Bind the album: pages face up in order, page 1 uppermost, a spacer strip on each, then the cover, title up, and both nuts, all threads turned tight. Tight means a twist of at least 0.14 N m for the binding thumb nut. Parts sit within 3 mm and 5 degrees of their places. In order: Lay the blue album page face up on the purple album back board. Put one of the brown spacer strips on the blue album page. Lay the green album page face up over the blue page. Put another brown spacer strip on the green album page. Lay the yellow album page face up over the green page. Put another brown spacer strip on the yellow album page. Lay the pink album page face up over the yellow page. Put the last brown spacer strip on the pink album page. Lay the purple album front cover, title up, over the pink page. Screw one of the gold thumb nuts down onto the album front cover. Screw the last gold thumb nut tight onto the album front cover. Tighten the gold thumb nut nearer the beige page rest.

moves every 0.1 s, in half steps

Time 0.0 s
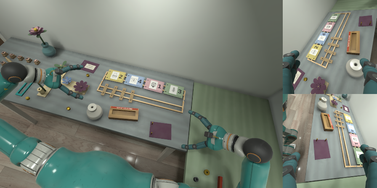C559 R559650298440564549527459587126t500425646i512574647m488574647e609675231 L436644351569565532512533406126t500575645i512426647m488426647e341650306

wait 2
R500502500
Re497500496 L500502500e498498498
Re495498495 Le497494494
Re495498493 Le497492494
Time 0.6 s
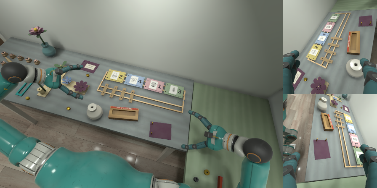C559 R559650298440564549527459587126t500425646i512574647m488574647e608675230 L436644351569565532512533406126t500575645i512426647m488426647e341649306

Re495498493 Le497492494
Re495496491 L500502502e497490492
Re493496491 Le497488492
Re490496489 Le495488491
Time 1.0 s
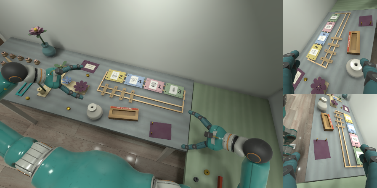C559 R559650298440564549527459587126t500425646i512574647m488574647e607674229 L436644351569565532512533406126t500575645i512426647m488426647e340647304

R500502500e488494488 Le494486489
Re486494486 L500502500e494484489
R498502500e486494486 Le494482487
Re486492486 Le496482486
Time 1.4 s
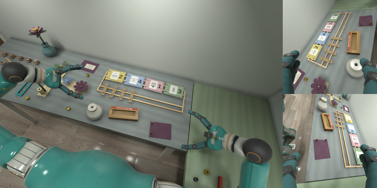C559 R559650298440564549527459587126t500425646i512574647m488574647e604673226 L436644351569565532512533406126t500575645i512426647m488426647e339644302

Re484492486 L500502502e496480486
Re482490484 Le496476486
Re482488484 Le496474484
Re482488484 L500502500e496474484
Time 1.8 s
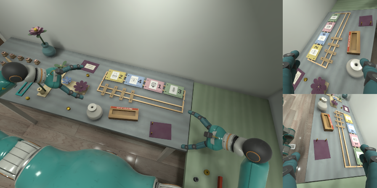C559 R559650298440564549527459587126t500425646i512574647m488574647e600671222 L436644351569565532512533406126t500575645i512426647m488426647e338639298

Re482488484 Le496474484
Re480486485 Le496472486
R498500500e478486485 Le496468484
Re477484483 Le498466484
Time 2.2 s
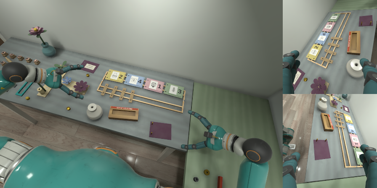C559 R560650298440564549527459587126t500425646i512574647m488574647e596668219 L436645351569565532512533406126t500575645i512426647m488426647e337633295

Re477482483 Le498468484
R500500500e477482483 Le498466486
R500498500e476482485 L500500502e498466488
Re476480485 L500500502e501468490
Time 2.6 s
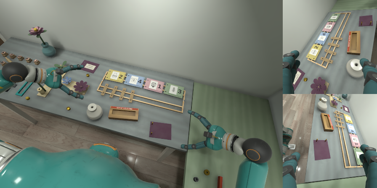C559 R559650298440564549527459587126t500425646i512574647m488574647e591665216 L436645351569565532512533406126t500575645i512426647m488426647e336626292

R500498500500500500500e478482487 L500498500e501474490
Re484486490 Le501484494
Re489490494 Le501490496
R500498500 L500498500
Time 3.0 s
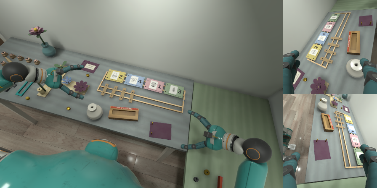C559 R559650298440564549527459587126t500425646i512574647m488574647e587662213 L436645351569565532512533406126t500575645i512426647m488426647e337622290

R500494500e496492499 L500494500e502494498
hold
R500496500
hold
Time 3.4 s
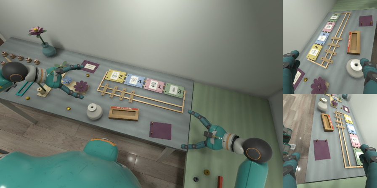C559 R559650298441564549527459587126t500425646i512574647m488574647e586661213 L436644351569565532512533406126t500575645i512426647m488426647e337621289

L500496500
hold
hold
B501501500
B502505500
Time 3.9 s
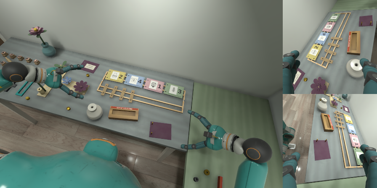C559 R559650298441564549527459587126t500425646i512574647m488574647e586661213 L436644351569565532512533406126t500575645i512426647m488426647e337621290

B505511500
B507516500
L496500503500500500500 B510521500
B512525500
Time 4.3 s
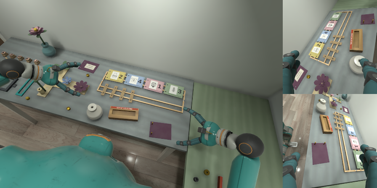C559 R554650303440564549527459587126t500425646i512574647m488574647e580661218 L431644356569565532512533406126t500575645i512426647m488426647e331621294

B513529500
B514532500
B515534501
B516535501
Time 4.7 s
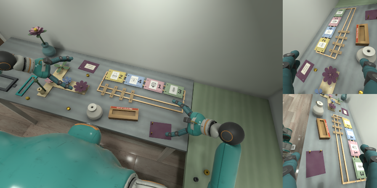C559 R542650312440564549527459587126t500425646i512574647m488574647e569661227 L419644365569565532512533406126t500575645i512426647m488426647e320621303

B517536500
B517536500
B516535500
B515533500
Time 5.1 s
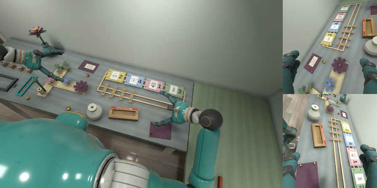C559 R529650324440564549527459587126t500425646i512574647m488574647e555661238 L405644376569565532512533406126t500575645i512426647m488426647e306621314

L500498500 B514531500
B513528500
B511524500
B509520500
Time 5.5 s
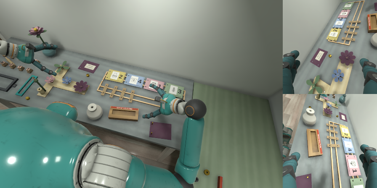C559 R518650333441564549527459587126t500425646i512574647m488574647e545661247 L395644385569565532512533406126t500575645i512426647m488426647e296621323

B507515501
B505510501
B502505500
hold
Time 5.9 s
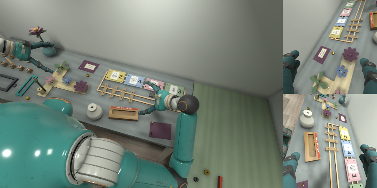C559 R514650336440564549527459587126t500425646i512574647m488574647e541661251 L390644389569565532512533406126t500575645i512426647m488426647e291621326

hold
hold
hold
hold
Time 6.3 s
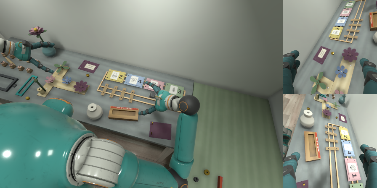C559 R514650336440564549527459587126t500425646i512574647m488574647e541661250 L391644388569565532512533406126t500575645i512426647m488426647e292621326

hold
hold
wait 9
R497500519502498498500
R491500538503494493500
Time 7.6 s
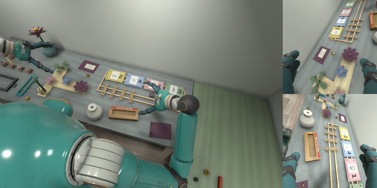C559 R514650336440564549527458587126t500425646i512574647m488574647e541661252 L391644388569565532512533406126t500575645i512426647m488426647e291621326

R490500546511480480500
R490498544521466465500
R490498544524458458500
R488498546524454456500
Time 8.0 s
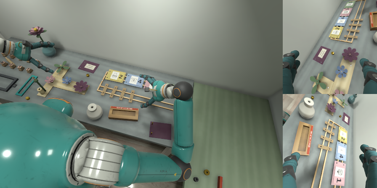C559 R512650346445570545501447584126t500425646i512574647m488574647e546656263 L391644388569565532512533406126t500575645i512426647m488426647e291621326

R489498548524450458500
R489498548522448458500
R487498546519448461500e517456562
R488496546519448461500e518446556
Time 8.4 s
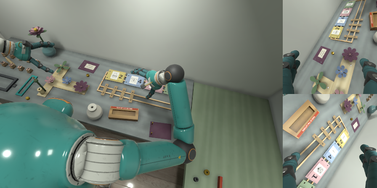C559 R509650357454581537448442563126t500425646i512574647m488574647e550647278 L391644388569565532512533406126t500575645i512426647m488426647e291621326

R488498546517446463500
R488498546515444465500
R487500548513444466500
R487498548513442466500e499450561
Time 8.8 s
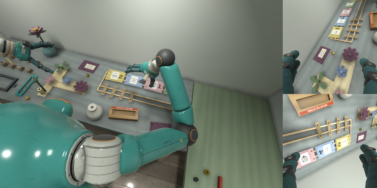C559 R507650367464589529414456527126t500425646i512574647m488574647e550638292 L391644388569565532512533406126t500575645i512426647m488426647e291621326

R489498548512440468500e496448559
R488496546510440470500e485458561
R487498546508438473500e482454559
R487498548506436473500e478452560
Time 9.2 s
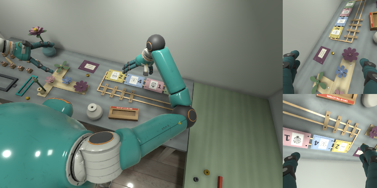C559 R505650378474594521404478482126t500425646i512574647m488574647e548627305 L391644388569565532512533406126t500575645i512426647m488426647e291621326

R488500546502438473500e470462561
R487498546502436473500e470454559
R487502546501436476500e467458553
R488508546499436478500e459470552
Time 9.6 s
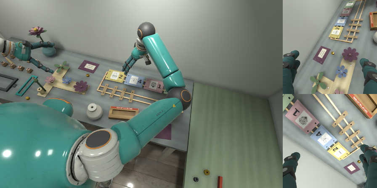C559 R503650387484598513418494444126t500425646i512574647m488574647e541618318 L391644388569565532512533406126t500575645i512426647m488426647e291621326

R490518542497434480500
R491528534493434481500
R492536525493438483500
R493538519494444487500
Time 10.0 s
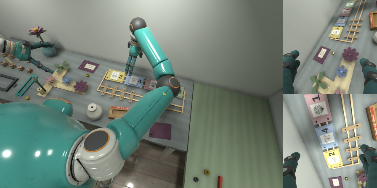C559 R501656395496600502458501409126t500425646i512574647m488574647e532615328 L391644388569565532512533406126t500575645i512426647m488426647e291621326

R496540515495464493500
R497536510497484496500
R499522506
hold
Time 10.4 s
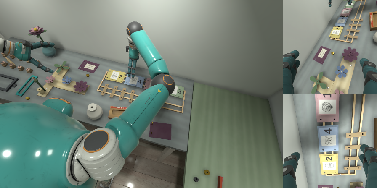C559 R501663398500600499475500403126t500425646i512574647m488574647e528617330 L391644388569565532512533406126t500575645i512426647m488426647e291621326

hold
hold
R502518500t500508500i500492500m500492500
R500538502t500512500i500488500m500488500
R501560504t500511500i500489500m500489500
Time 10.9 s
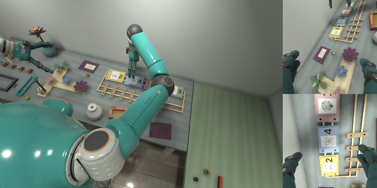C559 R501667398500600500475500403117t500432646i512566647m488566647e528619330 L391644388569565532512533406126t500575645i512426647m488426647e291621326

R501572506t500502501i500499501m500499501
R501576504t500514502i500490502m500490502
R501568504t500500499i500498499m500498499
R501550504t500500499i500499499m500499499
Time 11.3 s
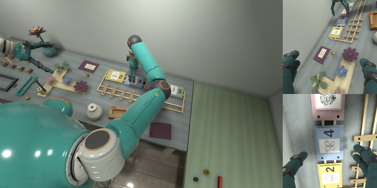C559 R501683399500600500475500403098t500443647i512558648m488558648e526626329 L391644388569565532512533406126t500575645i512426647m488426647e291621326

R500534502t500500499i500500499m500500499
R500518502t500517501i500488501m500488501
R500510500t500503500i500498500m500498500
R500504500t500495499i500504499m500504499
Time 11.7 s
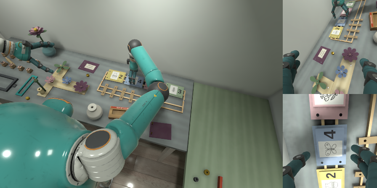C559 R501688399500600500475500403087t500449647i512553648m488553648e525628329 L391644388569565532512533406126t500575645i512426647m488426647e291621326

R500502500
Ri500505499m500505499
hold
R500504500
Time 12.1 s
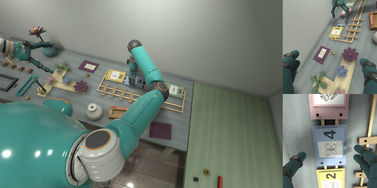C559 R501688399500600500475500403104t500439646i512560647m488560647e525629329 L391644388569565532512533406126t500575645i512426647m488426647e291621326

R500522498502502502500
R502540498503502504500
R502544498
R500536500
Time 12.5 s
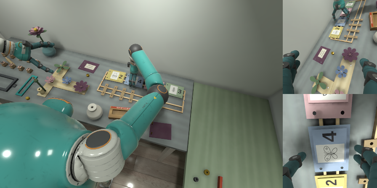C559 R502694399499600501474501404105t500439646i512560647m488560647e525632328 L391644388569565532512533406126t500575645i512426647m488426647e291621326

R498522500
hold
hold
hold
Rt500506500i500492500m500492500
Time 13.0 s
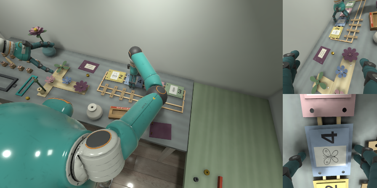C559 R501698399499600501474501403104t500439646i512560647m488560647e524633328 L391644388569565532512533406126t500575645i512426647m488426647e291621326

Ri500489500m500489500
Ri500495500m500495500
Ri500495500m500495500
hold
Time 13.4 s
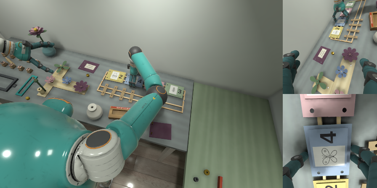C559 R501698399499600501474501403091t500444646i512552647m488552647e524633328 L391644388569565532512533406126t500575645i512426647m488426647e291621326

Rt500502500
Rt500499500i500499500m500499500
hold
hold
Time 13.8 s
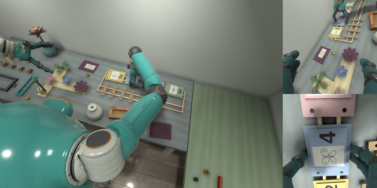C559 R501698399499600501474501403091t500443646i512551647m488551647e524633328 L391644388569565532512533406126t500575645i512426647m488426647e291621326

Rt500502500i500498500m500498500
hold
Ri500498500m500498500
Rt500502500i500498500m500498500
R502490500
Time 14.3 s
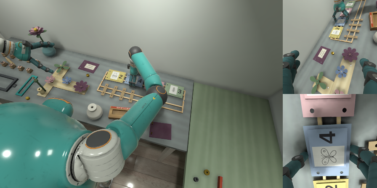C559 R501698399499600501474501403089t500444646i512550646m488550646e524633328 L391644388569565532512533406126t500575645i512426647m488426647e291621326

R502470498
R508450487500498500500
R520436469
R535446446500498500500
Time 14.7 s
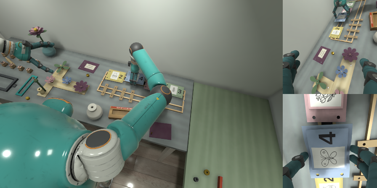C559 R503688396499600501475501403088t500444646i512550646m488550646e530630325 L390644388569565532512533406126t500575645i512426647m488426647e291621326

R548474424500496500500
R556496411
R558502409500498500500e573490417
R556500409500496500500
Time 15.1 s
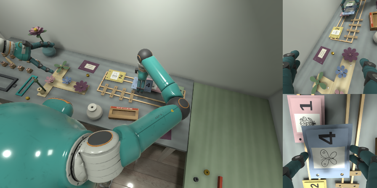C559 R514684377499600502477502403088t500444646i512550646m488550646e545628309 L391644388569565532512533406126t500575645i512426647m488426647e291621326

R556500409498496500500
R556500411498496502500
R556502409
R556502411498498500500
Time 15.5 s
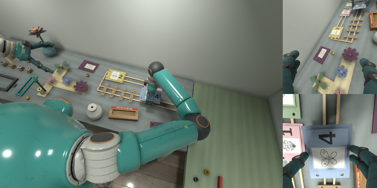C559 R526684357499600502480501402088t500444646i512550646m488550646e557623288 L391644388569565532512533406126t500575645i512426647m488426647e291621326

R558502411500496500500
R556502409
R555500407498496500500
R556500409
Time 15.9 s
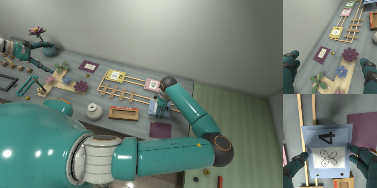C559 R537685340499600502482502402088t500444646i512550646m488550646e562610267 L391644388569565532512533406126t500575645i512426647m488426647e291621326

R556502409498498500500
R554502411500496502500
R550502416
R543504433
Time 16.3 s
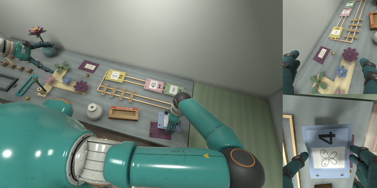C559 R549685320499600502485501401088t500444646i512550646m488550646e559587254 L391644388569565532512533406126t500575645i512426647m488426647e291621326

R528512456
R516516473
R510512486
R505506493
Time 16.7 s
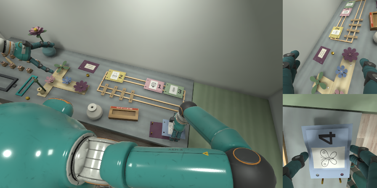C559 R554687311499600502485501401088t500444646i512550646m488550646e557581253 L391644388569565532512533406126t500575645i512426647m488426647e291621326

hold
hold
hold
R486500504500498500500
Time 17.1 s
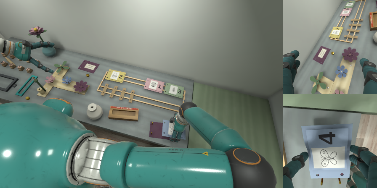C559 R554688310499600501485501401088t500444646i512550646m488550646e557581253 L391644388569565532512533406126t500575645i512426647m488426647e291621326

R473502506502498500500
R458502506502498500500
R452504507504496497500
R451510509
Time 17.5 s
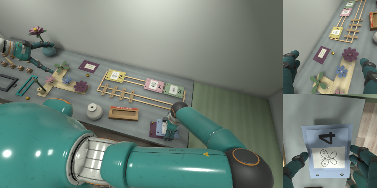C559 R545688312500600503487503401088t500444646i512550646m488550646e558583253 L391644388569565532512533406126t500575645i512426647m488426647e291621326

R455516509
R469520507
R484520502
R494514501
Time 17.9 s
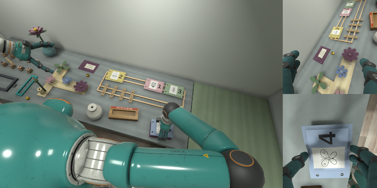C559 R539693313500600503487503401088t500444646i512550646m488550646e560591254 L391644388569565532512533406126t500575645i512426647m488426647e291621326

R498508498
R500506500
R500506500
R500506500
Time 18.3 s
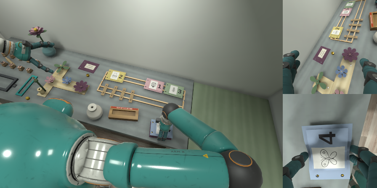C559 R539694313500600503487503401088t500444646i512550646m488550646e560593254 L391644388569565532512533406126t500575645i512426647m488426647e291621326

R500504500
R500502500
hold
hold
R498500498
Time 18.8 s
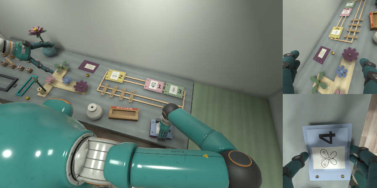C559 R539694313500600503487503401088t500444646i512550646m488549646e560593254 L391644388569565532512533406126t500575645i512426647m488426647e291621326

hold
R498502498
R500504500
R500506500
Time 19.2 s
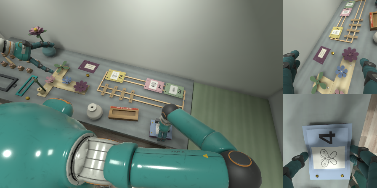C559 R539695313500600503487503401088t500444646i512550646m488549646e560594254 L391644388569565532512533406126t500575645i512426647m488426647e291621326

R500506500
hold
hold
hold
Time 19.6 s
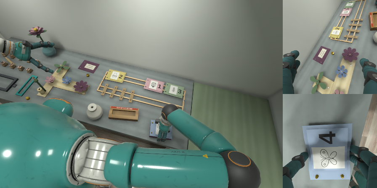C559 R539696313500600503487503401088t500444646i512550646m488549646e560594254 L391644388569565532512533406126t500575645i512426647m488426647e291621326

R500508500
R500514502
R500512500
hold
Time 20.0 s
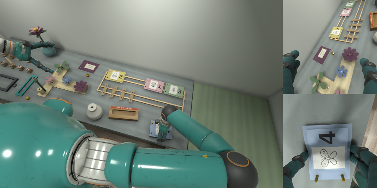C559 R539698313500600503487503401088t500444646i512550646m488549646e561597254 L391644388569565532512533406126t500575645i512426647m488426647e291621326

R500500500
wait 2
Rt500501500i500499500m500499500
Rt500499500i500501500m500501500
Rt500497500i500502500m500503500
Rt500496500i500504500m500504500
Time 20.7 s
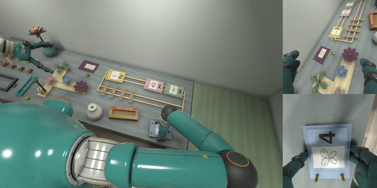C559 R539698313500600503487503401089t500444646i512550646m488550646e561597254 L391644388569565532512533406126t500575645i512426647m488426647e291621326

Rt500495500i500505500m500505500
Rt500498500
hold
Ri500502500m500502500
Rt500501500i500502500m500502500
Rt500501500
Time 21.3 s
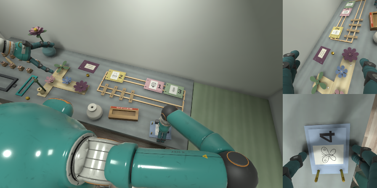C559 R539698313500600503487503401098t500441646i512556647m488556647e561597254 L391644388569565532512533406126t500575645i512426647m488426647e291621326

hold
R500498500
R500484500t500501500
R500468500
R500462500
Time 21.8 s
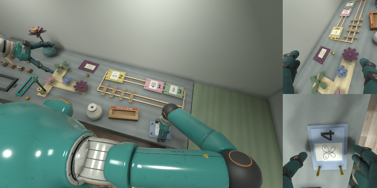C559 R539694313500600503487503401098t500441646i512556647m488556647e560593254 L391644388569565532512533406126t500575645i512426647m488426647e291621326

R500466500
R500482500
R500494500
hold
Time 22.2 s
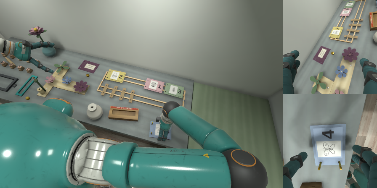C559 R539689313500600503487503401098t500442646i512556647m488556647e559588253 L391644388569565532512533406126t500575645i512426647m488426647e291621326

hold
R495488507t500504500i500496500m500496500
R488476516500506500500t500512500i500488500m500488500
R473480536500526502500t500512500i500488500m500488500
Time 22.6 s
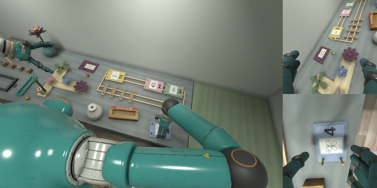C559 R537686315500600504483503401084t500448646i512550647m488550647e559588254 L391644388569565532512533406126t500575645i512426647m488426647e291621326

R457494555498548502500t500509500i500488495m500488495
R451500566498560500500t500505499i500488489m500488489e515604550
R449500568498564500500t500504497i500487485m500487485
R447498568500564500500t500505494i500489488m500489488
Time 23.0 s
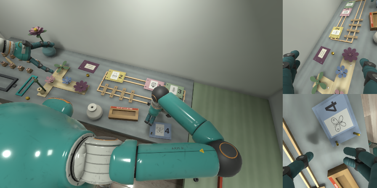C559 R526686330499600502442502419060t500456644i512533634m488533634e562607263 L391644388569565532512533406126t500575645i512426647m488426647e291621326

R445500567500564502500t500507491i500491494m500491494
R448498570500564502500t500512487i500497498m500497498
R447500568498564500500t500511490i500496500m500496500
R447500568498564500500t500508493
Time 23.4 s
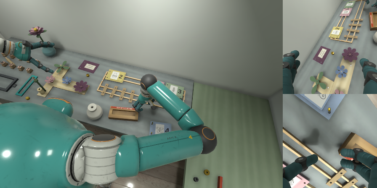C559 R514686345499600502411500455041t500469631i512527631m488527631e558624280 L391644388569565532512533406126t500575645i512426647m488426647e291621326

R445498569498564500500t500504499i500499500m500499500
R447498568500564500500t500494505i500499500m500499500
R447500566500564500500t500494503
R452508561500560502500t500504498
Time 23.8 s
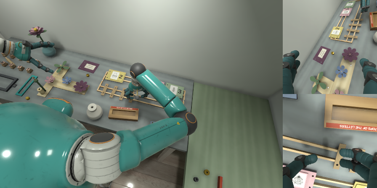C559 R503686360499600501400499501043t500466633i512526631m488526631e549633298 L391644388569565532512533406126t500575645i512426647m488426647e291621326

R457518555500554502500
R469526539500532500500t500502497
R481526523t500501499
R493518509500502500500t500501500
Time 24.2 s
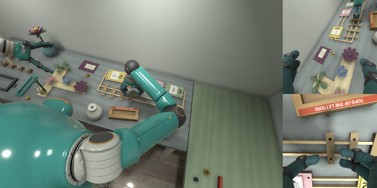C559 R497691367499600501402499521037t500471630i512526631m488526631e542639307 L391644388569565532512533406126t500575645i512426647m488426647e291621326

hold
hold
R500500498
R500504498
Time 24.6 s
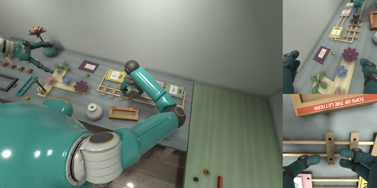C559 R497691367499600501402499521036t500473630i512526631m488526631e542639307 L391644388569565532512533406126t500575645i512426647m488426647e291621326

R500520500500498500500
R498536500
R498540500
R500534500
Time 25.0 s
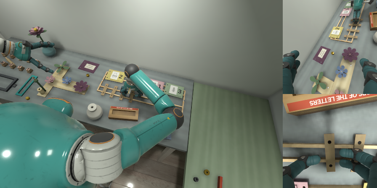C559 R497698367499600501402499520035t500473630i512526631m488526631e541642306 L391644388569565532512533406126t500575645i512426647m488426647e291621326

R500518500
R500506500
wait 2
Rt500504500i500496500m500496500
Rt500505500i500495500m500495500
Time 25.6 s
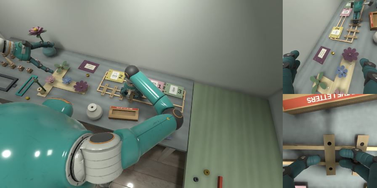C559 R497700367499600501402499520035t500473630i512526631m488525631e540643306 L391644388569565532512533406126t500575645i512426647m488426647e291621326

Ri500495500m500495500
Rt500503500i500495500m500495500
Rt500502500i500495500m500495500
Rt500502500i500495500m500495500
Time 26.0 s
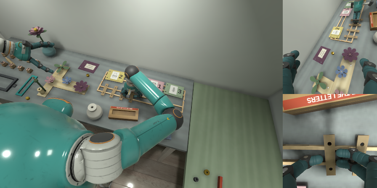C559 R497700367499600501402499520024t500478630i512520631m488520631e540643306 L391644388569565532512533406126t500575645i512426647m488426647e291621326

Rt500503500i500495500m500495500
Rt500504500i500495500m500495500
Rt500504500i500495500m500495500
Rt500504499i500495500m500495500
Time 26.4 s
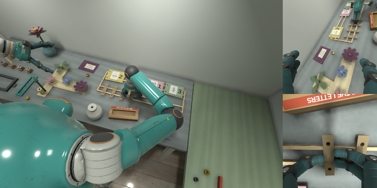C559 R497700367499600501402499520016t500481630i512514631m488514631e540643306 L391644388569565532512533406126t500575645i512426647m488426647e291621326

Rt500501498i500499499m500499499
Rt500503497i500498498m500498498
hold
Rt500504499i500497499m500497499
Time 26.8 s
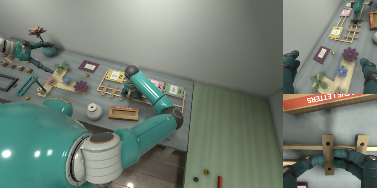C559 R497700367499600501402499520015t500482629i512513630m488513630e540643306 L391644388569565532512533406126t500575645i512426647m488426647e291621326

Rt500504499
hold
hold
R500484500
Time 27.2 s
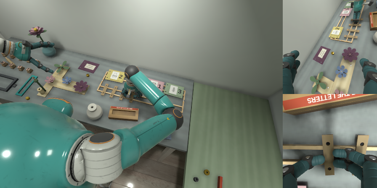C559 R497700367499600501402499520014t500482630i512513631m488513631e540642306 L391644388569565532512533406126t500575645i512426647m488426647e291621326

R503462495
R510440486502498500500
R520434469500496500500
R534452444500496500500
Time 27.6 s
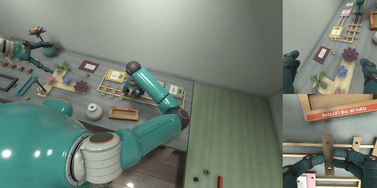C559 R499689364499600501402499519014t500482630i512513631m488513631e544637304 L391644388569565532512533406126t500575645i512426647m488426647e291621326

R548478424500496500500
R552496416500496500500
R552500414498496500500
R552502414498496502500
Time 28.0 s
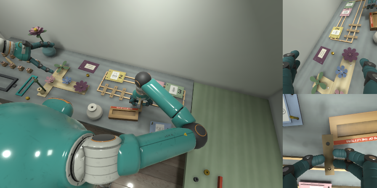C559 R511686343499600501401499516014t500482630i512513631m488513631e555631286 L391644388569565532512533406126t500575645i512426647m488426647e291621326

R550502416498496502500
R547506422500496500500
R541510431500496500500
R528516454
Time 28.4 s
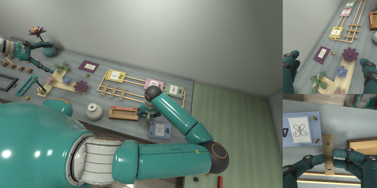C559 R520687329499600502401499513014t500482630i512513631m488513631e561619266 L391644388569565532512533406126t500575645i512426647m488426647e291621326

R516520473
R508518487
R505510493
R502504500
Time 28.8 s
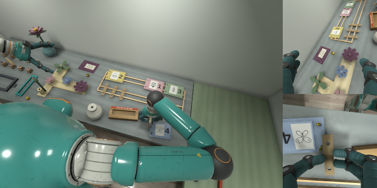C559 R522691324499600501401498512014t500482630i512513631m488513631e561617262 L391644388569565532512533406126t500575645i512426647m488426647e291621326

hold
hold
hold
R504502487
R509502477498500500500
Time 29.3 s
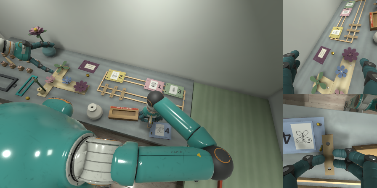C559 R523691324499600501401498513014t500482630i512513631m488513631e561616261 L391644388569565532512533406126t500575645i512426647m488426647e291621326

R512504468
R513506464
R512508468
R509510478
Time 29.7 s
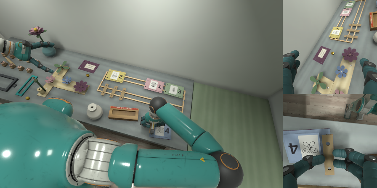C559 R525692317499600500401499512014t500482630i512513631m488513631e562609256 L391644388569565532512533406126t500575645i512426647m488426647e291621326

R505510489
R501508494
R500504498
R500502500
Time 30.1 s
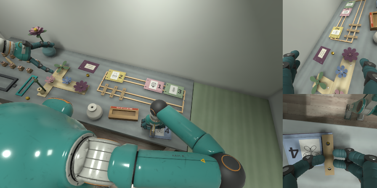C559 R526694315499600501401499512014t500482630i512513631m488513631e562608255 L391644388569565532512533406126t500575645i512426647m488426647e291621326

hold
hold
R500502500
R500504500498500498500
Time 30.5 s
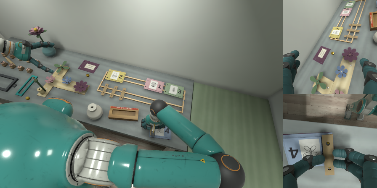C559 R526694315499600500401499512014t500482630i512513631m488513631e562608255 L391644388569565532512533406126t500575645i512426647m488426647e291621326

R500506500
R500506500
R500506500
R500506500
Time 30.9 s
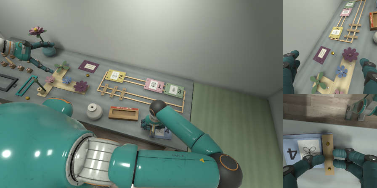C559 R526695315499600499401499512014t500482630i512513631m488513631e562610255 L391644388569565532512533406126t500575645i512426647m488426647e291621326

hold
hold
hold
R500510500
R500520500
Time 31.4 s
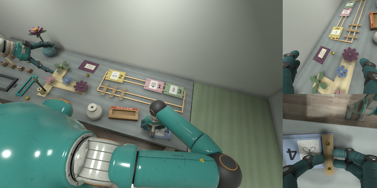C559 R526696315499600499401500512014t500482630i512513631m488513631e561612255 L391644388569565532512533406126t500575645i512426647m488426647e291621326

R498522500
R500518500
R500512500
hold
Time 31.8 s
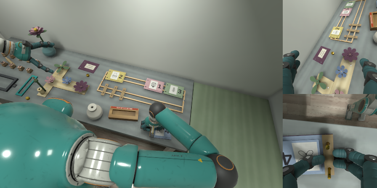C559 R526700315499600499401499512014t500482630i512513631m488513631e561615255 L391644388569565532512533406126t500575645i512426647m488426647e291621326

R500500500
hold
Rt500502499
Rt500501500i500499500m500499500
Rt500499500i500501500m500501500
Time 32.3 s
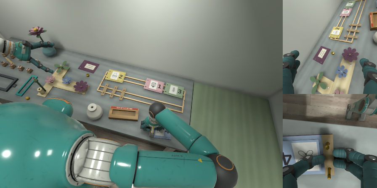C559 R526700315499600499401500512014t500482630i512513631m488513631e561615255 L391644388569565532512533406126t500575645i512426647m488426647e291621326

Rt500498500i500503500m500503500
Rt500496500i500504500m500504500
Rt500495500i500505500m500505500
Rt500487501i500513500m500513500
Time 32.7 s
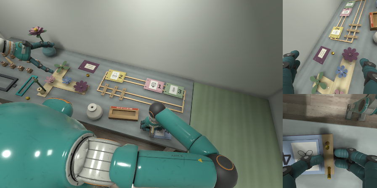C559 R526700315499600499401499512022t500478630i512517631m488517631e561615255 L391644388569565532512533406126t500575645i512426647m488426647e291621326

Rt500480504i500520505m500520505
Rt500473512i500521514m500521514
Rt500459513i500523514m500523514
R502506498500502502500t500455509i500522509m500522509
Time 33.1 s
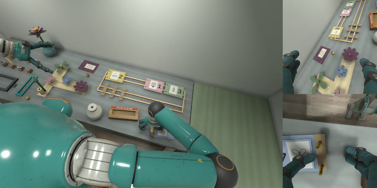C559 R525698316501600500401501512070t500457640i512544644m488544645e561614256 L390644388569565532512533406126t500575645i512426647m488426647e291621326

Rt500455503i500517503m500517503
Rt500467497i500514501m500514501
R504518497t500486498
Rt500500501i500508501m500508501
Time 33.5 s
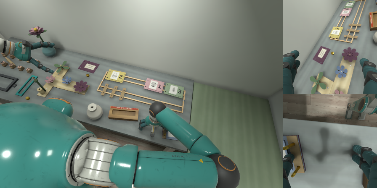C559 R526698315500600500401500513124t500416640i512557646m488556646e561613255 L391644388569565532512533406126t500575645i512426647m488426647e292621326

Rt500508503i500506500m500507500
R498512498t500513505i500504500m500506500
R500496498t500516505m500506500
R500474502498496502500t500519506i500499500
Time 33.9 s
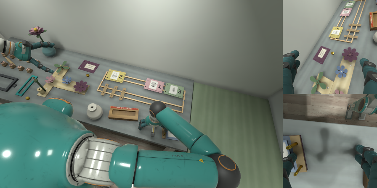C559 R526697315500600500401500513122t500425643i512563647m488564647e561613255 L391644388569565532512533406126t500575645i512426647m488426647e291621326

R509446519500478502500t500519505i500498500m500499500
R522432537500460502500t500512502m500497500
R539452561500450502500t500505500
R550482580500446502500t500501500
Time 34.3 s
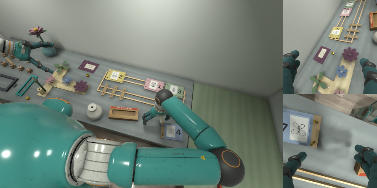C559 R533686325499600500401499483105t500439646i512561647m488562646e562607258 L390644388569565532512533406126t500575645i512426647m488426647e291621326

R553498589500444500500m500499500
R556500591502444500500t500499500
R555500589502446500500
R553500589502446500500
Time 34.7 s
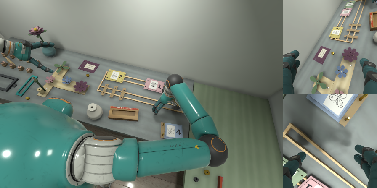C559 R544686343498600500414499449106t500438646i512561647m488561646e561618270 L391644388569565532512533406126t500575645i512426647m488426647e291621326

R553502589502446500500
R556502591502446498500
R555502589502446498500
R553500589502446500500
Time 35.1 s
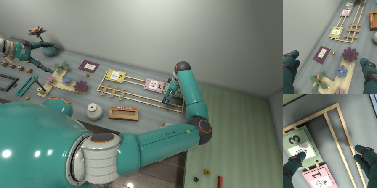C559 R558686364498600500445499416106t500438646i512561647m488561646e557624288 L391644388569565532512533406126t500575645i512426647m488426647e291621326

R553502587502448500500
R550506580504456497500
R535516558502474498500
R521524533502490498500e478484544
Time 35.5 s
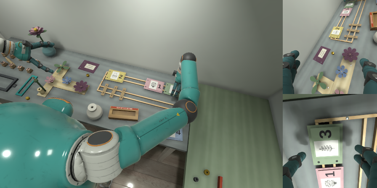C559 R566687378498600500468500405106t500438646i512561647m488561646e548624306 L391644388569565532512533406126t500575645i512426647m488426647e291621326

R512518514e495480519
hold
hold
hold
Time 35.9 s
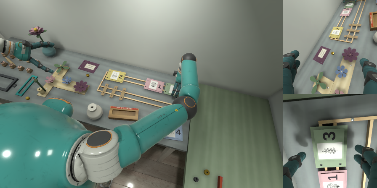C559 R568689380499600501469501405106t500438646i512561647m488561646e547622309 L391644388569565532512533406126t500575645i512426647m488426647e291621326

R500508502500504500500
R498518502500508500500
R498526502500512500500
R500530500500512500500
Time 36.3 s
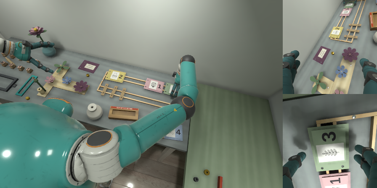C559 R568693380499600501463501407106t500438646i512561647m488561646e546623309 L391644388569565532512533406126t500575645i512426647m488426647e291621326

R500528500
R500522500
R500512500
hold
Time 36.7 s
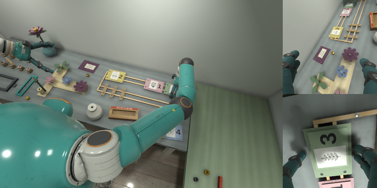C559 R568697380499600501462501408106t500438646i512561647m488561646e545626310 L391644388569565532512533406126t500575645i512426647m488426647e291621326

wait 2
Rt500508500i500491500m500491500
Rt500502500i500499500m500499500
Ri500499500m500499500
Rt500503500i500495500m500495500
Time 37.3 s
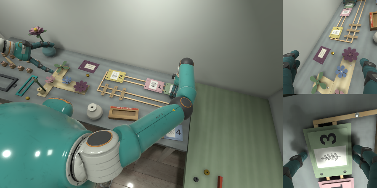C559 R568697380499600501462501408099t500442646i512558647m488558647e545626310 L391644388569565532512533406126t500575645i512426647m488426647e291621326

Rt500507500i500495500m500495500
Rt500503500i500495500m500495500
Rt500502500i500495500m500496500
Rt500497500i500499500m500499500
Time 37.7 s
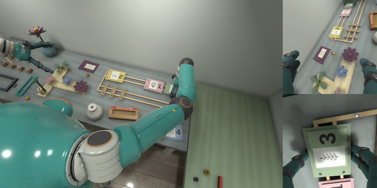C559 R568697380499600501462501408090t500445646i512552647m488553646e545626310 L391644388569565532512533406126t500575645i512426647m488426647e291621326

Rt500498500
Rt500501500i500499500m500498500
hold
hold
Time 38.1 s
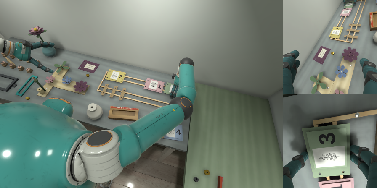C559 R568697380499600501462501408090t500445646i512551646m488552646e545626310 L391644388569565532512533406126t500575645i512426647m488426647e291621326

Rm500497500
Ri500499500
hold
hold
Rt500502500
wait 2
R500480498
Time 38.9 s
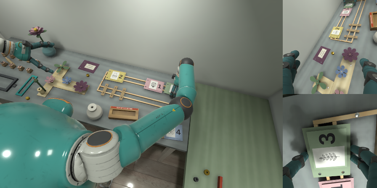C559 R568697380499600501462501408090t500445646i512551646m488551646e545626310 L391644388569565532512533406126t500575645i512426647m488426647e291621326

R499458492
R493446469500498500500
R487450439500494500500
R483470413500492500500
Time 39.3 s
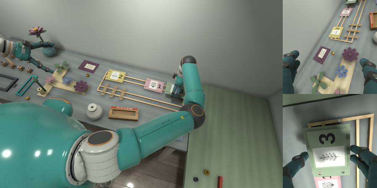C559 R565686371499600502464501407090t500445646i512551646m488551646e552621300 L391644388569565532512533406126t500575645i512426647m488426647e291621326

R477490400500492500500e548470396
R474500393498492500500e538462398
R474500393498492502500e528456403
R475500395500492502500e519448410
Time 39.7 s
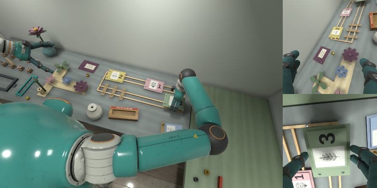C559 R560686348500600501470501405090t500445646i512551646m488551646e561613278 L391644388569565532512533406126t500575645i512426647m488426647e291621326

R474504393498492502500
R477498394500492500500
R475500395500492500500
R475500400498492502500
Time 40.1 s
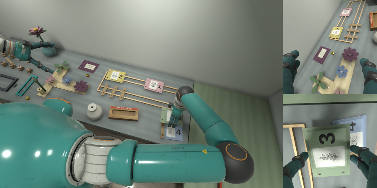C559 R554686325500600502476502403090t500445646i512551646m488551646e561597260 L391644388569565532512533406126t500575645i512426647m488426647e291621326

R479504410498494502500
R484510434
R490516459
R495516479
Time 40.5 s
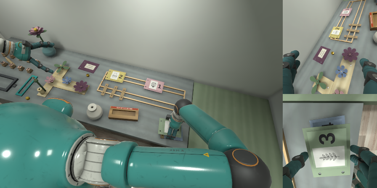C559 R550688313500600501478501402090t500445646i512551646m488551646e558585253 L390644388569565532512533406126t500575645i512426647m488426647e291621326

R499512490
R499506496
hold
hold
hold
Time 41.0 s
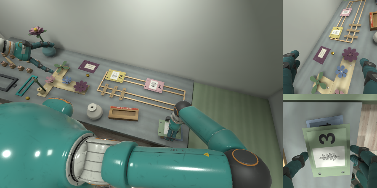C559 R550689312500600501478501402090t500445646i512551646m488551646e558585253 L391644388569565532512533406126t500575645i512426647m488426647e291621326

R518500499500498500500
R536498497500496500500
R552498495500496500500
R560498493502496502500
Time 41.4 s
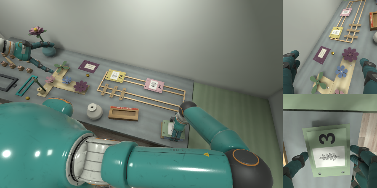C559 R557689311500600501480501402090t500445646i512551646m488551646e558584253 L391644388569565532512533406126t500575645i512426647m488426647e291621326

R550498495
R536498497500498500500
R520500499500498498500
R512500498
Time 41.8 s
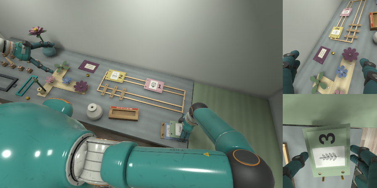C559 R566688310499600502482502402090t500445646i512551646m488551646e558583252 L391644388569565532512533406126t500575645i512426647m488426647e291621326

hold
hold
hold
R488500502
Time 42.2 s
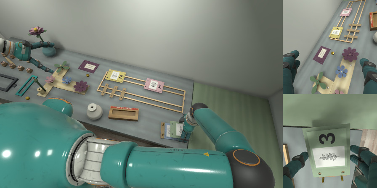C559 R566688310500600502482502402090t500445646i512551646m488551646e558583252 L391644388569565532512533406126t500575645i512426647m488426647e291621326

R474500504
R462502505
R458504504
R464506503
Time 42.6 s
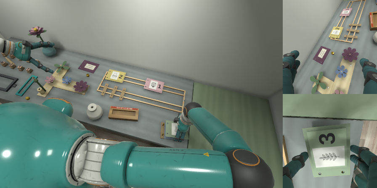C559 R559689311500600502482502402090t500445646i512551646m488551646e558584252 L391644388569565532512533406126t500575645i512426647m488426647e291621326

R476508503502500502500
R486508502
R492508499500500500500
hold
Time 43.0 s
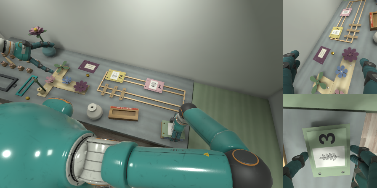C559 R555690311499600503482503402090t500445646i512551646m488551646e558585253 L391644388569565532512533406126t500575645i512426647m488426647e291621326

hold
hold
R500502500
R500504500
R500506500
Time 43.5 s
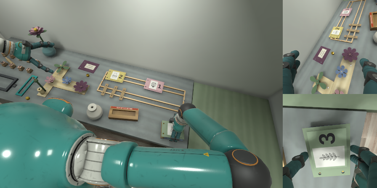C559 R555691311499600503482502402090t500445646i512551646m488551646e558586253 L391644388569565532512533406126t500575645i512426647m488426647e291621326

R502506500
R502506500
R500504500
hold
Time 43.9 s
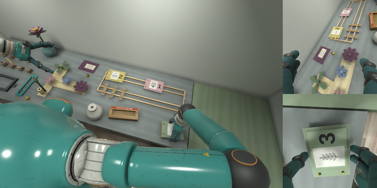C559 R555692311499600502482502402090t500445646i512551646m488551646e559587253 L391644388569565532512533406126t500575645i512426647m488426647e291621326

hold
R500510500
R500520500
R500524500
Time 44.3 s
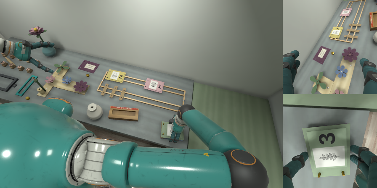C559 R555695311499600502482502402090t500445646i512551646m488551646e559588253 L391644388569565532512533406126t500575645i512426647m488426647e291621326

R500520502
R500512500
hold
R500500500
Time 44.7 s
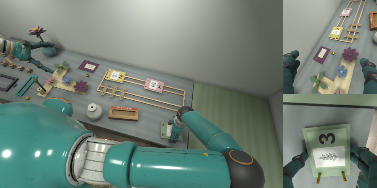C559 R555697311499600502482502402090t500445646i512551646m488551646e560591253 L391644388569565532512533406126t500575645i512426647m488426647e291621326

hold
Rt500501500m500499500
hold
Rt500499500i500501500m500501500
Rt500498500i500503500m500502500
Rt500496500i500504500m500504500
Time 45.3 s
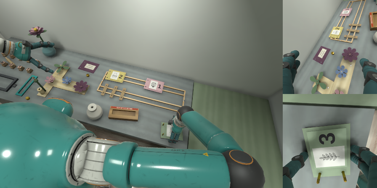C559 R555697311499600502482502402092t500443646i512553647m488553646e560591253 L391644388569565532512533406126t500575645i512426647m488426647e291621326

Rt500496500i500504500m500504500
Rt500499500i500504500m500504500
hold
Rm500501500
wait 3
R500496500
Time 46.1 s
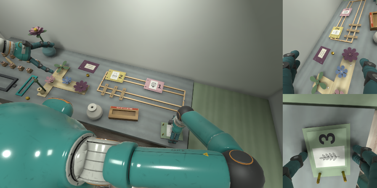C559 R555697311499600502482502402098t500442646i512557647m488557646e560591253 L391644388569565532512533406126t500575645i512426647m488426647e291621326

R500482500
R500468500
R500464500
R500468500
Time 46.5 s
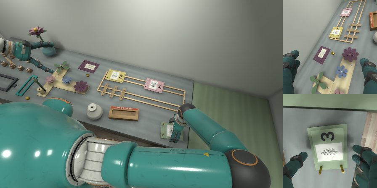C559 R555691311500600503482503402098t500442646i512557647m488557646e559586253 L391644388569565532512533406126t500575645i512426647m488426647e291621326

R500482500
R500494500
hold
hold
R493488505t500505500i500496500m500495500
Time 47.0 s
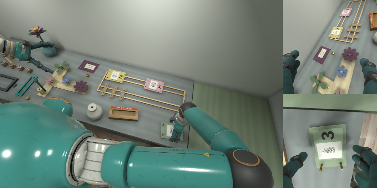C559 R555689311499600503482502402098t500442646i512557647m488557646e558584252 L391644388569565532512533406126t500575645i512426647m488426647e291621326

R480476515500502500500t500512500i500488500m500487500
R458480534498520500500t500512500i500488500m500487499
R437492554498540500500i500488496m500487494
R424500564500550500500t500504499i500488489m500487487
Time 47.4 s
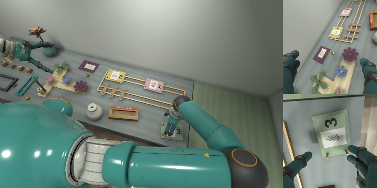C559 R546686318499600502468501405074t500453646i512545646m488543645e560589255 L390644388569565532512533406126t500575645i512426647m488426647e291621326

R421500566500556500500t500503498i500487485m500487486e515584550
R419500566498558500500t500505494i500489488m500489490
R419498566498558500500t500508490i500490493m500495495
R419500566500558500500t500511486i500497498
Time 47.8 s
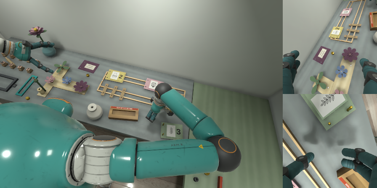C559 R531686331499600501436500423055t500458642i512531632m488530631e562609268 L391644388569565532512533406126t500575645i512426647m488426647e291620326

R420500564500558500500t500511489i500496499m500497499
R418500564500558500500t500508494i500498500m500497500
R419500566500558500500t500505499i500499500m500499500
R419500566500558500500t500494505i500499500
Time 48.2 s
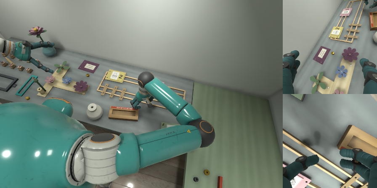C559 R513686346499600501410500457039t500470630i512526631m488527630e556624288 L391644388569565532512533406126t500575645i512426647m488426647e291620326

R418500564498558500500t500494503m500499500
R418500564500558500500t500503498m500500501
R420500564500556500500t500507496m500499500
R424508562500552500500t500502497
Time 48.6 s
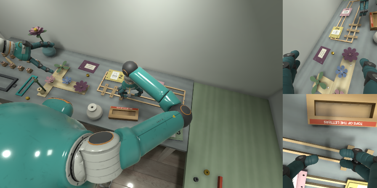C559 R493686362499600500400499505038t500471630i512526631m488527631e544633307 L391644388569565532512533406126t500575645i512426647m488426647e291620326

R431516554500544500500t500501499
R453524535500526500500
R476528518t500502500
R491520507t500501500i500499500
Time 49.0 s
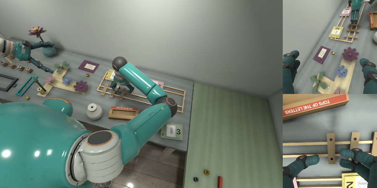C559 R483690370500600500403500525038t500471629i512526631m488526630e534638317 L390644388569565532512533406126t500575645i512426647m488426647e291620326

Rm500499500
R500500500t500501500
hold
R500502500
R500518500
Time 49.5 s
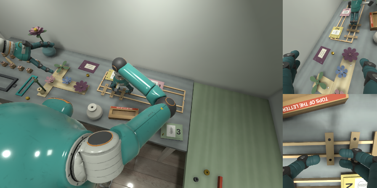C559 R483692371499600500403499525035t500473629i512525630m488525630e533639317 L391644388569565532512533406126t500575645i512426647m488426647e291621326

R500536500i500501500
R500540500502500502500
R500534500
R500520500500500500500
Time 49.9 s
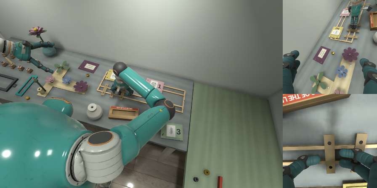C559 R483700371499600501403498525036t500473629i512526631m488525630e533642315 L391644388569565532512533406126t500575645i512426647m488426647e291621326

hold
Rm500501500
hold
Rt500504500i500496500m500496500
Rt500505500i500495500
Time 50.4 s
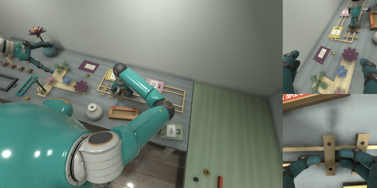C559 R483700371499600501403499525035t500474629i512525630m488525630e532642315 L391644388569565532512533406126t500575645i512426647m488426647e291621326

hold
Rt500503500i500495500m500496500
Rt500502500i500496500m500496500
Rt500502500i500496500m500496500
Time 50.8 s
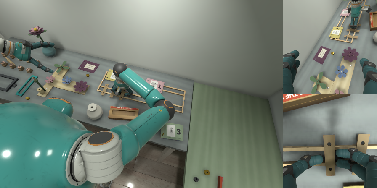C559 R483700371499600501403499525023t500479630i512519630m488519630e532642315 L391644388569565532512533406126t500575645i512426647m488426647e291621326

Rt500503500i500496501m500496501
Rt500504500i500496501m500496501
Rt500504500i500495500m500495500
Rt500504500i500495500m500495500
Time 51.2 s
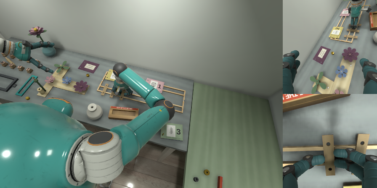C559 R483700371499600501403499525016t500482630i512515631m488515631e532642315 L391644388569565532512533406126t500575645i512426647m488426647e291621326

Rt500499500i500498500m500498500
Rt500501499i500499499m500499499
Rt500503497i500498498m500498498
Rt500503498
Rt500504498i500497499m500497499
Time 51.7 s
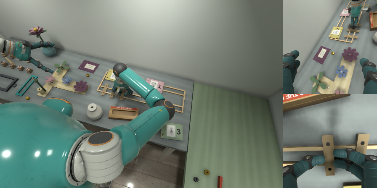C559 R483700371499600501403499525015t500482629i512514630m488514630e532642315 L391644388569565532512533406126t500575645i512426647m488426647e291621326

hold
hold
R502484498
R503462495
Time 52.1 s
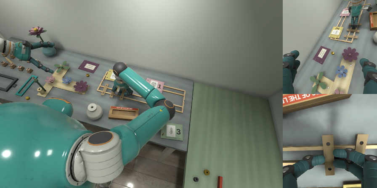C559 R483699371499600500403499525014t500482629i512514631m488514630e533642315 L391644388569565532512533406126t500575645i512426647m488426647e291621326

R514440488500498500500
R531432475500496500500
R554452456500496500500
R570480441500496500500
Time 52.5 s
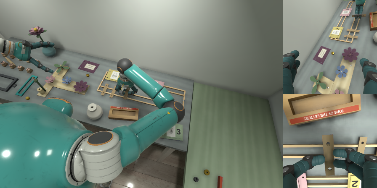C559 R491686363499600501403499523014t500482629i512514631m488514631e540636311 L390644388569565532512533406126t500575645i512426647m488426647e291620326

R577496434500496500500
R577500432498494500500
R577502432498494500500
R577502434500496500500
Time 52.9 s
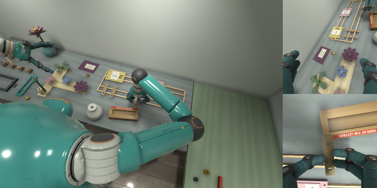C559 R508686348499600501402499519014t500482629i512514631m488514631e553630292 L391644388569565532512533406126t500575645i512426647m488426647e291621326

R579502434500496500500
R579500432498494500500
R579500432498494500500
R575502435498496500500
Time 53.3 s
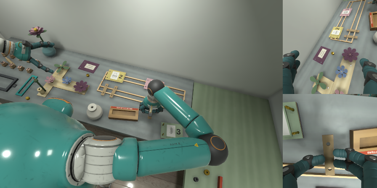C559 R523686335499600501401499515014t500482629i512514631m488514631e561617271 L391644388569565532512533406126t500575645i512426647m488426647e291621326

R570506439500496500500e510418428
R563510446500496500500
R543518463
R525520480
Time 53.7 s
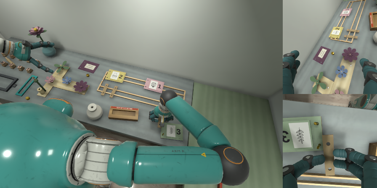C559 R537689323499600501401499513014t500482629i512514631m488514631e562603259 L391644388569565532512533406126t500575645i512426647m488426647e291621326

R510520488
R505512495
R502506498
hold
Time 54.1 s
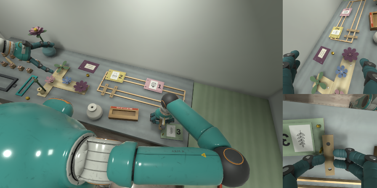C559 R538691322499600501401499513014t500482629i512514631m488514631e562603258 L391644388569565532512533406126t500575645i512426647m488426647e291621326

hold
hold
R505500491
R509502480
R514504470
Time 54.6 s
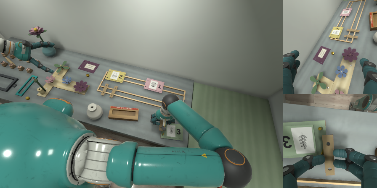C559 R539691320499600501401499513014t500482629i512514631m488514631e561600257 L391644388569565532512533406126t500575645i512426647m488426647e291621326

R513506466498500500500
R512506472
R509506480
R505506489
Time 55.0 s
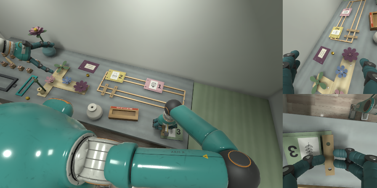C559 R541692315499600500401499513014t500482629i512514631m488514631e560594254 L391644388569565532512533406126t500575645i512426647m488426647e291621326

R501508494
hold
hold
Rt500503499
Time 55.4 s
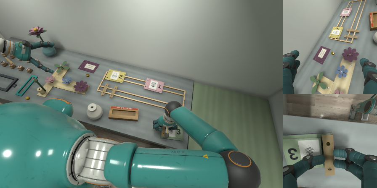C559 R542694313499600500401499513014t500482629i512514631m488514631e560594254 L391644388569565532512533406126t500575645i512426647m488426647e291621326

hold
hold
R500502500
R500504500
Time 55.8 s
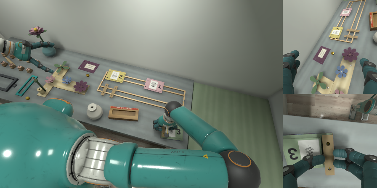C559 R542694313499600500401499513014t500482630i512514631m488514631e560594254 L391644388569565532512533406126t500575645i512426647m488426647e291621326

R500506500
hold
R500504500500502502500
R500504500
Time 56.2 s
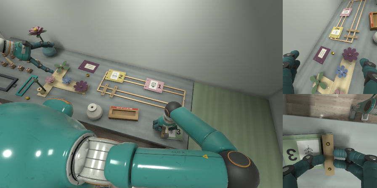C559 R542694313499600500401499513014t500482630i512514631m488514631e561595254 L391644388569565532512533406126t500575645i512426647m488426647e291621326

R500504500500500500500
hold
hold
hold
R500506500
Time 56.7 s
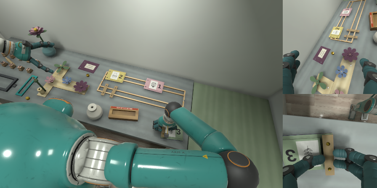C559 R542695313499600500401499513014t500482630i512514631m488514631e561596254 L391644388569565532512533406126t500575645i512426647m488426647e291621326

R500512500
R500516500
R500514500
hold
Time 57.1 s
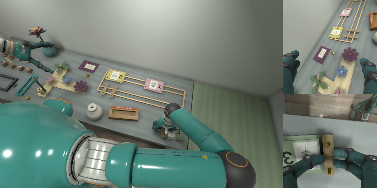C559 R542698313499600500401499513014t500482630i512513631m488514631e561599254 L391644388569565532512533406126t500575645i512426647m488426647e291621326

hold
hold
R492500501
R482500503
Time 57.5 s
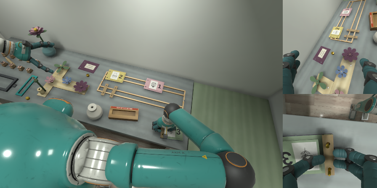C559 R541698313499600500401499513014t500482630i512513631m488514631e561599254 L391644388569565532512533406126t500575645i512426647m488426647e291621326

R474498504502500500500
R474498504
R474500504
R474500504
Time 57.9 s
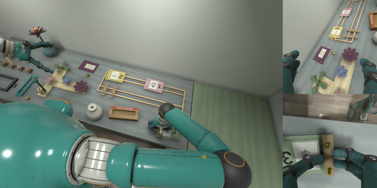C559 R535698314499600501401499513014t500482630i512513631m488514631e561602255 L391644388569565532512533406126t500575645i512426647m488426647e291621326

R474500504
R474500504
R478500503
R482500503
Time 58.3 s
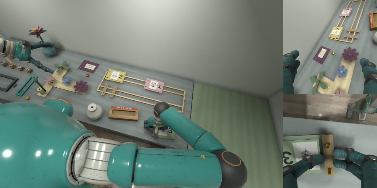C559 R530698315499600501401499513014t500482630i512513631m488514631e562606256 L391644388569565532512533406126t500575645i512426647m488426647e291621326

R490500499
hold
R500500500
hold
Rt500502499m500498499
Rt500501500i500499500m500499500
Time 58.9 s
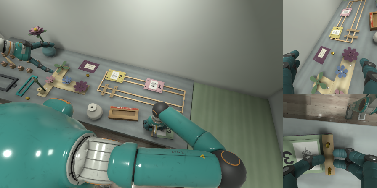C559 R529698315499600501401499513014t500482630i512513631m488513630e562606256 L391644388569565532512533406126t500575645i512426647m488426647e291621326

Rt500499500i500501500m500501500
Rt500498500i500503500m500503500
Rt500496500i500504500m500504500
Ri500506500m500506500
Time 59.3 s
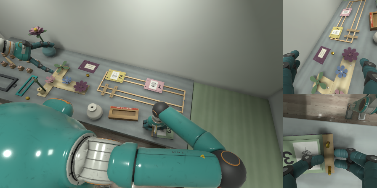C559 R529698315499600501401499513018t500480630i512516631m488516631e562606256 L391644388569565532512533406126t500575645i512426647m488426647e291621326

Ri500505500
hold
hold
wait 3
R500498500
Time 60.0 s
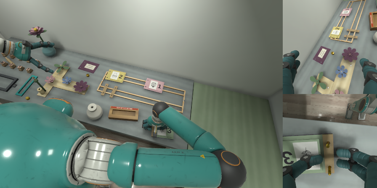C559 R529698315499600501401499513025t500478630i512520631m488520631e562606256 L391644388569565532512533406126t500575645i512426647m488426647e291621326

R500486500
R500472500
R500468500
R500472498
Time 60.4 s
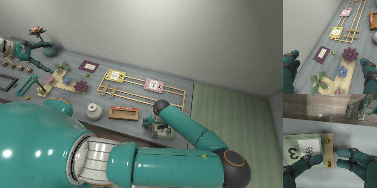C559 R529693315499600501401499513025t500478630i512520631m488520631e562602256 L391644388569565532512533406126t500575645i512426647m488426647e291621326

R500484498
hold
R500500500
hold
R500496502t500497500i500503500m500504500
R497480507t500489500i500512500m500512500
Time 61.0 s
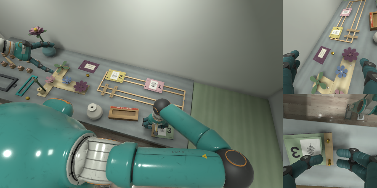C559 R529691315499600501401499513025t500478630i512520631m488520631e561600256 L391644388569565532512533406126t500575645i512426647m488426647e291621326

R490466516500496498500t500486506i500520511m500520511
R470474543500484498500t500480514i500521515m500521515
R452490572500470500500t500473515i500523513m500523513
R444498589500460500500t500475509i500521506m500521506
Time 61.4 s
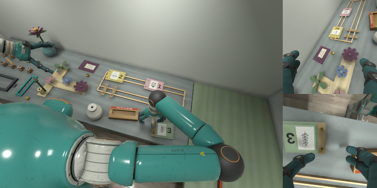C559 R523686324499600500400499501073t500455642i512545644m488545644e562610263 L390644388569565532512533406126t500575645i512426647m488426647e291621326

R443498593500456500500t500484503i500516502m500516502
R439500594500456500500
R438500590502456500500t500497500
R438500590502456500500
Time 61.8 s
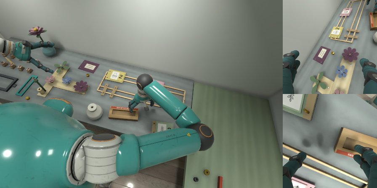C559 R512686342499600500404499473104t500439646i512560647m488560646e557627286 L391644388569565532512533406126t500575645i512426647m488426647e291621326

R439500592502454500500
R440500591502454500500
R440500589500456500500
R440500589500456500500
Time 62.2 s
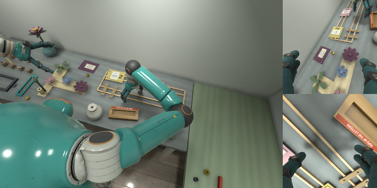C559 R497686364499600500421499438105t500438646i512561647m488561646e545632308 L391644388568565532512533406126t500575645i512426647m488426647e291621326

R438500590502456500500
R438500590502456500500
R438500590502456500500
R438500590502454500500
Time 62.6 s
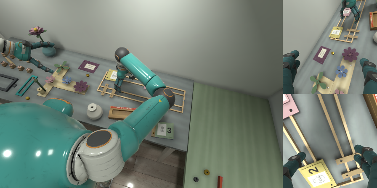C559 R484686385499600500446500416105t500438646i512561647m488561646e529631326 L391644388568565532512533406126t500575645i512426647m488426647e291621326

R440500589502456500500
R444502587502460500500
R447504578502468500500
R460514558502482500500
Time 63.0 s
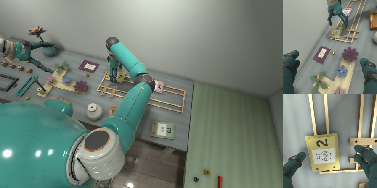C559 R472687403500600500473500404105t500438646i512561647m488561646e508627339 L391644388569565532512533406126t500575645i512426647m488426647e291621326

R477522536502494502500
R492518517
hold
R500500500
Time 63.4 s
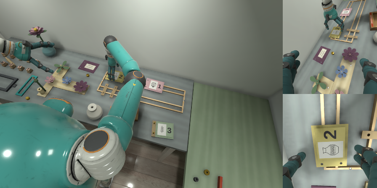C559 R469690409499600501476501403105t500438646i512561647m488561646e501627341 L391644388569565532512533406126t500575645i512426647m488426647e291621326

hold
R500504500
R502518500
R502534498
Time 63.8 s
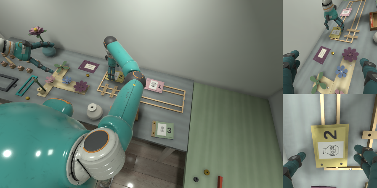C559 R469691408499600501476501403105t500438646i512561647m488561646e501627341 L391644388569565532512533406126t500575645i512426647m488426647e291621326

R502538498
R502532500
R500518500
hold
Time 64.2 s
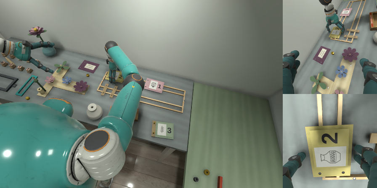C559 R469698408499600501476501403105t500438646i512561647m488561646e500631340 L391644388569565532512533406126t500575645i512426647m488426647e291621326

hold
R500500500t500505500i500496500m500495500
Rt500509500i500494500m500494500
Rt500502500i500499500m500499500
Rt500501500i500497500m500497500
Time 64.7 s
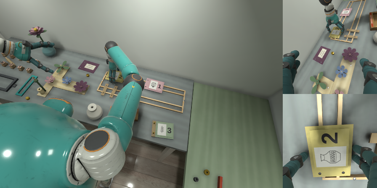C559 R469698408499600501476501403096t500444646i512557647m488556646e500631340 L391644388569565532512533406126t500575645i512426647m488426647e291621326

Rt500501500i500495500m500494500
Ri500495500m500495500
Rt500503500i500495500m500495500
Rt500503500i500496500
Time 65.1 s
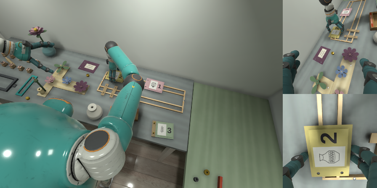C559 R469698408499600501476501403091t500445646i512553646m488552646e500631340 L391644388569565532512533406126t500575645i512426647m488426647e291621326

Rt500499500i500499500m500499500
Rt500499500
hold
Rt500502500i500498500m500497500
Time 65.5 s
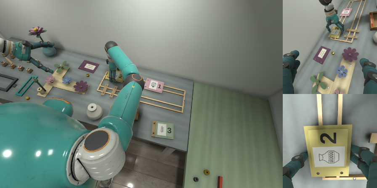C559 R469698408499600501476501403091t500444646i512552646m488551646e500631340 L391644388569565532512533406126t500575645i512426647m488426647e291621326

hold
hold
Ri500498500
R500496500
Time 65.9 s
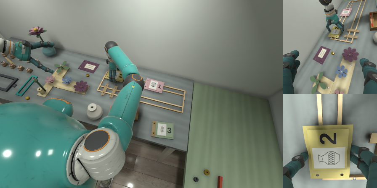C559 R469698408499600501476501403089t500445645i512551646m488550646e500631340 L391644388569565532512533406126t500575645i512426647m488426647e291621326

R502480498
R505460495
R521446479
R539444460498498500500e572478479
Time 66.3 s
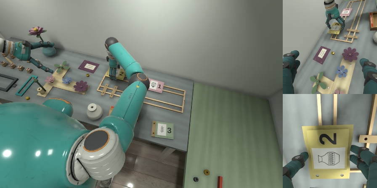C559 R472689405499600501476501403088t500445645i512550646m488550646e505628339 L390644388569565532512533406126t500575645i512426647m488426647e291621326

R558464441498496500500
R568486427
R573502421498498500500
R573500421500496500500
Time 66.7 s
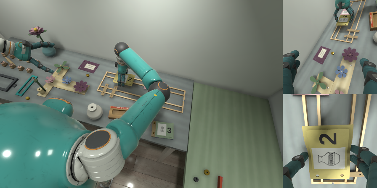C559 R485685391499600501478501402088t500445645i512550646m488550646e526628329 L391644388569565532512533406126t500575645i512426647m488426647e291621326

R571500421
R571500421498498500500
R574500423498496500500
R574500423
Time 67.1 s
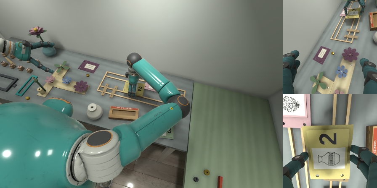C559 R500685373499600501481501402088t500445645i512550646m488550646e543627312 L391644388569565532512533406126t500575645i512426647m488426647e291621326

R572500423500498500500
R571500421498498500500
R571500421498496500500
R573500421
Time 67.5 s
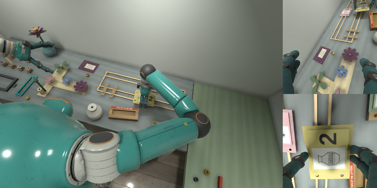C559 R518685354500600501483501401088t500445645i512550646m488550646e555622293 L391644388569565532512533406126t500575645i512426647m488426647e291621326

R573502421500498500500
R574502423500496500500
R571500421498496500500
R571500421
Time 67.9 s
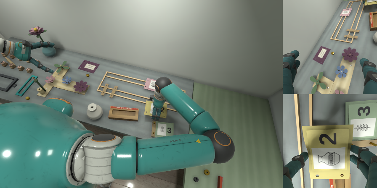C559 R534685336500600501485501401088t500445645i512550646m488550646e562610272 L391644388569565532512533406126t500575645i512426647m488426647e291621326

R571500421498498502500
R573500421
R568500425500498500500
R561502433500498500500
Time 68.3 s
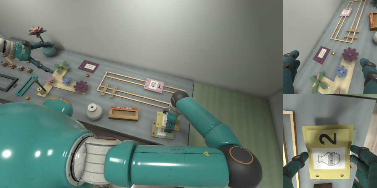C559 R547685321499600501487501401088t500445645i512550646m488550646e560591256 L391644388569565532512533406126t500575645i512426647m488426647e291621326

R545508451
R530514469
R516516484
R507510491
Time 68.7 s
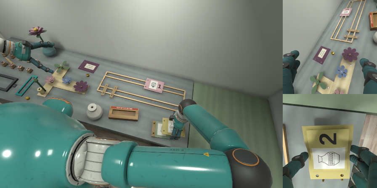C559 R555687313499600501487501401088t500445645i512550646m488550646e558585253 L391644388569565532512533406126t500575645i512426647m488426647e291621326

hold
hold
R500502500
hold
R500500500
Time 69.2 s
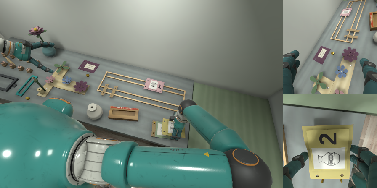C559 R555688313499600501487501401088t500445645i512550646m488550646e558585253 L391644388569565532512533406126t500575645i512426647m488426647e291621326

hold
R492500501
R478500501502498500500
R462504501
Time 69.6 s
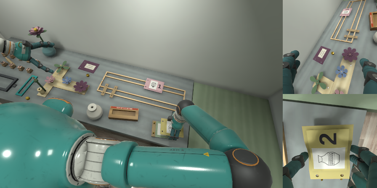C559 R552688313500600501488501401088t500445645i512550646m488550646e558585253 L391644388569565532512533406126t500575645i512426647m488426647e291621326

R454508501502498500500
R456512502502498500500
R466516503
R478518501
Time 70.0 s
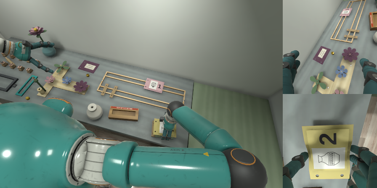C559 R543691313499600502489502401088t500445645i512550646m488550646e559588254 L391644388569565532512533406126t500575645i512426647m488426647e291621326

R490514499
R498508500
R500504500
hold
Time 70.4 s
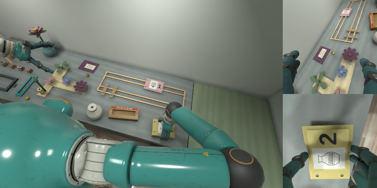C559 R542693313499600502489502401088t500445645i512550646m488550646e560591254 L391644388569565532512533406126t500575645i512426647m488426647e291621326

hold
R500502500
R500504500
R500506500502500500500
R500506500
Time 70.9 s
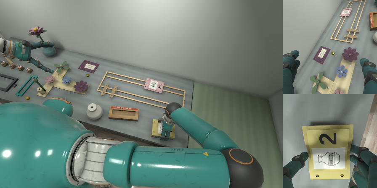C559 R542694313500600503489503401088t500445645i512550646m488550646e560591254 L391644388569565532512533406126t500575645i512426647m488426647e291621326

R500504498
R500504498
hold
hold
hold
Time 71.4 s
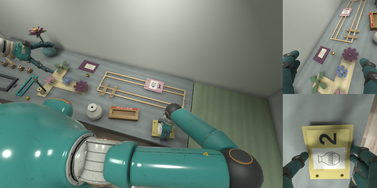C559 R542695313500600503489503401088t500445645i512550646m488550646e560592254 L391644388569565532512533406126t500575645i512426647m488426647e291621326

R500506502
R500514502
R500516500
R500512500
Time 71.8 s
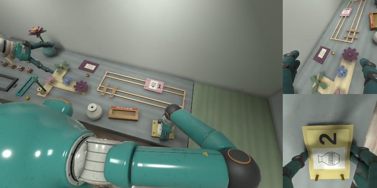C559 R542697313499600503489503401088t500445645i512550646m488550646e560594255 L391644388569565532512533406126t500575645i512426647m488426647e291621326

hold
hold
R500502500
hold
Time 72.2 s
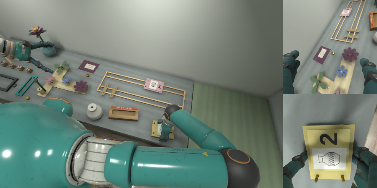C559 R542698313500600503489503401088t500445645i512550646m488550646e561594255 L391644388569565532512533406126t500575645i512426647m488426647e291621326

hold
hold
Rt500501500m500499500
Rt500499500i500500501m500500501
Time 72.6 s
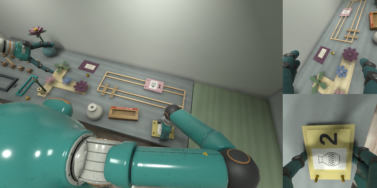C559 R542698313500600503489503401088t500445645i512550646m488550646e561595255 L391644388569565532512533406126t500575645i512426647m488426647e291621326

Rt500498500i500502500m500502500
Rt500497500i500503500m500503500
Rt500496500i500505500m500504500
Rt500496500i500505500m500504500
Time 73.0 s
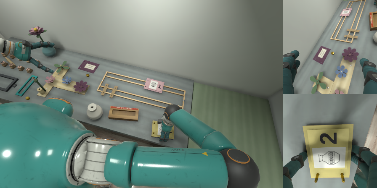C559 R542698313500600503489503401093t500442645i512552646m488552647e561595255 L391644388569565532512533406126t500575645i512426647m488426647e291621326

Rt500499500i500505500
Ri500504500
R500500500
hold
Ri500502499
Ri500500499
R500492500i500501500m500503500
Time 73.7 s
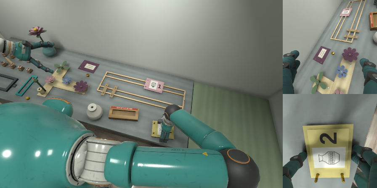C559 R542698313500600503489503401098t500441645i512558646m488555647e561595255 L391644388569565532512533406126t500575645i512426647m488426647e291621326

R500474500i500500501m500502500
R500464500t500501500
R500464500i500499500
R500472500
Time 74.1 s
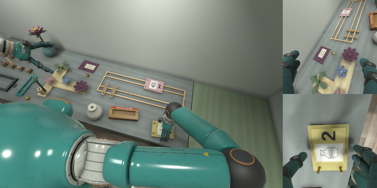C559 R542691313500600503489503401098t500442645i512558647m488557647e559589254 L391644388569565532512533406126t500575645i512426647m488426647e291621326

hold
hold
hold
R493486505t500508500i500491500m500492500
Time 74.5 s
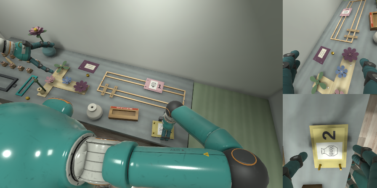C559 R542689313500600503489503401098t500442645i512557646m488557647e559587254 L391644388569565532512533406126t500575645i512426647m488426647e291621326

R480474517498504500500t500512500i500487500m500488500
R457480537498522500500i500487499m500488499
R435494556500544500500t500507500i500488492m500488493e518574544
R423500566500556500500t500504499i500487487m500488488e515592562
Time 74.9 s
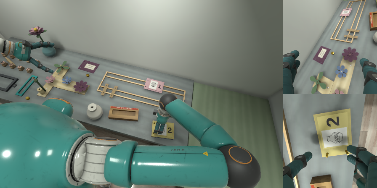C559 R535686319499600502477502403075t500453645i512545646m488545646e561595258 L390644388569565532512533406126t500575645i512426647m488426647e291621326

R419498568500560500500t500504497i500488486m500488486
R419496570500562500500t500506493i500489491m500489490
R417502569498562502500t500509489i500497496m500491495
R417500569498562500500t500512487i500498499m500497498
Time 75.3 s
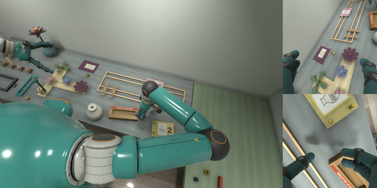C559 R515686336499600502433501426051t500461639i512529631m488529631e560616277 L391644388569565532512533406126t500575645i512426647m488426647e291620326

R419500568500562500500t500510490i500497499m500497499
R419500568500562500500t500507495
R419500566500564500500t500502502i500499500m500499500
R417500567500564500500t500493505i500499500m500499500
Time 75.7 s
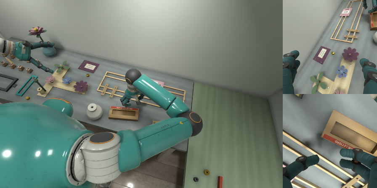C559 R500686349499600501409500459038t500471629i512527630m488526630e551630298 L391644388569565532512533406126t500575645i512426647m488426647e291620326

R417500569500562502500t500498499
R417500569500562502500t500501497i500499500
R419500566500562500500
R424506562500556500500
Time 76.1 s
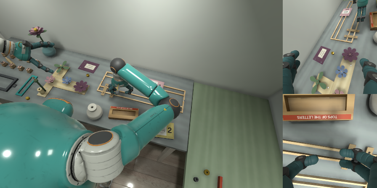C559 R479686366499600500401499511039t500470630i512526630m488526630e535637317 L391644388569565532512533406126t500575645i512426647m488426647e291620326

R431514556500546500500t500502500
R451526539500528500500t500502500
R475530520
R491520507
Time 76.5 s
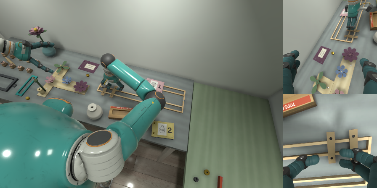C559 R469691375500600500406500533037t500471629i512526630m488526630e523640325 L390644388569565532512533406126t500575645i512426647m488426647e291620326

Rt500502500
hold
R500500500
R500504500
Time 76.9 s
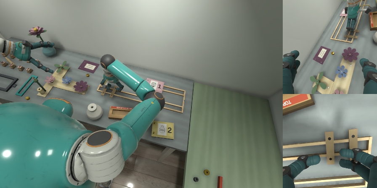C559 R468692376499600500405499533036t500473629i512526630m488526630e523641325 L391644388569565532512533406126t500575645i512426647m488426647e291620326

R500520500
R500536498
R500540498
R498534500
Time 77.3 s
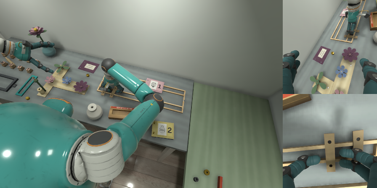C559 R468699375499600500405499532035t500473629i512526630m488526630e522644324 L391644388569565532512533406126t500575645i512426647m488426647e291620326

R500520500
R500506500
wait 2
Rt500504500i500495500m500496500
hold
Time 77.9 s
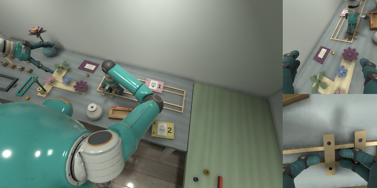C559 R468700375499600500405499532034t500474629i512525630m488525630e521645323 L391644388569565532512533406126t500575645i512426647m488426647e291620326

Rt500504500m500496500
Rt500503500i500496501m500496501
Ri500496501m500496501
Rt500503500i500495501m500496501
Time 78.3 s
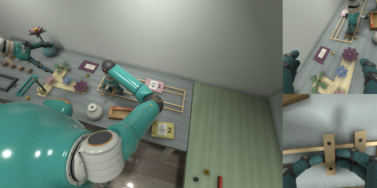C559 R468700375499600500405499532024t500478630i512520631m488520631e522645323 L391644388569565532512533406126t500575645i512426647m488426647e291620326

Rt500503500i500495500m500495500
Rt500504500i500495500m500495500
Rt500504500i500495500m500495500
Rt500504500i500495500m500495500
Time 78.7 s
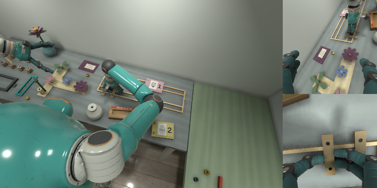C559 R468700375499600500405499532016t500482630i512514631m488515631e522645323 L391644388569565532512533406126t500575645i512426647m488426647e291620326

Rt500500499i500499500m500499500
Rt500502498i500498499m500498499
Ri500498498m500498498
Rt500504498i500497498m500497498
Rm500497499
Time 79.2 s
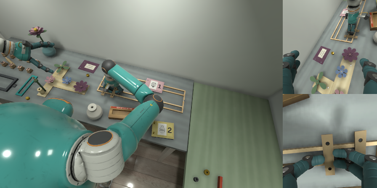C559 R468700375499600500405499532015t500482629i512513630m488514630e522645323 L391644388569565532512533406126t500575645i512426647m488426647e291620326

Ri500497499
hold
hold
R502482500
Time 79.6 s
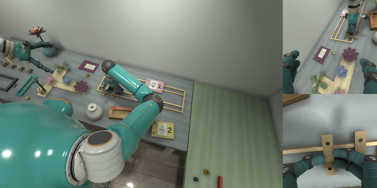C559 R468700375499600500405499532015t500482629i512513630m488514630e522645323 L391644388569565532512533406126t500575645i512426647m488426647e291620326

R505460495500498500500
R516438488502496502500
R532432473500494500500
R556454454500494500500
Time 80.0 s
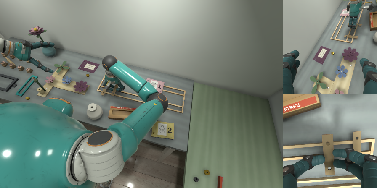C559 R472689372499600501405499530014t500482629i512513631m488513631e527640322 L391644388569565532512533406126t500575645i512426647m488426647e291620326

R572482439500492500500
R579498430498492500500
R581500430498492500500
R579500432500492500500
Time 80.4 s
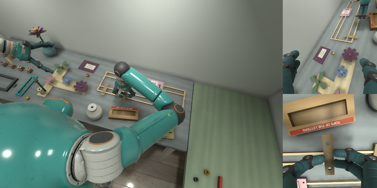C559 R486686359499600501403499525014t500482629i512513631m488513631e543637307 L391644388569565532512533406126t500575645i512426647m488426647e291621326

R579502434500492500500
R579502432498492500500
R579502430498492500500
R579502430498492500500
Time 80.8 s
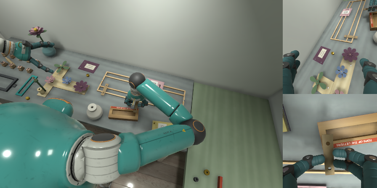C559 R505686342499600501402498518014t500482629i512513631m488513631e556629286 L391644388569565532512533406126t500575645i512426647m488426647e291621326

R579502432500494500500
R576504436500494500500
R565508444498494500500
R545516461498496500500
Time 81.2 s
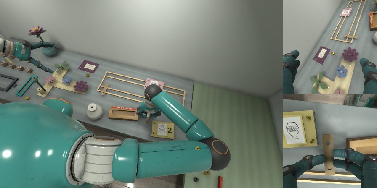C559 R522687328499600501401499513014t500482629i512513631m488513631e562615266 L391644388569565532512533406126t500575645i512426647m488426647e291621326

R527522476
R514520488
R507512495
hold
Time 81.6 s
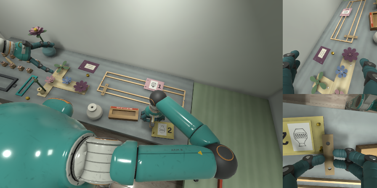C559 R525691325499600501401499512014t500482629i512513631m488513631e562612262 L391644388569565532512533406126t500575645i512426647m488426647e291621326

R500502500
hold
hold
R505500489
R509502477
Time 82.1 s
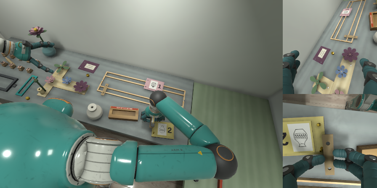C559 R526691325499600501401499513014t500482629i512513631m488513631e562612262 L391644388569565532512533406126t500575645i512426647m488426647e291620326

R512504468
R513506466
R512506472
R507506481
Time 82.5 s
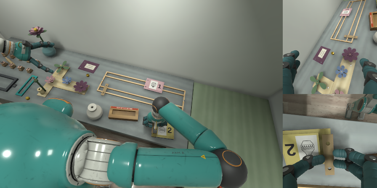C559 R528692317499600501401499513014t500482629i512513631m488513631e562605257 L391644388569565532512533406126t500575645i512426647m488426647e291620326

R505506489
R501508494
hold
hold
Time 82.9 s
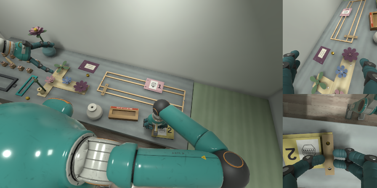C559 R529694315499600501401499512014t500482629i512513631m488513631e562604256 L391644388569565532512533406126t500575645i512426647m488426647e291620326

hold
R500502500
R500504500
R500506500
R500506500
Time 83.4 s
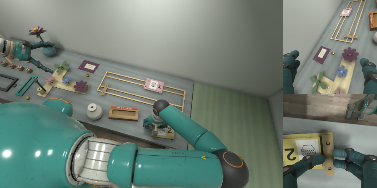C559 R529694315499600501401499512014t500482629i512513631m488513631e562604256 L391644388569565532512533406126t500575645i512426647m488426647e291620326

R500506500
hold
R502504500
hold
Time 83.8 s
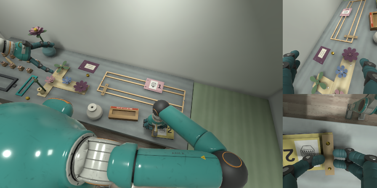C559 R529695315499600500401499513014t500482629i512513631m488513631e562605256 L391644388569565532512533406126t500575645i512426647m488426647e291620326

R500500498
hold
R500500500
R500508500
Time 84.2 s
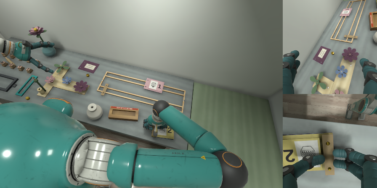C559 R529695315499600501401499513014t500482629i512513631m488513631e562605256 L391644388569565532512533406126t500575645i512426647m488426647e291620326

R500514500
R498510500500502500500t500503499i500496498m500497498
hold
hold
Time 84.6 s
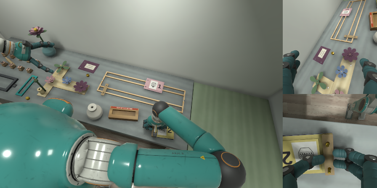C559 R529697315499600500401499513014t500482630i512513630m488513630e562607256 L391644388569565532512533406126t500575645i512426647m488426647e291620326

hold
Rt500502499i500499499m500499499
Rt500500499i500500501m500500501
Rt500498500i500502500m500502500
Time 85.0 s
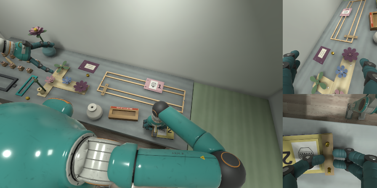C559 R529697315499600501401499513014t500482630i512513630m488513630e562607256 L391644388569565532512533406126t500575645i512426647m488426647e291620326

Rt500497500i500503500m500503500
Rt500495500i500507500m500507500
Rt500497500
Rt500499499
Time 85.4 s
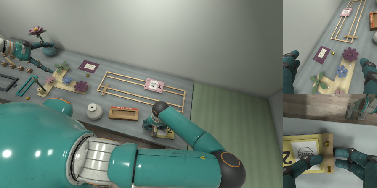C559 R529697315499600501401499513024t500478630i512518631m488518630e562607256 L391644388569565532512533406126t500575645i512426647m488426647e291620326

Rt500501500
hold
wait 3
R500494500
R502482500
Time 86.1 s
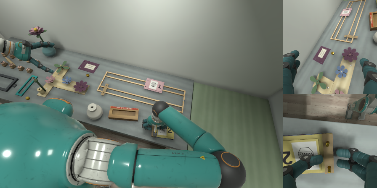C559 R529697315499600501401499513025t500478630i512520631m488520630e562607256 L391644388569565532512533406126t500575645i512426647m488426647e291620326

R500474500
R500474498
R500482500
R500492500
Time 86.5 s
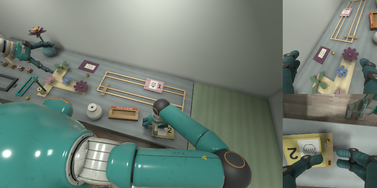C559 R529692315499600501401499513025t500478630i512520631m488520630e561602256 L391644388569565532512533406126t500575645i512426647m488426647e291620326

hold
hold
R501482506498498500500t500496500i500504500m500504500
R503464518500492500500t500488501i500512501m500512501
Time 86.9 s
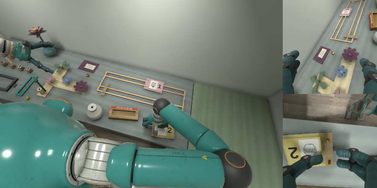C559 R529690316499600500401499513026t500478630i512521631m488521630e561601256 L391644388569565532512533406126t500575645i512426647m488426647e291620326

R503470552500472500500t500485506i500520512m500520512
R506488586500452500500t500479515i500522515m500521515
R505498604500442500500t500475514i500523512m500523512e499580577
R506498608502438500500t500475509i500521506m500521506e492568582
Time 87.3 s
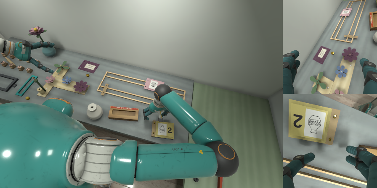C559 R530686332499600500402499482073t500455643i512545645m488545644e562612266 L391644388569565532512533406126t500575645i512426647m488426647e291620326

R506498610502436500500i500515502m500516502e484560587
R506502608500436500500
R506500608502436500500i500504500
R506500608502436500500
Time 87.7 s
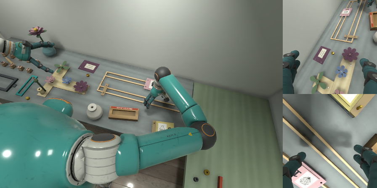C559 R532686353498600500417498444104t500438646i512560647m488560647e557623286 L391644388569565532512533406126t500575645i512426647m488426647e291620326

R506500608502436500500
R505500606502438500500
R507502604502440500500
R506506596504446499500
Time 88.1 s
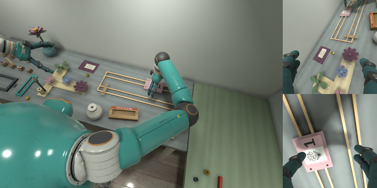C559 R534686379498600499457499410105t500438646i512561647m488561647e548626306 L391644388569565532512533406126t500575645i512426647m488426647e291620326

R504514570504466497500
R504522542502488498500
R505518518
hold
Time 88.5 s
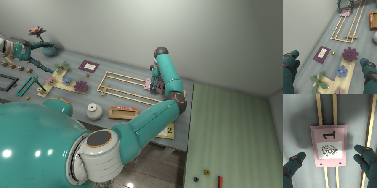C559 R534689389499600500471500404105t500438646i512561647m488561647e541627316 L391644388569565532512533406126t500575645i512426647m488426647e291620326

R500500500
R500500500
R500504500
R500518500
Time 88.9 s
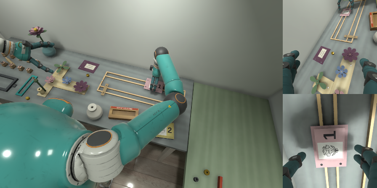C559 R535690390499600500471500404105t500438646i512561647m488561647e541627315 L391644388569565532512533406126t500575645i512426647m488426647e291620326

R500534500
R500538500
R500532500
R500518500
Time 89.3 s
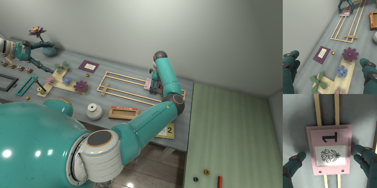C559 R535696390499600500471500404105t500438646i512561647m488561647e539630316 L391644388569565532512533406126t500575645i512426647m488426647e291620326

hold
R500500500
hold
Rt500506500i500497500m500496500
Rt500507500i500489500m500489500
hold
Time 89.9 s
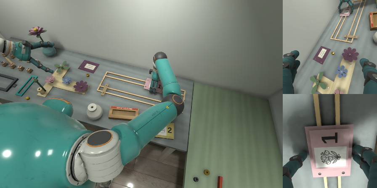C559 R535698390499600500471500404101t500441646i512559647m488559646e539631316 L391644388569565532512533406126t500575645i512426647m488426647e291620326

Rt500502500i500496500m500495500
Ri500497500m500497500
Rt500497500i500500499m500499500
hold
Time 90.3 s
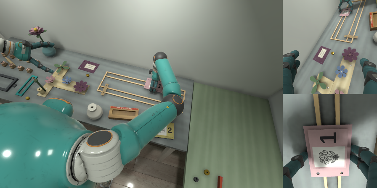C559 R535698390499600500471500404090t500444646i512552647m488551646e539631316 L391644388569565532512533406126t500575645i512426647m488426647e291620326

Rt500501500i500498500m500498500
hold
hold
Rt500504500
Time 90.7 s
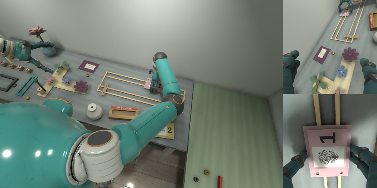C559 R535698390499600500471500404090t500443646i512550646m488550646e539631316 L391644388569565532512533406126t500575645i512426647m488426647e291620326

hold
Rt500503500
Ri500498500
hold
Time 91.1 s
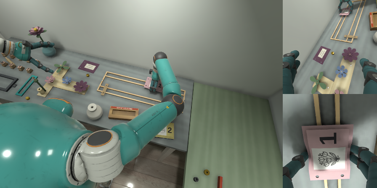C559 R535698390499600500471500404088t500445645i512550647m488550646e539631316 L391644388569565532512533406126t500575645i512426647m488426647e291620326

hold
R500480498
R503460493
R510444472502498500500
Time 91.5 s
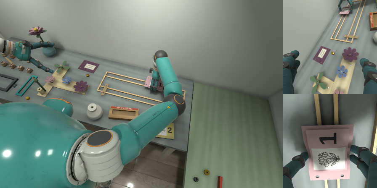C559 R535695389499600501471500404088t500445645i512550647m488550646e540629315 L391644388569565532512533406126t500575645i512426647m488426647e291620326

R517444447500494500500
R523464422500494502500
R527490405500494502500
R528502397498494500500e553476405
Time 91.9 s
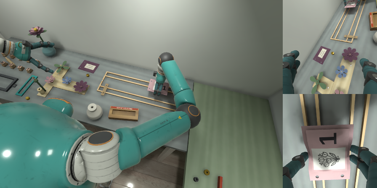C559 R539686373499600502475501403088t500445645i512550647m488550646e552625299 L391644388569565532512533406126t500575645i512426647m488426647e291620326

R528500397498494500500
R529500397498494502500
R530500399500494502500
R528502397500494500500
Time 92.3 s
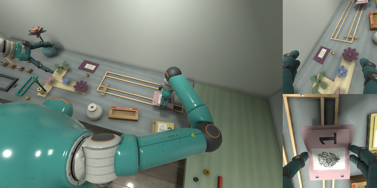C559 R545686351499600501480501402088t500445645i512550647m488550646e560616278 L391644388569565532512533406126t500575645i512426647m488426647e291621326

R528502399498492500500
R528500399498492502500
R528500399500494502500
R526502403500496500500
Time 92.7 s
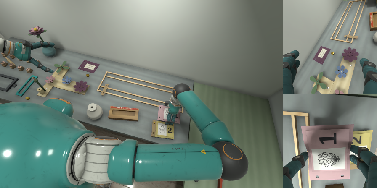C559 R550686331499600501485501401088t500445645i512550647m488550646e562599259 L391644388569565532512533406126t500575645i512426647m488426647e291621326

R524504414498496500500
R517510437498496502500
R510514460
R507514479500500500500
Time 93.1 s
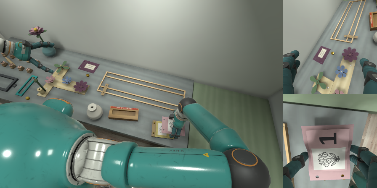C559 R554687315499600501488501401088t500445645i512550647m488550646e558585253 L390644388569565532512533406126t500575645i512426647m488426647e291621326

R505510489
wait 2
R500500500
hold
R498500500
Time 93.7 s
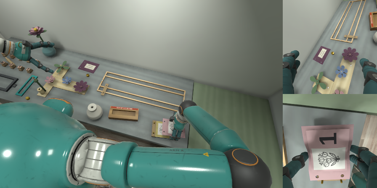C559 R555689312499600501487501401088t500445645i512550647m488550646e558585253 L391644388569565532512533406126t500575645i512426647m488426647e291620326

R486500500
R470502502500498500500
R456506502
R452510503498498500500
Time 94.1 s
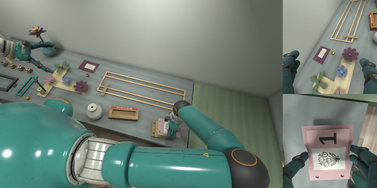C559 R548690313499600501488500401088t500445645i512550647m488550646e559587253 L391644388569565532512533406126t500575645i512426647m488426647e291620326

R460514504
R470518502
R484516500
R494512501
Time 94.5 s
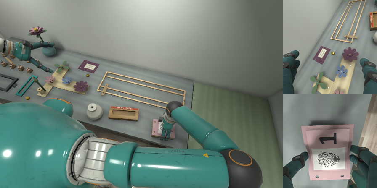C559 R542693313499600500489500401088t500445645i512550647m488550646e560593254 L391644388569565532512533406126t500575645i512426647m488426647e291620326

hold
hold
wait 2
R502502500
R502504500
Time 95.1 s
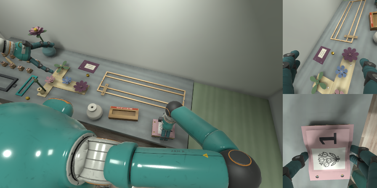C559 R542694313499600500489500401088t500445645i512550647m488550646e560594254 L391644388569565532512533406126t500575645i512426647m488426647e291620326

R500506498
R500506498502500498500
R498506500
R500504500500500500500
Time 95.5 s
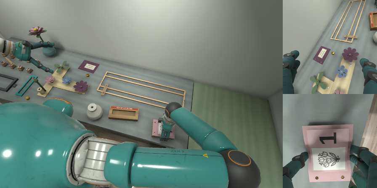C559 R542695313499600500489500401088t500445645i512550647m488550646e560594254 L391644388569565532512533406126t500575645i512426647m488426647e291620326

R500502500
hold
hold
hold
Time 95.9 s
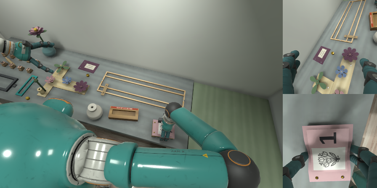C559 R542695313499600500489500401088t500445645i512550647m488550646e561595254 L391644388569565532512533406126t500575645i512426647m488426647e291620326

R498502502
hold
R500504500
hold
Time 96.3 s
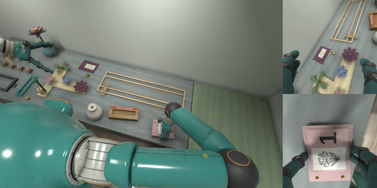C559 R542696313499600500489500401088t500445645i512550647m488550646e561595254 L391644388569565532512533406126t500575645i512426647m488426647e291620326

R500502500
hold
hold
Rt500501500i500499500
Rt500501500i500500501m500500501
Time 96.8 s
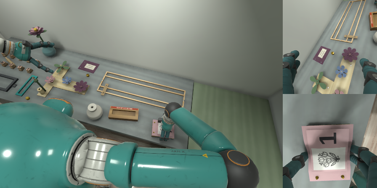C559 R542696313499600500489500401088t500445645i512550647m488550646e561596254 L391644388569565532512533406126t500575645i512426647m488426647e291620326

Rt500498500i500502500m500502500
Rt500497500i500503500m500503500
Rt500495500i500504500m500504500
Ri500505500m500505500
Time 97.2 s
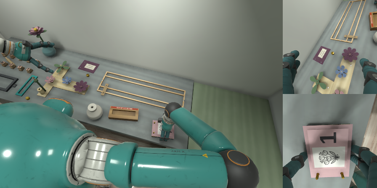C559 R542696313499600500489500401093t500442645i512553647m488553647e561596254 L391644388569565532512533406126t500575645i512426647m488426647e291620326

Rt500499500
Rm500503500
Rt500501500
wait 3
R500494500
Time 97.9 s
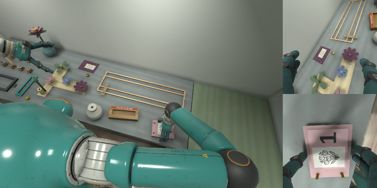C559 R542696313499600500489500401098t500442645i512556647m488557647e561596254 L391644388569565532512533406126t500575645i512426647m488426647e291620326

R500480500
R500472500
R500472500
R500480500
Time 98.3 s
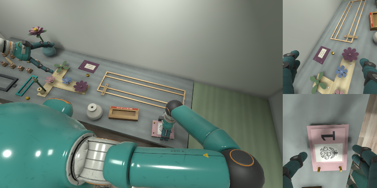C559 R542691313499600500489500401098t500442645i512556647m488557647e560591254 L391644388569565532512533406126t500575645i512426647m488426647e291620326

R500490500
hold
hold
R491486505t500505500i500496500m500496500
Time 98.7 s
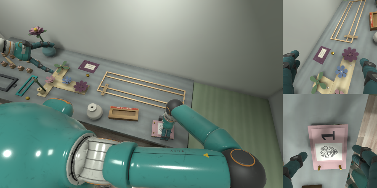C559 R542690313499600500489500401098t500442645i512556647m488557647e559589254 L391644388569565532512533406126t500575645i512426647m488426647e291620326

R478474515500502500500t500513500i500489500m500489500
R455480535500518500500i500489500m500489500
R429494553500536500500i500488496m500489497
R418500562500546498500t500504499i500488490m500488491e513610561
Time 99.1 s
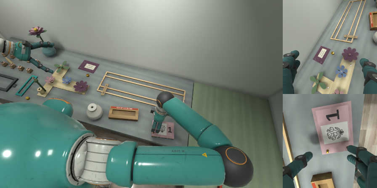C559 R530686322499600500471500404072t500454645i512543645m488544645e561599258 L391644388569565532512533406126t500575645i512426647m488426647e291620326

R416498565500550498500t500503498i500487485m500488486
R412498565500552500500t500505495i500489488m500489487
R412500565500552500500t500507491i500490493m500490492
R412500565500554500500t500512486i500497497m500497496
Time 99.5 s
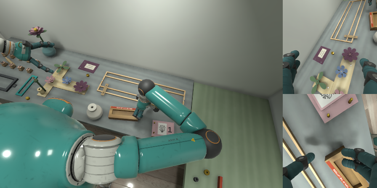C559 R513686335499600500441500419054t500459641i512530632m488531632e560621276 L391644388569565532512533406126t500575645i512426647m488426647e291620326

R412500565500554500500t500511489i500496499m500497499
R412500563500552500500t500508493m500497499
R410500564502552500500t500505499i500499500m500499500
R412500563502554500500t500494506i500499500m500499500
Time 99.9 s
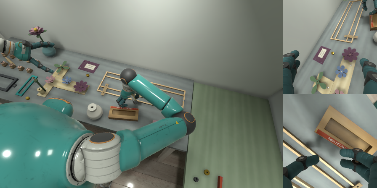C559 R492686351499600501412500453038t500471630i512527631m488527630e549635299 L391644388569565532512533406126t500575645i512426647m488426647e291620326

R412498563500554500500t500494503m500498500e432524591
R412500563500552500500t500503498m500499500e430506589
R414500563500552500500e427502579
R414500563502552500500t500502497e426492575
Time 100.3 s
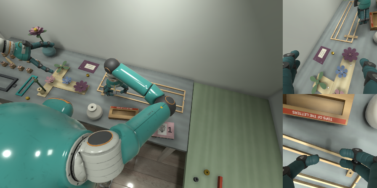C559 R473686365499600500400500491037t500472630i512526631m488526630e533638318 L391644388569565532512533406126t500575645i512426647m488426647e291620326

R414502561502552500500t500501499e423492568
R418506558500546502500i500499500
R425512553500538502500t500502500
R447524538502522500500t500501500m500499500
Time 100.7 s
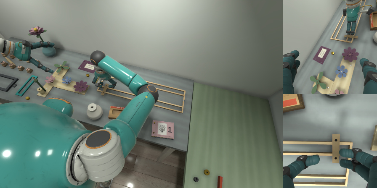C559 R456688378500600500403500523037t500472629i512525631m488526630e515638331 L390644388569565532512533406126t500575645i512426647m488426647e291620326

R473530520502508500500t500501500
R491520507t500501500
hold
R500500500
hold
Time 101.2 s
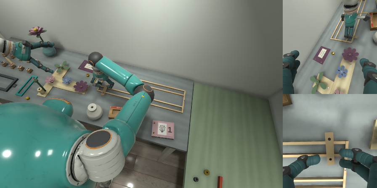C559 R454692379500600501403500524035t500473630i512525631m488525630e511639332 L391644388569565532512533406126t500575645i512426647m488426647e291620326

R500504500
R500520500
R502536500500498502500
R502540500
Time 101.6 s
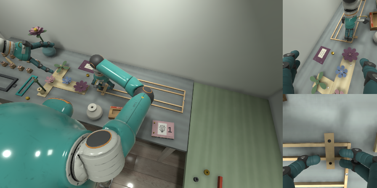C559 R454697379499600501403499523035t500473630i512525631m488525630e511641331 L391644388569565532512533406126t500575645i512426647m488426647e291620326

R500534500
R500518500
R500506500
Ri500501500
hold
Rt500504500i500496500m500496500
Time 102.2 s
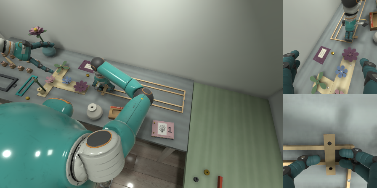C559 R454700379499600501403499523035t500473630i512525630m488525630e511643330 L391644388569565532512533406126t500575645i512426647m488426647e291620326

Rt500505500m500495500
Ri500495500
Rt500503500i500495500m500495500
Rt500502500i500495500m500495500
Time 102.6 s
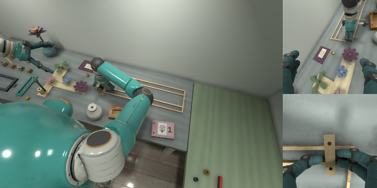C559 R454700379499600501403499523026t500478630i512520630m488520630e511643330 L391644388569565532512533406126t500575645i512426647m488426647e291620326

Rt500502500i500496501
Rt500503500i500496501m500495501
Rt500504499i500495500m500495500
Rt500504500i500495500m500495500
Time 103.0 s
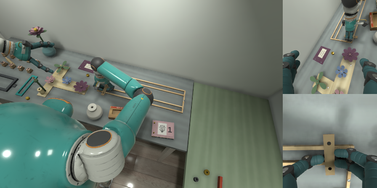C559 R454700379499600501403499523017t500481630i512515631m488515631e511643330 L391644388569565532512533406126t500575645i512426647m488426647e291620326

Rt500504500i500495500m500495500
Rt500500499i500499500m500499500
Rt500502498i500498498m500498498
hold
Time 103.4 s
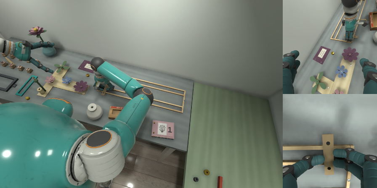C559 R454700379499600501403499523015t500481629i512514631m488513631e511643330 L391644388569565532512533406126t500575645i512426647m488426647e291620326

Rt500504499i500497499m500497499
Rt500504499
hold
hold
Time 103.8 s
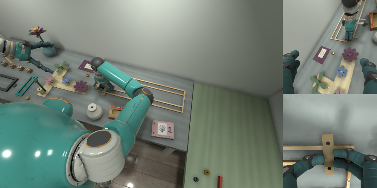C559 R454700379499600501403499523014t500482630i512513631m488513631e511643330 L391644388569565532512533406126t500575645i512426647m488426647e291620326

R502482498
R505460495
R518438487
R537432474500498500500
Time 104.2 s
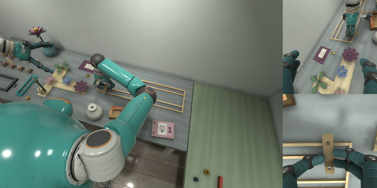C559 R457690377499600501403498523014t500482630i512513631m488513631e514640331 L390644388569565532512533406126t500575645i512426647m488426647e291620326

R560454457500496498500
R579482442500496498500
R586498437498496500500
R586500437498496500500
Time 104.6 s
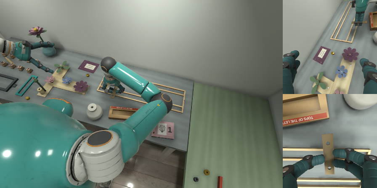C559 R473686364499600501402499520014t500482630i512513631m488513631e530638321 L391644388569565532512533406126t500575645i512426647m488426647e291620326

R586500435500496500500
R584500435500496500500
R586502435498496500500
R586502437498496500500
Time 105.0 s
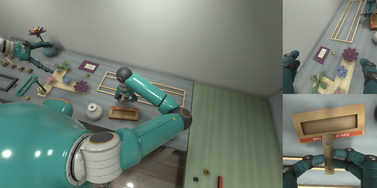C559 R492686350499600501401499517014t500482630i512513631m488513631e546635303 L391644388569565532512533406126t500575645i512426647m488426647e291620326

R586500437498496500500
R584500437498496500500
R586500435500496500500
R586502437500496498500
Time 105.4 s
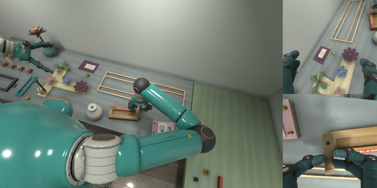C559 R508686338499600501401499514014t500482630i512513631m488513631e558625281 L391644388569565532512533406126t500575645i512426647m488426647e291620326

R580504440498496498500
R571506445
R551514462
R529522478
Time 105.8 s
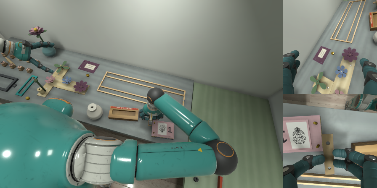C559 R524688325500600501401500512014t500482630i512513631m488513631e562611265 L391644388569565532512533406126t500575645i512426647m488426647e291620326

R515520490
R507514495500500500500
hold
hold
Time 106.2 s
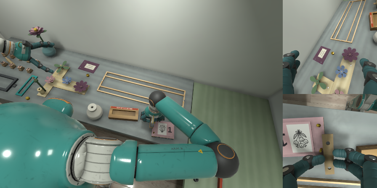C559 R525691324500600501401500512014t500482630i512513631m488513631e562611263 L391644388569565532512533406126t500575645i512426647m488426647e291620326

hold
R505500489
R509502478
R512504470502500502500
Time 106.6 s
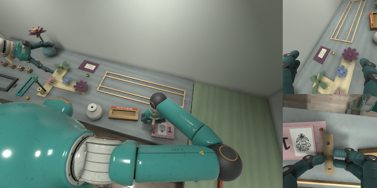C559 R526691321500600501401499512014t500482630i512513631m488513631e562608261 L391644388569565532512533406126t500575645i512426647m488426647e291620326

R514506468m500496498
R512506472
R509508480
R506508489
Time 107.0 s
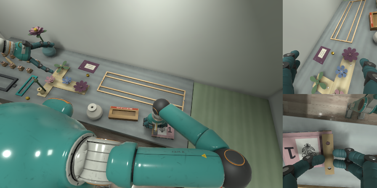C559 R529692316499600502401499512014t500482630i512513631m488513631e562601257 L391644388569565532512533406126t500575645i512426647m488426647e291620326

R503506495
R502504498
hold
hold
hold
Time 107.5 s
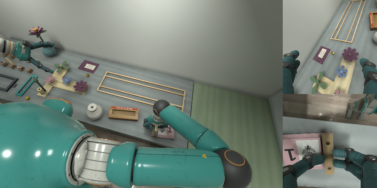C559 R529693315499600502401499512014t500482630i512513631m488513631e561601256 L391644388569565532512533406126t500575645i512426647m488426647e291620326

R498502500
R498506500
R500506500
R500506500
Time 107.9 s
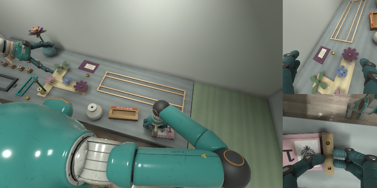C559 R529694316499600502401499512014t500482630i512513631m488513631e562602256 L391644388569565532512533406126t500575645i512426647m488426647e291620326

R500506500
R500506500
hold
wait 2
R500502500
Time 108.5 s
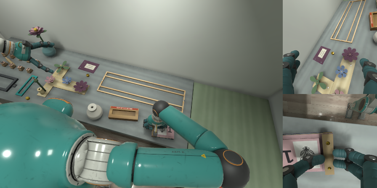C559 R529695316499600502401499512014t500482630i512513631m488513631e562603256 L391644388569565532512533406126t500575645i512426647m488426647e291620326

R500506500
hold
hold
hold
Rt500502499i500499499m500498499
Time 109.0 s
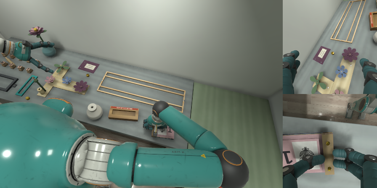C559 R529696316499600502401499512014t500482630i512513631m488513631e562604256 L391644388569565532512533406126t500575645i512426647m488426647e291620326

Rt500499500i500499500m500499500
Rt500498500i500502500m500502500
Rt500497500i500503500m500503500
Rt500495500i500508500m500508500
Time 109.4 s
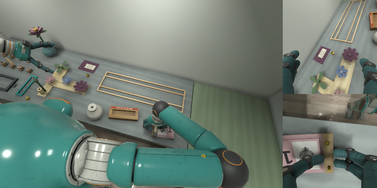C559 R529696316499600502401499512017t500480630i512514631m488514631e562604256 L391644388569565532512533406126t500575645i512426647m488426647e291620326

Rt500498500
hold
Ri500502500
hold
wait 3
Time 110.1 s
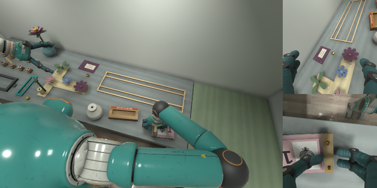C559 R529696316499600502401499512025t500478630i512521631m488521631e562604256 L391644388569565532512533406126t500575645i512426647m488426647e291620326

R500494500
R500486500
R500480500
R500480500
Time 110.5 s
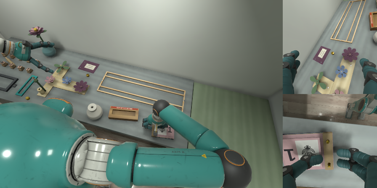C559 R529693315499600502401499512025t500478630i512521631m488521631e562602256 L391644388569565532512533406126t500575645i512426647m488426647e291620326

R500486500
hold
hold
hold
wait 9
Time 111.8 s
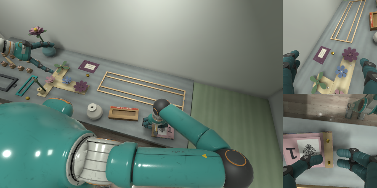C559 R529691315499600502401499512025t500478630i512521631m488521631e561600256 L391644388569565532512533406126t500575645i512426647m488426647e291620326

R500480500498504502500 L510500517t500492500i500509500m500509500
R500458502497510507500 L523500535500500502500t500488500i500512500m500512500e524514543
R503446508494524515500 L533498550497502510500t500489500i500511500m500511500e545520572
R504442514492536525500 L541500561495506519500t500491500i500511500m500511500e562512594
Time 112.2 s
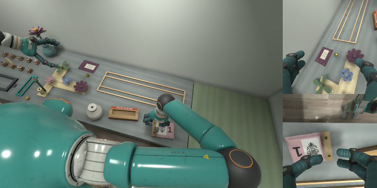C559 R529682316491600499404492525025t500478630i512521631m488521631e560593255 L396644397566569530509532406108t500563646i512438647m488438647e297623335

R504446528488544530500 L549498570496508525500t500493500i500511500m500511500e578502606
R505456548485548533500 L553496575494508529500t500494500i500511500m500511500
R507470566481550535500 L558496582494508531500t500494500i500511500m500511500
R509486577477552536500e513588549 L563494586493510533500t500494500i500504500m500504500
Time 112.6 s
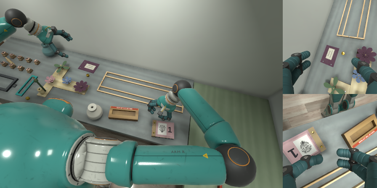C559 R530673328466594496424475560025t500478630i512521631m488521631e561596258 L407645414550583523496528404087t500556646i512451647m488451647e317622358

R508500582471550537500e506594570 L558512577493510533500t500493500i500504500m500504500
R506502584469548535500 L545546558493510533500t500492500
R506502584464548533500 L530576540492512531500t500496500i500507500m500507500
R506504584460546532500 L520594525490512532500t500501500i500502500m500502500
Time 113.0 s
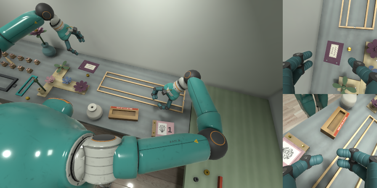C559 R531674346439579492459478589025t500478630i512521631m488521631e561615275 L416657425529595513481519404076t500549646i512455647m488455647e340619371

R508504584460540530500 L513596518490510532500t500500499i500501500m500501500
R507504578460536528500 L510596513490510530500t500486499i500510499m500510499
R506504568465530523500 L509594509490512528500t500499500i500499500m500499500
R504502556480518513500 L509590507490512526500t500501500
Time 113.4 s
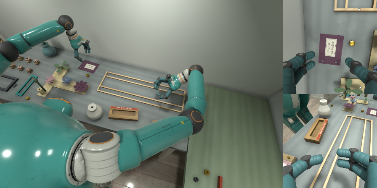C559 R532674360423563490483496599025t500478630i512521631m488521631e552626297 L417675427511599505471507405065t500542646i512460647m488460647e356622374

R504500540490506503500 L507582505491508522500t500505500i500494500m500494500
R503500520 L505560503496504513500
L500540502
L500526500
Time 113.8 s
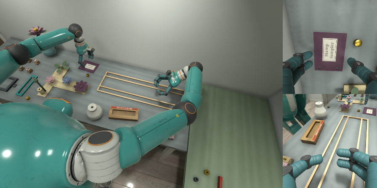C559 R532674366421561489486500599025t500478630i512521631m488521631e548627305 L417690428500600500467500406075t500547646i512454647m488454647e367625374

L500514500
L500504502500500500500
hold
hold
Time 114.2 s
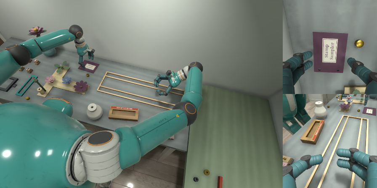C559 R532674366422561489486500599025t500478630i512521631m488521631e548627305 L418691428500600500467500406075t500547646i512454647m488454647e367626374

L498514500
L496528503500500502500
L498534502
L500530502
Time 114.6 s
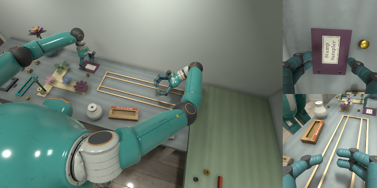C559 R533674366422561489486500599025t500478630i512521631m488521631e548627305 L417696429499600500467500406075t500547646i512454647m488454647e369628373

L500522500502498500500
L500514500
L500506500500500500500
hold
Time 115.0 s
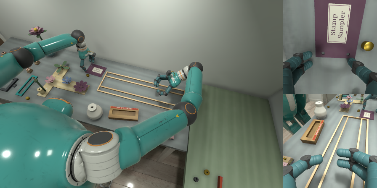C559 R533674365422561489486500599025t500478630i512521631m488521631e548627305 L417698429499600500467500405076t500547645i512454647m488454647e370629373

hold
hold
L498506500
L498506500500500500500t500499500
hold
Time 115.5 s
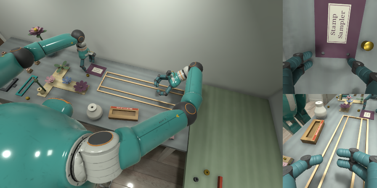C559 R533674365422561489486500599025t500478630i512521631m488521631e548627305 L417699429499600500467499405076t500547645i512454647m488454647e370629373

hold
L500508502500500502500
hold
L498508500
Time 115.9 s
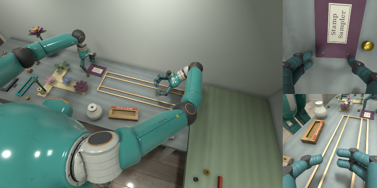C559 R532674365422561489486500599025t500478630i512521631m488521631e548627305 L417699429498600499467499405076t500548645i512455646m488454647e372629373

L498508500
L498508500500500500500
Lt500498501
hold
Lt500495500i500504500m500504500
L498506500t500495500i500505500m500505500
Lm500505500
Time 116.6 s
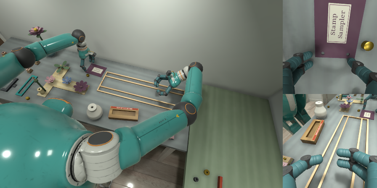C559 R532674365422561489486500599025t500478630i512521631m488521631e548627305 L417699429498600499467498405074t500547645i512455646m488455646e372629373

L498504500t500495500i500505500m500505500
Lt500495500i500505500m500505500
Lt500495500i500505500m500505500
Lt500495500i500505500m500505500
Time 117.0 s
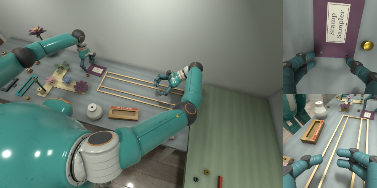C559 R533674366422561489486500599025t500478630i512521631m488521631e548627305 L417699429498600499467498406066t500544645i512460646m488461646e371629373

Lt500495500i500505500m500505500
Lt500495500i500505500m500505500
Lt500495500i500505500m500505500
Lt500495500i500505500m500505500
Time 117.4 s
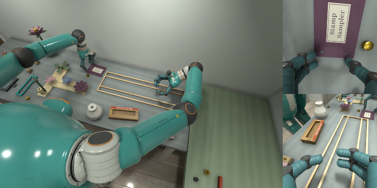C559 R533674366422561489486500599025t500478630i512521631m488521631e548627305 L417699429498600499467499405058t500541645i512463646m488467647e371628373

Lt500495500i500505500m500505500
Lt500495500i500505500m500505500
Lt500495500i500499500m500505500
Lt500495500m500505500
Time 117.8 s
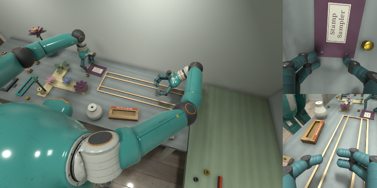C559 R533674366422561489486500599025t500478630i512521631m488521631e548627305 L417698429498600499467499405052t500538645i512465647m488472647e371628373

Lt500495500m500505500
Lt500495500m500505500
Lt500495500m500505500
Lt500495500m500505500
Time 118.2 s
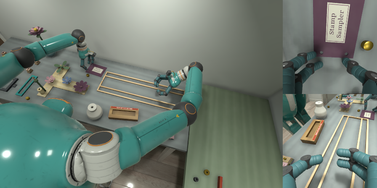C559 R532674365422561489486500599025t500478630i512521631m488521631e548627305 L417698429498600499467498405046t500535645i512463646m488479647e371628373

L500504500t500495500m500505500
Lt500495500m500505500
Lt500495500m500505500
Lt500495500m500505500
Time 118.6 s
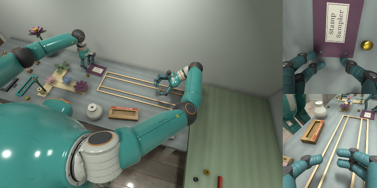C559 R532674366422561489486500599025t500478630i512521631m488521631e548627305 L417698429498600499467498406040t500531646i512463646m488484647e371628373

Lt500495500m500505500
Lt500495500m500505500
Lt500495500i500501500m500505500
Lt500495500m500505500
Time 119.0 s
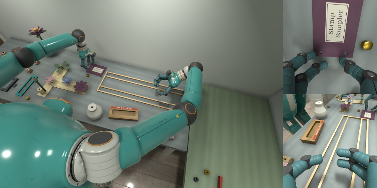C559 R532674366422561489486500599025t500478630i512521631m488521631e548627305 L417698429498600499467498406034t500528646i512462647m488490647e371628373

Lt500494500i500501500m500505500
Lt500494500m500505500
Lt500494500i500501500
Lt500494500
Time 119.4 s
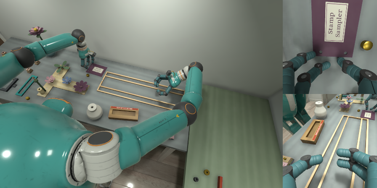C559 R533674365422561489486500599025t500478630i512521631m488521631e548627305 L417698429498600499467498406029t500524646i512462647m488494647e371628373

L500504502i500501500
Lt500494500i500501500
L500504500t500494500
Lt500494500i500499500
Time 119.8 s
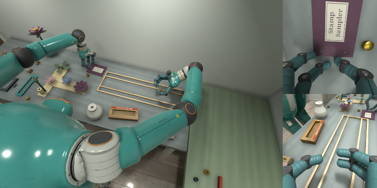C559 R532674366422561489486500599025t500478630i512521631m488521631e548627305 L417698429498600499467499405020t500517646i512462646m488496647e371628373

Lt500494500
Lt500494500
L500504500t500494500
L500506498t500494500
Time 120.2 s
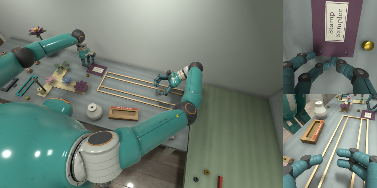C559 R533674366422561489486500599025t500478630i512521631m488521631e548627305 L417698429498600500467499405013t500510646i512462646m488496647e371629373

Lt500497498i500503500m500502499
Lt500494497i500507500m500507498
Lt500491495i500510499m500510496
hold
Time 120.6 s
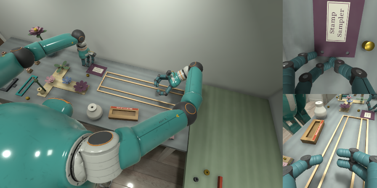C559 R533674366422561489486500599025t500478630i512521631m488521631e548627305 L417699429499600500467499405007t500506645i512465646m488498646e371629373

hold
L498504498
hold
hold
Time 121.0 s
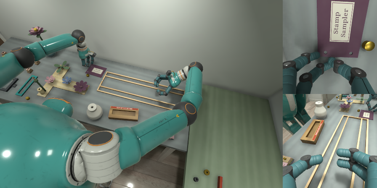C559 R532674366422561489486500599025t500478630i512521631m488521631e548627305 L417699429498600500467499405002t500504644i512471645m488498646e371629373

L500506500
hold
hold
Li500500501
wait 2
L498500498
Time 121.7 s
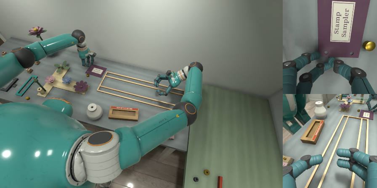C559 R532674366422561489486500599025t500478630i512521631m488521631e548627305 L417699429498600500467499405001t500504644i512472645m488498646e371629373

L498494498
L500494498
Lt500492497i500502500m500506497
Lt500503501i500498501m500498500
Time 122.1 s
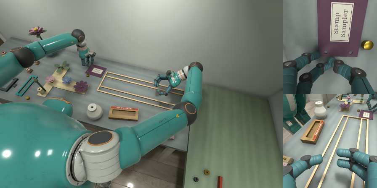C559 R533674366422561489486500599025t500478630i512521631m488521631e548627305 L417698429498600499467499405001t500503644i512473645m488498646e371628373

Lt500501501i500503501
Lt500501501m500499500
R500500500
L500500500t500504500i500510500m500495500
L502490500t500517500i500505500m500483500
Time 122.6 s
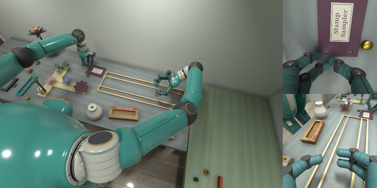C559 R533674366422561489486500599025t500478630i512521631m488521631e548627305 L417698429498600499467499405003t500506645i512476646m488495647e371628373

L506478497502500500500t500525500i500495500m500478500
L513476494t500529500i500483500m500471500
L519482489t500528500i500476500m500471500
L522488485i500481500
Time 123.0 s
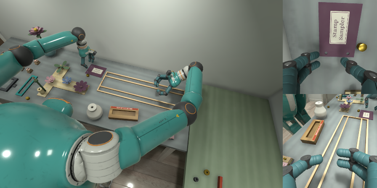C559 R533674366422561489486500599025t500478630i512521631m488521631e548627305 L420694428498600500467500405052t500536646i512466647m488467647e370627373

L522494483t500511500
L524498482
L524500484
L524500484502500498500
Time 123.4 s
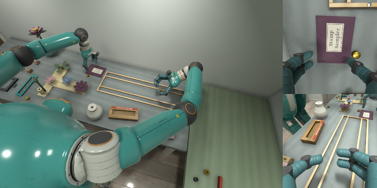C559 R533674366422561489486500599025t500478630i512521631m488521631e548627305 L425693424498600500467500405074t500546646i512455647m488455647e371627373

L524500482m500499500
L522502483
L522504485
L516504488
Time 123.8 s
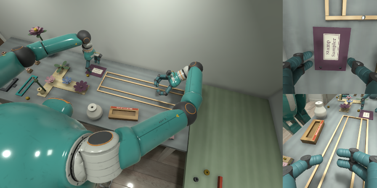C559 R533674366422561489486500599025t500478630i512521631m488521631e548627305 L430693420499600501467501405075t500547646i512455647m488455647e373627373

L511504492500498500500
L506504497
hold
hold
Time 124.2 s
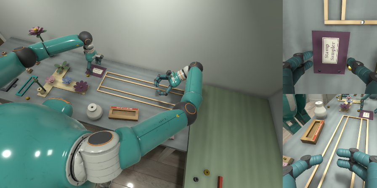C559 R533674366422561489486500599025t500478630i512521631m488521631e548627305 L431694419499600501468501405075t500547646i512455647m488455647e374628373

L502516500
L502530500498498500500
L500528500
L500516500
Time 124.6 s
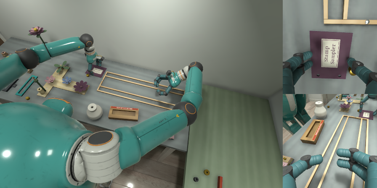C559 R533674366422561489486500599025t500478630i512521631m488521631e548627305 L431698419499600500469500405075t500547646i512455647m488455647e375630372

hold
L500504500
hold
hold
Lt500496500i500504500m500504500
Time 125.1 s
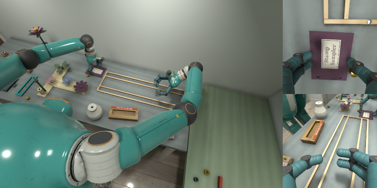C559 R533674366422561489486500599025t500478630i512521631m488521631e548627305 L432699419499600501469500405075t500547646i512455646m488455647e375630372

Lt500495500i500505500m500505500
Li500505500m500505500
Lt500495500i500505500m500505500
L498504498t500499500i500505500m500505500
Lt500501500i500505500m500505500
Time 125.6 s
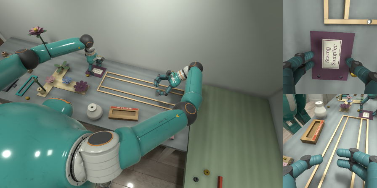C559 R532674366422561489486500599025t500478630i512521631m488521631e548627305 L432699419499600501469500405069t500544646i512458646m488458646e375630372

Lt500497500i500503500m500503500
L500506498t500492499i500505500m500505500
Lt500487499i500508500m500508500
Lt500486499
Lt500487499
L498504500m500509499
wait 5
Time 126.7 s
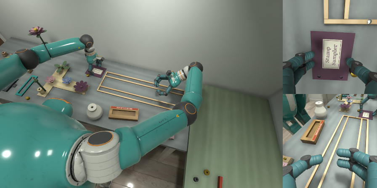C559 R533674366422561489486500599025t500478630i512521631m488521631e548627305 L432699419499600501469501405068t500544646i512459647m488459647e375630372

hold
L500486498
L502462498
L511432494498494500500
L520418483498488502500
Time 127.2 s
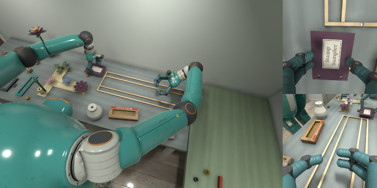C559 R533674366422561489486500599025t500478630i512521631m488521631e548627305 L433691419499600500471500404068t500544646i512459647m488459647e374626373

L540428466500486502500
L559450449500486500500
L572474439500484500500
L577492434500484500500
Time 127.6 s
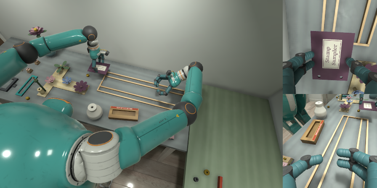C559 R533674366422561489486500599025t500478630i512521631m488521631e548627305 L444679409499600500482500402068t500544646i512459647m488459647e379622374

L581500432498484500500
L581502434498484500500e564512481
L579502434500486500500
L579502432500486500500
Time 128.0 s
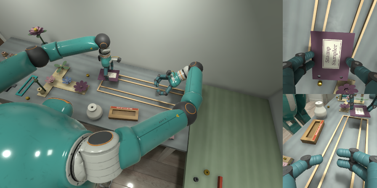C559 R533674366422561489486500599025t500478630i512521631m488521631e548626305 L462679394499600500493500400068t500544646i512459647m488459647e392624370

L579500432500484500500
L579500432500484500500
L581500432500484500500
L579500432500484500500
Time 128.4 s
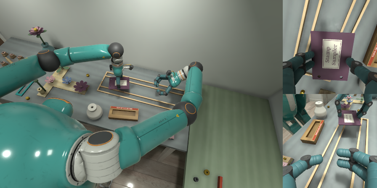C559 R533674366422561489486500599025t500478630i512521631m488521631e548626305 L479679379498600500506500400068t500544646i512459647m488459647e407623363

L575502435500486500500
L568502442500490500500
L554500454500494500500
L536500469
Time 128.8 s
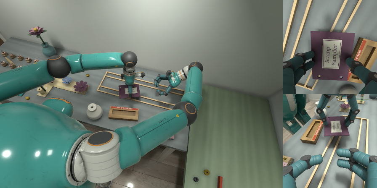C559 R533674366422561489486500599025t500478630i512521631m488521631e548626305 L494679366498600499514500401068t500544646i512459647m488459647e422620352

L518500485
hold
hold
hold
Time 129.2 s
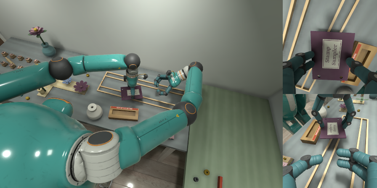C559 R532674366422561489486500599025t500478630i512521631m488521631e548627305 L496679364498600500514500401068t500544646i512459647m488459647e424619350

B500499499
B499495496
B497489492
B495483487
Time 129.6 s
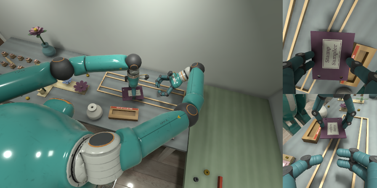C559 R534674364422561490487500599025t500478630i512521631m488521631e550627302 L498679363498600499513500401068t500544646i512459647m488459647e427620349

B494478483
B493474480
B492471477
B491468474
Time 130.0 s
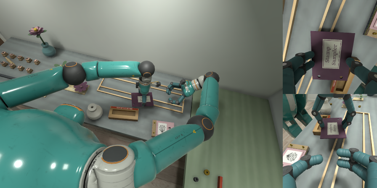C559 R548674353421561494492500600025t500478630i512521631m488521631e562627289 L512679354498600499508500400068t500544646i512459647m488459647e441620343

L502500498 B490466473
B490465472
B490465472
B490466473
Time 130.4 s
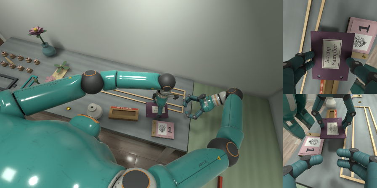C559 R571674331421561502502500600025t500478630i512521631m488521631e577627268 L534679335498600500498500400068t500544646i512459647m488459647e461619332

B491467475
B492470476
B493474479
B494478482
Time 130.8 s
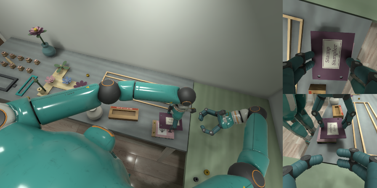C559 R587674312421561508509500600025t500478630i512521631m488521631e588627250 L551679319498600500491500400068t500544646i512459647m488459647e477619322

B495482486
B497487490
B498493495
hold
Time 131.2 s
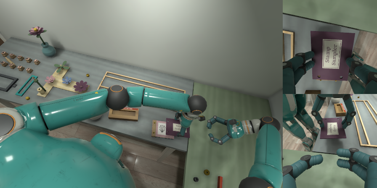C559 R593674304421561510512500599025t500478630i512521631m488521631e593627241 L558679312498600500488500401068t500544646i512459647m488459647e484619317

hold
hold
hold
hold
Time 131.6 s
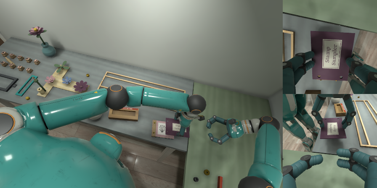C559 R593674304421561510512500599025t500478630i512521631m488521631e592627241 L557679312498600500488500401068t500544646i512459647m488459647e484620317

L498514500
L494526503502500500500
L494528501
L496524501502500498500
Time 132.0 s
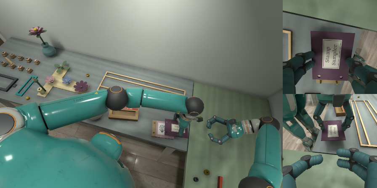C559 R593674304421561510512500599025t500478630i512521631m488521631e592627241 L557684312498600501488501401068t500544646i512459647m488459647e483622318

L498516500
L498510502502500500500
hold
hold
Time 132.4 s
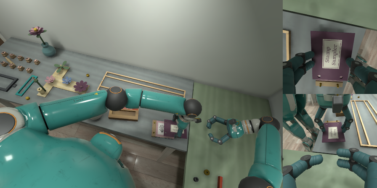C559 R593674304421561510512500599025t500478630i512521631m488521631e592627241 L556686313499600502487502401068t500544646i512459647m488459647e483623318

hold
L484500502
L466500505
L452504507
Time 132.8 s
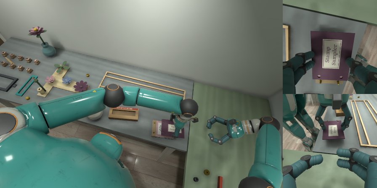C559 R593674304421561510512500599025t500478630i512521631m488521631e592627241 L552686313499600502487502401068t500544646i512459647m488459647e480625322

L447506508
L451510507
L464512505
L478514503
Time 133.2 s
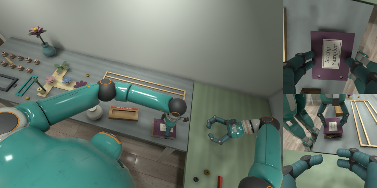C559 R593674304421561510512500599025t500478630i512521631m488521631e592627241 L543688314499600502487502401068t500544646i512459647m488459647e471629331

L490510501
L498506500
hold
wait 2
L500500498
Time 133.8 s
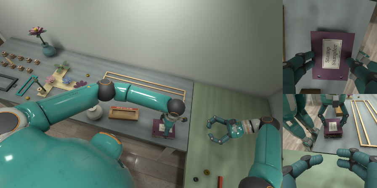C559 R593674304421561510512500599025t500478630i512521631m488521631e592627241 L541690315499600502487502401068t500544646i512459647m488459647e470630332

L500502498
L500504498
L500506500
L500506500
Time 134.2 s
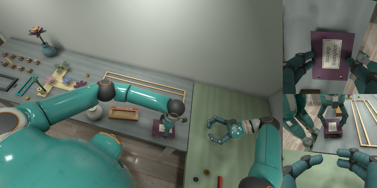C559 R593674304421561510512500599025t500478630i512521631m488521631e592627241 L541691314499600502487502401068t500544646i512459647m488459647e470631332

L500504500
L502504500
L502504500
L500504500
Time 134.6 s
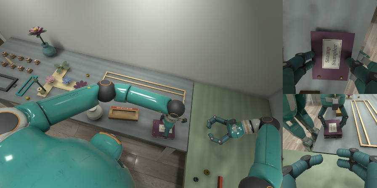C559 R593674304421561510512500599025t500478630i512521631m488521631e592627241 L542692314499600502487502401068t500544646i512459647m488459647e470631331

hold
hold
hold
L500502500
L500504500
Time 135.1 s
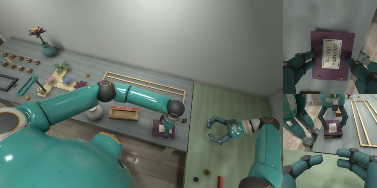C559 R593674304421561510512500599025t500478630i512521631m488521631e592627241 L541692314499600502487502401068t500544646i512459647m488459647e470631331

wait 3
Lt500489499i500508499m500508499
L500500500t500495500i500502500m500502500
Lt500502500i500496500m500496500
Lt500505500i500494500m500494500
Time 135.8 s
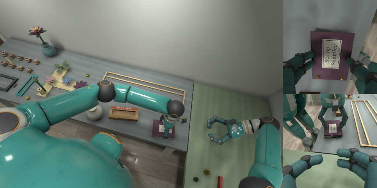C559 R593674304421561510512500599025t500478630i512521631m488521631e592627241 L541692314499600502487502401068t500544646i512458647m488458647e470631331

Lt500506500i500493500m500493500
Lt500504500i500496500m500496500
hold
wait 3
L500494500
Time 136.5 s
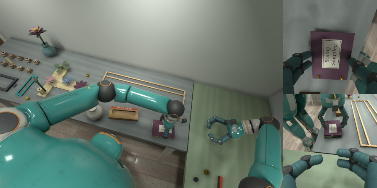C559 R593674304421561510512500599025t500478630i512521631m488521631e592627241 L541692314499600502487502401079t500549646i512452647m488452647e470631331

L500486500
L500480500
L500478500
L500484500
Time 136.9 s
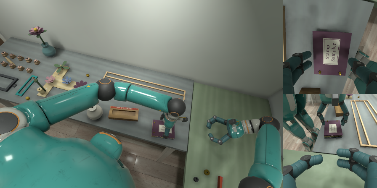C559 R593674304421561510512500599025t500478630i512521631m488521631e592627241 L541688314499600502487502401079t500549646i512452647m488452647e470630332

hold
hold
hold
L490494516t500491500i500508500m500508500e487506510
L477488534500498500500t500487500i500511500m500512500
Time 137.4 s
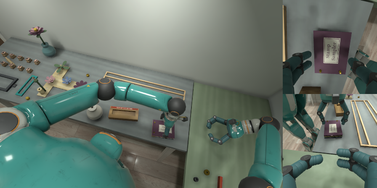C559 R593674304421561510512500599025t500478630i512521631m488521631e592627241 L541687315499600502487502401077t500548646i512453647m488453647e469630333

L461492554500488498500i500511500m500512500
L448496570500478500500t500489500i500512500m500512500
L435500578500468500500t500488500i500512500m500512500
L428500575500460500500t500488500i500512500m500512500
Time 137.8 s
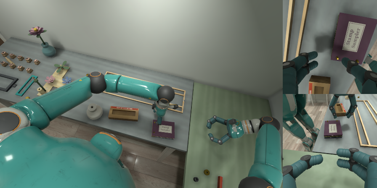C559 R593674304421561510512500599025t500478630i512521631m488521631e592627241 L532686327499600502499502400051t500534646i512466647m488466647e457631343

L423500572500456500500t500498500i500502500m500502500e419516538
L421500568500454500500t500495499i500505499m500505499
L421500566500454500500t500498500i500501500m500501500
L419500566500456500500t500493499i500505499m500505499
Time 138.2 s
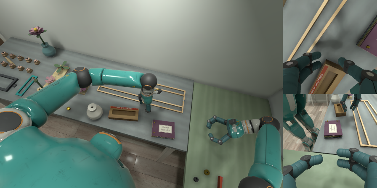C559 R593674304421561510512500599025t500478630i512521631m488521631e592626241 L515686343499600501532502405036t500526645i512473647m488474646e439633351

L419500566500456500500t500498500i500503500m500503500
L416500565500456500500t500497500
L418500564500456500500t500494498i500505499m500505499
L418502564500454500500t500498500i500501500m500501500e422504505
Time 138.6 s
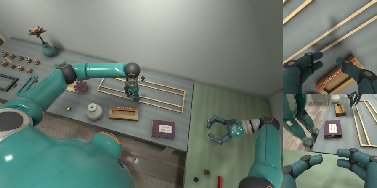C559 R593674304421561510512500599025t500478630i512521631m488521631e592626241 L497686357499600501562501421028t500522645i512477646m488477646e421633355

L416502563500454500500t500502500i500501500
L414502563500456500500t500504501
L416498563502456500500
L416500561502456500500
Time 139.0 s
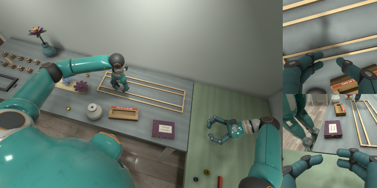C559 R593674304421561510512500599025t500478630i512521631m488521631e592627241 L479686371499600501585501447027t500522645i512478646m488479646e405633355

L416500561500456500500
L416500561500456500500
L414500561500454500500
L414502559500454500500
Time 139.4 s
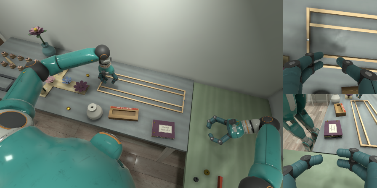C559 R593674304421561510512500599025t500478630i512521631m488521631e592627241 L460686385499600501598501478027t500523645i512478646m488478646e391630353

L413502557500456500500
L411500555500456500500
L409500554500454500500e460492486
L408502548500456500500e461494483
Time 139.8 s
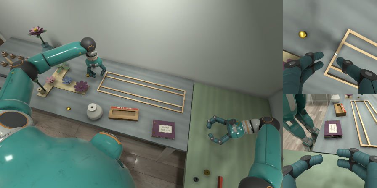C559 R593674304421561510512500599025t500478630i512521631m488521631e592627241 L438686399499600501599501517027t500523645i512478646m488478646e382627351

L408508538500466500500
L416512532502476500500
L441522523
L466522515
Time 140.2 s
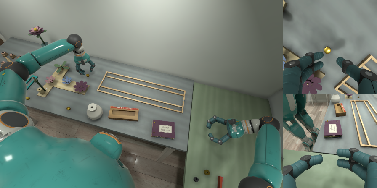C559 R593674304421561510512500599025t500478630i512521631m488521631e592627241 L422688406499600501594500535027t500523645i512478646m488478646e375626348

L485514506
hold
L500500500
L500500500500498500500
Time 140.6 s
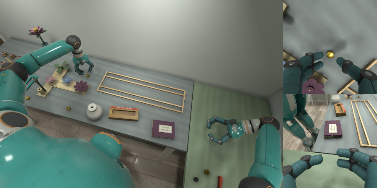C559 R593674304421561510512500599025t500478630i512521631m488521631e592627241 L419691407499600501594500535027t500523645i512478646m488478646e375626347

hold
L502500500500500500500
L502502500
L502512500
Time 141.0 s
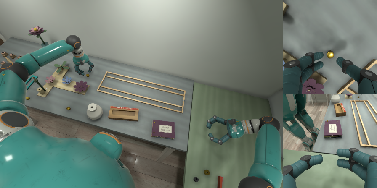C559 R593674304421561510512500599025t500478630i512521631m488521631e592626241 L419691407499600501593500536027t500523645i512478646m488478646e375626347

L502524500
L502532500
L500532500
L500524500
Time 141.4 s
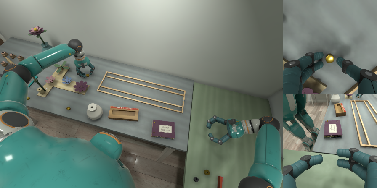C559 R593674304421561510512500599025t500478630i512521631m488521631e592627241 L419697407499600501593500536027t500523645i512478646m488478646e376629347

L500516498
hold
L500502500
hold
L500502500
Lt500496500i500503500m500503500
Li500504500m500504500
Lt500496500i500504500
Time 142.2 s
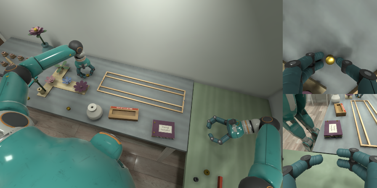C559 R593674304421561510512500599025t500478630i512521631m488521631e592627241 L419699407499600501593500536023t500521645i512480646m488480646e376630347

Lt500496500i500504500m500504500
Lt500496500i500504500m500504500
Lt500496500i500504500
Lt500496500i500504500m500504500
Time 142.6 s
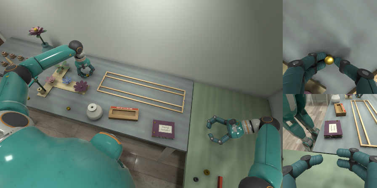C559 R593674304421561510512500599025t500478630i512521631m488521631e592627241 L420699407499600501593500536015t500517645i512484646m488484646e376630347

Lt500496500i500504500m500504500
Lt500501500i500499500
Lt500497499i500502499m500501500
Lt500493497i500505498m500503498
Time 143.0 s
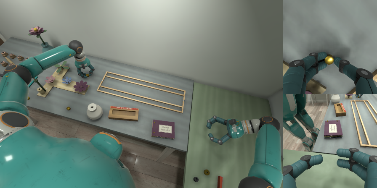C559 R593674304421561510512500599025t500478630i512521631m488521631e592627241 L419699407500600501593500536013t500517646i512485647m488487646e376630347

Lt500489495i500508497m500505497
Lm500506497
Lt500490496i500508497
Lt500491497m500506498
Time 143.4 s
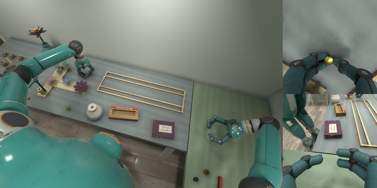C559 R593674304421561510512500599025t500478630i512521631m488521631e592627241 L419699407499600501593500536010t500514644i512486646m488487645e376630347

hold
hold
Rt500498502i500502502m500502502
Rt500488511i500513511m500513511
Rt500468518i500532517m500532517
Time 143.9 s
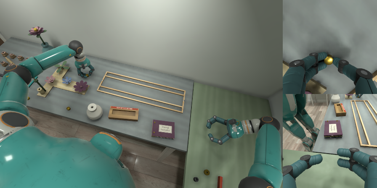C559 R593674304421561510512500599028t500477631i512522632m488522632e592626241 L419699407499600501593500536010t500514645i512486646m488487646e376630347

Rt500457514i500541514m500541514
Rt500461505i500536505m500536505
Rt500475498i500521500
Ri500514498m500513498
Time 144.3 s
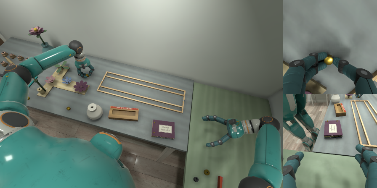C559 R593674304421561510512500599120t500430647i512566648m488567648e592626241 L419699407499600501593500536010t500514645i512486646m488487646e376630347

hold
Ri500504499
hold
Rt500507500i500495500m500495500 L500490500
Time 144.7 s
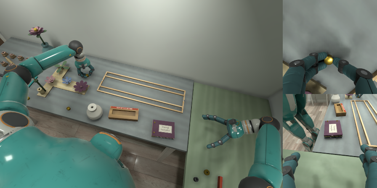C559 R593674304421561510512500599126t500425645i512574647m488574647e592626241 L419699407499600501593500536010t500514645i512486646m488487646e376630347

Rt500506500i500495500m500495500 L502470500
Rt500505500i500495500 L511446494500494500500
Rt500503500i500496500m500496500 L524426482500480500500
Rt500503500i500495500m500496500 L544432467500468500500
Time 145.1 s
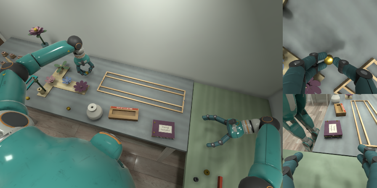C559 R593674304421561510512500599119t500432646i512568647m488568647e592626241 L422688405499600501591500542010t500514645i512486646m488487646e375625348

Rt500503500m500496500 L568462452500458500500
Rt500503500i500496500m500496500 L584488441500452500500
Rt500503500i500496500m500496500 L588498439500450500500
Ri500496500m500496500 L588500439500450500500e540534508
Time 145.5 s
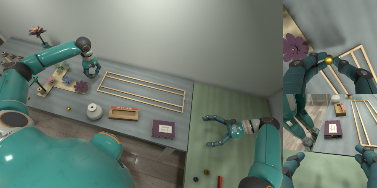C559 R593674304421561510512500599109t500436646i512562647m488562647e592627241 L439683393499600502572500570010t500514645i512486646m488487646e379627349

Rt500503500i500496500m500496500 L588500437498450498500
Rt500503500i500496500m500496500 L588500437498450498500
Rt500503500i500496500m500496500 L588500439500450500500
Rt500503500i500496500m500496500 L588500439500450500500e559514514
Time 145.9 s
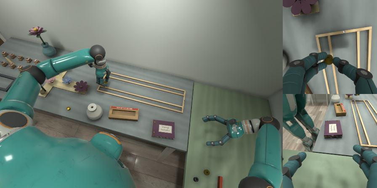C559 R593674304421561510512500599101t500440646i512558647m488558647e592626241 L458683379499600501541499591010t500514645i512486646m488487646e390634351

Rt500503500i500496500m500496500 L590500436500450498500e561496517
Rt500503500i500495500m500496500 L588500437500450498500e565496517
Rt500503500i500495500m500496500 L588500437500450498500e573498514
Rt500503500i500495500m500496500 L588500437500450500500e578502509
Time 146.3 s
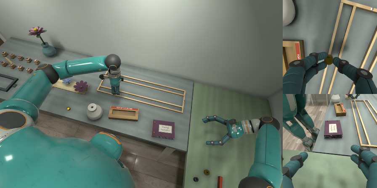C559 R593674304421561510512500599094t500443646i512553647m488554647e592627241 L475683367499600501510499600010t500514645i512486646m488487646e405634354

Rt500504500i500495500m500496500 L588496439500450498500e582496506
R490500501t500504500i500495500m500496500 L588500437500448498500e583496502
R470500504t500504500i500495500m500496500 L588502437500450498500e588500493
R446500506t500504500i500495500m500496500 L588500437500450498500e590492491
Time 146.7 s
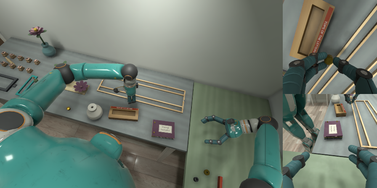C559 R590674305421561510512500599084t500447646i512547647m488549647e593627239 L496683351499600501468498595010t500514645i512486646m488487646e423634355

R424500507t500504500i500495500m500496500 L588500437500450500500e591494485
R408500509t500504500i500495500m500496500 L588500437500450500500
R401498512t500504500i500495500m500496500 L588500437500450498500
R403504512502502502500t500504500i500495500m500496500 L584500439500454498500
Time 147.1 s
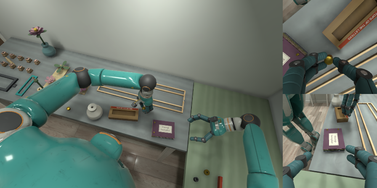C559 R571674307422561510512500599074t500452646i512541647m488545647e594629232 L516683337499600501436498576010t500514645i512486646m488487646e444634349

R409512511t500504500i500495500m500495500 L580500442500464498500
R430520508t500504500i500495500m500495500 L566504452500476500500
R456528506i500495500m500495500 L544512467
R480526503t500504500i500495500m500495500e496508503 L526514482
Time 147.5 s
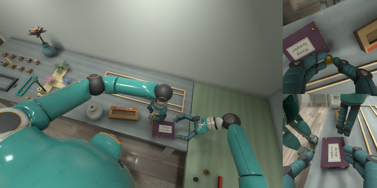C559 R557677309421561511513499599065t500456646i512537647m488540647e592634230 L529684327498600501422498563010t500514645i512486646m488487646e458634341

R492512501t500505500i500495500m500495500 L513512492500500498500
Rt500505500i500495500m500495500 L505506495
Rt500505500i500495500m500495500 L502504498
Rt500505500i500495500m500495500
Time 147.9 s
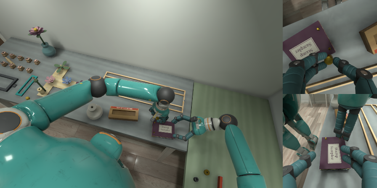C559 R555679309421560511513499599055t500461646i512531647m488535647e592634230 L532686325499600501422499563010t500514645i512486646m488487646e460635339

Rt500505500i500495500m500494500
Rt500505500i500495500m500494500
Rt500505500i500495500m500494500
Rt500505500i500495500m500494500
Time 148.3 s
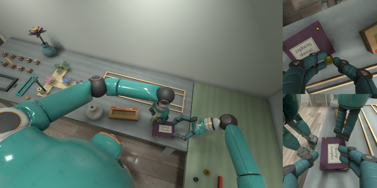C559 R555679309421560511513499599042t500467646i512525647m488527647e592634230 L532686326499600501422499563010t500514645i512486646m488487646e460635339

Rt500505500i500495500m500494500 L498500502
Rt500506500i500495500m500494500
Rt500506500i500495500m500494500
Rt500506500i500495500m500494500
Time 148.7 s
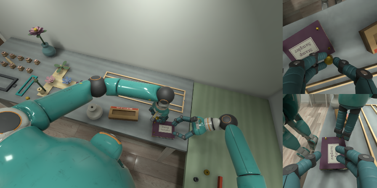C559 R555679309421560511513499599029t500474646i512519647m488521647e592634230 L531686326499600501422499563010t500514645i512486646m488487646e459635339

Rt500506500i500495500m500494500
Rt500506500i500495500m500494500
Rt500506500i500495500m500494500
Rt500506500i500495500m500494500
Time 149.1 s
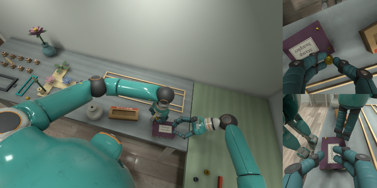C559 R555679309421560511513499599017t500480646i512514647m488515647e592634230 L531686326499600501422499563010t500514645i512486646m488487646e459635339

Rt500506500i500494500m500494500
Rt500506500i500494500m500494500
Rt500506500i500494500m500494500
Rt500506500i500495500
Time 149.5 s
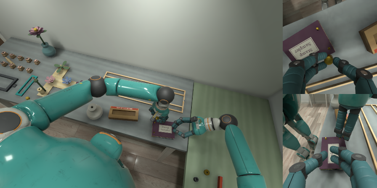C559 R555679309421560511513499599002t500488646i512507647m488507647e592634230 L532686326499600501422499563010t500514645i512486646m488487646e459635339

Rt500506500 L497500496
Rt500501499m500498499 L492504489
Rt500504498i500496498m500496498 L488510484
Rt500505498i500496498m500495498 L488514486
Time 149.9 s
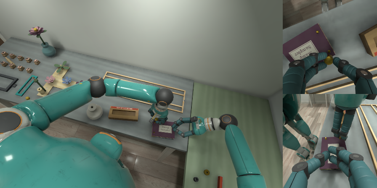C559 R555679309421560511513499599000t500492645i512504647m488504646e592634230 L530687324499600501422499563010t500514645i512486646m488487646e458636339

Rt500505498i500496498 L493514491
Rt500502499i500499499m500498499 L497512494
L500508498
L500506500
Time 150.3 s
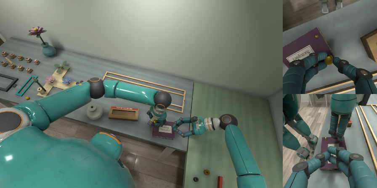C559 R555679309421560511513499599000t500494645i512503646m488503646e592634230 L529690322499600501422499563010t500514645i512486646m488487646e458638339

L500506500
L500506500
L500506500
hold
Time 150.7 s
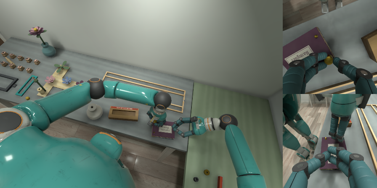C559 R555679309421560511513499599000t500493645i512503646m488503646e592634230 L529691322499600501422499563010t500514645i512486646m488487646e457638339

hold
hold
R496512503
R492526503
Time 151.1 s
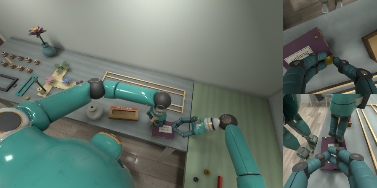C559 R555680310421561511513499599000t500493645i512503646m488503646e592634230 L529691322499600501422499563010t500514645i512486646m488487646e457638339

R489536506500502500500
R489540506
R492534503500502500500
R494526501
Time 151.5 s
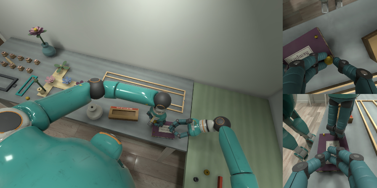C559 R553688311421560512514499599000t500493645i512503646m488503646e590639232 L529691322499600501422499563010t500514645i512486646m488487646e457638339

R498514500
hold
hold
R500504500
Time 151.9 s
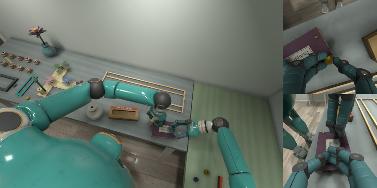C559 R552690311421560512514499599000t500493645i512503646m488503646e590639232 L529691322499600501422499563010t500514645i512486646m488487646e457638339

R500508500
R500508500
R500508500m500499500
hold
hold
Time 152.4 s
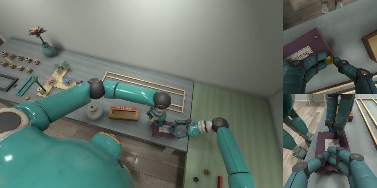C559 R552691311421560512514499599000t500493645i512503646m488502645e590640232 L529691322499600501422499563010t500514645i512486646m488487646e457638339

R502508498
Lt500489496i500510497m500508498
Lt500488495i500511496m500509497
L500500500500508500500
L500500500500540500500m500509496
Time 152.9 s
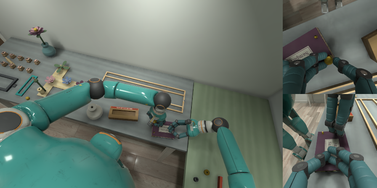C559 R552691311421560512514499599000t500493645i512503646m488501645e590640232 L529691322499600501424499564010t500514645i512487646m488487646e457638339

L500498500500574500500t500488495
R502508498500502498500 L502496500500588502500
L502498502500590502500
R502508498 L500500502498590500500
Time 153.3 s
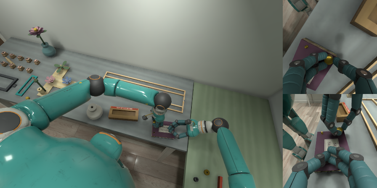C559 R552691311421560513515498599000t500493645i512503646m488501645e590640231 L529692322499600501466498594010t500514645i512487646m488487646e458634341

L500500500498588500500
L500500500500590502500
L500500500500590502500
L498502500500590502500
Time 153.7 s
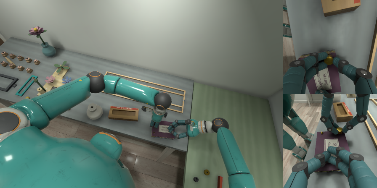C559 R552691311421560513515498599000t500493645i512503646m488501645e590640231 L529692322499600501540499592010t500514645i512487646m488487645e458630342

L498502502500590500500
L498500502498590500500
L498502502498590502500
L498502502500590502500
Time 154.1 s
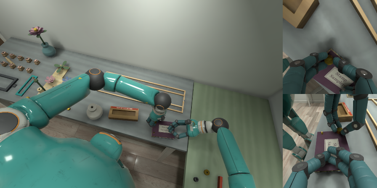C559 R552691311421560513515498599000t500493645i512503646m488501645e590640231 L529692322499600501584500554010t500514645i512487646m488488645e459627343

L498502502500588502500
L498502502500588502500
L499502504500590502500
L497504505500590502500
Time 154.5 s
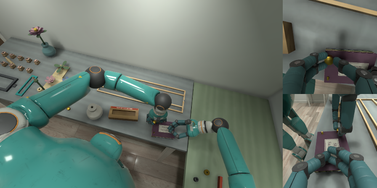C559 R552691311421560513515498599000t500493645i512503646m488501645e590640232 L529692322499600501598501481010t500515645i512487646m488488645e460624344

L499504504500590502500
L499504504500588502500
L499504504498588502500
L499504504498590502500
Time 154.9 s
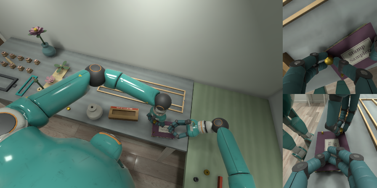C559 R552691311421560513515498599000t500493645i512503646m488501645e590640232 L529692322499600501565502424010t500515645i512487646m488488645e460621344

L499504504500590500500
L499502504500590500500
L501502504500590502500
L501504504500588502500
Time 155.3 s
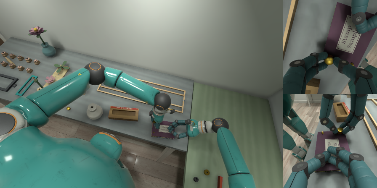C559 R552691311421560513515498599000t500493645i512503646m488501645e590640232 L529692322499600501502501400010t500515645i512487646m488488645e460619344

L501504504500588502500
L501502504498590502500
L503502504498590500500t500486494m500507498
L503504504500590500500
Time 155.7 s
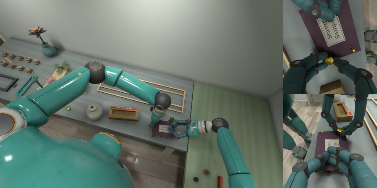C559 R552691311421560513515498599000t500493645i512503646m488501645e590640231 L529692322499600501440500420010t500515645i512487646m488488645e461617345

L502502502500590500500
L502502500500590502500
L502502500500590502500
L502500500498590502500
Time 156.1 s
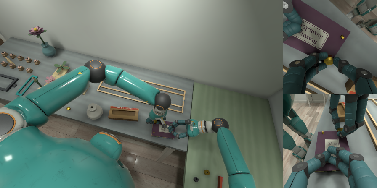C559 R552691311421560513515498599000t500493645i512503646m488501645e590640231 L529692323499600502403499476010t500514645i512487646m488488646e461615345

L502500500498570500500
L502502498500534500500
hold
hold
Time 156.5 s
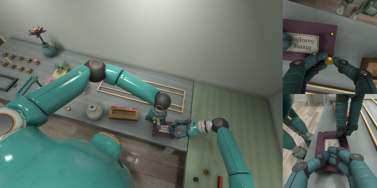C559 R552691311421560513515498599000t500493645i512503646m488501645e590640231 L529692323499600502400499507010t500514645i512487646m488487646e461615345

L502498498t500490496i500508497m500506498
L502496498498492500500t500497499i500503499m500502499
L502498500500454498500t500501500i500499500m500499500
L502498500500414498500t500502500i500498500m500498500
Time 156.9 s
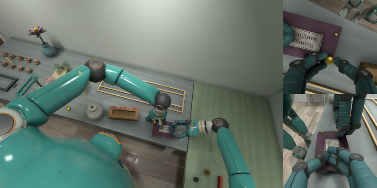C559 R552691311421560513515498599000t500493645i512503646m488501645e590640231 L529692322499600501400499493012t500516645i512487646m488487646e461615345

L500498500500396500500t500503500i500497500m500497500
L500500502500394500500i500497500m500497500
L500502502502392498500i500497500
L500502500502392498500m500498500
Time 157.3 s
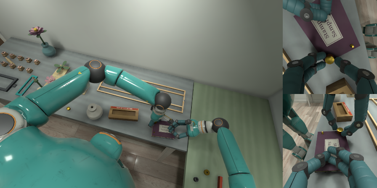C559 R553691311421560513515498599000t500493645i512503646m488501645e590640231 L529692322499600501443501418018t500519645i512483646m488483646e461616345

L500500500500392500500t500501500i500498500m500498500
L500500500500394500500i500498500
L500502500502392500500t500501500m500498500
L500502500502392498500t500501500
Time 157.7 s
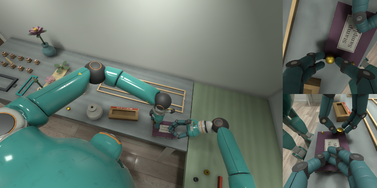C559 R553691311421560513515498599000t500493645i512503646m488501645e590640231 L529692322499600501520502402021t500520645i512481646m488481646e461618345

L500500502502392498500
L500500502500392498500
L500500500500390498500m500500501
L500502500500390500500
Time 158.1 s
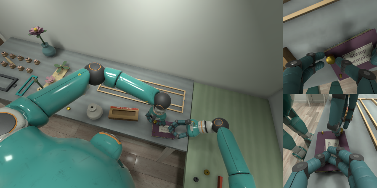C559 R553691311421560513515498599000t500493645i512503646m488501645e590640231 L529692322499600501585501448023t500521646i512481646m488481646e460620345

L500500500500392500500e497518496
L500500502502394500500
L500500502502392500500
L500502500502392498500
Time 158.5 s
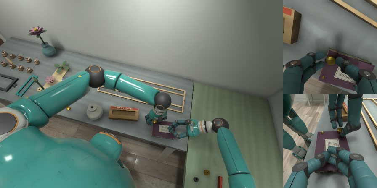C559 R553691311421560513515498599000t500493645i512503646m488501645e590640231 L529692322499600501599501516023t500521646i512481646m488481647e459623344

L502502500502394498500
L500500500500392498500
L500500502500392500500
L500500502500392500500
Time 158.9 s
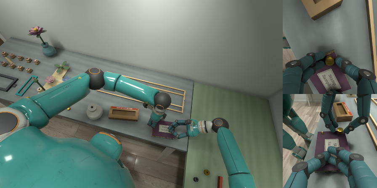C559 R552691311421560513515498599000t500493645i512503646m488501645e590640231 L529692323499600501548500588022t500521646i512481646m488481647e459626343

L500502500500392500500
L500502500502392498500
L502500500502392498500
L500500500500392500500
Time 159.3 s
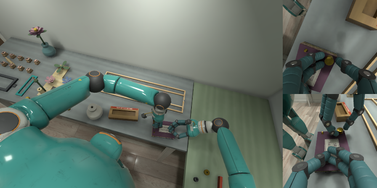C559 R552691311421560513515498599000t500493645i512503646m488501645e590640231 L529692322499600501470499595022t500521646i512481646m488481647e458630342

L500502500500392500500
L500502502502400500500e497526490
L500500500502438500500
L500500500500478500500
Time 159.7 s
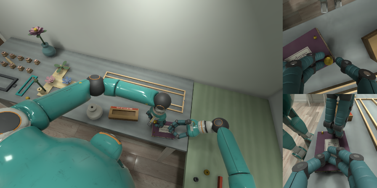C559 R552691311421560513515498599000t500493645i512503646m488501645e590640231 L529692322499600501423498564022t500521646i512481646m488481647e458635341

hold
hold
L500502500500500500500
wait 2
L502500500t500498500i500501501m500502500
L504502499500508500500t500495500i500504501m500506500
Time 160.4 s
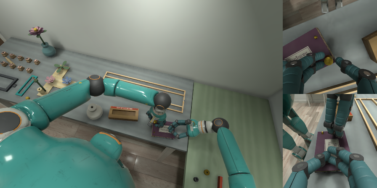C559 R553691311421560513515498599000t500493645i512503646m488501645e590640231 L529692322499600501422498562022t500520646i512481646m488481647e458635341

L504502499500546500500t500495500i500504500
L502502500500586500500t500495500i500506500m500506500
L502500500498604502500t500500499i500506500m500506500
L502500498498606502500t500501500i500505500m500501500
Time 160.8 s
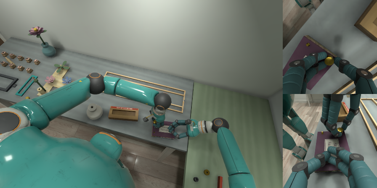C559 R553691311421560513515498599000t500493645i512503646m488501645e590640231 L529692322499600501455498589013t500516646i512485647m488486647e458631342

L500500498498608500500t500498499i500501499m500502499
L500500500498608500500t500490497i500504498m500505498
L500500502500610502500t500484494i500508496m500510496
L500500500500608502500t500481492i500513495m500514494
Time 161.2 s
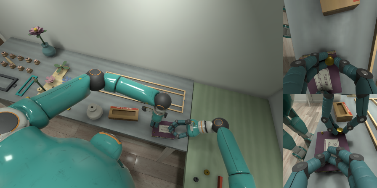C559 R552691311421560513515498599000t500493645i512503646m488501645e590640231 L529692322499600501544499590010t500516645i512488646m488488647e459627343

L500500498498608502500
L500500500498608502500i500512495
L502498500500610500500
L500498500500608500500
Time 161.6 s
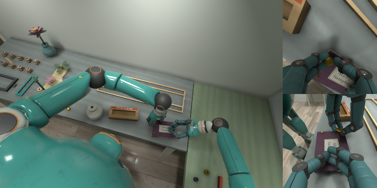C559 R552691311421560513515498599000t500493645i512503646m488501645e590640231 L529692322499600501595501530009t500515645i512490646m488488647e460624344

L500498500498608502500
L500500502498608502500
Rm500501501 L500500502498610502500
L500500500500610502500
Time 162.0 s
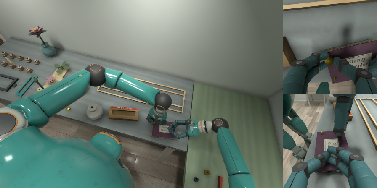C559 R552691311421560513515498599000t500493645i512503646m488501645e590640231 L529692322499600501587501451009t500515645i512490646m488488647e460621344

L500498500500608500500
L500500500498608500500
L500500502500608502500t500486494i500509496m500512495
L500498502500608502500t500487495i500508497m500511496
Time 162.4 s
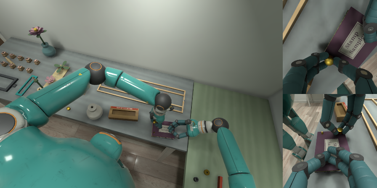C559 R552691311421560513515498599000t500493645i512503646m488501645e590640231 L529693322499600501534501406009t500515645i512490646m488488647e461618344

L500500502500610502500
L500500502498608502500t500488495i500507497m500510496
L500500500498608502500
L500500500500610502500
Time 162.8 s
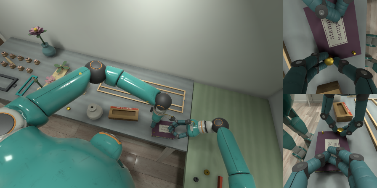C559 R552691311421560513515498599000t500493645i512503646m488501645e590640231 L529692322499600501455500411009t500515645i512489646m488488647e461616344

L500500500500610500500
L502500500498610500500
L502500500498608502500
L502500500500600502500
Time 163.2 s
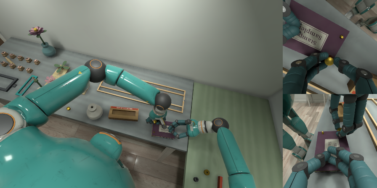C559 R552691311421560513515498599000t500493645i512503646m488501645e590640231 L529693322499600501402499482009t500515645i512489646m488488647e462614344

L502500500500562500500t500485494i500509496m500511495
L502500498498524500500t500484493i500511496m500513495
Lt500483492i500511495
hold
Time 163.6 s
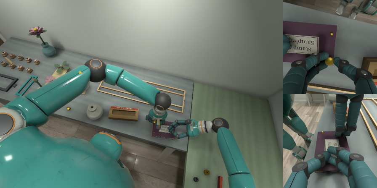C559 R552691311421560513515498599000t500493645i512503646m488501645e590640231 L529693322499600501401499510009t500515645i512490646m488489646e462614344

Lt500487494i500508496m500510496
L502498500t500495498i500503499m500503499
Lt500501500i500499500m500499500
Lt500502500i500498500m500498500
Lt500503500i500497500m500497500
Lt500503500i500496500m500496500
Lt500504499i500493500m500493499
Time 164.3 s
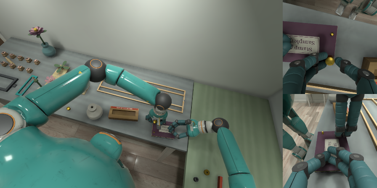C559 R552691311421560513515498599000t500493645i512503646m488501645e590640231 L529692322499600501401499510016t500519646i512487646m488485647e462614344

L500500500t500502500m500495500
Lt500500499
Lt500499500
L500502500500492500500
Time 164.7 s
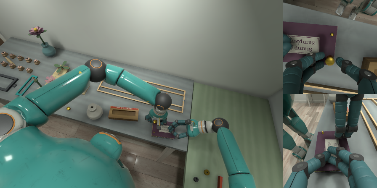C559 R552691311421560513515498599000t500493645i512503646m488501645e590640231 L529692322499600501401499510023t500521645i512481646m488480647e462614344

L500502500502454500500
L500500500502414500500
L500500502500396498500
L500500502500392498500
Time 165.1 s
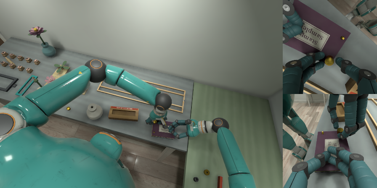C559 R553691311421560513515498599000t500493645i512503646m488501645e590640231 L529692322499600501409500458023t500521645i512481646m488480647e462615344

L500500502502392498500
L502500500502392500500e498514498
L500502500500390500500
L500502500500390498500
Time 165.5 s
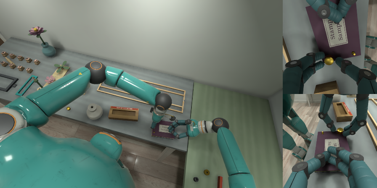C559 R552691311421560513515498599000t500493645i512503646m488501645e590640231 L529692322499600501468500405023t500521645i512481646m488480647e461617344

L500500502502392498500
L500500500502392498500
L502500500500392498500
L502500500500392500500
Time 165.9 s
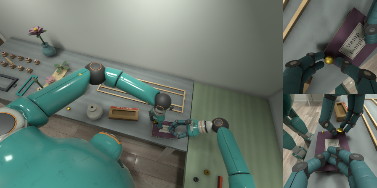C559 R552691311421560513515498599000t500493645i512503646m488501645e590640231 L529692322499600501547501412023t500521645i512481646m488480647e460619344

L500500502500390500500
L500502500502390498500
Rt500501500 L500502500502392498500
L500500500500392500500
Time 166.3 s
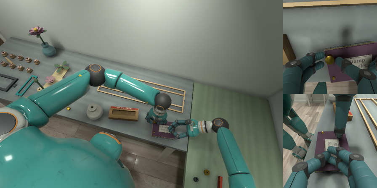C559 R552691311421560513515498599000t500493645i512503646m488501645e590640231 L529692322499600501594501465023t500521645i512481646m488480647e460621344

L500500502500392500500
Rt500502499 L500500500502392498500
L500500500502392498500
L500500502500392500500
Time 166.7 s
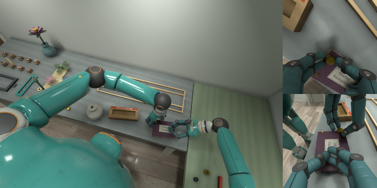C559 R552691311421560513515498599000t500493645i512503646m488501645e590640231 L529692322499600501590500544023t500521645i512481646m488480647e459624344

L502502500500392500500
L500502500502392500500
L500500500502392498500e495524495
L500500500500390498500
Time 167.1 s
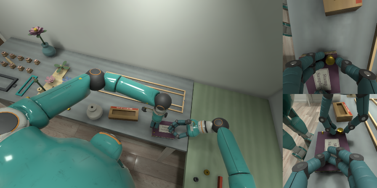C559 R553691311421560513515498599000t500493645i512503646m488501645e590640231 L529692322499600501520499598023t500521645i512481646m488480647e459628343

L500502500500392498500
L500500502502392500500
L500500500502392500500
L500502500500398498500
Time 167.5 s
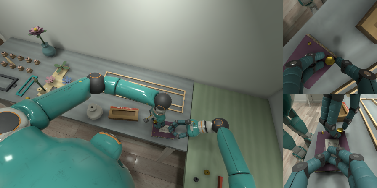C559 R553691311421560513515498599000t500493645i512503646m488501645e590640231 L529692322499600502442498582023t500521645i512481646m488480647e458632341

L502502500500436498500
L500500502500478500500
hold
hold
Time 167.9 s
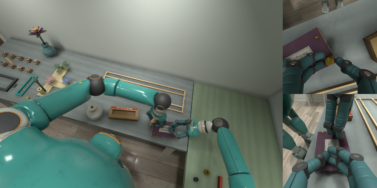C559 R553691311421560513515498599000t500493645i512503646m488501645e590640231 L529692322499600501421499562023t500521645i512481646m488480647e458634341

L502500500t500496500i500503500m500504500
L502498500500508500500i500504500m500505500
L502498500500546500500t500496500m500505500
L500500500500586502500t500501500i500504500m500505500
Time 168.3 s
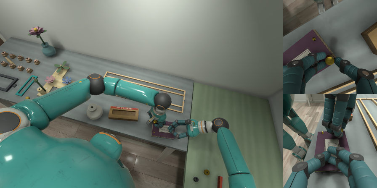C559 R552691311421560513515498599000t500493645i512503646m488501645e590640231 L529692322499600501438498579016t500518646i512484646m488485647e458633341

L502500500498604502500t500501500i500504501m500505500
L502500500498608502500m500505500
L500500502498608500500i500504500m500499500
L500500500498608500500i500506500
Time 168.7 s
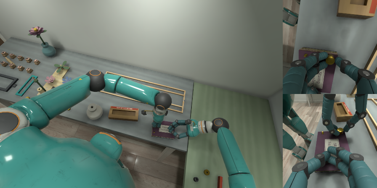C559 R553691311421560513515498599000t500493645i512503646m488501645e590640231 L529692322499600501514499599014t500519646i512488647m488487647e459629343

L500500500500608502500i500506500
L502500500500608502500t500494498i500504498m500507498
L502500502498610500500t500487495i500508496m500512496
L502500502498610500500t500482492i500512493m500516494
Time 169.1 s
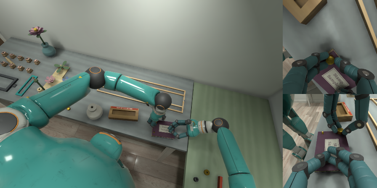C559 R553691311421560513515498599000t500493645i512503646m488501645e590640231 L529692322499600501582500557010t500517645i512490647m488490646e459625343

L500500500500610502500i500513494m500512495
L500500500500608502500m500512495
L502498500498608500500
L502498500498608500500t500484494
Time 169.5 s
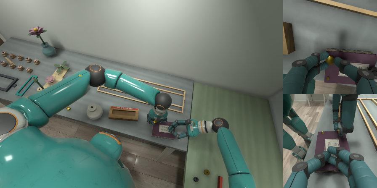C559 R553691311421560513515498599000t500493645i512503646m488501645e590640231 L529692322499600501598501480009t500517644i512490646m488490646e460621344

L502500500500610502500i500513494
Rm500502501 L500500500500610502500
L500500500498608502500
L500500500498608502500
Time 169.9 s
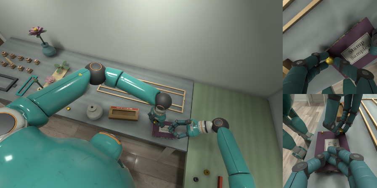C559 R553691311421560513515498599000t500493645i512503646m488501645e590640231 L529692322499600501552502414009t500516645i512490646m488490646e461619344

L500500500498608500500
L500500500498608500500
L500500500500610502500
L500500500500610502500
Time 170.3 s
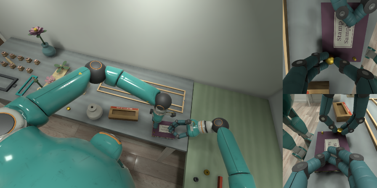C559 R553691311421560513515498599000t500493645i512503646m488501645e590640231 L529692322499600501473501404009t500516645i512490646m488490646e461617344

L500500500498608502500
L500500500498608502500
L500500500500608500500
L500500500500608500500
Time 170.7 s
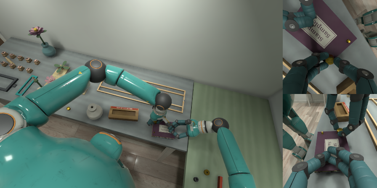C559 R553691311421560513515498599000t500493645i512503646m488501645e590640231 L529692322499600501417500444009t500516645i512490646m488490646e462615344

L500500500498610502500
L502500500498602502500
Rm500501501 L500500500500564500500
L500498500500524500500
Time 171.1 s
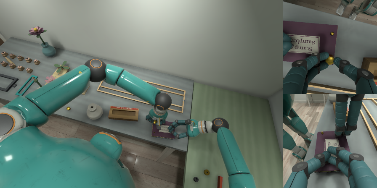C559 R552691311421560513515498599000t500493645i512503646m488501645e590640231 L529692322499600501400499509009t500516645i512490646m488490646e462614344

Lt500490496i500509496m500509496
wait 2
Li500510496
Lt500495498i500505498m500505498
Lt500499500i500501500m500501500
Lt500501500i500498500m500498500
Lt500502500i500497500m500497500
Lt500504500i500496500m500496500
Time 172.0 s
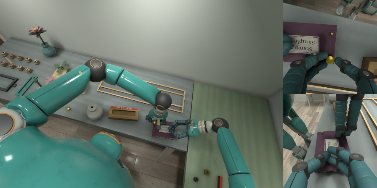C559 R552691311421560513515498599000t500493645i512503646m488501645e590640231 L529692322499600501401499511014t500519645i512487647m488488647e462614344

hold
Lt500502500
Lt500499500i500495500m500495500
hold
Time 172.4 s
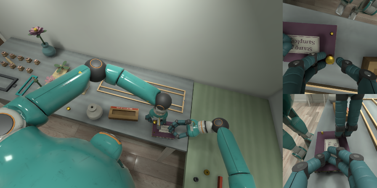C559 R552691311421560513515498599000t500493645i512503646m488501645e590640231 L529692322499600501401499511020t500522645i512484647m488484647e462614344

hold
L500500500500476500500
L500500500500432500500
L500502502502402498500
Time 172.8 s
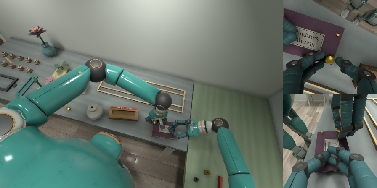C559 R552691311421560513515498599000t500493645i512503646m488501645e590640231 L529692322499600501402499478022t500520645i512480647m488481647e462614344

L502502502502392498500
L502500500500392498500
L500500500500392500500
L500500500500392500500
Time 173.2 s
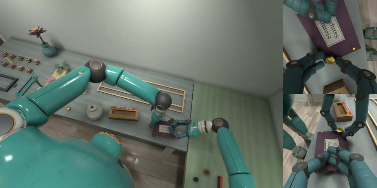C559 R552691311421560513515498599000t500493645i512503646m488501645e590640231 L529692322499600501449500414023t500520645i512480647m488481647e462615344

L500500500502390498500e496514501
L500500500502390498500
L500500502500392498500
L500502502500392500500
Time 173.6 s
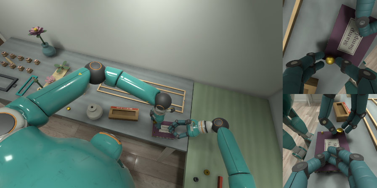C559 R552691311421560513515498599000t500493645i512503646m488501645e590640231 L529692322499600501528501404023t500520645i512480647m488481647e461618344

L500502500500390500500
L502500500502390498500
L500500500502392498500
L500500500500392500500
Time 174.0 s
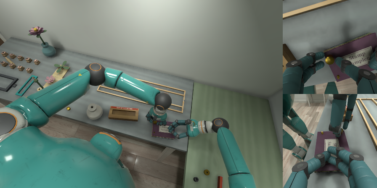C559 R552691311421560513515498599000t500493645i512503646m488501645e590640231 L529692322499600501589501455023t500520645i512480647m488481647e460620344

L500500502500392500500
L500500502502392500500
L500502500502392498500
L502502500502390498500
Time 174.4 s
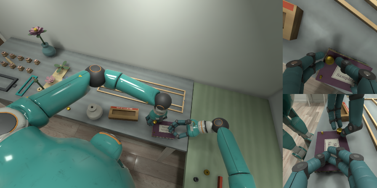C559 R553691311421560513515498599000t500493645i512503646m488501645e590640231 L529692322499600501597501524023t500520645i512480647m488481647e460622344

L500500500500390500500
L500500500500392500500
L500500500502392498500
L500502500502392498500e495524495
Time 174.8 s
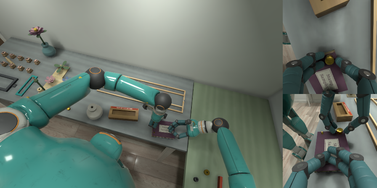C559 R553691311421560513515498599000t500493645i512503646m488501645e590640231 L529692322499600501548499588023t500520645i512480647m488481647e459625343

L502500500500392498500
L500502500500390500500
L500500502500390500500
L500500502502392500500
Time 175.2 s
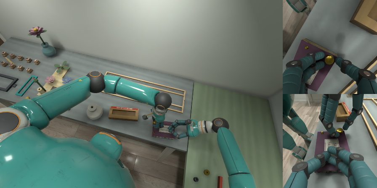C559 R553691311421560513515498599000t500493645i512503646m488501645e590640231 L529692322499600501459499591023t500520645i512480647m488481647e459630342

L500500500502392498500
L500502500502416498500
L500502500500460500500
hold
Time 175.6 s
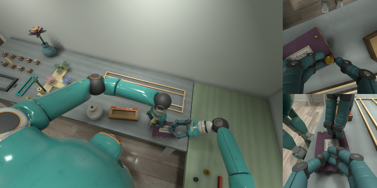C559 R553691311421560513515498599000t500493645i512503646m488501645e590640231 L529692322499600501422498562023t500520645i512480647m488481647e458633341

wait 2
L500500500500500500500t500496500i500505500m500505500
Lt500495500i500506500
L500502500t500495500i500506500m500506500
Lt500495500i500506500m500506500
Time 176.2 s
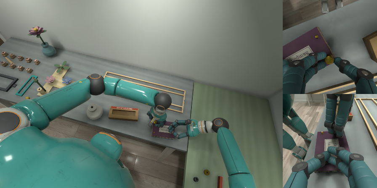C559 R553691311421560513515498599000t500493645i512503646m488501645e590640231 L529692322499600501422498562014t500517646i512485647m488485647e458633341

Lt500501500i500506500m500506500
Lt500496499i500504499m500503499
Lt500490495i500508496m500507496
Lt500482492i500511494m500510494
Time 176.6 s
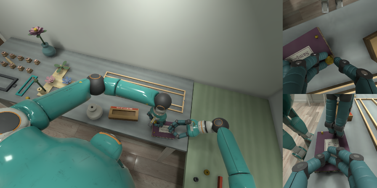C559 R553691311421560513515498599000t500493645i512503646m488501645e590640231 L529692322499600501422498562011t500516645i512488647m488488646e458633341

L500500500500508500500t500481492i500512494m500512495
L502500500500546500500i500512495
L502500500498586500500t500483493
L502498498498604502500i500513495
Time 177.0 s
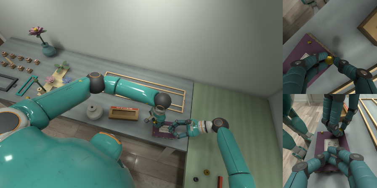C559 R553691311421560513515498599000t500493645i512503646m488501645e590640231 L529692322499600501446499584009t500515645i512488646m488488646e458631342

L502500498500608502500
L502500500500608500500
L502498500498608500500
L500500500498610502500
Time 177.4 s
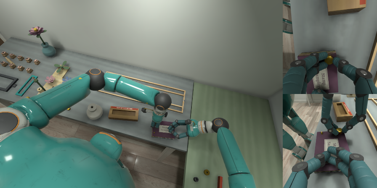C559 R552691311421560513515498599000t500493645i512503646m488501645e590640231 L529692322499600501524499597009t500514645i512487647m488488646e459627343

L500500500500610502500
L500500500500608502500
L500498500498608502500
L500500502498610502500
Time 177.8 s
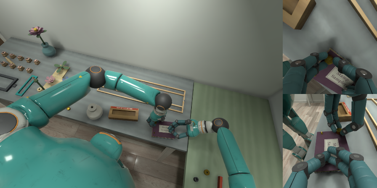C559 R552691311421560513515498599000t500493645i512503646m488501645e590640231 L529692322499600501592501539009t500514645i512487647m488488646e460623343

L500500502500610500500
L498498502500608500500
L498498502498608502500
L500500502500608502500
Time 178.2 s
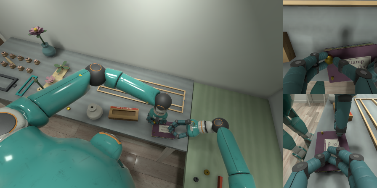C559 R552691311421560513515498599000t500493645i512503646m488501645e590640231 L529692322499600501592501460009t500515645i512488647m488488646e460620344

L500500502500608502500
L500498500498608502500
L500498502498610502500
L500498502500610500500
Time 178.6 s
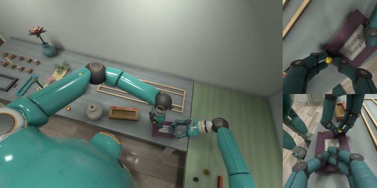C559 R552691311421560513515498599000t500493645i512503646m488501645e590640231 L529692322499600501533502406009t500514645i512487647m488488646e461618344

L500498500500608500500
L500500500498610502500
L502500500498608502500
L502498500498608500500
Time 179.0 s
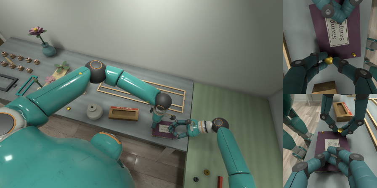C559 R553691311421560513515498599000t500493645i512503646m488501645e590640231 L529692322499600501455500411009t500514645i512487647m488488647e461616344

L502498500498610500500
L502500498500610502500
L502500498500608502500
L502498498498608502500
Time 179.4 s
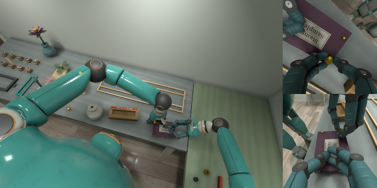C559 R553691311421561513515498599000t500493645i512503646m488501645e590640231 L529692322499600502404499472009t500514645i512487647m488488647e462614344

L502498500498602500500
L502500500498564500500
L502500500500522500500
L502498498500504500500
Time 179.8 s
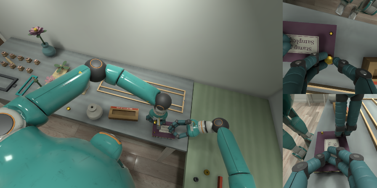C559 R553691311421561513515498599000t500493645i512503646m488501644e590640231 L529692322499600501401499511009t500514645i512487647m488488647e462614344

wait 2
Lt500488495i500510496m500509496
Lt500496499i500504499m500503499
Rm500502501 Lt500501500i500499500m500499500
Lt500502500i500498500m500498500
Lt500502500i500496500m500497500
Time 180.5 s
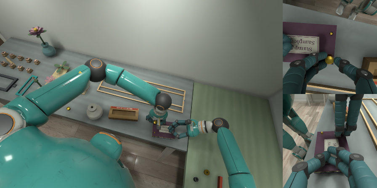C559 R553691311421561513515498599000t500493645i512503646m488501644e590640231 L529692322499600501401499511014t500517646i512486647m488486647e462614344

Rt500501499 Lt500503500i500496500m500496500
Lt500504499i500495500m500494500
Lm500496500
Lt500501500
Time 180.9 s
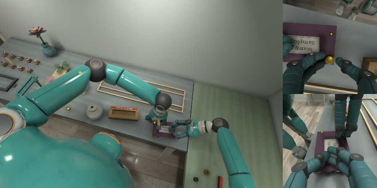C559 R553691311421561513515498599000t500492644i512503646m488501644e590640231 L529692322499600501401499511022t500521645i512481647m488481647e462613344

hold
L500500502500492500500
L500500502500454500500
L500500502500414500500
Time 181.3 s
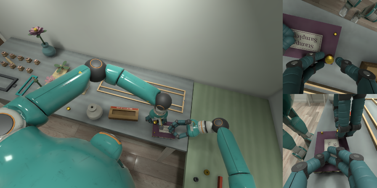C559 R553691311421561513515498599000t500492644i512503646m488501644e590640231 L529692322499600501401499488023t500521646i512480647m488481647e462614344

L500502500502396500500
L500500500502390498500
L500500500502390498500
L500500502500392498500
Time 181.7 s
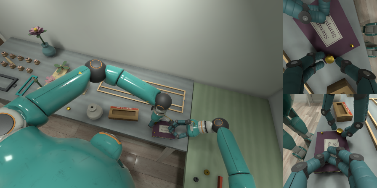C559 R553691311421561513515498599000t500492644i512503646m488501644e590640231 L529692322499600501441501419023t500521646i512480647m488481647e462615344

L500502500500392498500
L500502500500390500500e498516498
L500500500500390500500
L500500502502390498500
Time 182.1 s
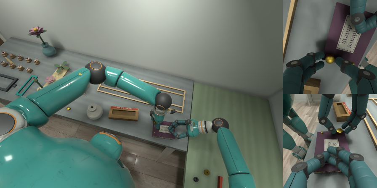C559 R553691311421561513515498599000t500492644i512503646m488501644e590640231 L529692322499600501519501402023t500521646i512480647m488481647e461617344

L500500502502392498500
L500500500500390500500
L502500500500390500500
L502500500502392500500
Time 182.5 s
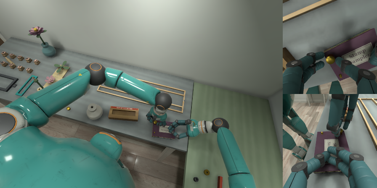C559 R553691311421561513515498599000t500492644i512503646m488501644e590640231 L529692322499600501585502447023t500521646i512480647m488481647e461619344

L500500500502390498500
L500502500502390498500
L500502502500390500500
L500500502500390500500
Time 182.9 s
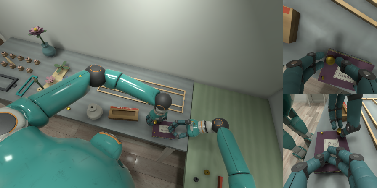C559 R553691311421561513515498599000t500492644i512503646m488501644e590640231 L529692322499600501599501516023t500521646i512480647m488481647e460622344

L500500500502390498500
L500500498502398498500
L500500500500436500500
Rt500502500
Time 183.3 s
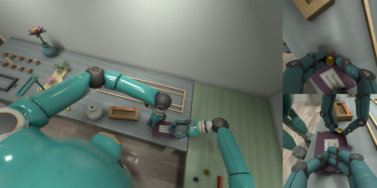C559 R553691311421561513515498599000t500492644i512503646m488501644e590640231 L529692322499600501566500575023t500521646i512480647m488481647e460624344

hold
L500502500500500500500
hold
Lt500495500i500505500m500505500
L502500500t500494500i500506500m500506500
L504502499500504500500t500494500i500506500
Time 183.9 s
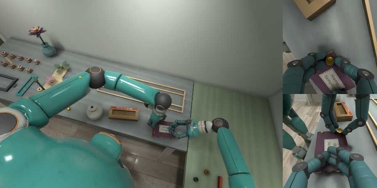C559 R553691311421560513515498599000t500493645i512503646m488501644e590640231 L529692322499600501565500576017t500518646i512483647m488484647e460624343

L502502500500524500500t500500499i500506499m500506499
L500502498500544500500i500506499m500501499
L500500498500552500500i500506499
L502500500500554500500t500497499i500501500m500501500
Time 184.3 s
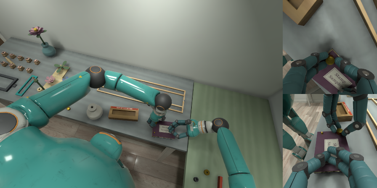C559 R553691311421560513515498599000t500493645i512503646m488501644e590640231 L529692322499600501583500556014t500519646i512489647m488487646e460623344

L502500502500556502500t500490497i500504498m500506498
L502500502500556502500t500485495i500508496m500510497
L500500500498554500500t500489496m500508497
L500500500498554500500t500488495i500509496m500509496
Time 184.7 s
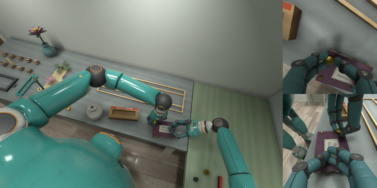C559 R553691311421560513515498599000t500493645i512503646m488501644e590640231 L530692322499600501599501517010t500516645i512489646m488488646e460622344

L500500500500556500500m500508497
L500500500500556500500
L500500500500554502500
L500500500500554502500
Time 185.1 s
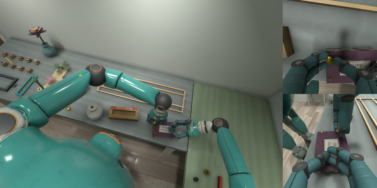C559 R553691311421560513515498599000t500493645i512503646m488501644e590640231 L530692322499600501598501481010t500516645i512489646m488488646e461620344

L500500500500554500500
L500500500498554500500
L500500500498554502500
L500500502500556502500
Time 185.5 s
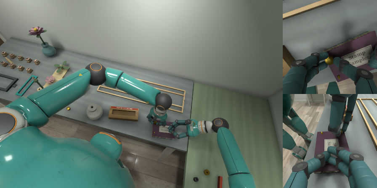C559 R553691311421560513515498599000t500493645i512503646m488501644e590640231 L530692322499600501579502439010t500516645i512489646m488488646e461619344

L500500502500556500500
L500500500500554500500
L500500500500554500500
L500500500500556500500
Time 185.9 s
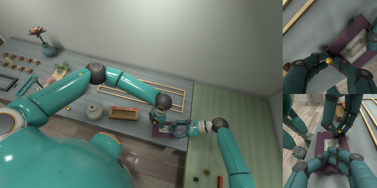C559 R553691311421560513515498599000t500493645i512503646m488501644e590640231 L530692322499600501552502415010t500516645i512489646m488488646e461618344

L500500502498554502500t500488495i500510496m500510496
L500500502498554502500t500486494i500511495m500512495
L500500500500556500500t500488495i500511496m500509496
L500500500500556500500t500486494i500513495m500509496
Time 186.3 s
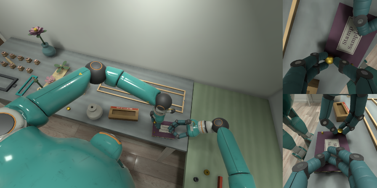C559 R553691311421560513515498599000t500493645i512503646m488501644e590640231 L529692322499600501514501401009t500515645i512488646m488490646e461617344

L502500500500556500500t500484494i500515494m500509496
L504500499500556500500i500516493
L504500499498554500500
L504500497498554500500i500518492m500507497
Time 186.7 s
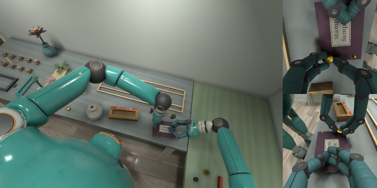C559 R553691311422561513515498599000t500493645i512503646m488501644e590640231 L529692322499600501467501405008t500515645i512486647m488493645e461616344

L504500497500556500500
L504500497500556500500i500519492m500504498
L502500498498556502500
L501500496498556502500i500520491m500501500
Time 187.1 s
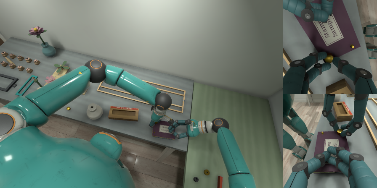C559 R553691311422561513515498599000t500493645i512503646m488501644e590640231 L529692322499600501432500427006t500514645i512485647m488496643e462615344

L501502496498556500500t500486493m500499501
L502502498498556500500
L503502495500556500500t500487494i500522490m500496502
L503504495500552500500t500489495i500521491
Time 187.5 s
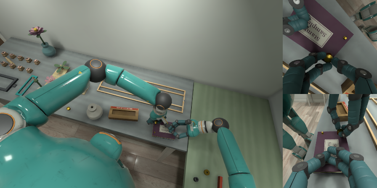C559 R553691311422561513515499599000t500493645i512503646m488500644e590640231 L529692323499600502408500460003t500511643i512484647m488498642e462614344

L503504495498540500500i500523490
Rt500501499 L503504495498528500500
Rm500503502 L501504494500522500500
L501504494500518500500t500492497i500521491m500492504
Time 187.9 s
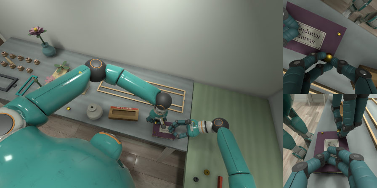C559 R553691311422561513515499599000t500492645i512503646m488500644e590640231 L529692323499600502401499483001t500510643i512484647m488499642e462614344

L501504494498518500500t500496499i500518492m500489504
L501506494498520500500t500495498i500513495m500497501
L501506494498520500500
L501506494500518500500
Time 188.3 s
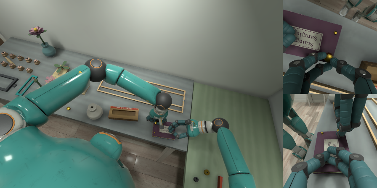C559 R553691311422561513515499599000t500492645i512503646m488500644e590640231 L530692323499600501400499497000t500509642i512485647m488499642e462613344

L501506494500518500500t500493498i500515495m500499501
L501506494498520500500
L499506494498518500500t500492497i500517494m500500501
L499506494498516500500t500491497i500518494m500501500
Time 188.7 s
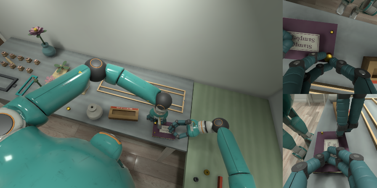C559 R553691311422561513515499599000t500492645i512503646m488500644e590640231 L530691323499600502401499510000t500508642i512485647m488500642e462613344

L501506494498512500500
L499508494
L497510496500500502500t500494498i500510497m500498501
Lt500496498m500497501
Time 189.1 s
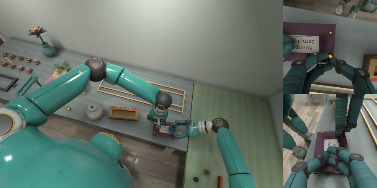C559 R553691311422561513515499599000t500492645i512503646m488500644e590640231 L530691322500600501401500516000t500508643i512489646m488500642e462613344

hold
L497510496t500500499i500505498m500493502
Lt500507502i500497500m500486504
L498508498t500512502i500492500m500482504
L498508498500492500500t500513503i500491500m500481505
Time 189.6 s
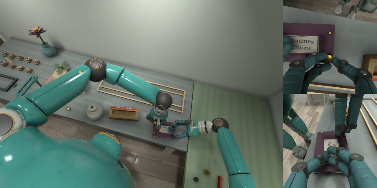C559 R553691311422561513515499599000t500492645i512503646m488500644e590640231 L530691322499600501401499516004t500513644i512487646m488496642e462613344

Rt500501499 L500508498500454500500t500511502i500492500m500479506
L502508498500412498500t500504501m500478507
L502508498500390498500i500499500m500476507
L502508498500386498500t500499500m500476507
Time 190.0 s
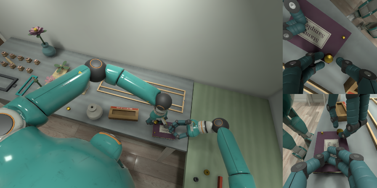C559 R553691311422561513515499599000t500492644i512503646m488500644e590640231 L529691322499600502407500463024t500522646i512479646m488482646e462614344

L502506500500386500500m500491503
Ri500499500m500504502 L500500502500386498500t500499500m500505499
L498500500500388498500m500510498
L498500500500396498500e496514501
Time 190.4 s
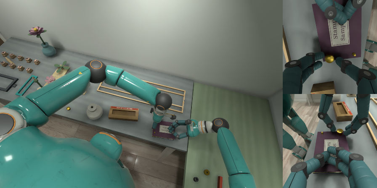C559 R553691311422561513515499599000t500492644i512503646m488500644e590640231 L530692322499600501476501403025t500521646i512480646m488477647e462615344

L500502500500436500500
L502502500500478500500
L500502500500496500500m500501500
hold
Rm500503502
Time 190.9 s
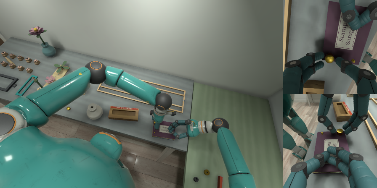C559 R553691311422561513515498599000t500492644i512502646m488500644e590640231 L530692322499600501495501400023t500521646i512480646m488480647e461617344

hold
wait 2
L504502501t500495500i500504501m500506500
L506504501
L504502499500506500500t500495500i500504500m500506500
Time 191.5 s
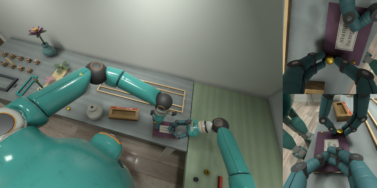C559 R553691311422561513515498599000t500492644i512502646m488500644e590640231 L530692322499600501494501400017t500518646i512483647m488485647e462617344

L502502500500510500500t500500499i500506500m500506500
Rt500502500 L500502502500508500500t500501500i500506500m500506500
Lm500501500
Li500506500m500500499
Lt500495498i500504498m500505498
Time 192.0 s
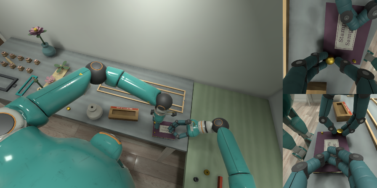C559 R553691311422561513515498599000t500492645i512503646m488501644e590640231 L530692322499600501490501401014t500519646i512488648m488487647e462617344

L502502500500502500500t500486494i500510495m500513495
L502502500500514500500t500479491i500515493m500518493
L500500500500524500500m500516493
L500500500500518500500t500480491i500515493m500516493
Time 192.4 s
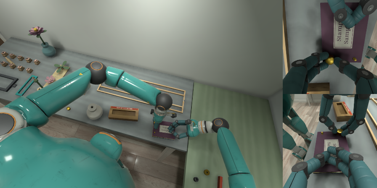C559 R553691311422561513515499599000t500492645i512503646m488501644e590640231 L530693322499600501479501402009t500516645i512490646m488490646e462617344

L502500500t500479490i500516492
Lt500477488i500518491m500518491
Lt500475487i500519491m500520490
hold
hold
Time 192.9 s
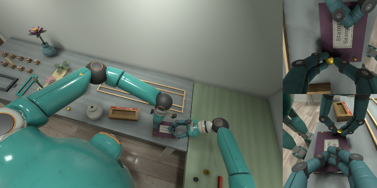C559 R553691311422561513515499599000t500492645i512503646m488501644e590640231 L530693322499600501478501403008t500516645i512490646m488490646e462617344

L502500500500514500500
L502500500500524500500
L500500500500518500500
hold
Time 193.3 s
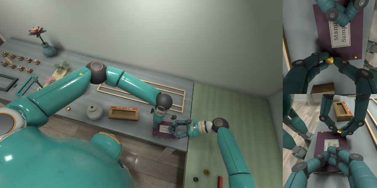C559 R553691311422561513515499599000t500492645i512503646m488500644e590640231 L530693322499600502467501406008t500515645i512490646m488490646e462616344

hold
L500500500498514500500
L500500500498526502500
L502500500500520502500
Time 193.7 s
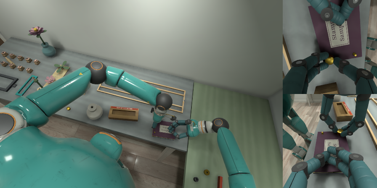C559 R553691311422561513515499599000t500492645i512503646m488500644e590640231 L530693322499600501460501408008t500515645i512490646m488490646e462616344

hold
Li500521490
L500500498
hold
L500500498498504500500
Rm500503502 L502500498498514500500
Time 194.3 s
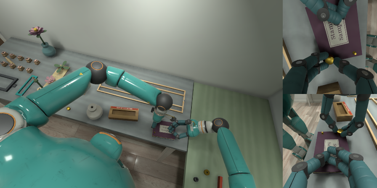C559 R553691311422561513515499599000t500492645i512503646m488500644e590640231 L530693322499600501454501411008t500515645i512489646m488491646e462616344

L502500498500524500500
L502500498500520500500
Li500522489m500518491
hold
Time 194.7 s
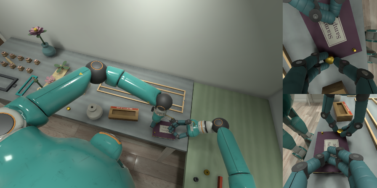C559 R553691311422561513515499599000t500492645i512503646m488500644e590640231 L530693322499600502444501417008t500516645i512489647m488492646e462616344

hold
L502500498498512500500t500471484i500525487m500521490
L504500497498522500500t500470483i500526486m500521489
L504500497500516500500
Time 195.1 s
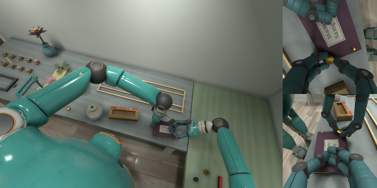C559 R553691311422561513515499599000t500492645i512503646m488500644e590640231 L530693322499600501438500421007t500515644i512489646m488492646e462616344

hold
hold
L504500497498514500500
Rt500501499 L503500495498524500500
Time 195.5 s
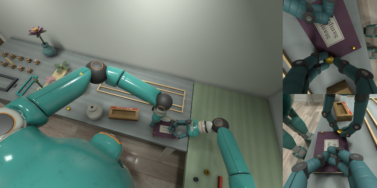C559 R553691311422561513515499599000t500492645i512503646m488500643e590640231 L530693322499600501434500425007t500515644i512489646m488492646e462616344

hold
L501500496500506500500i500527485
L502500498
hold
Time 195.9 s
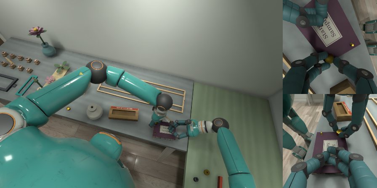C559 R553691311422561513515499599000t500492644i512503646m488500644e590640231 L530692322499600501429500430006t500515644i512488647m488494645e463615344

Li500529484m500517491
L502502500500502500500m500509495
L504506499500512500500t500477487i500527486m500515491
L506506499500520500500
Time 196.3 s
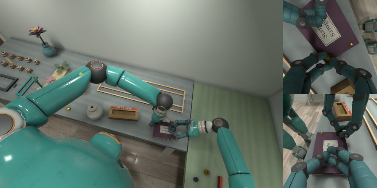C559 R553691311422561513515498599000t500492644i512503646m488500644e590640231 L530692322499600501427500431000t500508641i512487647m488499643e463615343

L504506497500516500500i500529485m500516490
L504506497
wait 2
L502502498t500489495i500516494m500508496
L502500498t500501500i500501500m500501500
L504498499t500502500i500499500m500498500
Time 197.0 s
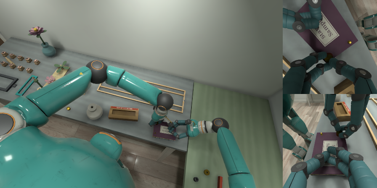C559 R553691311421561513515499599000t500492644i512503646m488500644e590640231 L531692322498600501421500438000t500507641i512485648m488500644e463615343

L504494499t500503500i500498499m500497500
L502480498t500504501i500497499m500495500
L502470498t500510502i500492499m500485501
L500478500t500510503i500494499m500481502
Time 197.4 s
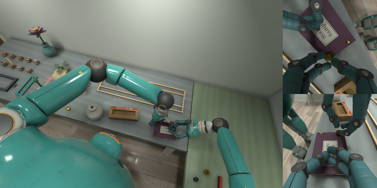C559 R553691311422561513515498599000t500492644i512503646m488500644e590640231 L531688321499600501421500438007t500512641i512481647m488494644e463613344

Lt500508503
Lt500505503m500491502
Lt500504502m500496501
hold
L500500502
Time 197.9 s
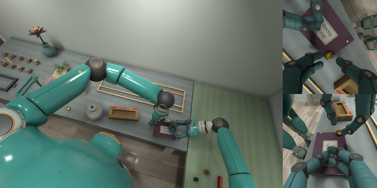C559 R553691311421561513515499599000t500492644i512503646m488500644e590640231 L531687321499600501421500438026t500522645i512477646m488479646e463612344

Li500501500
L502500502
hold
hold
hold
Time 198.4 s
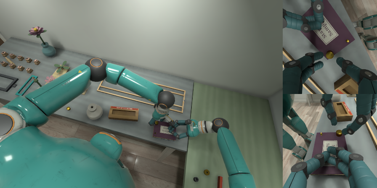C559 R553691311422561513515499599000t500492644i512503646m488500644e590640231 L531687321499600501421500438027t500523645i512478646m488479646e463612344

L486486504
L469470507500498500500
L449454509500484500500
L433446512500468500500
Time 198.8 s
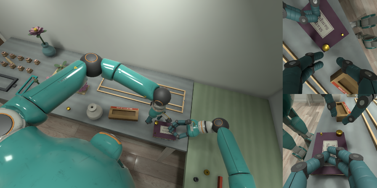C559 R553691311421561513515498599000t500492644i512503646m488500644e590640231 L525681323499600501424500434027t500523645i512478646m488479646e457608348

Rt500502500 L417444516500452500500
L410450517500442500500
L406458518500438500500
Rt500502499 L403466516500438500500
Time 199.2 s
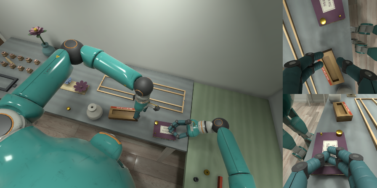C559 R553691311421561513515498599000t500492645i512503646m488500644e590640231 L505670326499600502457501410027t500523645i512478646m488479646e439601357

L401474516500438500500
L400480519500438500500
L398486519500438500500
L398490519498438500500
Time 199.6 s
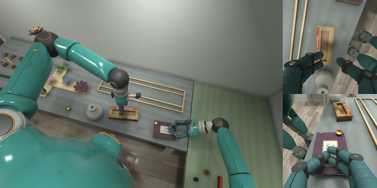C559 R553691311421561513515498599000t500492645i512503646m488500644e590640231 L483665330500600502502502400027t500523645i512478646m488479646e417597360

L398494519498438500500
L398498519500438500500e386480482
L398502519500440500500e387476470
L396504519500440500500
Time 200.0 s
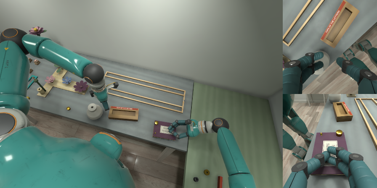C559 R553691311421560513515498599000t500492645i512503646m488500644e590640231 L461664334500600501547501412027t500523645i512478646m488479646e391593357

L396506519500438500500
L402510518500442500500
L429506512500458502500
L457506508500474502500
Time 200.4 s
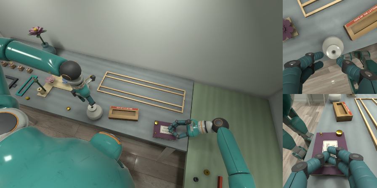C559 R553691311422561513515498599000t500492645i512503646m488501644e590640231 L440665337499600501579501438027t500523645i512478646m488479646e369589345

L471506506500480500500e464510477
L471506506500482500500e462528477
L469506507500482500500e466538477
L471504506500482500500e466528475
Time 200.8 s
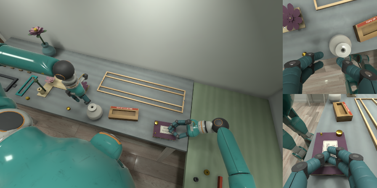C559 R553691311421561513515498599000t500492645i512503646m488501644e590640231 L435666338499600501586501449027t500523645i512478646m488479646e361593340

L461508508500478500500e463510465
L437520511500462500500e451466442
L419536514500448500500
L419550516502442500500
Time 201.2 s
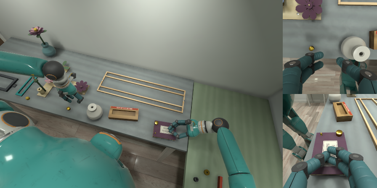C559 R553691311421561513515498599000t500492645i512503646m488501644e590640231 L421671341499600501597501476027t500523645i512478646m488479646e352588329

L425568513502442500500
L435576511500452500500
Rm500502502 L447574510500466498500
L463558507500482500500
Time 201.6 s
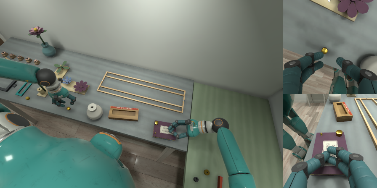C559 R553691311421561513515498599000t500492645i512503646m488501644e590640231 L408684343499600501600501509027t500523645i512478646m488478646e350583324

L476538503
L490518501
L498506500
hold
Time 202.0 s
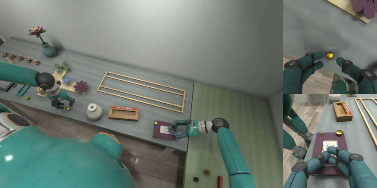C559 R553691311421561513515498599000t500492645i512503646m488500644e590640231 L403691344499600501599501514027t500523645i512478646m488478646e350585325

hold
L502510498
L501522494
L501528496
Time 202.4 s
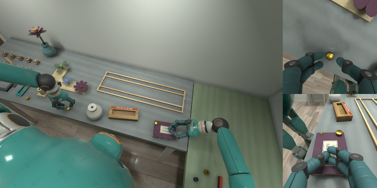C559 R553691311421561513515498599000t500492645i512503646m488500644e590640231 L403694343499600501599501514027t500523645i512478646m488478646e349587325

L502528500
L500522500
L500514500
L500506500
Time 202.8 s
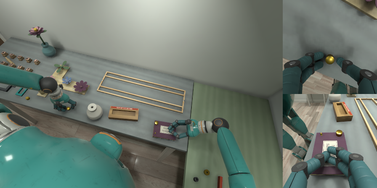C559 R553691311421561513515498599000t500492645i512503646m488500644e590640231 L403698343499600501599501514027t500523645i512478646m488478646e349592327

hold
hold
hold
Lt500496500i500505500m500504500
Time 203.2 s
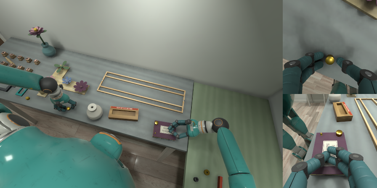C559 R553691311421561513515498599000t500492645i512503646m488500644e590640231 L403698343499600501599501514027t500523645i512478646m488478646e349592327

hold
Lt500495500
Lt500496500i500505500m500504500
Lt500496500i500505500m500504500
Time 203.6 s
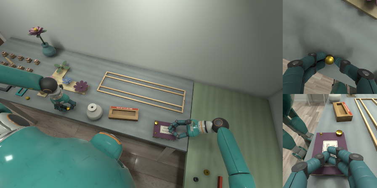C559 R553691311421560513515498599000t500492645i512503646m488500644e590640231 L403698343499600501599501514017t500518645i512484647m488483646e349592327

Lt500495500
Li500505500m500504500
Lt500501500i500499500m500504501
Lt500499499i500501499m500499500
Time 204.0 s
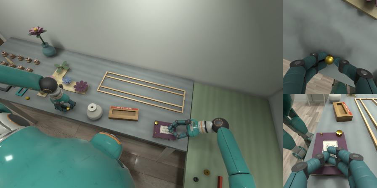C559 R553691311421560513515498599000t500492645i512503646m488500644e590640231 L403698343499600501599501514013t500516646i512485647m488486647e349592327

Lt500495498i500504498m500502499
Lt500490497i500508498m500504498
Lt500488496i500509497m500507497
Li500509497m500507497
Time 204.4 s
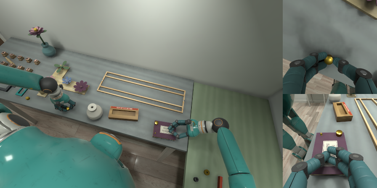C559 R553691311421560513515498599000t500492645i512503646m488500644e590640231 L403698343499600501599501514010t500514645i512486647m488486646e349592327

Li500510496m500507497
hold
hold
hold
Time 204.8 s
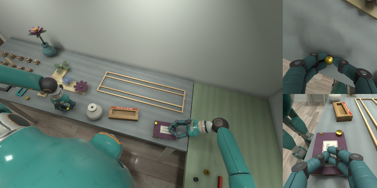C559 R553691311421561513515498599000t500492645i512503646m488500644e590640231 L403698343499600501599501514010t500514645i512486647m488487646e349592327

hold
hold
hold
L502480500
L508456503500498500500
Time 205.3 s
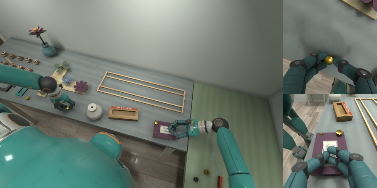C559 R553691311421561513515498599000t500492645i512503646m488500644e590640231 L404695343499600501599501514010t500514645i512486647m488487646e349591326

L522432513500486500500
L538416525500474498500
L555416532500462498500
L570424534500454500500
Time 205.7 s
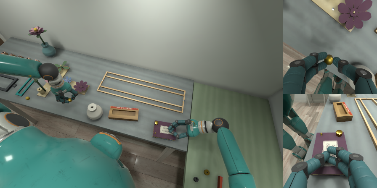C559 R553691311421561513515498599000t500492645i512503646m488501644e590640231 L413678348499600501593501536010t500514645i512486647m488487646e351585326

L585438528500450500500
L596450518500450498500e540576565
L604462505500450498500
L607474497500450500500
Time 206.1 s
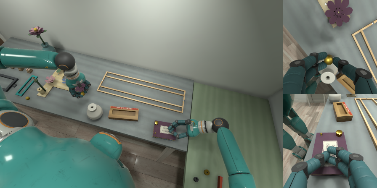C559 R553691311421561513515498599000t500492645i512503646m488500644e590640231 L434668351499600501574500567010t500514645i512486647m488487646e359600339

L609484488500450500500
L611492482502448498500
L609498474502448498500
L609504468500450498500
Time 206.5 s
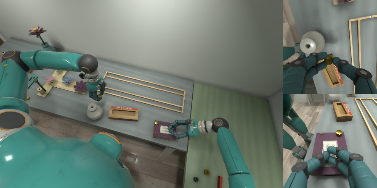C559 R553691311421561513515498599000t500492645i512503646m488501644e590640231 L458667346499600501543499590010t500514645i512486647m488487646e382615353

L606508464500450498500e618534533
L603512461500450498500e615510526
L603516457500450498500e613508516
L603518455500450498500e614516504
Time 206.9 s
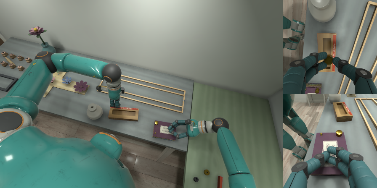C559 R553691311421561513515498599000t500492645i512503646m488501644e590640231 L481670338499600501507499600010t500514645i512486647m488487646e408620359

L600520453500450498500e611504498
L598522453500450498500e608502490
L596522452500450498500
L598524449500448498500
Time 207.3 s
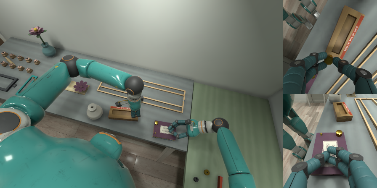C559 R553691311421561513515498599000t500492645i512503646m488501644e590640231 L500674328499600501475499597010t500514645i512486647m488487646e432622356

L596526448500450498500
L593528446500452498500
L588530449500458498500
L580532454500466498500
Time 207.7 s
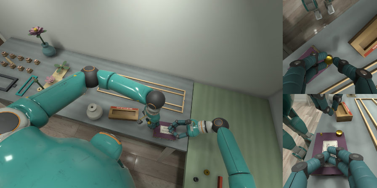C559 R553691311421561513515498599000t500492645i512503646m488501644e590640231 L522681315499600501440499580010t500514645i512486647m488487646e453627347

L562528467500480498500
L541524478
L523518491
L512510496
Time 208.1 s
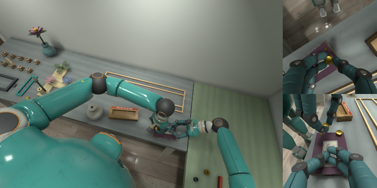C559 R553691311421560513515498599000t500492645i512503646m488501644e590640231 L530686311499600501435499576010t500514645i512486647m488487646e462629340

L504504499
hold
hold
L497506490
L493512481
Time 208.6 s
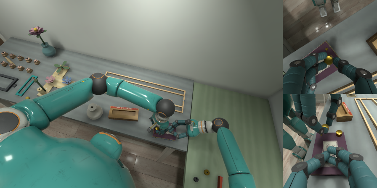C559 R553691311421561513515498599000t500492645i512503646m488501644e590640231 L530686310500600501435499576010t500514645i512486647m488487646e462630339

L493518483
L496520488
Rm500502501 L499516494
L500510498
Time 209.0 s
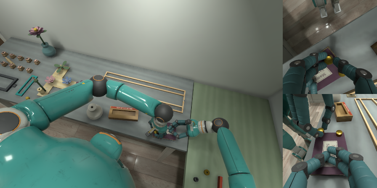C559 R553691311421560513515498599000t500492645i512503646m488501644e590640231 L529690308500600501436499576010t500514645i512486647m488487646e462632338

L500508500
L500508500
L500506502
L500506502
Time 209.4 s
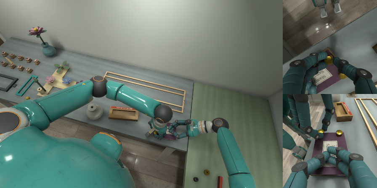C559 R553691311421560513515498599000t500492645i512503646m488501644e590640231 L529691307500600501436499577010t500514645i512487647m488487646e462633338

hold
hold
Lt500488495i500511496m500507498
Lt500486494i500513495m500508497
L502500502500506502500
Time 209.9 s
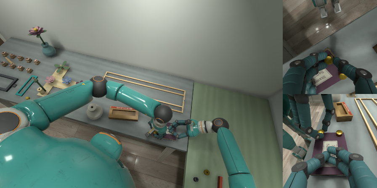C559 R553691311421560513515498599000t500492645i512503646m488501644e590640231 L529692307500600501436499577010t500514645i512487646m488488645e462633338

L502500502500538502500m500508497
L502500500500572500500
Rt500502500 L500500500500586500500
L500500500500588502500
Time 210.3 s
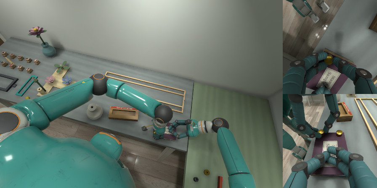C559 R553691311421560513515498599000t500492645i512503646m488501644e590640231 L529692308499600501483499599010t500514645i512487646m488488645e462630339

L500500500500590502500
Rt500502499 L500500500500590502500
L498502500500590502500t500488495i500512496m500507498
Rt500502499 L498502500498590502500t500486494i500513495m500508497
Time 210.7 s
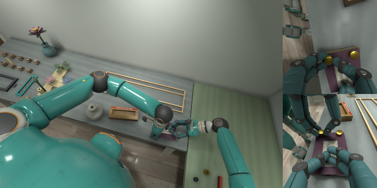C559 R553691311421560513515498599000t500493645i512503646m488501644e590640231 L529692308499600502541499591010t500514645i512487646m488488646e463626340

Rm500501501 L498502500498590502500
L498502500500590502500
L498502500500592500500
Rt500503499 L498502500500592502500
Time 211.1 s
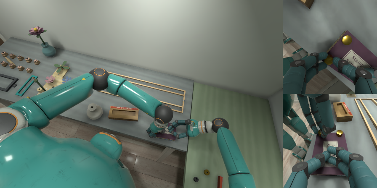C559 R552691311421560513515498599000t500493645i512503646m488501644e590640231 L529692307500600501593500538009t500514645i512487646m488488645e464623341

L498502500500590502500
L498502500500590502500
L498502502498588502500
Rt500502499 L498502502498590502500
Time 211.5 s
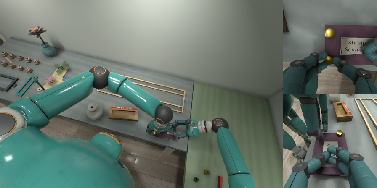C559 R552691311421560513515498599000t500493645i512503646m488501644e590640231 L529692307499600501598501480009t500514645i512487646m488488645e465620341

L498504502500590502500
Rm500501501 L500502502500590500500
L500502502500590502500
L501504504500590502500
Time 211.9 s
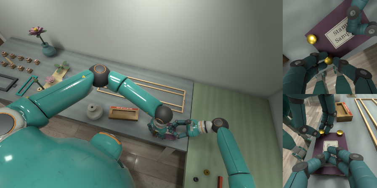C559 R552691311421560513515498599000t500493645i512503646m488501644e590640231 L529692307499600501557502418009t500514645i512487646m488488645e465618341

L501504504500590502500
L501502504500590500500
L503502504500590500500
L502502502500590502500
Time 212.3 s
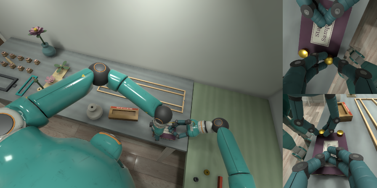C559 R552691311421560513515498599000t500493645i512503646m488501644e590640231 L529692307500600501501501400009t500514645i512487646m488488645e466616341

L502502502500590502500
L504502501498590502500
L504502501498590500500
L504502501500590500500
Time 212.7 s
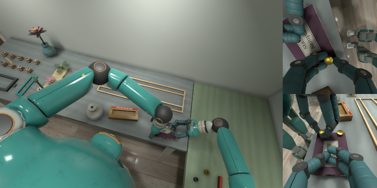C559 R553691311422561513515498599000t500493645i512503646m488501644e590640231 L528692308499600501432500427009t500514645i512487646m488488645e466614341

L504502499500590500500
L504500499500590502500
L504500499500590502500
L504500499498590500500
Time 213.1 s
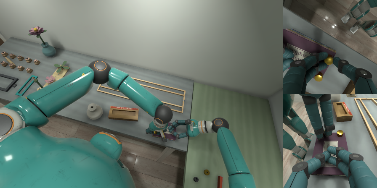C559 R553691311422561513515498599000t500493645i512503646m488501644e590640231 L528692308499600502401499486009t500514645i512487646m488488645e467612341

L504500497498590500500
L504500497500574500500
L504500497500538500500
hold
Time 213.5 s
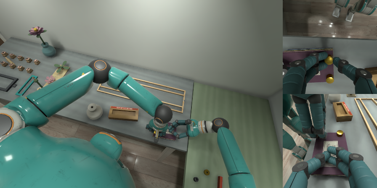C559 R553691311422561513515498599000t500493645i512503646m488501644e590640231 L529692308499600502404499528009t500514645i512487646m488488645e467611341

hold
Lt500488495i500510496m500506498
Lt500495498i500504498m500502499
Lt500501500i500499500m500499500
Rt500502499 Lt500502500i500498500m500498500
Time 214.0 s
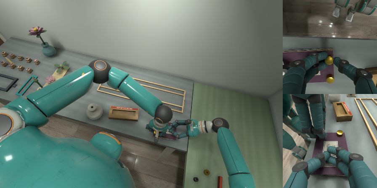C559 R553691311422561513515498599000t500493645i512503646m488501644e590640231 L529692308499600501404499528011t500515645i512487646m488487646e467611341

Lt500503500i500497500m500497500
Lt500503500i500496500m500496500
hold
Lm500498500
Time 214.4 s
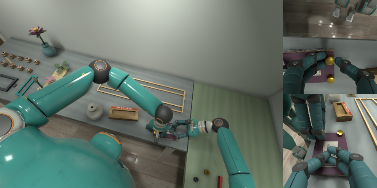C559 R553691311421561513515498599000t500493645i512503646m488501644e590640231 L529692308500600501404499528019t500519646i512483646m488484646e467611341

L500500500500496500500i500498500m500499500
L500500500500460500500t500501500i500498500m500498501
L500500502500416500500
L500502502500396498500
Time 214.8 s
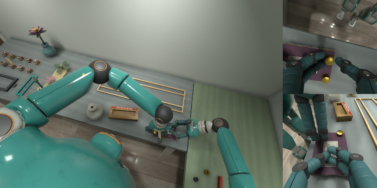C559 R553691311421561513515498599000t500493645i512503646m488501644e590640231 L529692308499600501400499497022t500520646i512481647m488482646e467612341

L500502500500392498500
L500500500500392500500m500499500
L500500502502392500500
L500500500502392498500
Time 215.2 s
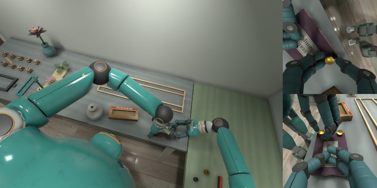C559 R553691311421561513515498599000t500493645i512503646m488501644e590640231 L529692308499600501434500425022t500521646i512481647m488481647e466613341

L500500500500390498500
L500500502500390498500
L500502502500392498500
L500500500500392498500
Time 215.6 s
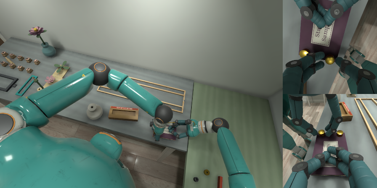C559 R553691311421561513515498599000t500493645i512503646m488501644e590640231 L529692308499600501509501400023t500521646i512481647m488481647e466615341

L502500500502390498500
L502500500502390500500
Rt500501499 L500502500500392500500
L500502500500392498500
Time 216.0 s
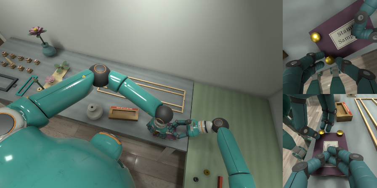C559 R553691311421560513515498599000t500493645i512503646m488501644e590640231 L529692308499600501579502438023t500521646i512481647m488481647e465618341

L500500500500390498500
L500500502500392498500
L500500502502392498500
L500500500502392500500
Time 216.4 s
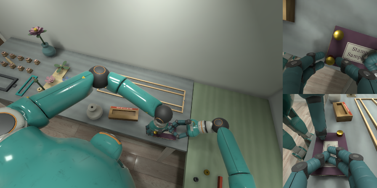C559 R553691311421560513515498599000t500492645i512503646m488501644e590640231 L529692308500600501599500515023t500521646i512481647m488481647e464620341

L500500500500392500500
L500502500500390498500
L500500500500390498500
L500500500500392498500
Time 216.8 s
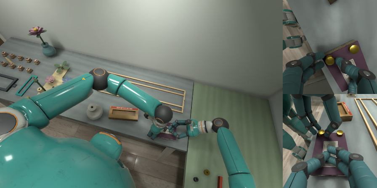C559 R553691311421560513515498599000t500492645i512503646m488501644e590640231 L529692308499600501556499583023t500521646i512481647m488481647e464624341

L500502500500392498500
L500500500502392500500
Rt500502499 L500500500500392500500
L502500500500392498500
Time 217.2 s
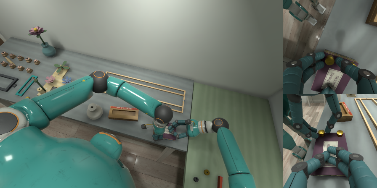C559 R553691311421561513515498599000t500492645i512503646m488501644e590640231 L529692307499600501479499598023t500521646i512481647m488481647e463628340

L500502502502396498500
L500502500500432500500
L500500500500474500500
hold
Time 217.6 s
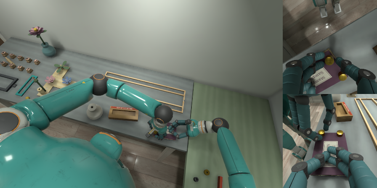C559 R553691311421561513515498599000t500492644i512503646m488501644e590640231 L529692308499600501434499575023t500521646i512481647m488481647e462630339

hold
Lt500496500i500503500m500503500
Lt500494500i500505500m500505500
L502500502
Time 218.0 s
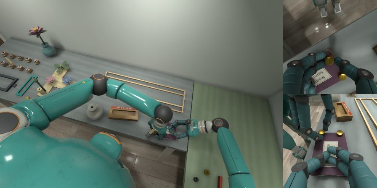C559 R553691311421560513515498599000t500493644i512503646m488501644e590640231 L529692308499600501434498575016t500517646i512484647m488484647e462630339

Lt500494500i500505500m500505500
Lt500500499i500505500m500505500
Li500501500m500505500
Lt500494498i500502499m500502499
Lt500487496i500506498m500505498
L500500500500504500500t500485495i500508497m500506497
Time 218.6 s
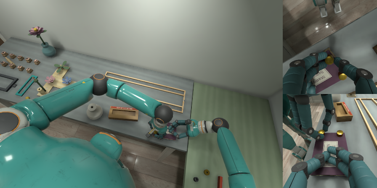C559 R553691311421560513515498599000t500493644i512503646m488501644e590640231 L529692308499600501434498575012t500516646i512486647m488487647e463630339

L500500500500540500500m500507497
L502500500498584502500t500487494i500509496m500509496
L502500498498606502500
L500500498500608502500t500486494i500510496
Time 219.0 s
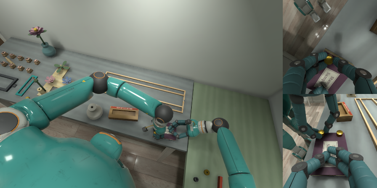C559 R553691311421560513515498599000t500492644i512503646m488500644e590640231 L529692308499600501479499598010t500514645i512487646m488487646e463627340

L500500498500610502500t500485494i500511496m500510496
L500500500500610502500
L498500500498608502500
L498500500498608502500t500485493
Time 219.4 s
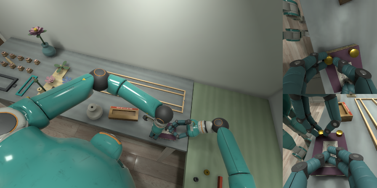C559 R552691311421560513515498599000t500492644i512503646m488501644e590640231 L529692308499600501557499582010t500514646i512487646m488487646e464623340

L498500500500610502500
L498500500500610502500
L498500500500610502500
L498500502500610502500
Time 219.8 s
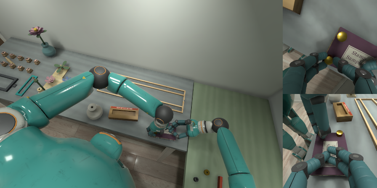C559 R552691311421560513515498599000t500492644i512503646m488501644e590640231 L529692307499600501599500514010t500514646i512487646m488487646e465620341

L498500502500610502500
L498500502500608502500
L498498502500608502500
L500498502500610502500
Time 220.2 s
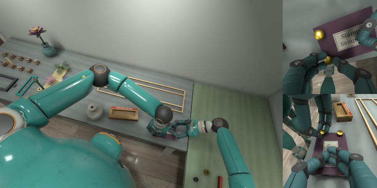C559 R552691311421560513515498599000t500492644i512503646m488501644e590640231 L529692307499600501578501437010t500514645i512487647m488487646e466617341

L500500502498610502500
L500500502498608502500
L502498502500608502500
L502498502500610500500
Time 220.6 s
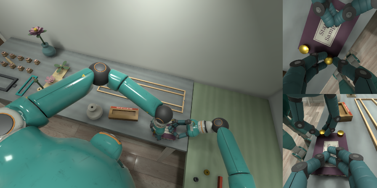C559 R552691311421560513515498599000t500493644i512503646m488501644e590640231 L529692308499600501518501402009t500514645i512487647m488487646e466615341

L502500500500610500500
L502500500500610502500t500485494i500512495
L502498500498610502500
Rt500502500 L504498499498610502500
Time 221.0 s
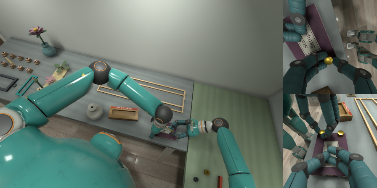C559 R553691311422561513515498599000t500492644i512503646m488501644e590640231 L529692308499600501432500427010t500514646i512487646m488487646e466613341

L504500499500608502500
L504500497500608500500
Rt500502499 L502500498498608500500
L502500500498606502500
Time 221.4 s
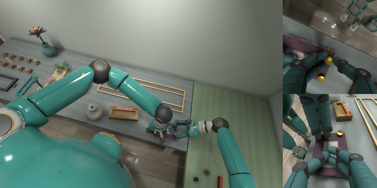C559 R553691311422561513515498599000t500493645i512503646m488501644e590640231 L529692308499600501400499499009t500514646i512487646m488487646e467611341

L502500500500568502500
L502498498500526500500
hold
hold
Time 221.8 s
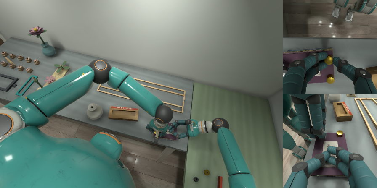C559 R553691311422561513515498599000t500493645i512503646m488500644e590640231 L529692308499600501405499530010t500514646i512487646m488487646e467611341

hold
Lt500487494i500510496m500509496
Lt500495498i500504499m500504499
Lt500501500i500499500m500499500
Lt500502500i500498500m500498500
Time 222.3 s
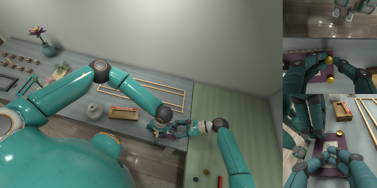C559 R553691311422561513515498599000t500493645i512503646m488500644e590640231 L529692308499600501404499530011t500515646i512486647m488487647e467611341

Lt500503500i500497500m500497500
Lt500503500i500496500m500496500
Lt500504500i500495500m500495500
Li500497500
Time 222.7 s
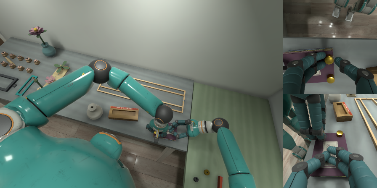C559 R553691311421561513515498599000t500493645i512503646m488501644e590640231 L529692308499600501404499529018t500518646i512483647m488484647e467611341

Lt500502499m500498500
hold
L500500500500498500500
L500500500500464500500
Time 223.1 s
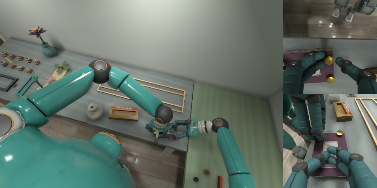C559 R553691311421561513515498599000t500493645i512503646m488501644e590640231 L529692307499600501403499526023t500521645i512481647m488481647e467611341

L500500502500420500500
L502502502500396498500
L502502500502392498500
L500500500502390498500
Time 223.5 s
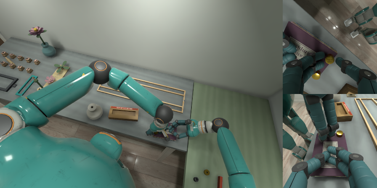C559 R553691311421561513515498599000t500493645i512503646m488501644e590640231 L529692308499600501408500462023t500521645i512481647m488481647e467612341

L500500500500390498500
L498500500500390498500
L500500502500390498500
L502500502500392498500
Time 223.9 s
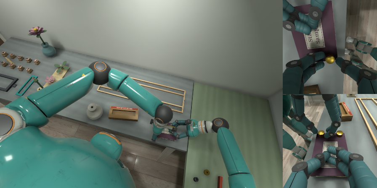C559 R553691311421561513515498599000t500493645i512503646m488501644e590640231 L529692308500600501475501403023t500521645i512481647m488481647e466613341

L500500500500390500500
L500500498500390500500
L500502500502392498500
Rm500502501 L500502502502390498500
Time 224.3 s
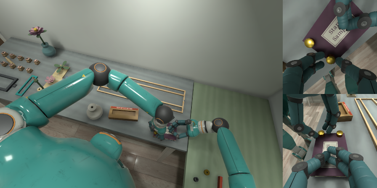C559 R553691311421561513515498599000t500493645i512503646m488501644e590640231 L529692308499600502554502416023t500521645i512481647m488481647e466615341

Rt500501499 L500500502500392498500
L500500500500390498500
Rm500502502 L500500500500390498500e496520499
L500500500500390498500
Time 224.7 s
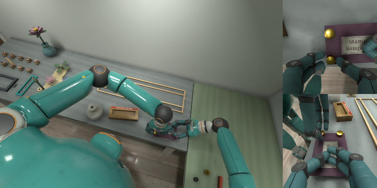C559 R553691311421561513515498599000t500492644i512503646m488501644e590640231 L529692308500600501598500482023t500521645i512481647m488481647e465618341

L500500502500392500500
L500500500500392500500
L502500500502390498500
L500502500502390498500
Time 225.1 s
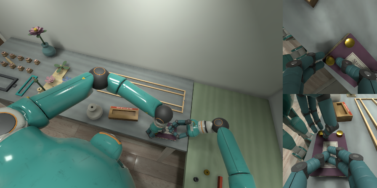C559 R553691311421561513515498599000t500492644i512503646m488500644e590640231 L529692308499600501586500552023t500521645i512481647m488481647e464622341

L500500500500392498500
L500500500500392500500
L500502500500390500500
L502500502500392498500
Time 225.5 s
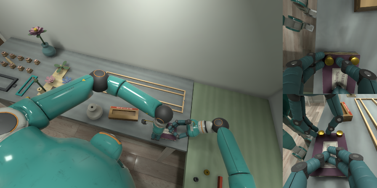C559 R553691311421560513515498599000t500492644i512503646m488500644e590640231 L529692308499600501521499598023t500521645i512481647m488481647e464625340

L500500502500392498500
L500500500500390498500
L500502500502394500500
L500502500502428500500
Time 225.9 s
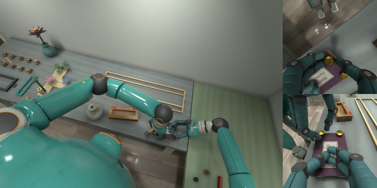C559 R553691311421560513515498599000t500492644i512503646m488500644e590640231 L529692308499600501438498579023t500521645i512481647m488481647e463630339

L500500500500470500500
hold
hold
L502502500t500498500i500503500m500503500
L504502499500508500500t500496500i500505500m500505500
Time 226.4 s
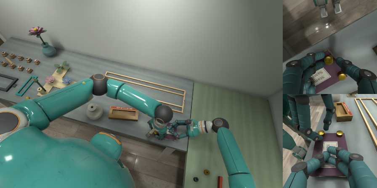C559 R553691311421561513515498599000t500492644i512503646m488500644e590640231 L529692308499600501433499574023t500521645i512481647m488481647e463630339

L502500500500546500500t500496500i500505500m500505500
L502500500500586500500t500496500i500505500m500505500
L500500500500606502500t500496500i500505500m500505500
L500500500500610502500t500501500i500505500m500505500
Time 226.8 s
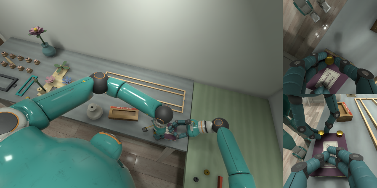C559 R553691311421561513515498599000t500492644i512503646m488500644e590640231 L529692307500600501471498596014t500517645i512486647m488486647e463627339

L500500500498610502500t500498499i500502499m500502499
L500500500498608502500t500492496i500505497m500506497
L500500502500608502500t500485494i500508496m500509496
Rt500502499 L502500500500610502500t500484494i500509496m500510496
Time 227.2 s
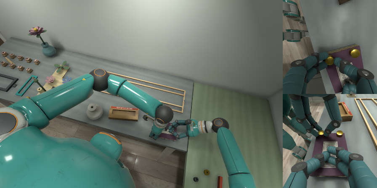C559 R553691311421560513515498599000t500492644i512503646m488500644e590640231 L529692307499600501550499587011t500517645i512489646m488488646e464623340

L500500500498610502500m500511496
L500500500498608502500
L500500498500608500500m500511495
Rt500502500 L498500498500610500500
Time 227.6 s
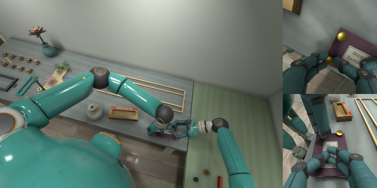C559 R553691311421560513515498599000t500492644i512503646m488500644e590640231 L530692307499600501599500513010t500515645i512489646m488488646e465620340

L498500500500610502500
L500500500500610502500
Rt500502499 L500500500498610502500
L498500500498608502500
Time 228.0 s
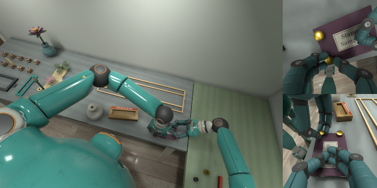C559 R552691311421560513515498599000t500492645i512503646m488500644e590640231 L530692307499600501576501435010t500515645i512489646m488488646e466617341

L498500500500608502500
L500500500500610502500
L500500500500610502500
L500500502500608502500
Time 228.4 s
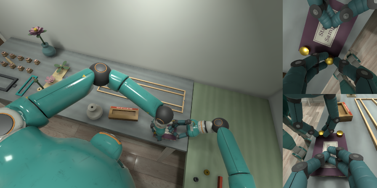C559 R552691311421560513515498599000t500492645i512503646m488500644e590640231 L529692307499600501515501401009t500515645i512489646m488488646e467615340

L500500502500608502500
L500500502498610502500
Rm500502501 L500500502498610502500
L500500502500610502500
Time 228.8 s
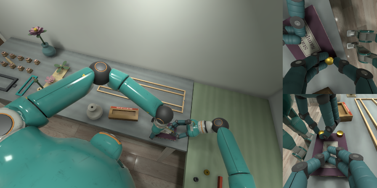C559 R552691311421560513515498599000t500492645i512503646m488501644e590640231 L529692307499600501431500428009t500515645i512489646m488488646e467613340

L502500500500608500500
L502500500498608502500
L502500500498610502500
L502500500500602500500
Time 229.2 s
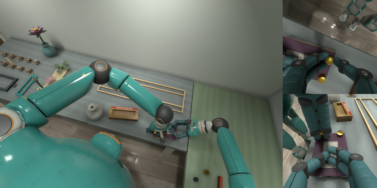C559 R553691311421561513515498599000t500492645i512503646m488501644e590640231 L529692307499600501400499502009t500515645i512489646m488488646e467612340

L502500500500564500500
hold
L502500500500504500500
hold
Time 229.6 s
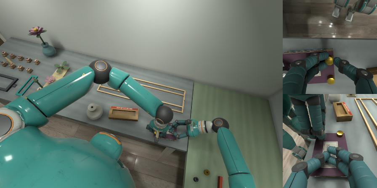C559 R553691311422561513515498599000t500492645i512503646m488501644e590640231 L529692307499600501405499530009t500515645i512489646m488488646e467611340

hold
Lt500490496i500504499m500508497
Lt500492497i500503499m500506498
Lt500497499i500501500m500502499
Lt500501500i500500499m500499500
Lt500502500i500499500m500498500
L500500500t500503500i500497500m500497500
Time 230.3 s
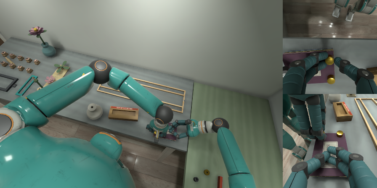C559 R553691311421561513515498599000t500492645i512503646m488501644e590640231 L529692307500600501405499530014t500518645i512488646m488486647e467611340

Lt500503500i500496500m500497500
hold
Lt500501500i500496500m500497500
L500500500500494500500i500497500m500497500
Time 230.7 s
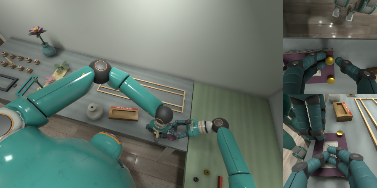C559 R553691311421560513515498599000t500492645i512503646m488501644e590640231 L529692307499600501404499529020t500520645i512483646m488483647e467611340

L500500500500458500500i500497500
L502500502500418500500
L502500500500398498500
L500500500500392498500
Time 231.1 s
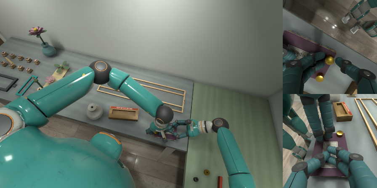C559 R553691311421560513515498599000t500492645i512503646m488501644e590640231 L530692307499600501402500479022t500520645i512481646m488481647e467612340

L500500500500390498500
L500502500500390498500
L500502500500390500500
L500500502502392500500
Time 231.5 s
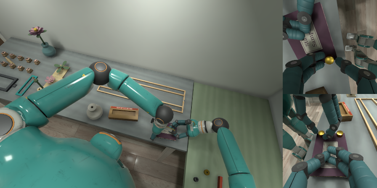C559 R553691311421561513515498599000t500492645i512503646m488501644e590640231 L529692307499600501459500409022t500520645i512481646m488481647e467613341

L500500500502392498500
L500500500500392498500
L500500502500390498500
L500500502500392498500
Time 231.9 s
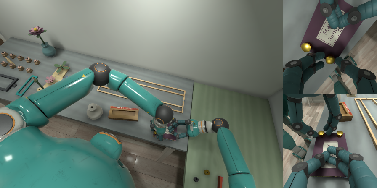C559 R553691311421561513515498599000t500492645i512503646m488501644e590640231 L529692307499600501538501407022t500520645i512481646m488481647e466615341

L500500500500392498500
L500500500500390500500
L500500500500390500500
L500502500502392498500
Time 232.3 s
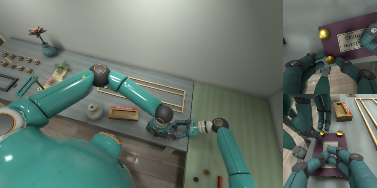C559 R553691311421560513515498599000t500492645i512503646m488501644e590640231 L529692307499600501593501464022t500520645i512481646m488481647e466617341

L502502500502392498500
L502500500500390498500
L500500500500390500500
L498500500500390500500
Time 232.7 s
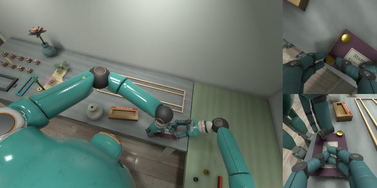C559 R553691311421561513515498599000t500492645i512503646m488501644e590640231 L529692307499600501594500535022t500520645i512481646m488481647e465620341

L500500500502392498500e496522499
L500500502502390498500
L502502500500390498500
L502500500500392498500
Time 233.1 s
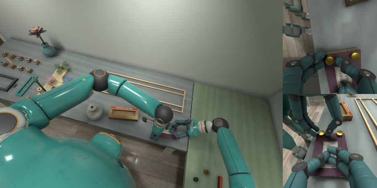C559 R553691311421561513515498599000t500492645i512503646m488501644e590640231 L529692307499600501529499596022t500520645i512481646m488481647e464624340

L500500500500392498500
L500500502500392500500
L500502500500390500500
L500502500502396498500
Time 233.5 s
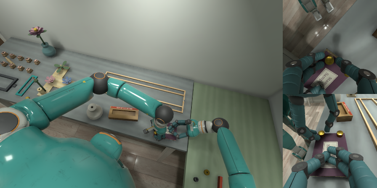C559 R553691311421561513515498599000t500492645i512503646m488501644e590640231 L529692307499600501450498587022t500520645i512481646m488481647e463628339

L500500500500432498500
L500500502500474500500
hold
hold
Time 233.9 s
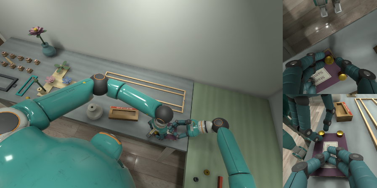C559 R553691311421561513515498599000t500492645i512503646m488501644e590640231 L529692308499600501433498574022t500520645i512481646m488481647e463630339

Lt500497500i500502501m500503500
Lt500495500i500504501m500505500
Lm500505500
L502502498t500495500i500506500m500505500
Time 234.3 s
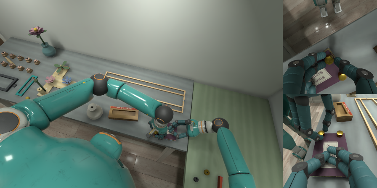C559 R553691311421561513515498599000t500492645i512503646m488501644e590640231 L529692307499600501433498575015t500517646i512484647m488485647e463630339

Lt500501500i500506500m500505500
Li500506500m500505500
L500500500t500496499i500502499m500502499
Lt500488496i500505497m500505497
Lt500482493i500509495m500510495
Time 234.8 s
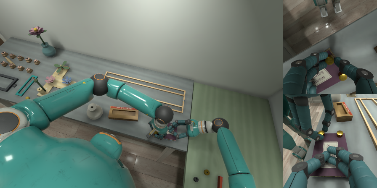C559 R553691311421560513515498599000t500492645i512503646m488501644e590640231 L530692307499600501433498575012t500517646i512488647m488487647e463630339

Lt500481491i500513494m500513494
L502500500500506500500t500483492
L502500500500542500500
L502500500498584500500
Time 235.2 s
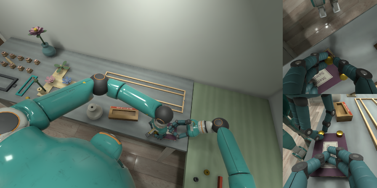C559 R553691311421561513515498599000t500492645i512503646m488500644e590640231 L529692307499600501444498583009t500515645i512488646m488488646e463629339

L500500500498604502500
L500500500500608502500
L500500500500608502500
L500500498500608502500
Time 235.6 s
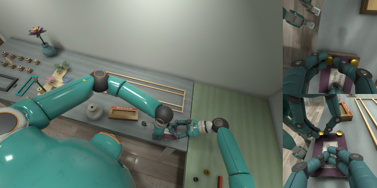C559 R553691311421560513515498599000t500492645i512503646m488500644e590640231 L530692307499600501520499598009t500515645i512489646m488487646e464625340

L500500498500610502500
L500498498498610502500
L500498500498610502500
L500500500500610502500
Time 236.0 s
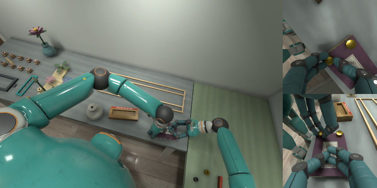C559 R552691311421560513515499599000t500492645i512503646m488500644e590640231 L530692307499600501579500561009t500515645i512489646m488487646e465621340

L498500500500610502500
L498500500500608502500
L498500500498608502500
L498500500498608502500
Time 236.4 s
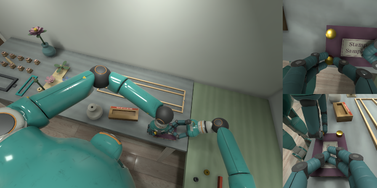C559 R552691311421560513515499599000t500492645i512503646m488500644e590640231 L530692307499600501597501474009t500515645i512489646m488488646e466618340

L498498500500610502500
L498498500500610502500
L498500502500610502500
L500500502498610502500
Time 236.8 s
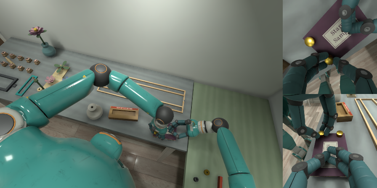C559 R552691311421560513515498599000t500492645i512503646m488501644e590640231 L530692307499600502546502411009t500515645i512489646m488488646e466616340

L500498502498608502500i500511496
L500498502500608500500
L500500502500610500500
L500500500500610502500
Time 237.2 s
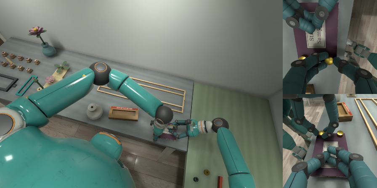C559 R552691311421560513515498599000t500492645i512503646m488501644e590640231 L529692307500600501477501403009t500515645i512489646m488487646e467614341

L502498500500608502500
L502498500498608502500
L502500500498610502500
L502500502500610502500
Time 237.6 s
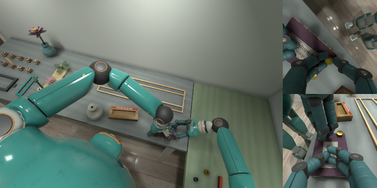C559 R553691311421561513515498599000t500492645i512503646m488501644e590640231 L529692307499600501408499460009t500515645i512489646m488488646e467612340

L502498500500608500500
L502498500500604500500
L502500500500568502500
L502500500500526502500
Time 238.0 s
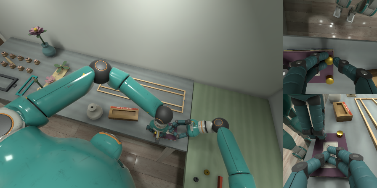C559 R553691311422561513515498599000t500492645i512503646m488500644e590640231 L529692307500600502403499525009t500515645i512489646m488488646e468611340

hold
hold
L502498500500512500500
L502498500500522500500t500477489i500515493m500518493
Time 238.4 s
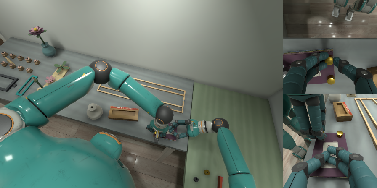C559 R553691311422561513515498599000t500492645i512503646m488501644e590640231 L529692307499600502406499533009t500515645i512489646m488488646e468611340

L502500500500518500500t500476487i500516492m500519491
Li500517492
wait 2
Lt500487495i500509497m500509497
Lt500500501i500501500m500501500
Lt500502500i500499500m500499500
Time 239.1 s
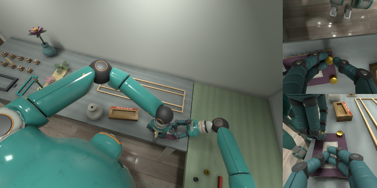C559 R553691311422561513515498599000t500492645i512503646m488500644e590640231 L529692307499600502409499541009t500515645i512489646m488488646e468611340

Lt500502500i500498500m500497500
L500500500t500503499i500496500m500496500
Lm500496499
Lt500502499i500497499
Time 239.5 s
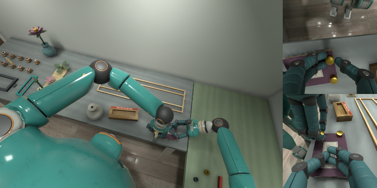C559 R553691311422561513515498599000t500492645i512503646m488501644e590640231 L530692307499600502409499541016t500519646i512486647m488485646e468611340

Lt500501500i500496500m500497500
hold
Lm500498501
L500500500500474500500i500498500
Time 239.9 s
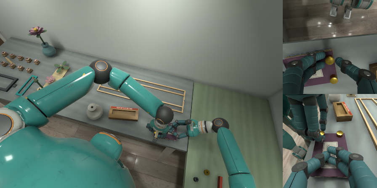C559 R553691311421561513515498599000t500492645i512503646m488501644e590640231 L530692307499600502409499541021t500520645i512482647m488482646e468611340

L500500500500430498500
L500500500500400498500
L500500500500390498500
L500500500500388498500
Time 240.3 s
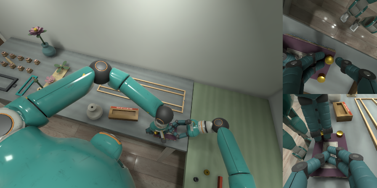C559 R553691311421561513515498599000t500492645i512503646m488501644e590640231 L530692307499600501403500477022t500520645i512481646m488481647e467612340

L500500500500388498500
L500500502500388498500
L500502502500388498500
L500502500500414500500
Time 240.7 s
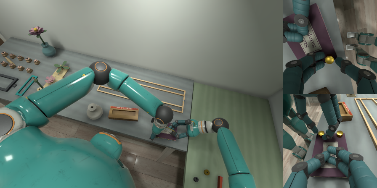C559 R553691311421561513515498599000t500492645i512503646m488501644e590640231 L529692307500600501444501417022t500520645i512481646m488481647e467614341

L500500500500458500500
hold
hold
L502500500t500496500i500504500m500504500
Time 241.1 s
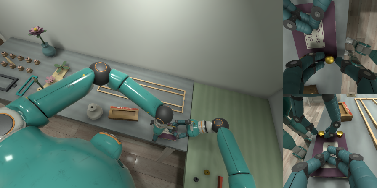C559 R553691311421561513515498599000t500492645i512503646m488501644e590640231 L529692307499600501470501405022t500520645i512481646m488481647e467614341

L504502499t500495500i500505500m500505500
Lm500505500
Lt500500501i500505500m500505500
Lt500501500i500505500m500505500
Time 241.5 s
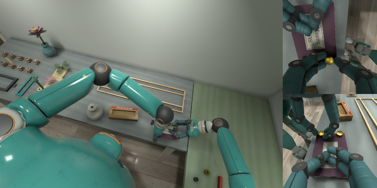C559 R553691311421561513515498599000t500492645i512503646m488501644e590640231 L530692307499600501469501405014t500517646i512485646m488485647e467614340

Li500505500m500500499
Li500505500m500499499
Lt500488496i500506497m500508497
Lt500480492i500511495m500515495
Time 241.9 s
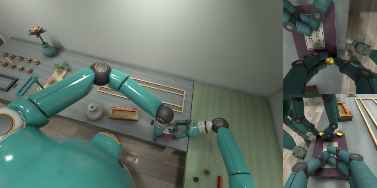C559 R553691311421561513515498599000t500492645i512503646m488501644e590640231 L530692307499600501469501405012t500517646i512489647m488486646e467614340

L500500500i500511494
L500500502500502500500t500481491i500513494m500515494
L500500502500514500500
L500500502500524500500
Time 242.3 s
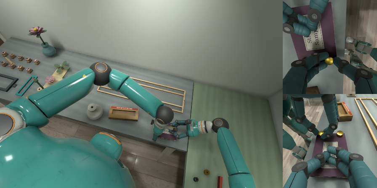C559 R553691311421561513515498599000t500492645i512503646m488501644e590640231 L530692307499600501463501407009t500515645i512489646m488488646e467614340

L500500500500518500500t500481491i500514494m500516493
Lt500478489i500516493m500518492
Lt500476487i500518491m500520490
Lt500475486i500519491m500521490
L502500502500502500500
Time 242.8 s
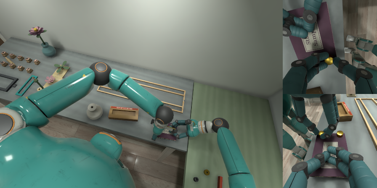C559 R553691311421561513515498599000t500492645i512503646m488501644e590640231 L530692307499600501458501409008t500515645i512490646m488488646e467614340

L502500502500514500500i500518491
L502500500500524500500
L502500500500518500500
L502500500500508500500
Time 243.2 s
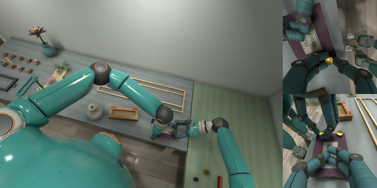C559 R553691311422561513515498599000t500492645i512503646m488501644e590640231 L530692307500600501448501414008t500514645i512490646m488489646e467614340

hold
hold
L502500500500514500500
L502500500500526502500
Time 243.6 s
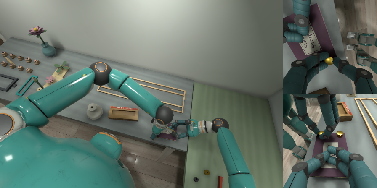C559 R553691311422561513515498599000t500492645i512503646m488501644e590640231 L530692307500600502442501418008t500514645i512490646m488489646e467613340

L502500500500520502500
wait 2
Lt500481491i500514494m500516493
Lt500493497i500505498m500506498
Lt500501500i500499500m500499500
Lt500502500i500498500m500498500
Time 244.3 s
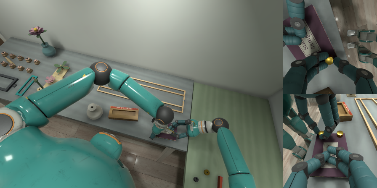C559 R553691311422561513515498599000t500492645i512503646m488501644e590640231 L530692307499600502438501422010t500516645i512489646m488488646e468613340

Lt500503500i500497500m500496500
Lt500503500i500496500m500496500
hold
Lt500501500
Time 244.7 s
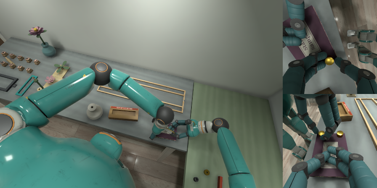C559 R553691311421561513515498599000t500492645i512503646m488501644e590640231 L530692307499600502438501422018t500520645i512485646m488483647e468613340

Li500497500m500498500
Li500497500m500498500
L500498502i500497500m500498500
L501484510t500501500
L503472518498496500500
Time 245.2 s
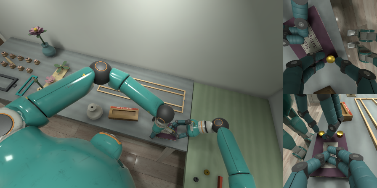C559 R553691311421561513515498599000t500492645i512503646m488501644e590640231 L530690308499600502438501422021t500520645i512481646m488481647e467612340

L503476524498484498500
L504488530500472498500
L507496533500466500500
L507500535500466500500
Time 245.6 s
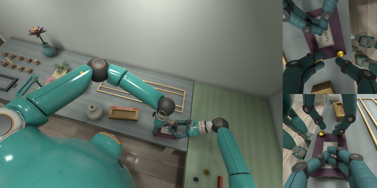C559 R553691311421561513515498599000t500492645i512503646m488501644e590640231 L531687314500600501452501412022t500520645i512481646m488481647e465611342

L507502535500466500500
L505502534500468500500
L503502524498476500500
L504502514500484500500
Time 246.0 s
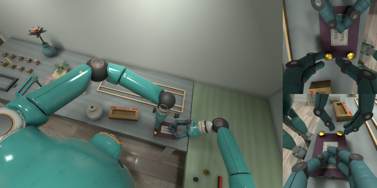C559 R553691311421561513515498599000t500492645i512503646m488501644e590640231 L532688321499600500475500403022t500521645i512481646m488481647e464611343

L503502508500492500500
hold
hold
hold
L500512500
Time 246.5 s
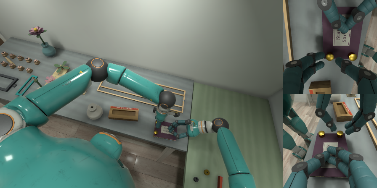C559 R553691311421561513515498599000t500492645i512503646m488501644e590640231 L533688322499600500477500403022t500521645i512481646m488481647e464612343

L500522500502500500500
L500522500
L500514500
L500508500
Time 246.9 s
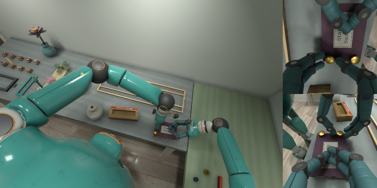C559 R553691311421561513515498599000t500492645i512503646m488501644e590640231 L532692321499600501477501403022t500521645i512481646m488481647e464614343

hold
hold
Lt500497500i500503500m500504500
L500502502t500496500i500504500m500505500
Lt500496500m500505500
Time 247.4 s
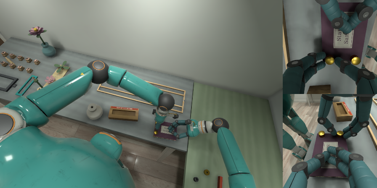C559 R553691311421561513515498599000t500492645i512503646m488501644e590640231 L532692321499600501477501403018t500518645i512483646m488483647e465614342

Lt500496500i500504500m500505500
Lt500501500i500504500m500505500
Li500504500m500505500
Li500504501m500500499
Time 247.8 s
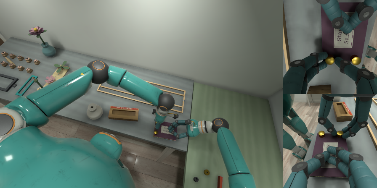C559 R553691311421561513515498599000t500492645i512503646m488501644e590640231 L532692322499600501477501403014t500519646i512487646m488488647e464614343

Li500504500
Lt500495499i500502499m500505499
Lt500485495i500509496m500513496
Lt500484493i500510495m500514495
Lt500483492i500512494m500514494
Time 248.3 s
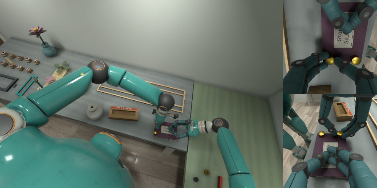C559 R553691311421561513515498599000t500492645i512503646m488501644e590640231 L532693322499600501477501403009t500516645i512490646m488489647e464614343

Lt500482492i500513494m500515493
Lt500483492
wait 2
L500500500500512500500
L500500500500524500500
L500500500500518500500
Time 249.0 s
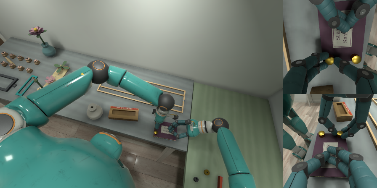C559 R553691311421561513515498599000t500492645i512503646m488501644e590640231 L532693322499600501469501405009t500516645i512490646m488490646e465614343

Lt500482492i500513494m500516493
Lt500479490i500516493m500518492
Lt500477489i500518492m500519491
L502500500498504500500t500476487i500519491m500520490
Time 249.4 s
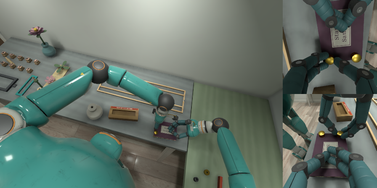C559 R553691311421561513515498599000t500492645i512503646m488501644e590640231 L532693322499600501466501406009t500516645i512490646m488490646e464614343

L502500500498514500500t500478489i500517492m500518491
L502500500500524500500t500482492i500513494m500515493
L502500500500518500500t500480491i500515493m500517492
Lt500477489i500518492m500519491
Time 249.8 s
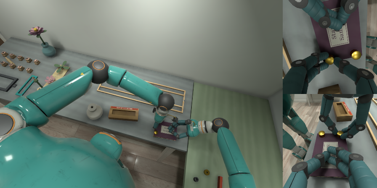C559 R553691311422561513515498599000t500492645i512503646m488501644e590640231 L532693322499600501455500411008t500516645i512489646m488491646e465614343

L502500500500502500500t500476488i500519491m500520490
hold
L502500498500502500500
L502500498500514500500
L502500500500524500500
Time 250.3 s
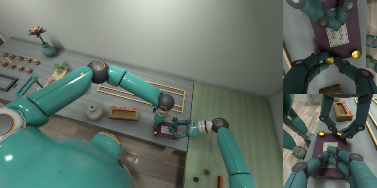C559 R553691311422561513515498599000t500492645i512503646m488500644e590640231 L532693322499600501451501413008t500516644i512489646m488491646e465614342

L502500500500518500500
hold
L502500498i500520490m500517491
L502500498498502500500
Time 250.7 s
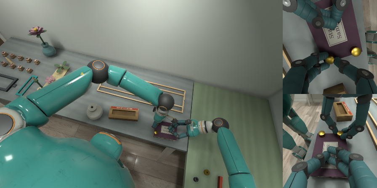C559 R553691311422561513515498599000t500492645i512503646m488500644e590640231 L532693322499600501444501417008t500516645i512489646m488493645e464614343

hold
hold
L502500498500514500500
L502500498500524500500
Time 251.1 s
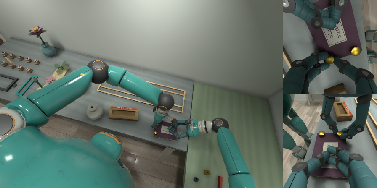C559 R553691311422561513515498599000t500492645i512503646m488500644e590640231 L532693322499600501443500418008t500516645i512489646m488493645e464614343

Rm500503502 L502500498500518500500
hold
hold
L504500497500508500500
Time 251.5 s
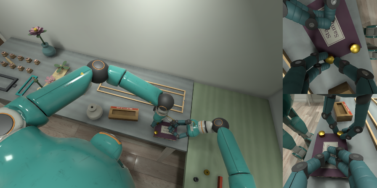C559 R553691311422561513515498599000t500492645i512503646m488500644e590640231 L532693322500600501435501424007t500516644i512488646m488494645e464613343

L504500497500512500500
Li500522490m500515493
L501500496498504500500
hold
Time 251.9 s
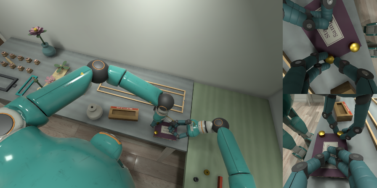C559 R553691311422561513515499599000t500492645i512503646m488500644e590640231 L532693322500600501431501428007t500516644i512488646m488494645e464613343

hold
Rt500501499 L501500496500506502500
L501500496500510502500
L504500497500508500500
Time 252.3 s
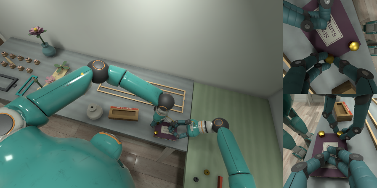C559 R553691311422561513515499599000t500492645i512503646m488500644e590640231 L532693322499600501429500430007t500516644i512488646m488495645e465613342

Li500523488m500512493
hold
hold
L503500495t500482492i500518492m500506497
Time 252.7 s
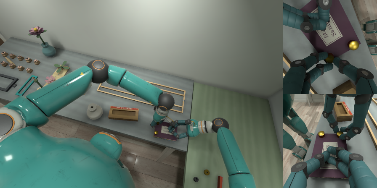C559 R553691311422561513515498599000t500492644i512503646m488500644e590640231 L532692322499600501427500432004t500515644i512488646m488501641e465613343

L503502495t500494498i500506498m500499502
Lt500501500i500499500m500496502
L504502497498492500500t500503500i500499500m500494502
L504502497500454500500t500504500i500498500m500492503
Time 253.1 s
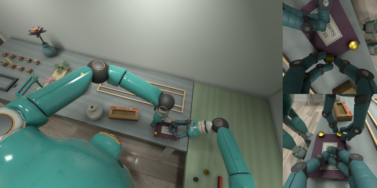C559 R553691311422561513515498599000t500492644i512503646m488500644e590640231 L532692322499600501428500430007t500517645i512485647m488500642e465613342

L502502498500420498500i500498500m500492503
L502502498500438498500m500492503
L502504498500476500500t500499500m500492503
Lt500497500
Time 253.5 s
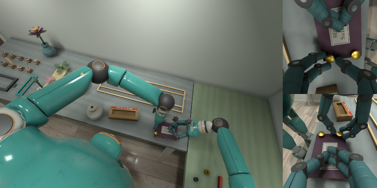C559 R553691311422561513515498599000t500492644i512503646m488500644e590640231 L532692321499600501460501408013t500520645i512483647m488496643e465613342

L504504499m500492503
hold
Rt500502500 Lt500498501i500505500m500494505
L506504499t500501501i500506500m500498504
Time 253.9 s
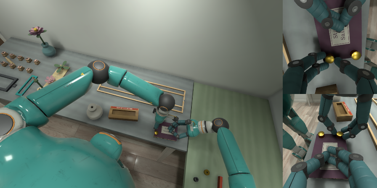C559 R553691311422561513515498599000t500492644i512503646m488500644e590640231 L533692321499600501460501408014t500518645i512484647m488490645e465614342

L508504497m500497501
Li500506500
Rt500502499 Li500506499
Lt500494498i500504498m500507498
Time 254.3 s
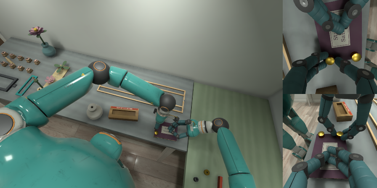C559 R553691311422561513515498599000t500492645i512503646m488500644e590640231 L534692321499600501460501408014t500519646i512489647m488486647e466614342

Lt500483493i500511495m500515495
Lt500474487i500517491m500523490
L502502500t500472485i500519490m500524488
hold
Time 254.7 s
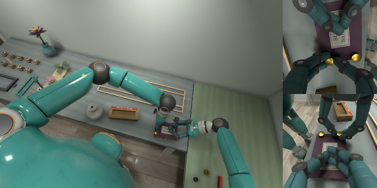C559 R553691311421561513515498599000t500492645i512503646m488500644e590640231 L534693321499600501460501408007t500515645i512494645m488488647e466614341

Lt500474486i500515493m500525488
Li500512494
L500502500498512500500i500511495
L500502500498520500500
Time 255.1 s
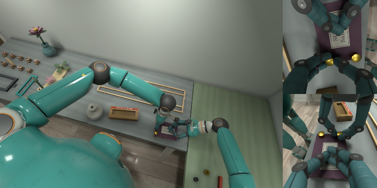C559 R553691311421561513515498599000t500492645i512503646m488501644e590640231 L534693321499600501457501410006t500515645i512496644m488488647e466614341

L500502500500516500500m500524489
Lm500525487
hold
hold
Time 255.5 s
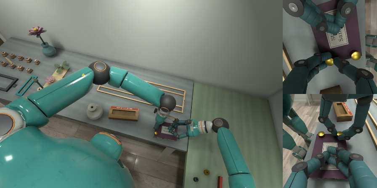C559 R553691311421561513515498599000t500492645i512503646m488501644e590640231 L534693321499600502451501413007t500515645i512495645m488488647e466614341

L500502502498512500500
L500502502498522500500
L500502500500516500500
hold
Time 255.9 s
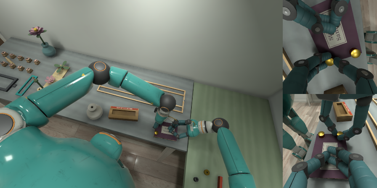C559 R553691311421561513515498599000t500492645i512503646m488501644e590640231 L534693321499600501443500418007t500515645i512495645m488488646e466614341

hold
L500500502498512500500
L500502502498522500500
L500502500500516500500
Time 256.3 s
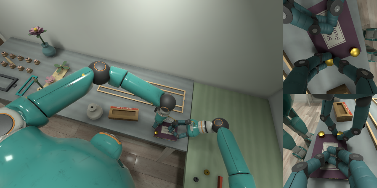C559 R553691311421561513515498599000t500492645i512503646m488501644e590640231 L534693321499600501438500422006t500515645i512496644m488488646e466614341

Li500508496m500525488
hold
hold
L500502502498514500500
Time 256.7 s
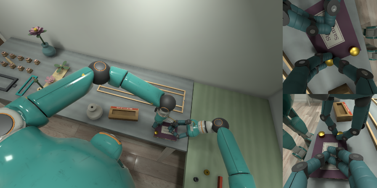C559 R553691311421561513515498599000t500492645i512503646m488501644e590640231 L534693321499600501434501425005t500515644i512497644m488487647e466614341

L500502502498524500500
L500502502500516500500
L500502500500506500500
Li500507497
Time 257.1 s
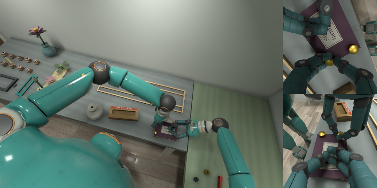C559 R552691311421560513515498599000t500492645i512503646m488501644e590640231 L534693321499600501427501432007t500515644i512496645m488486647e466613341

hold
Lt500480490i500505498m500520491
Lt500493497i500502499m500507497
Rm500502501 Lt500501500i500499500m500499500
Lt500502500i500498500m500498500
Lt500503500i500497500m500498500
Lt500504500i500496500m500497500
Lt500507500i500486501m500494500
Lt500504501i500483502m500493500
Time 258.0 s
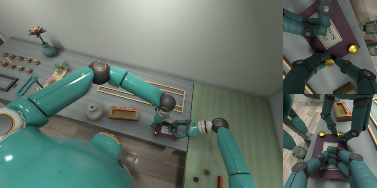C559 R552691311421560513515498599000t500493645i512503646m488501644e590640231 L534693321499600501427500432016t500520645i512491645m488483646e466614341

Lt500503501i500483502
Lt500502501i500494501m500495500
hold
L500500500t500497499i500504499m500504499
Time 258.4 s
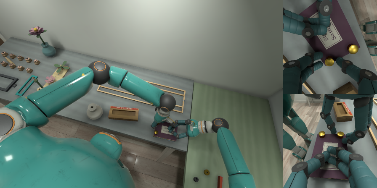C559 R552691311421560513515498599000t500493645i512503646m488501644e590640231 L534693321499600501427500432027t500522645i512478646m488477646e466614341

R500506498 L500496500t500491497i500508498m500509498
R500500498 L502488500t500486495i500512497m500513497
R502490498 L502478500t500488496
R504472499m500501501 L500470500t500507503i500495502m500495502
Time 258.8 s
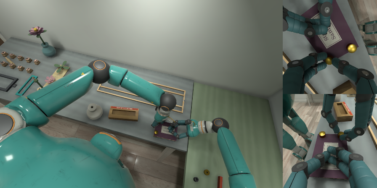C559 R553690311422561513515499599000t500493645i512503646m488502645e590639231 L534690321499600501427500432005t500510641i512488644m488488644e466612342

R508460499m500500501 L500466502
R506474497t500503500m500499501 L500476502
R502492500
Rm500499500 Lm500499500
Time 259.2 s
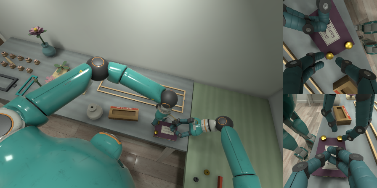C559 R554684310422561513515499599000t500493645i512503646m488502646e591637230 L534685321499600501427500432024t500521645i512480646m488480647e465609342

Rt500502499
hold
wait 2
R506486499t500501499i500500499m500501500 L494484501t500506500i500494500m500494500
R514470496t500491501i500510502m500511502 L486464504502500498500t500514500i500486500m500486500
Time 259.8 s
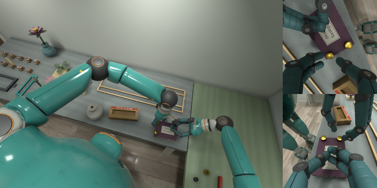C559 R554683311421561513515499599000t500493645i512503646m488502646e591636230 L533684321499600501427500432026t500523646i512479647m488479646e465608343

R531454491t500476501i500520501m500524501 L473452512508500489500t500522500i500478500m500478500
R547448487t500470501i500532501m500528501e513462492 L458452516515500478500
R557446486t500476500m500527500 L448452520518500471500
R557454486t500487499i500518499m500518499 L441456523518500471500
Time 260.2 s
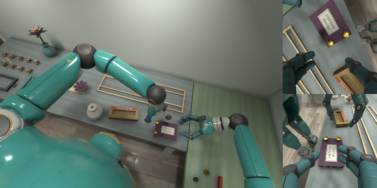C559 R563672308422561513515498599046t500466646i512530648m488528647e594629228 L526673325514598511428518433067t500543646i512459647m488459647e452599351

R545468489 L437464523518500473500t500501500
R531478493 L437464523518500471500
R516490496i500502500 L437466523518502471500
L435468524518502471500
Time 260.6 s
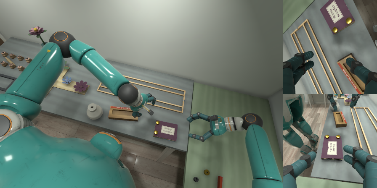C559 R570667306421561513515499599059t500461646i512537647m488538646e595626228 L512665330536590523434542437070t500544646i512457647m488457646e432594358

L437470523518500473500
R500502500 L443474522517500475500
L456482516514500482500
L469488511508500487500
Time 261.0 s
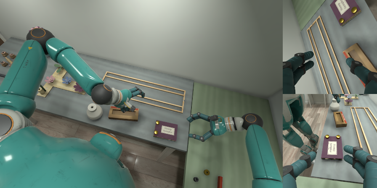C559 R570667306421561513515499599060t500461646i512538647m488538646e595626228 L500659335551579533444560444070t500544646i512457647m488457646e414594360

L484494504505500493500
hold
hold
hold
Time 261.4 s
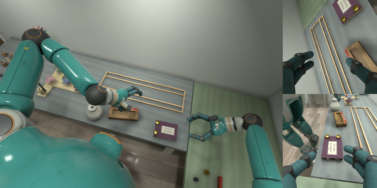C559 R570667306421561513515499599060t500461646i512538647m488538646e595626228 L498658335554576535446564445070t500544646i512457647m488457646e411595360

hold
hold
hold
hold
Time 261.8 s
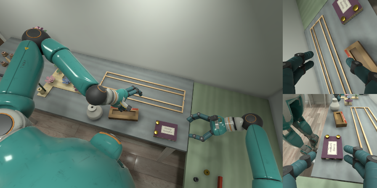C559 R570667306421561513515499599060t500461646i512538647m488538646e595626228 L498658335554577535446563445070t500544646i512457647m488457646e411595360

hold
hold
hold
hold
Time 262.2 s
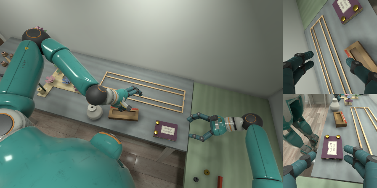C559 R570667306421561513515499599060t500461646i512538647m488538646e595626228 L499658335554577535446563445070t500544646i512457647m488457646e411595360

done
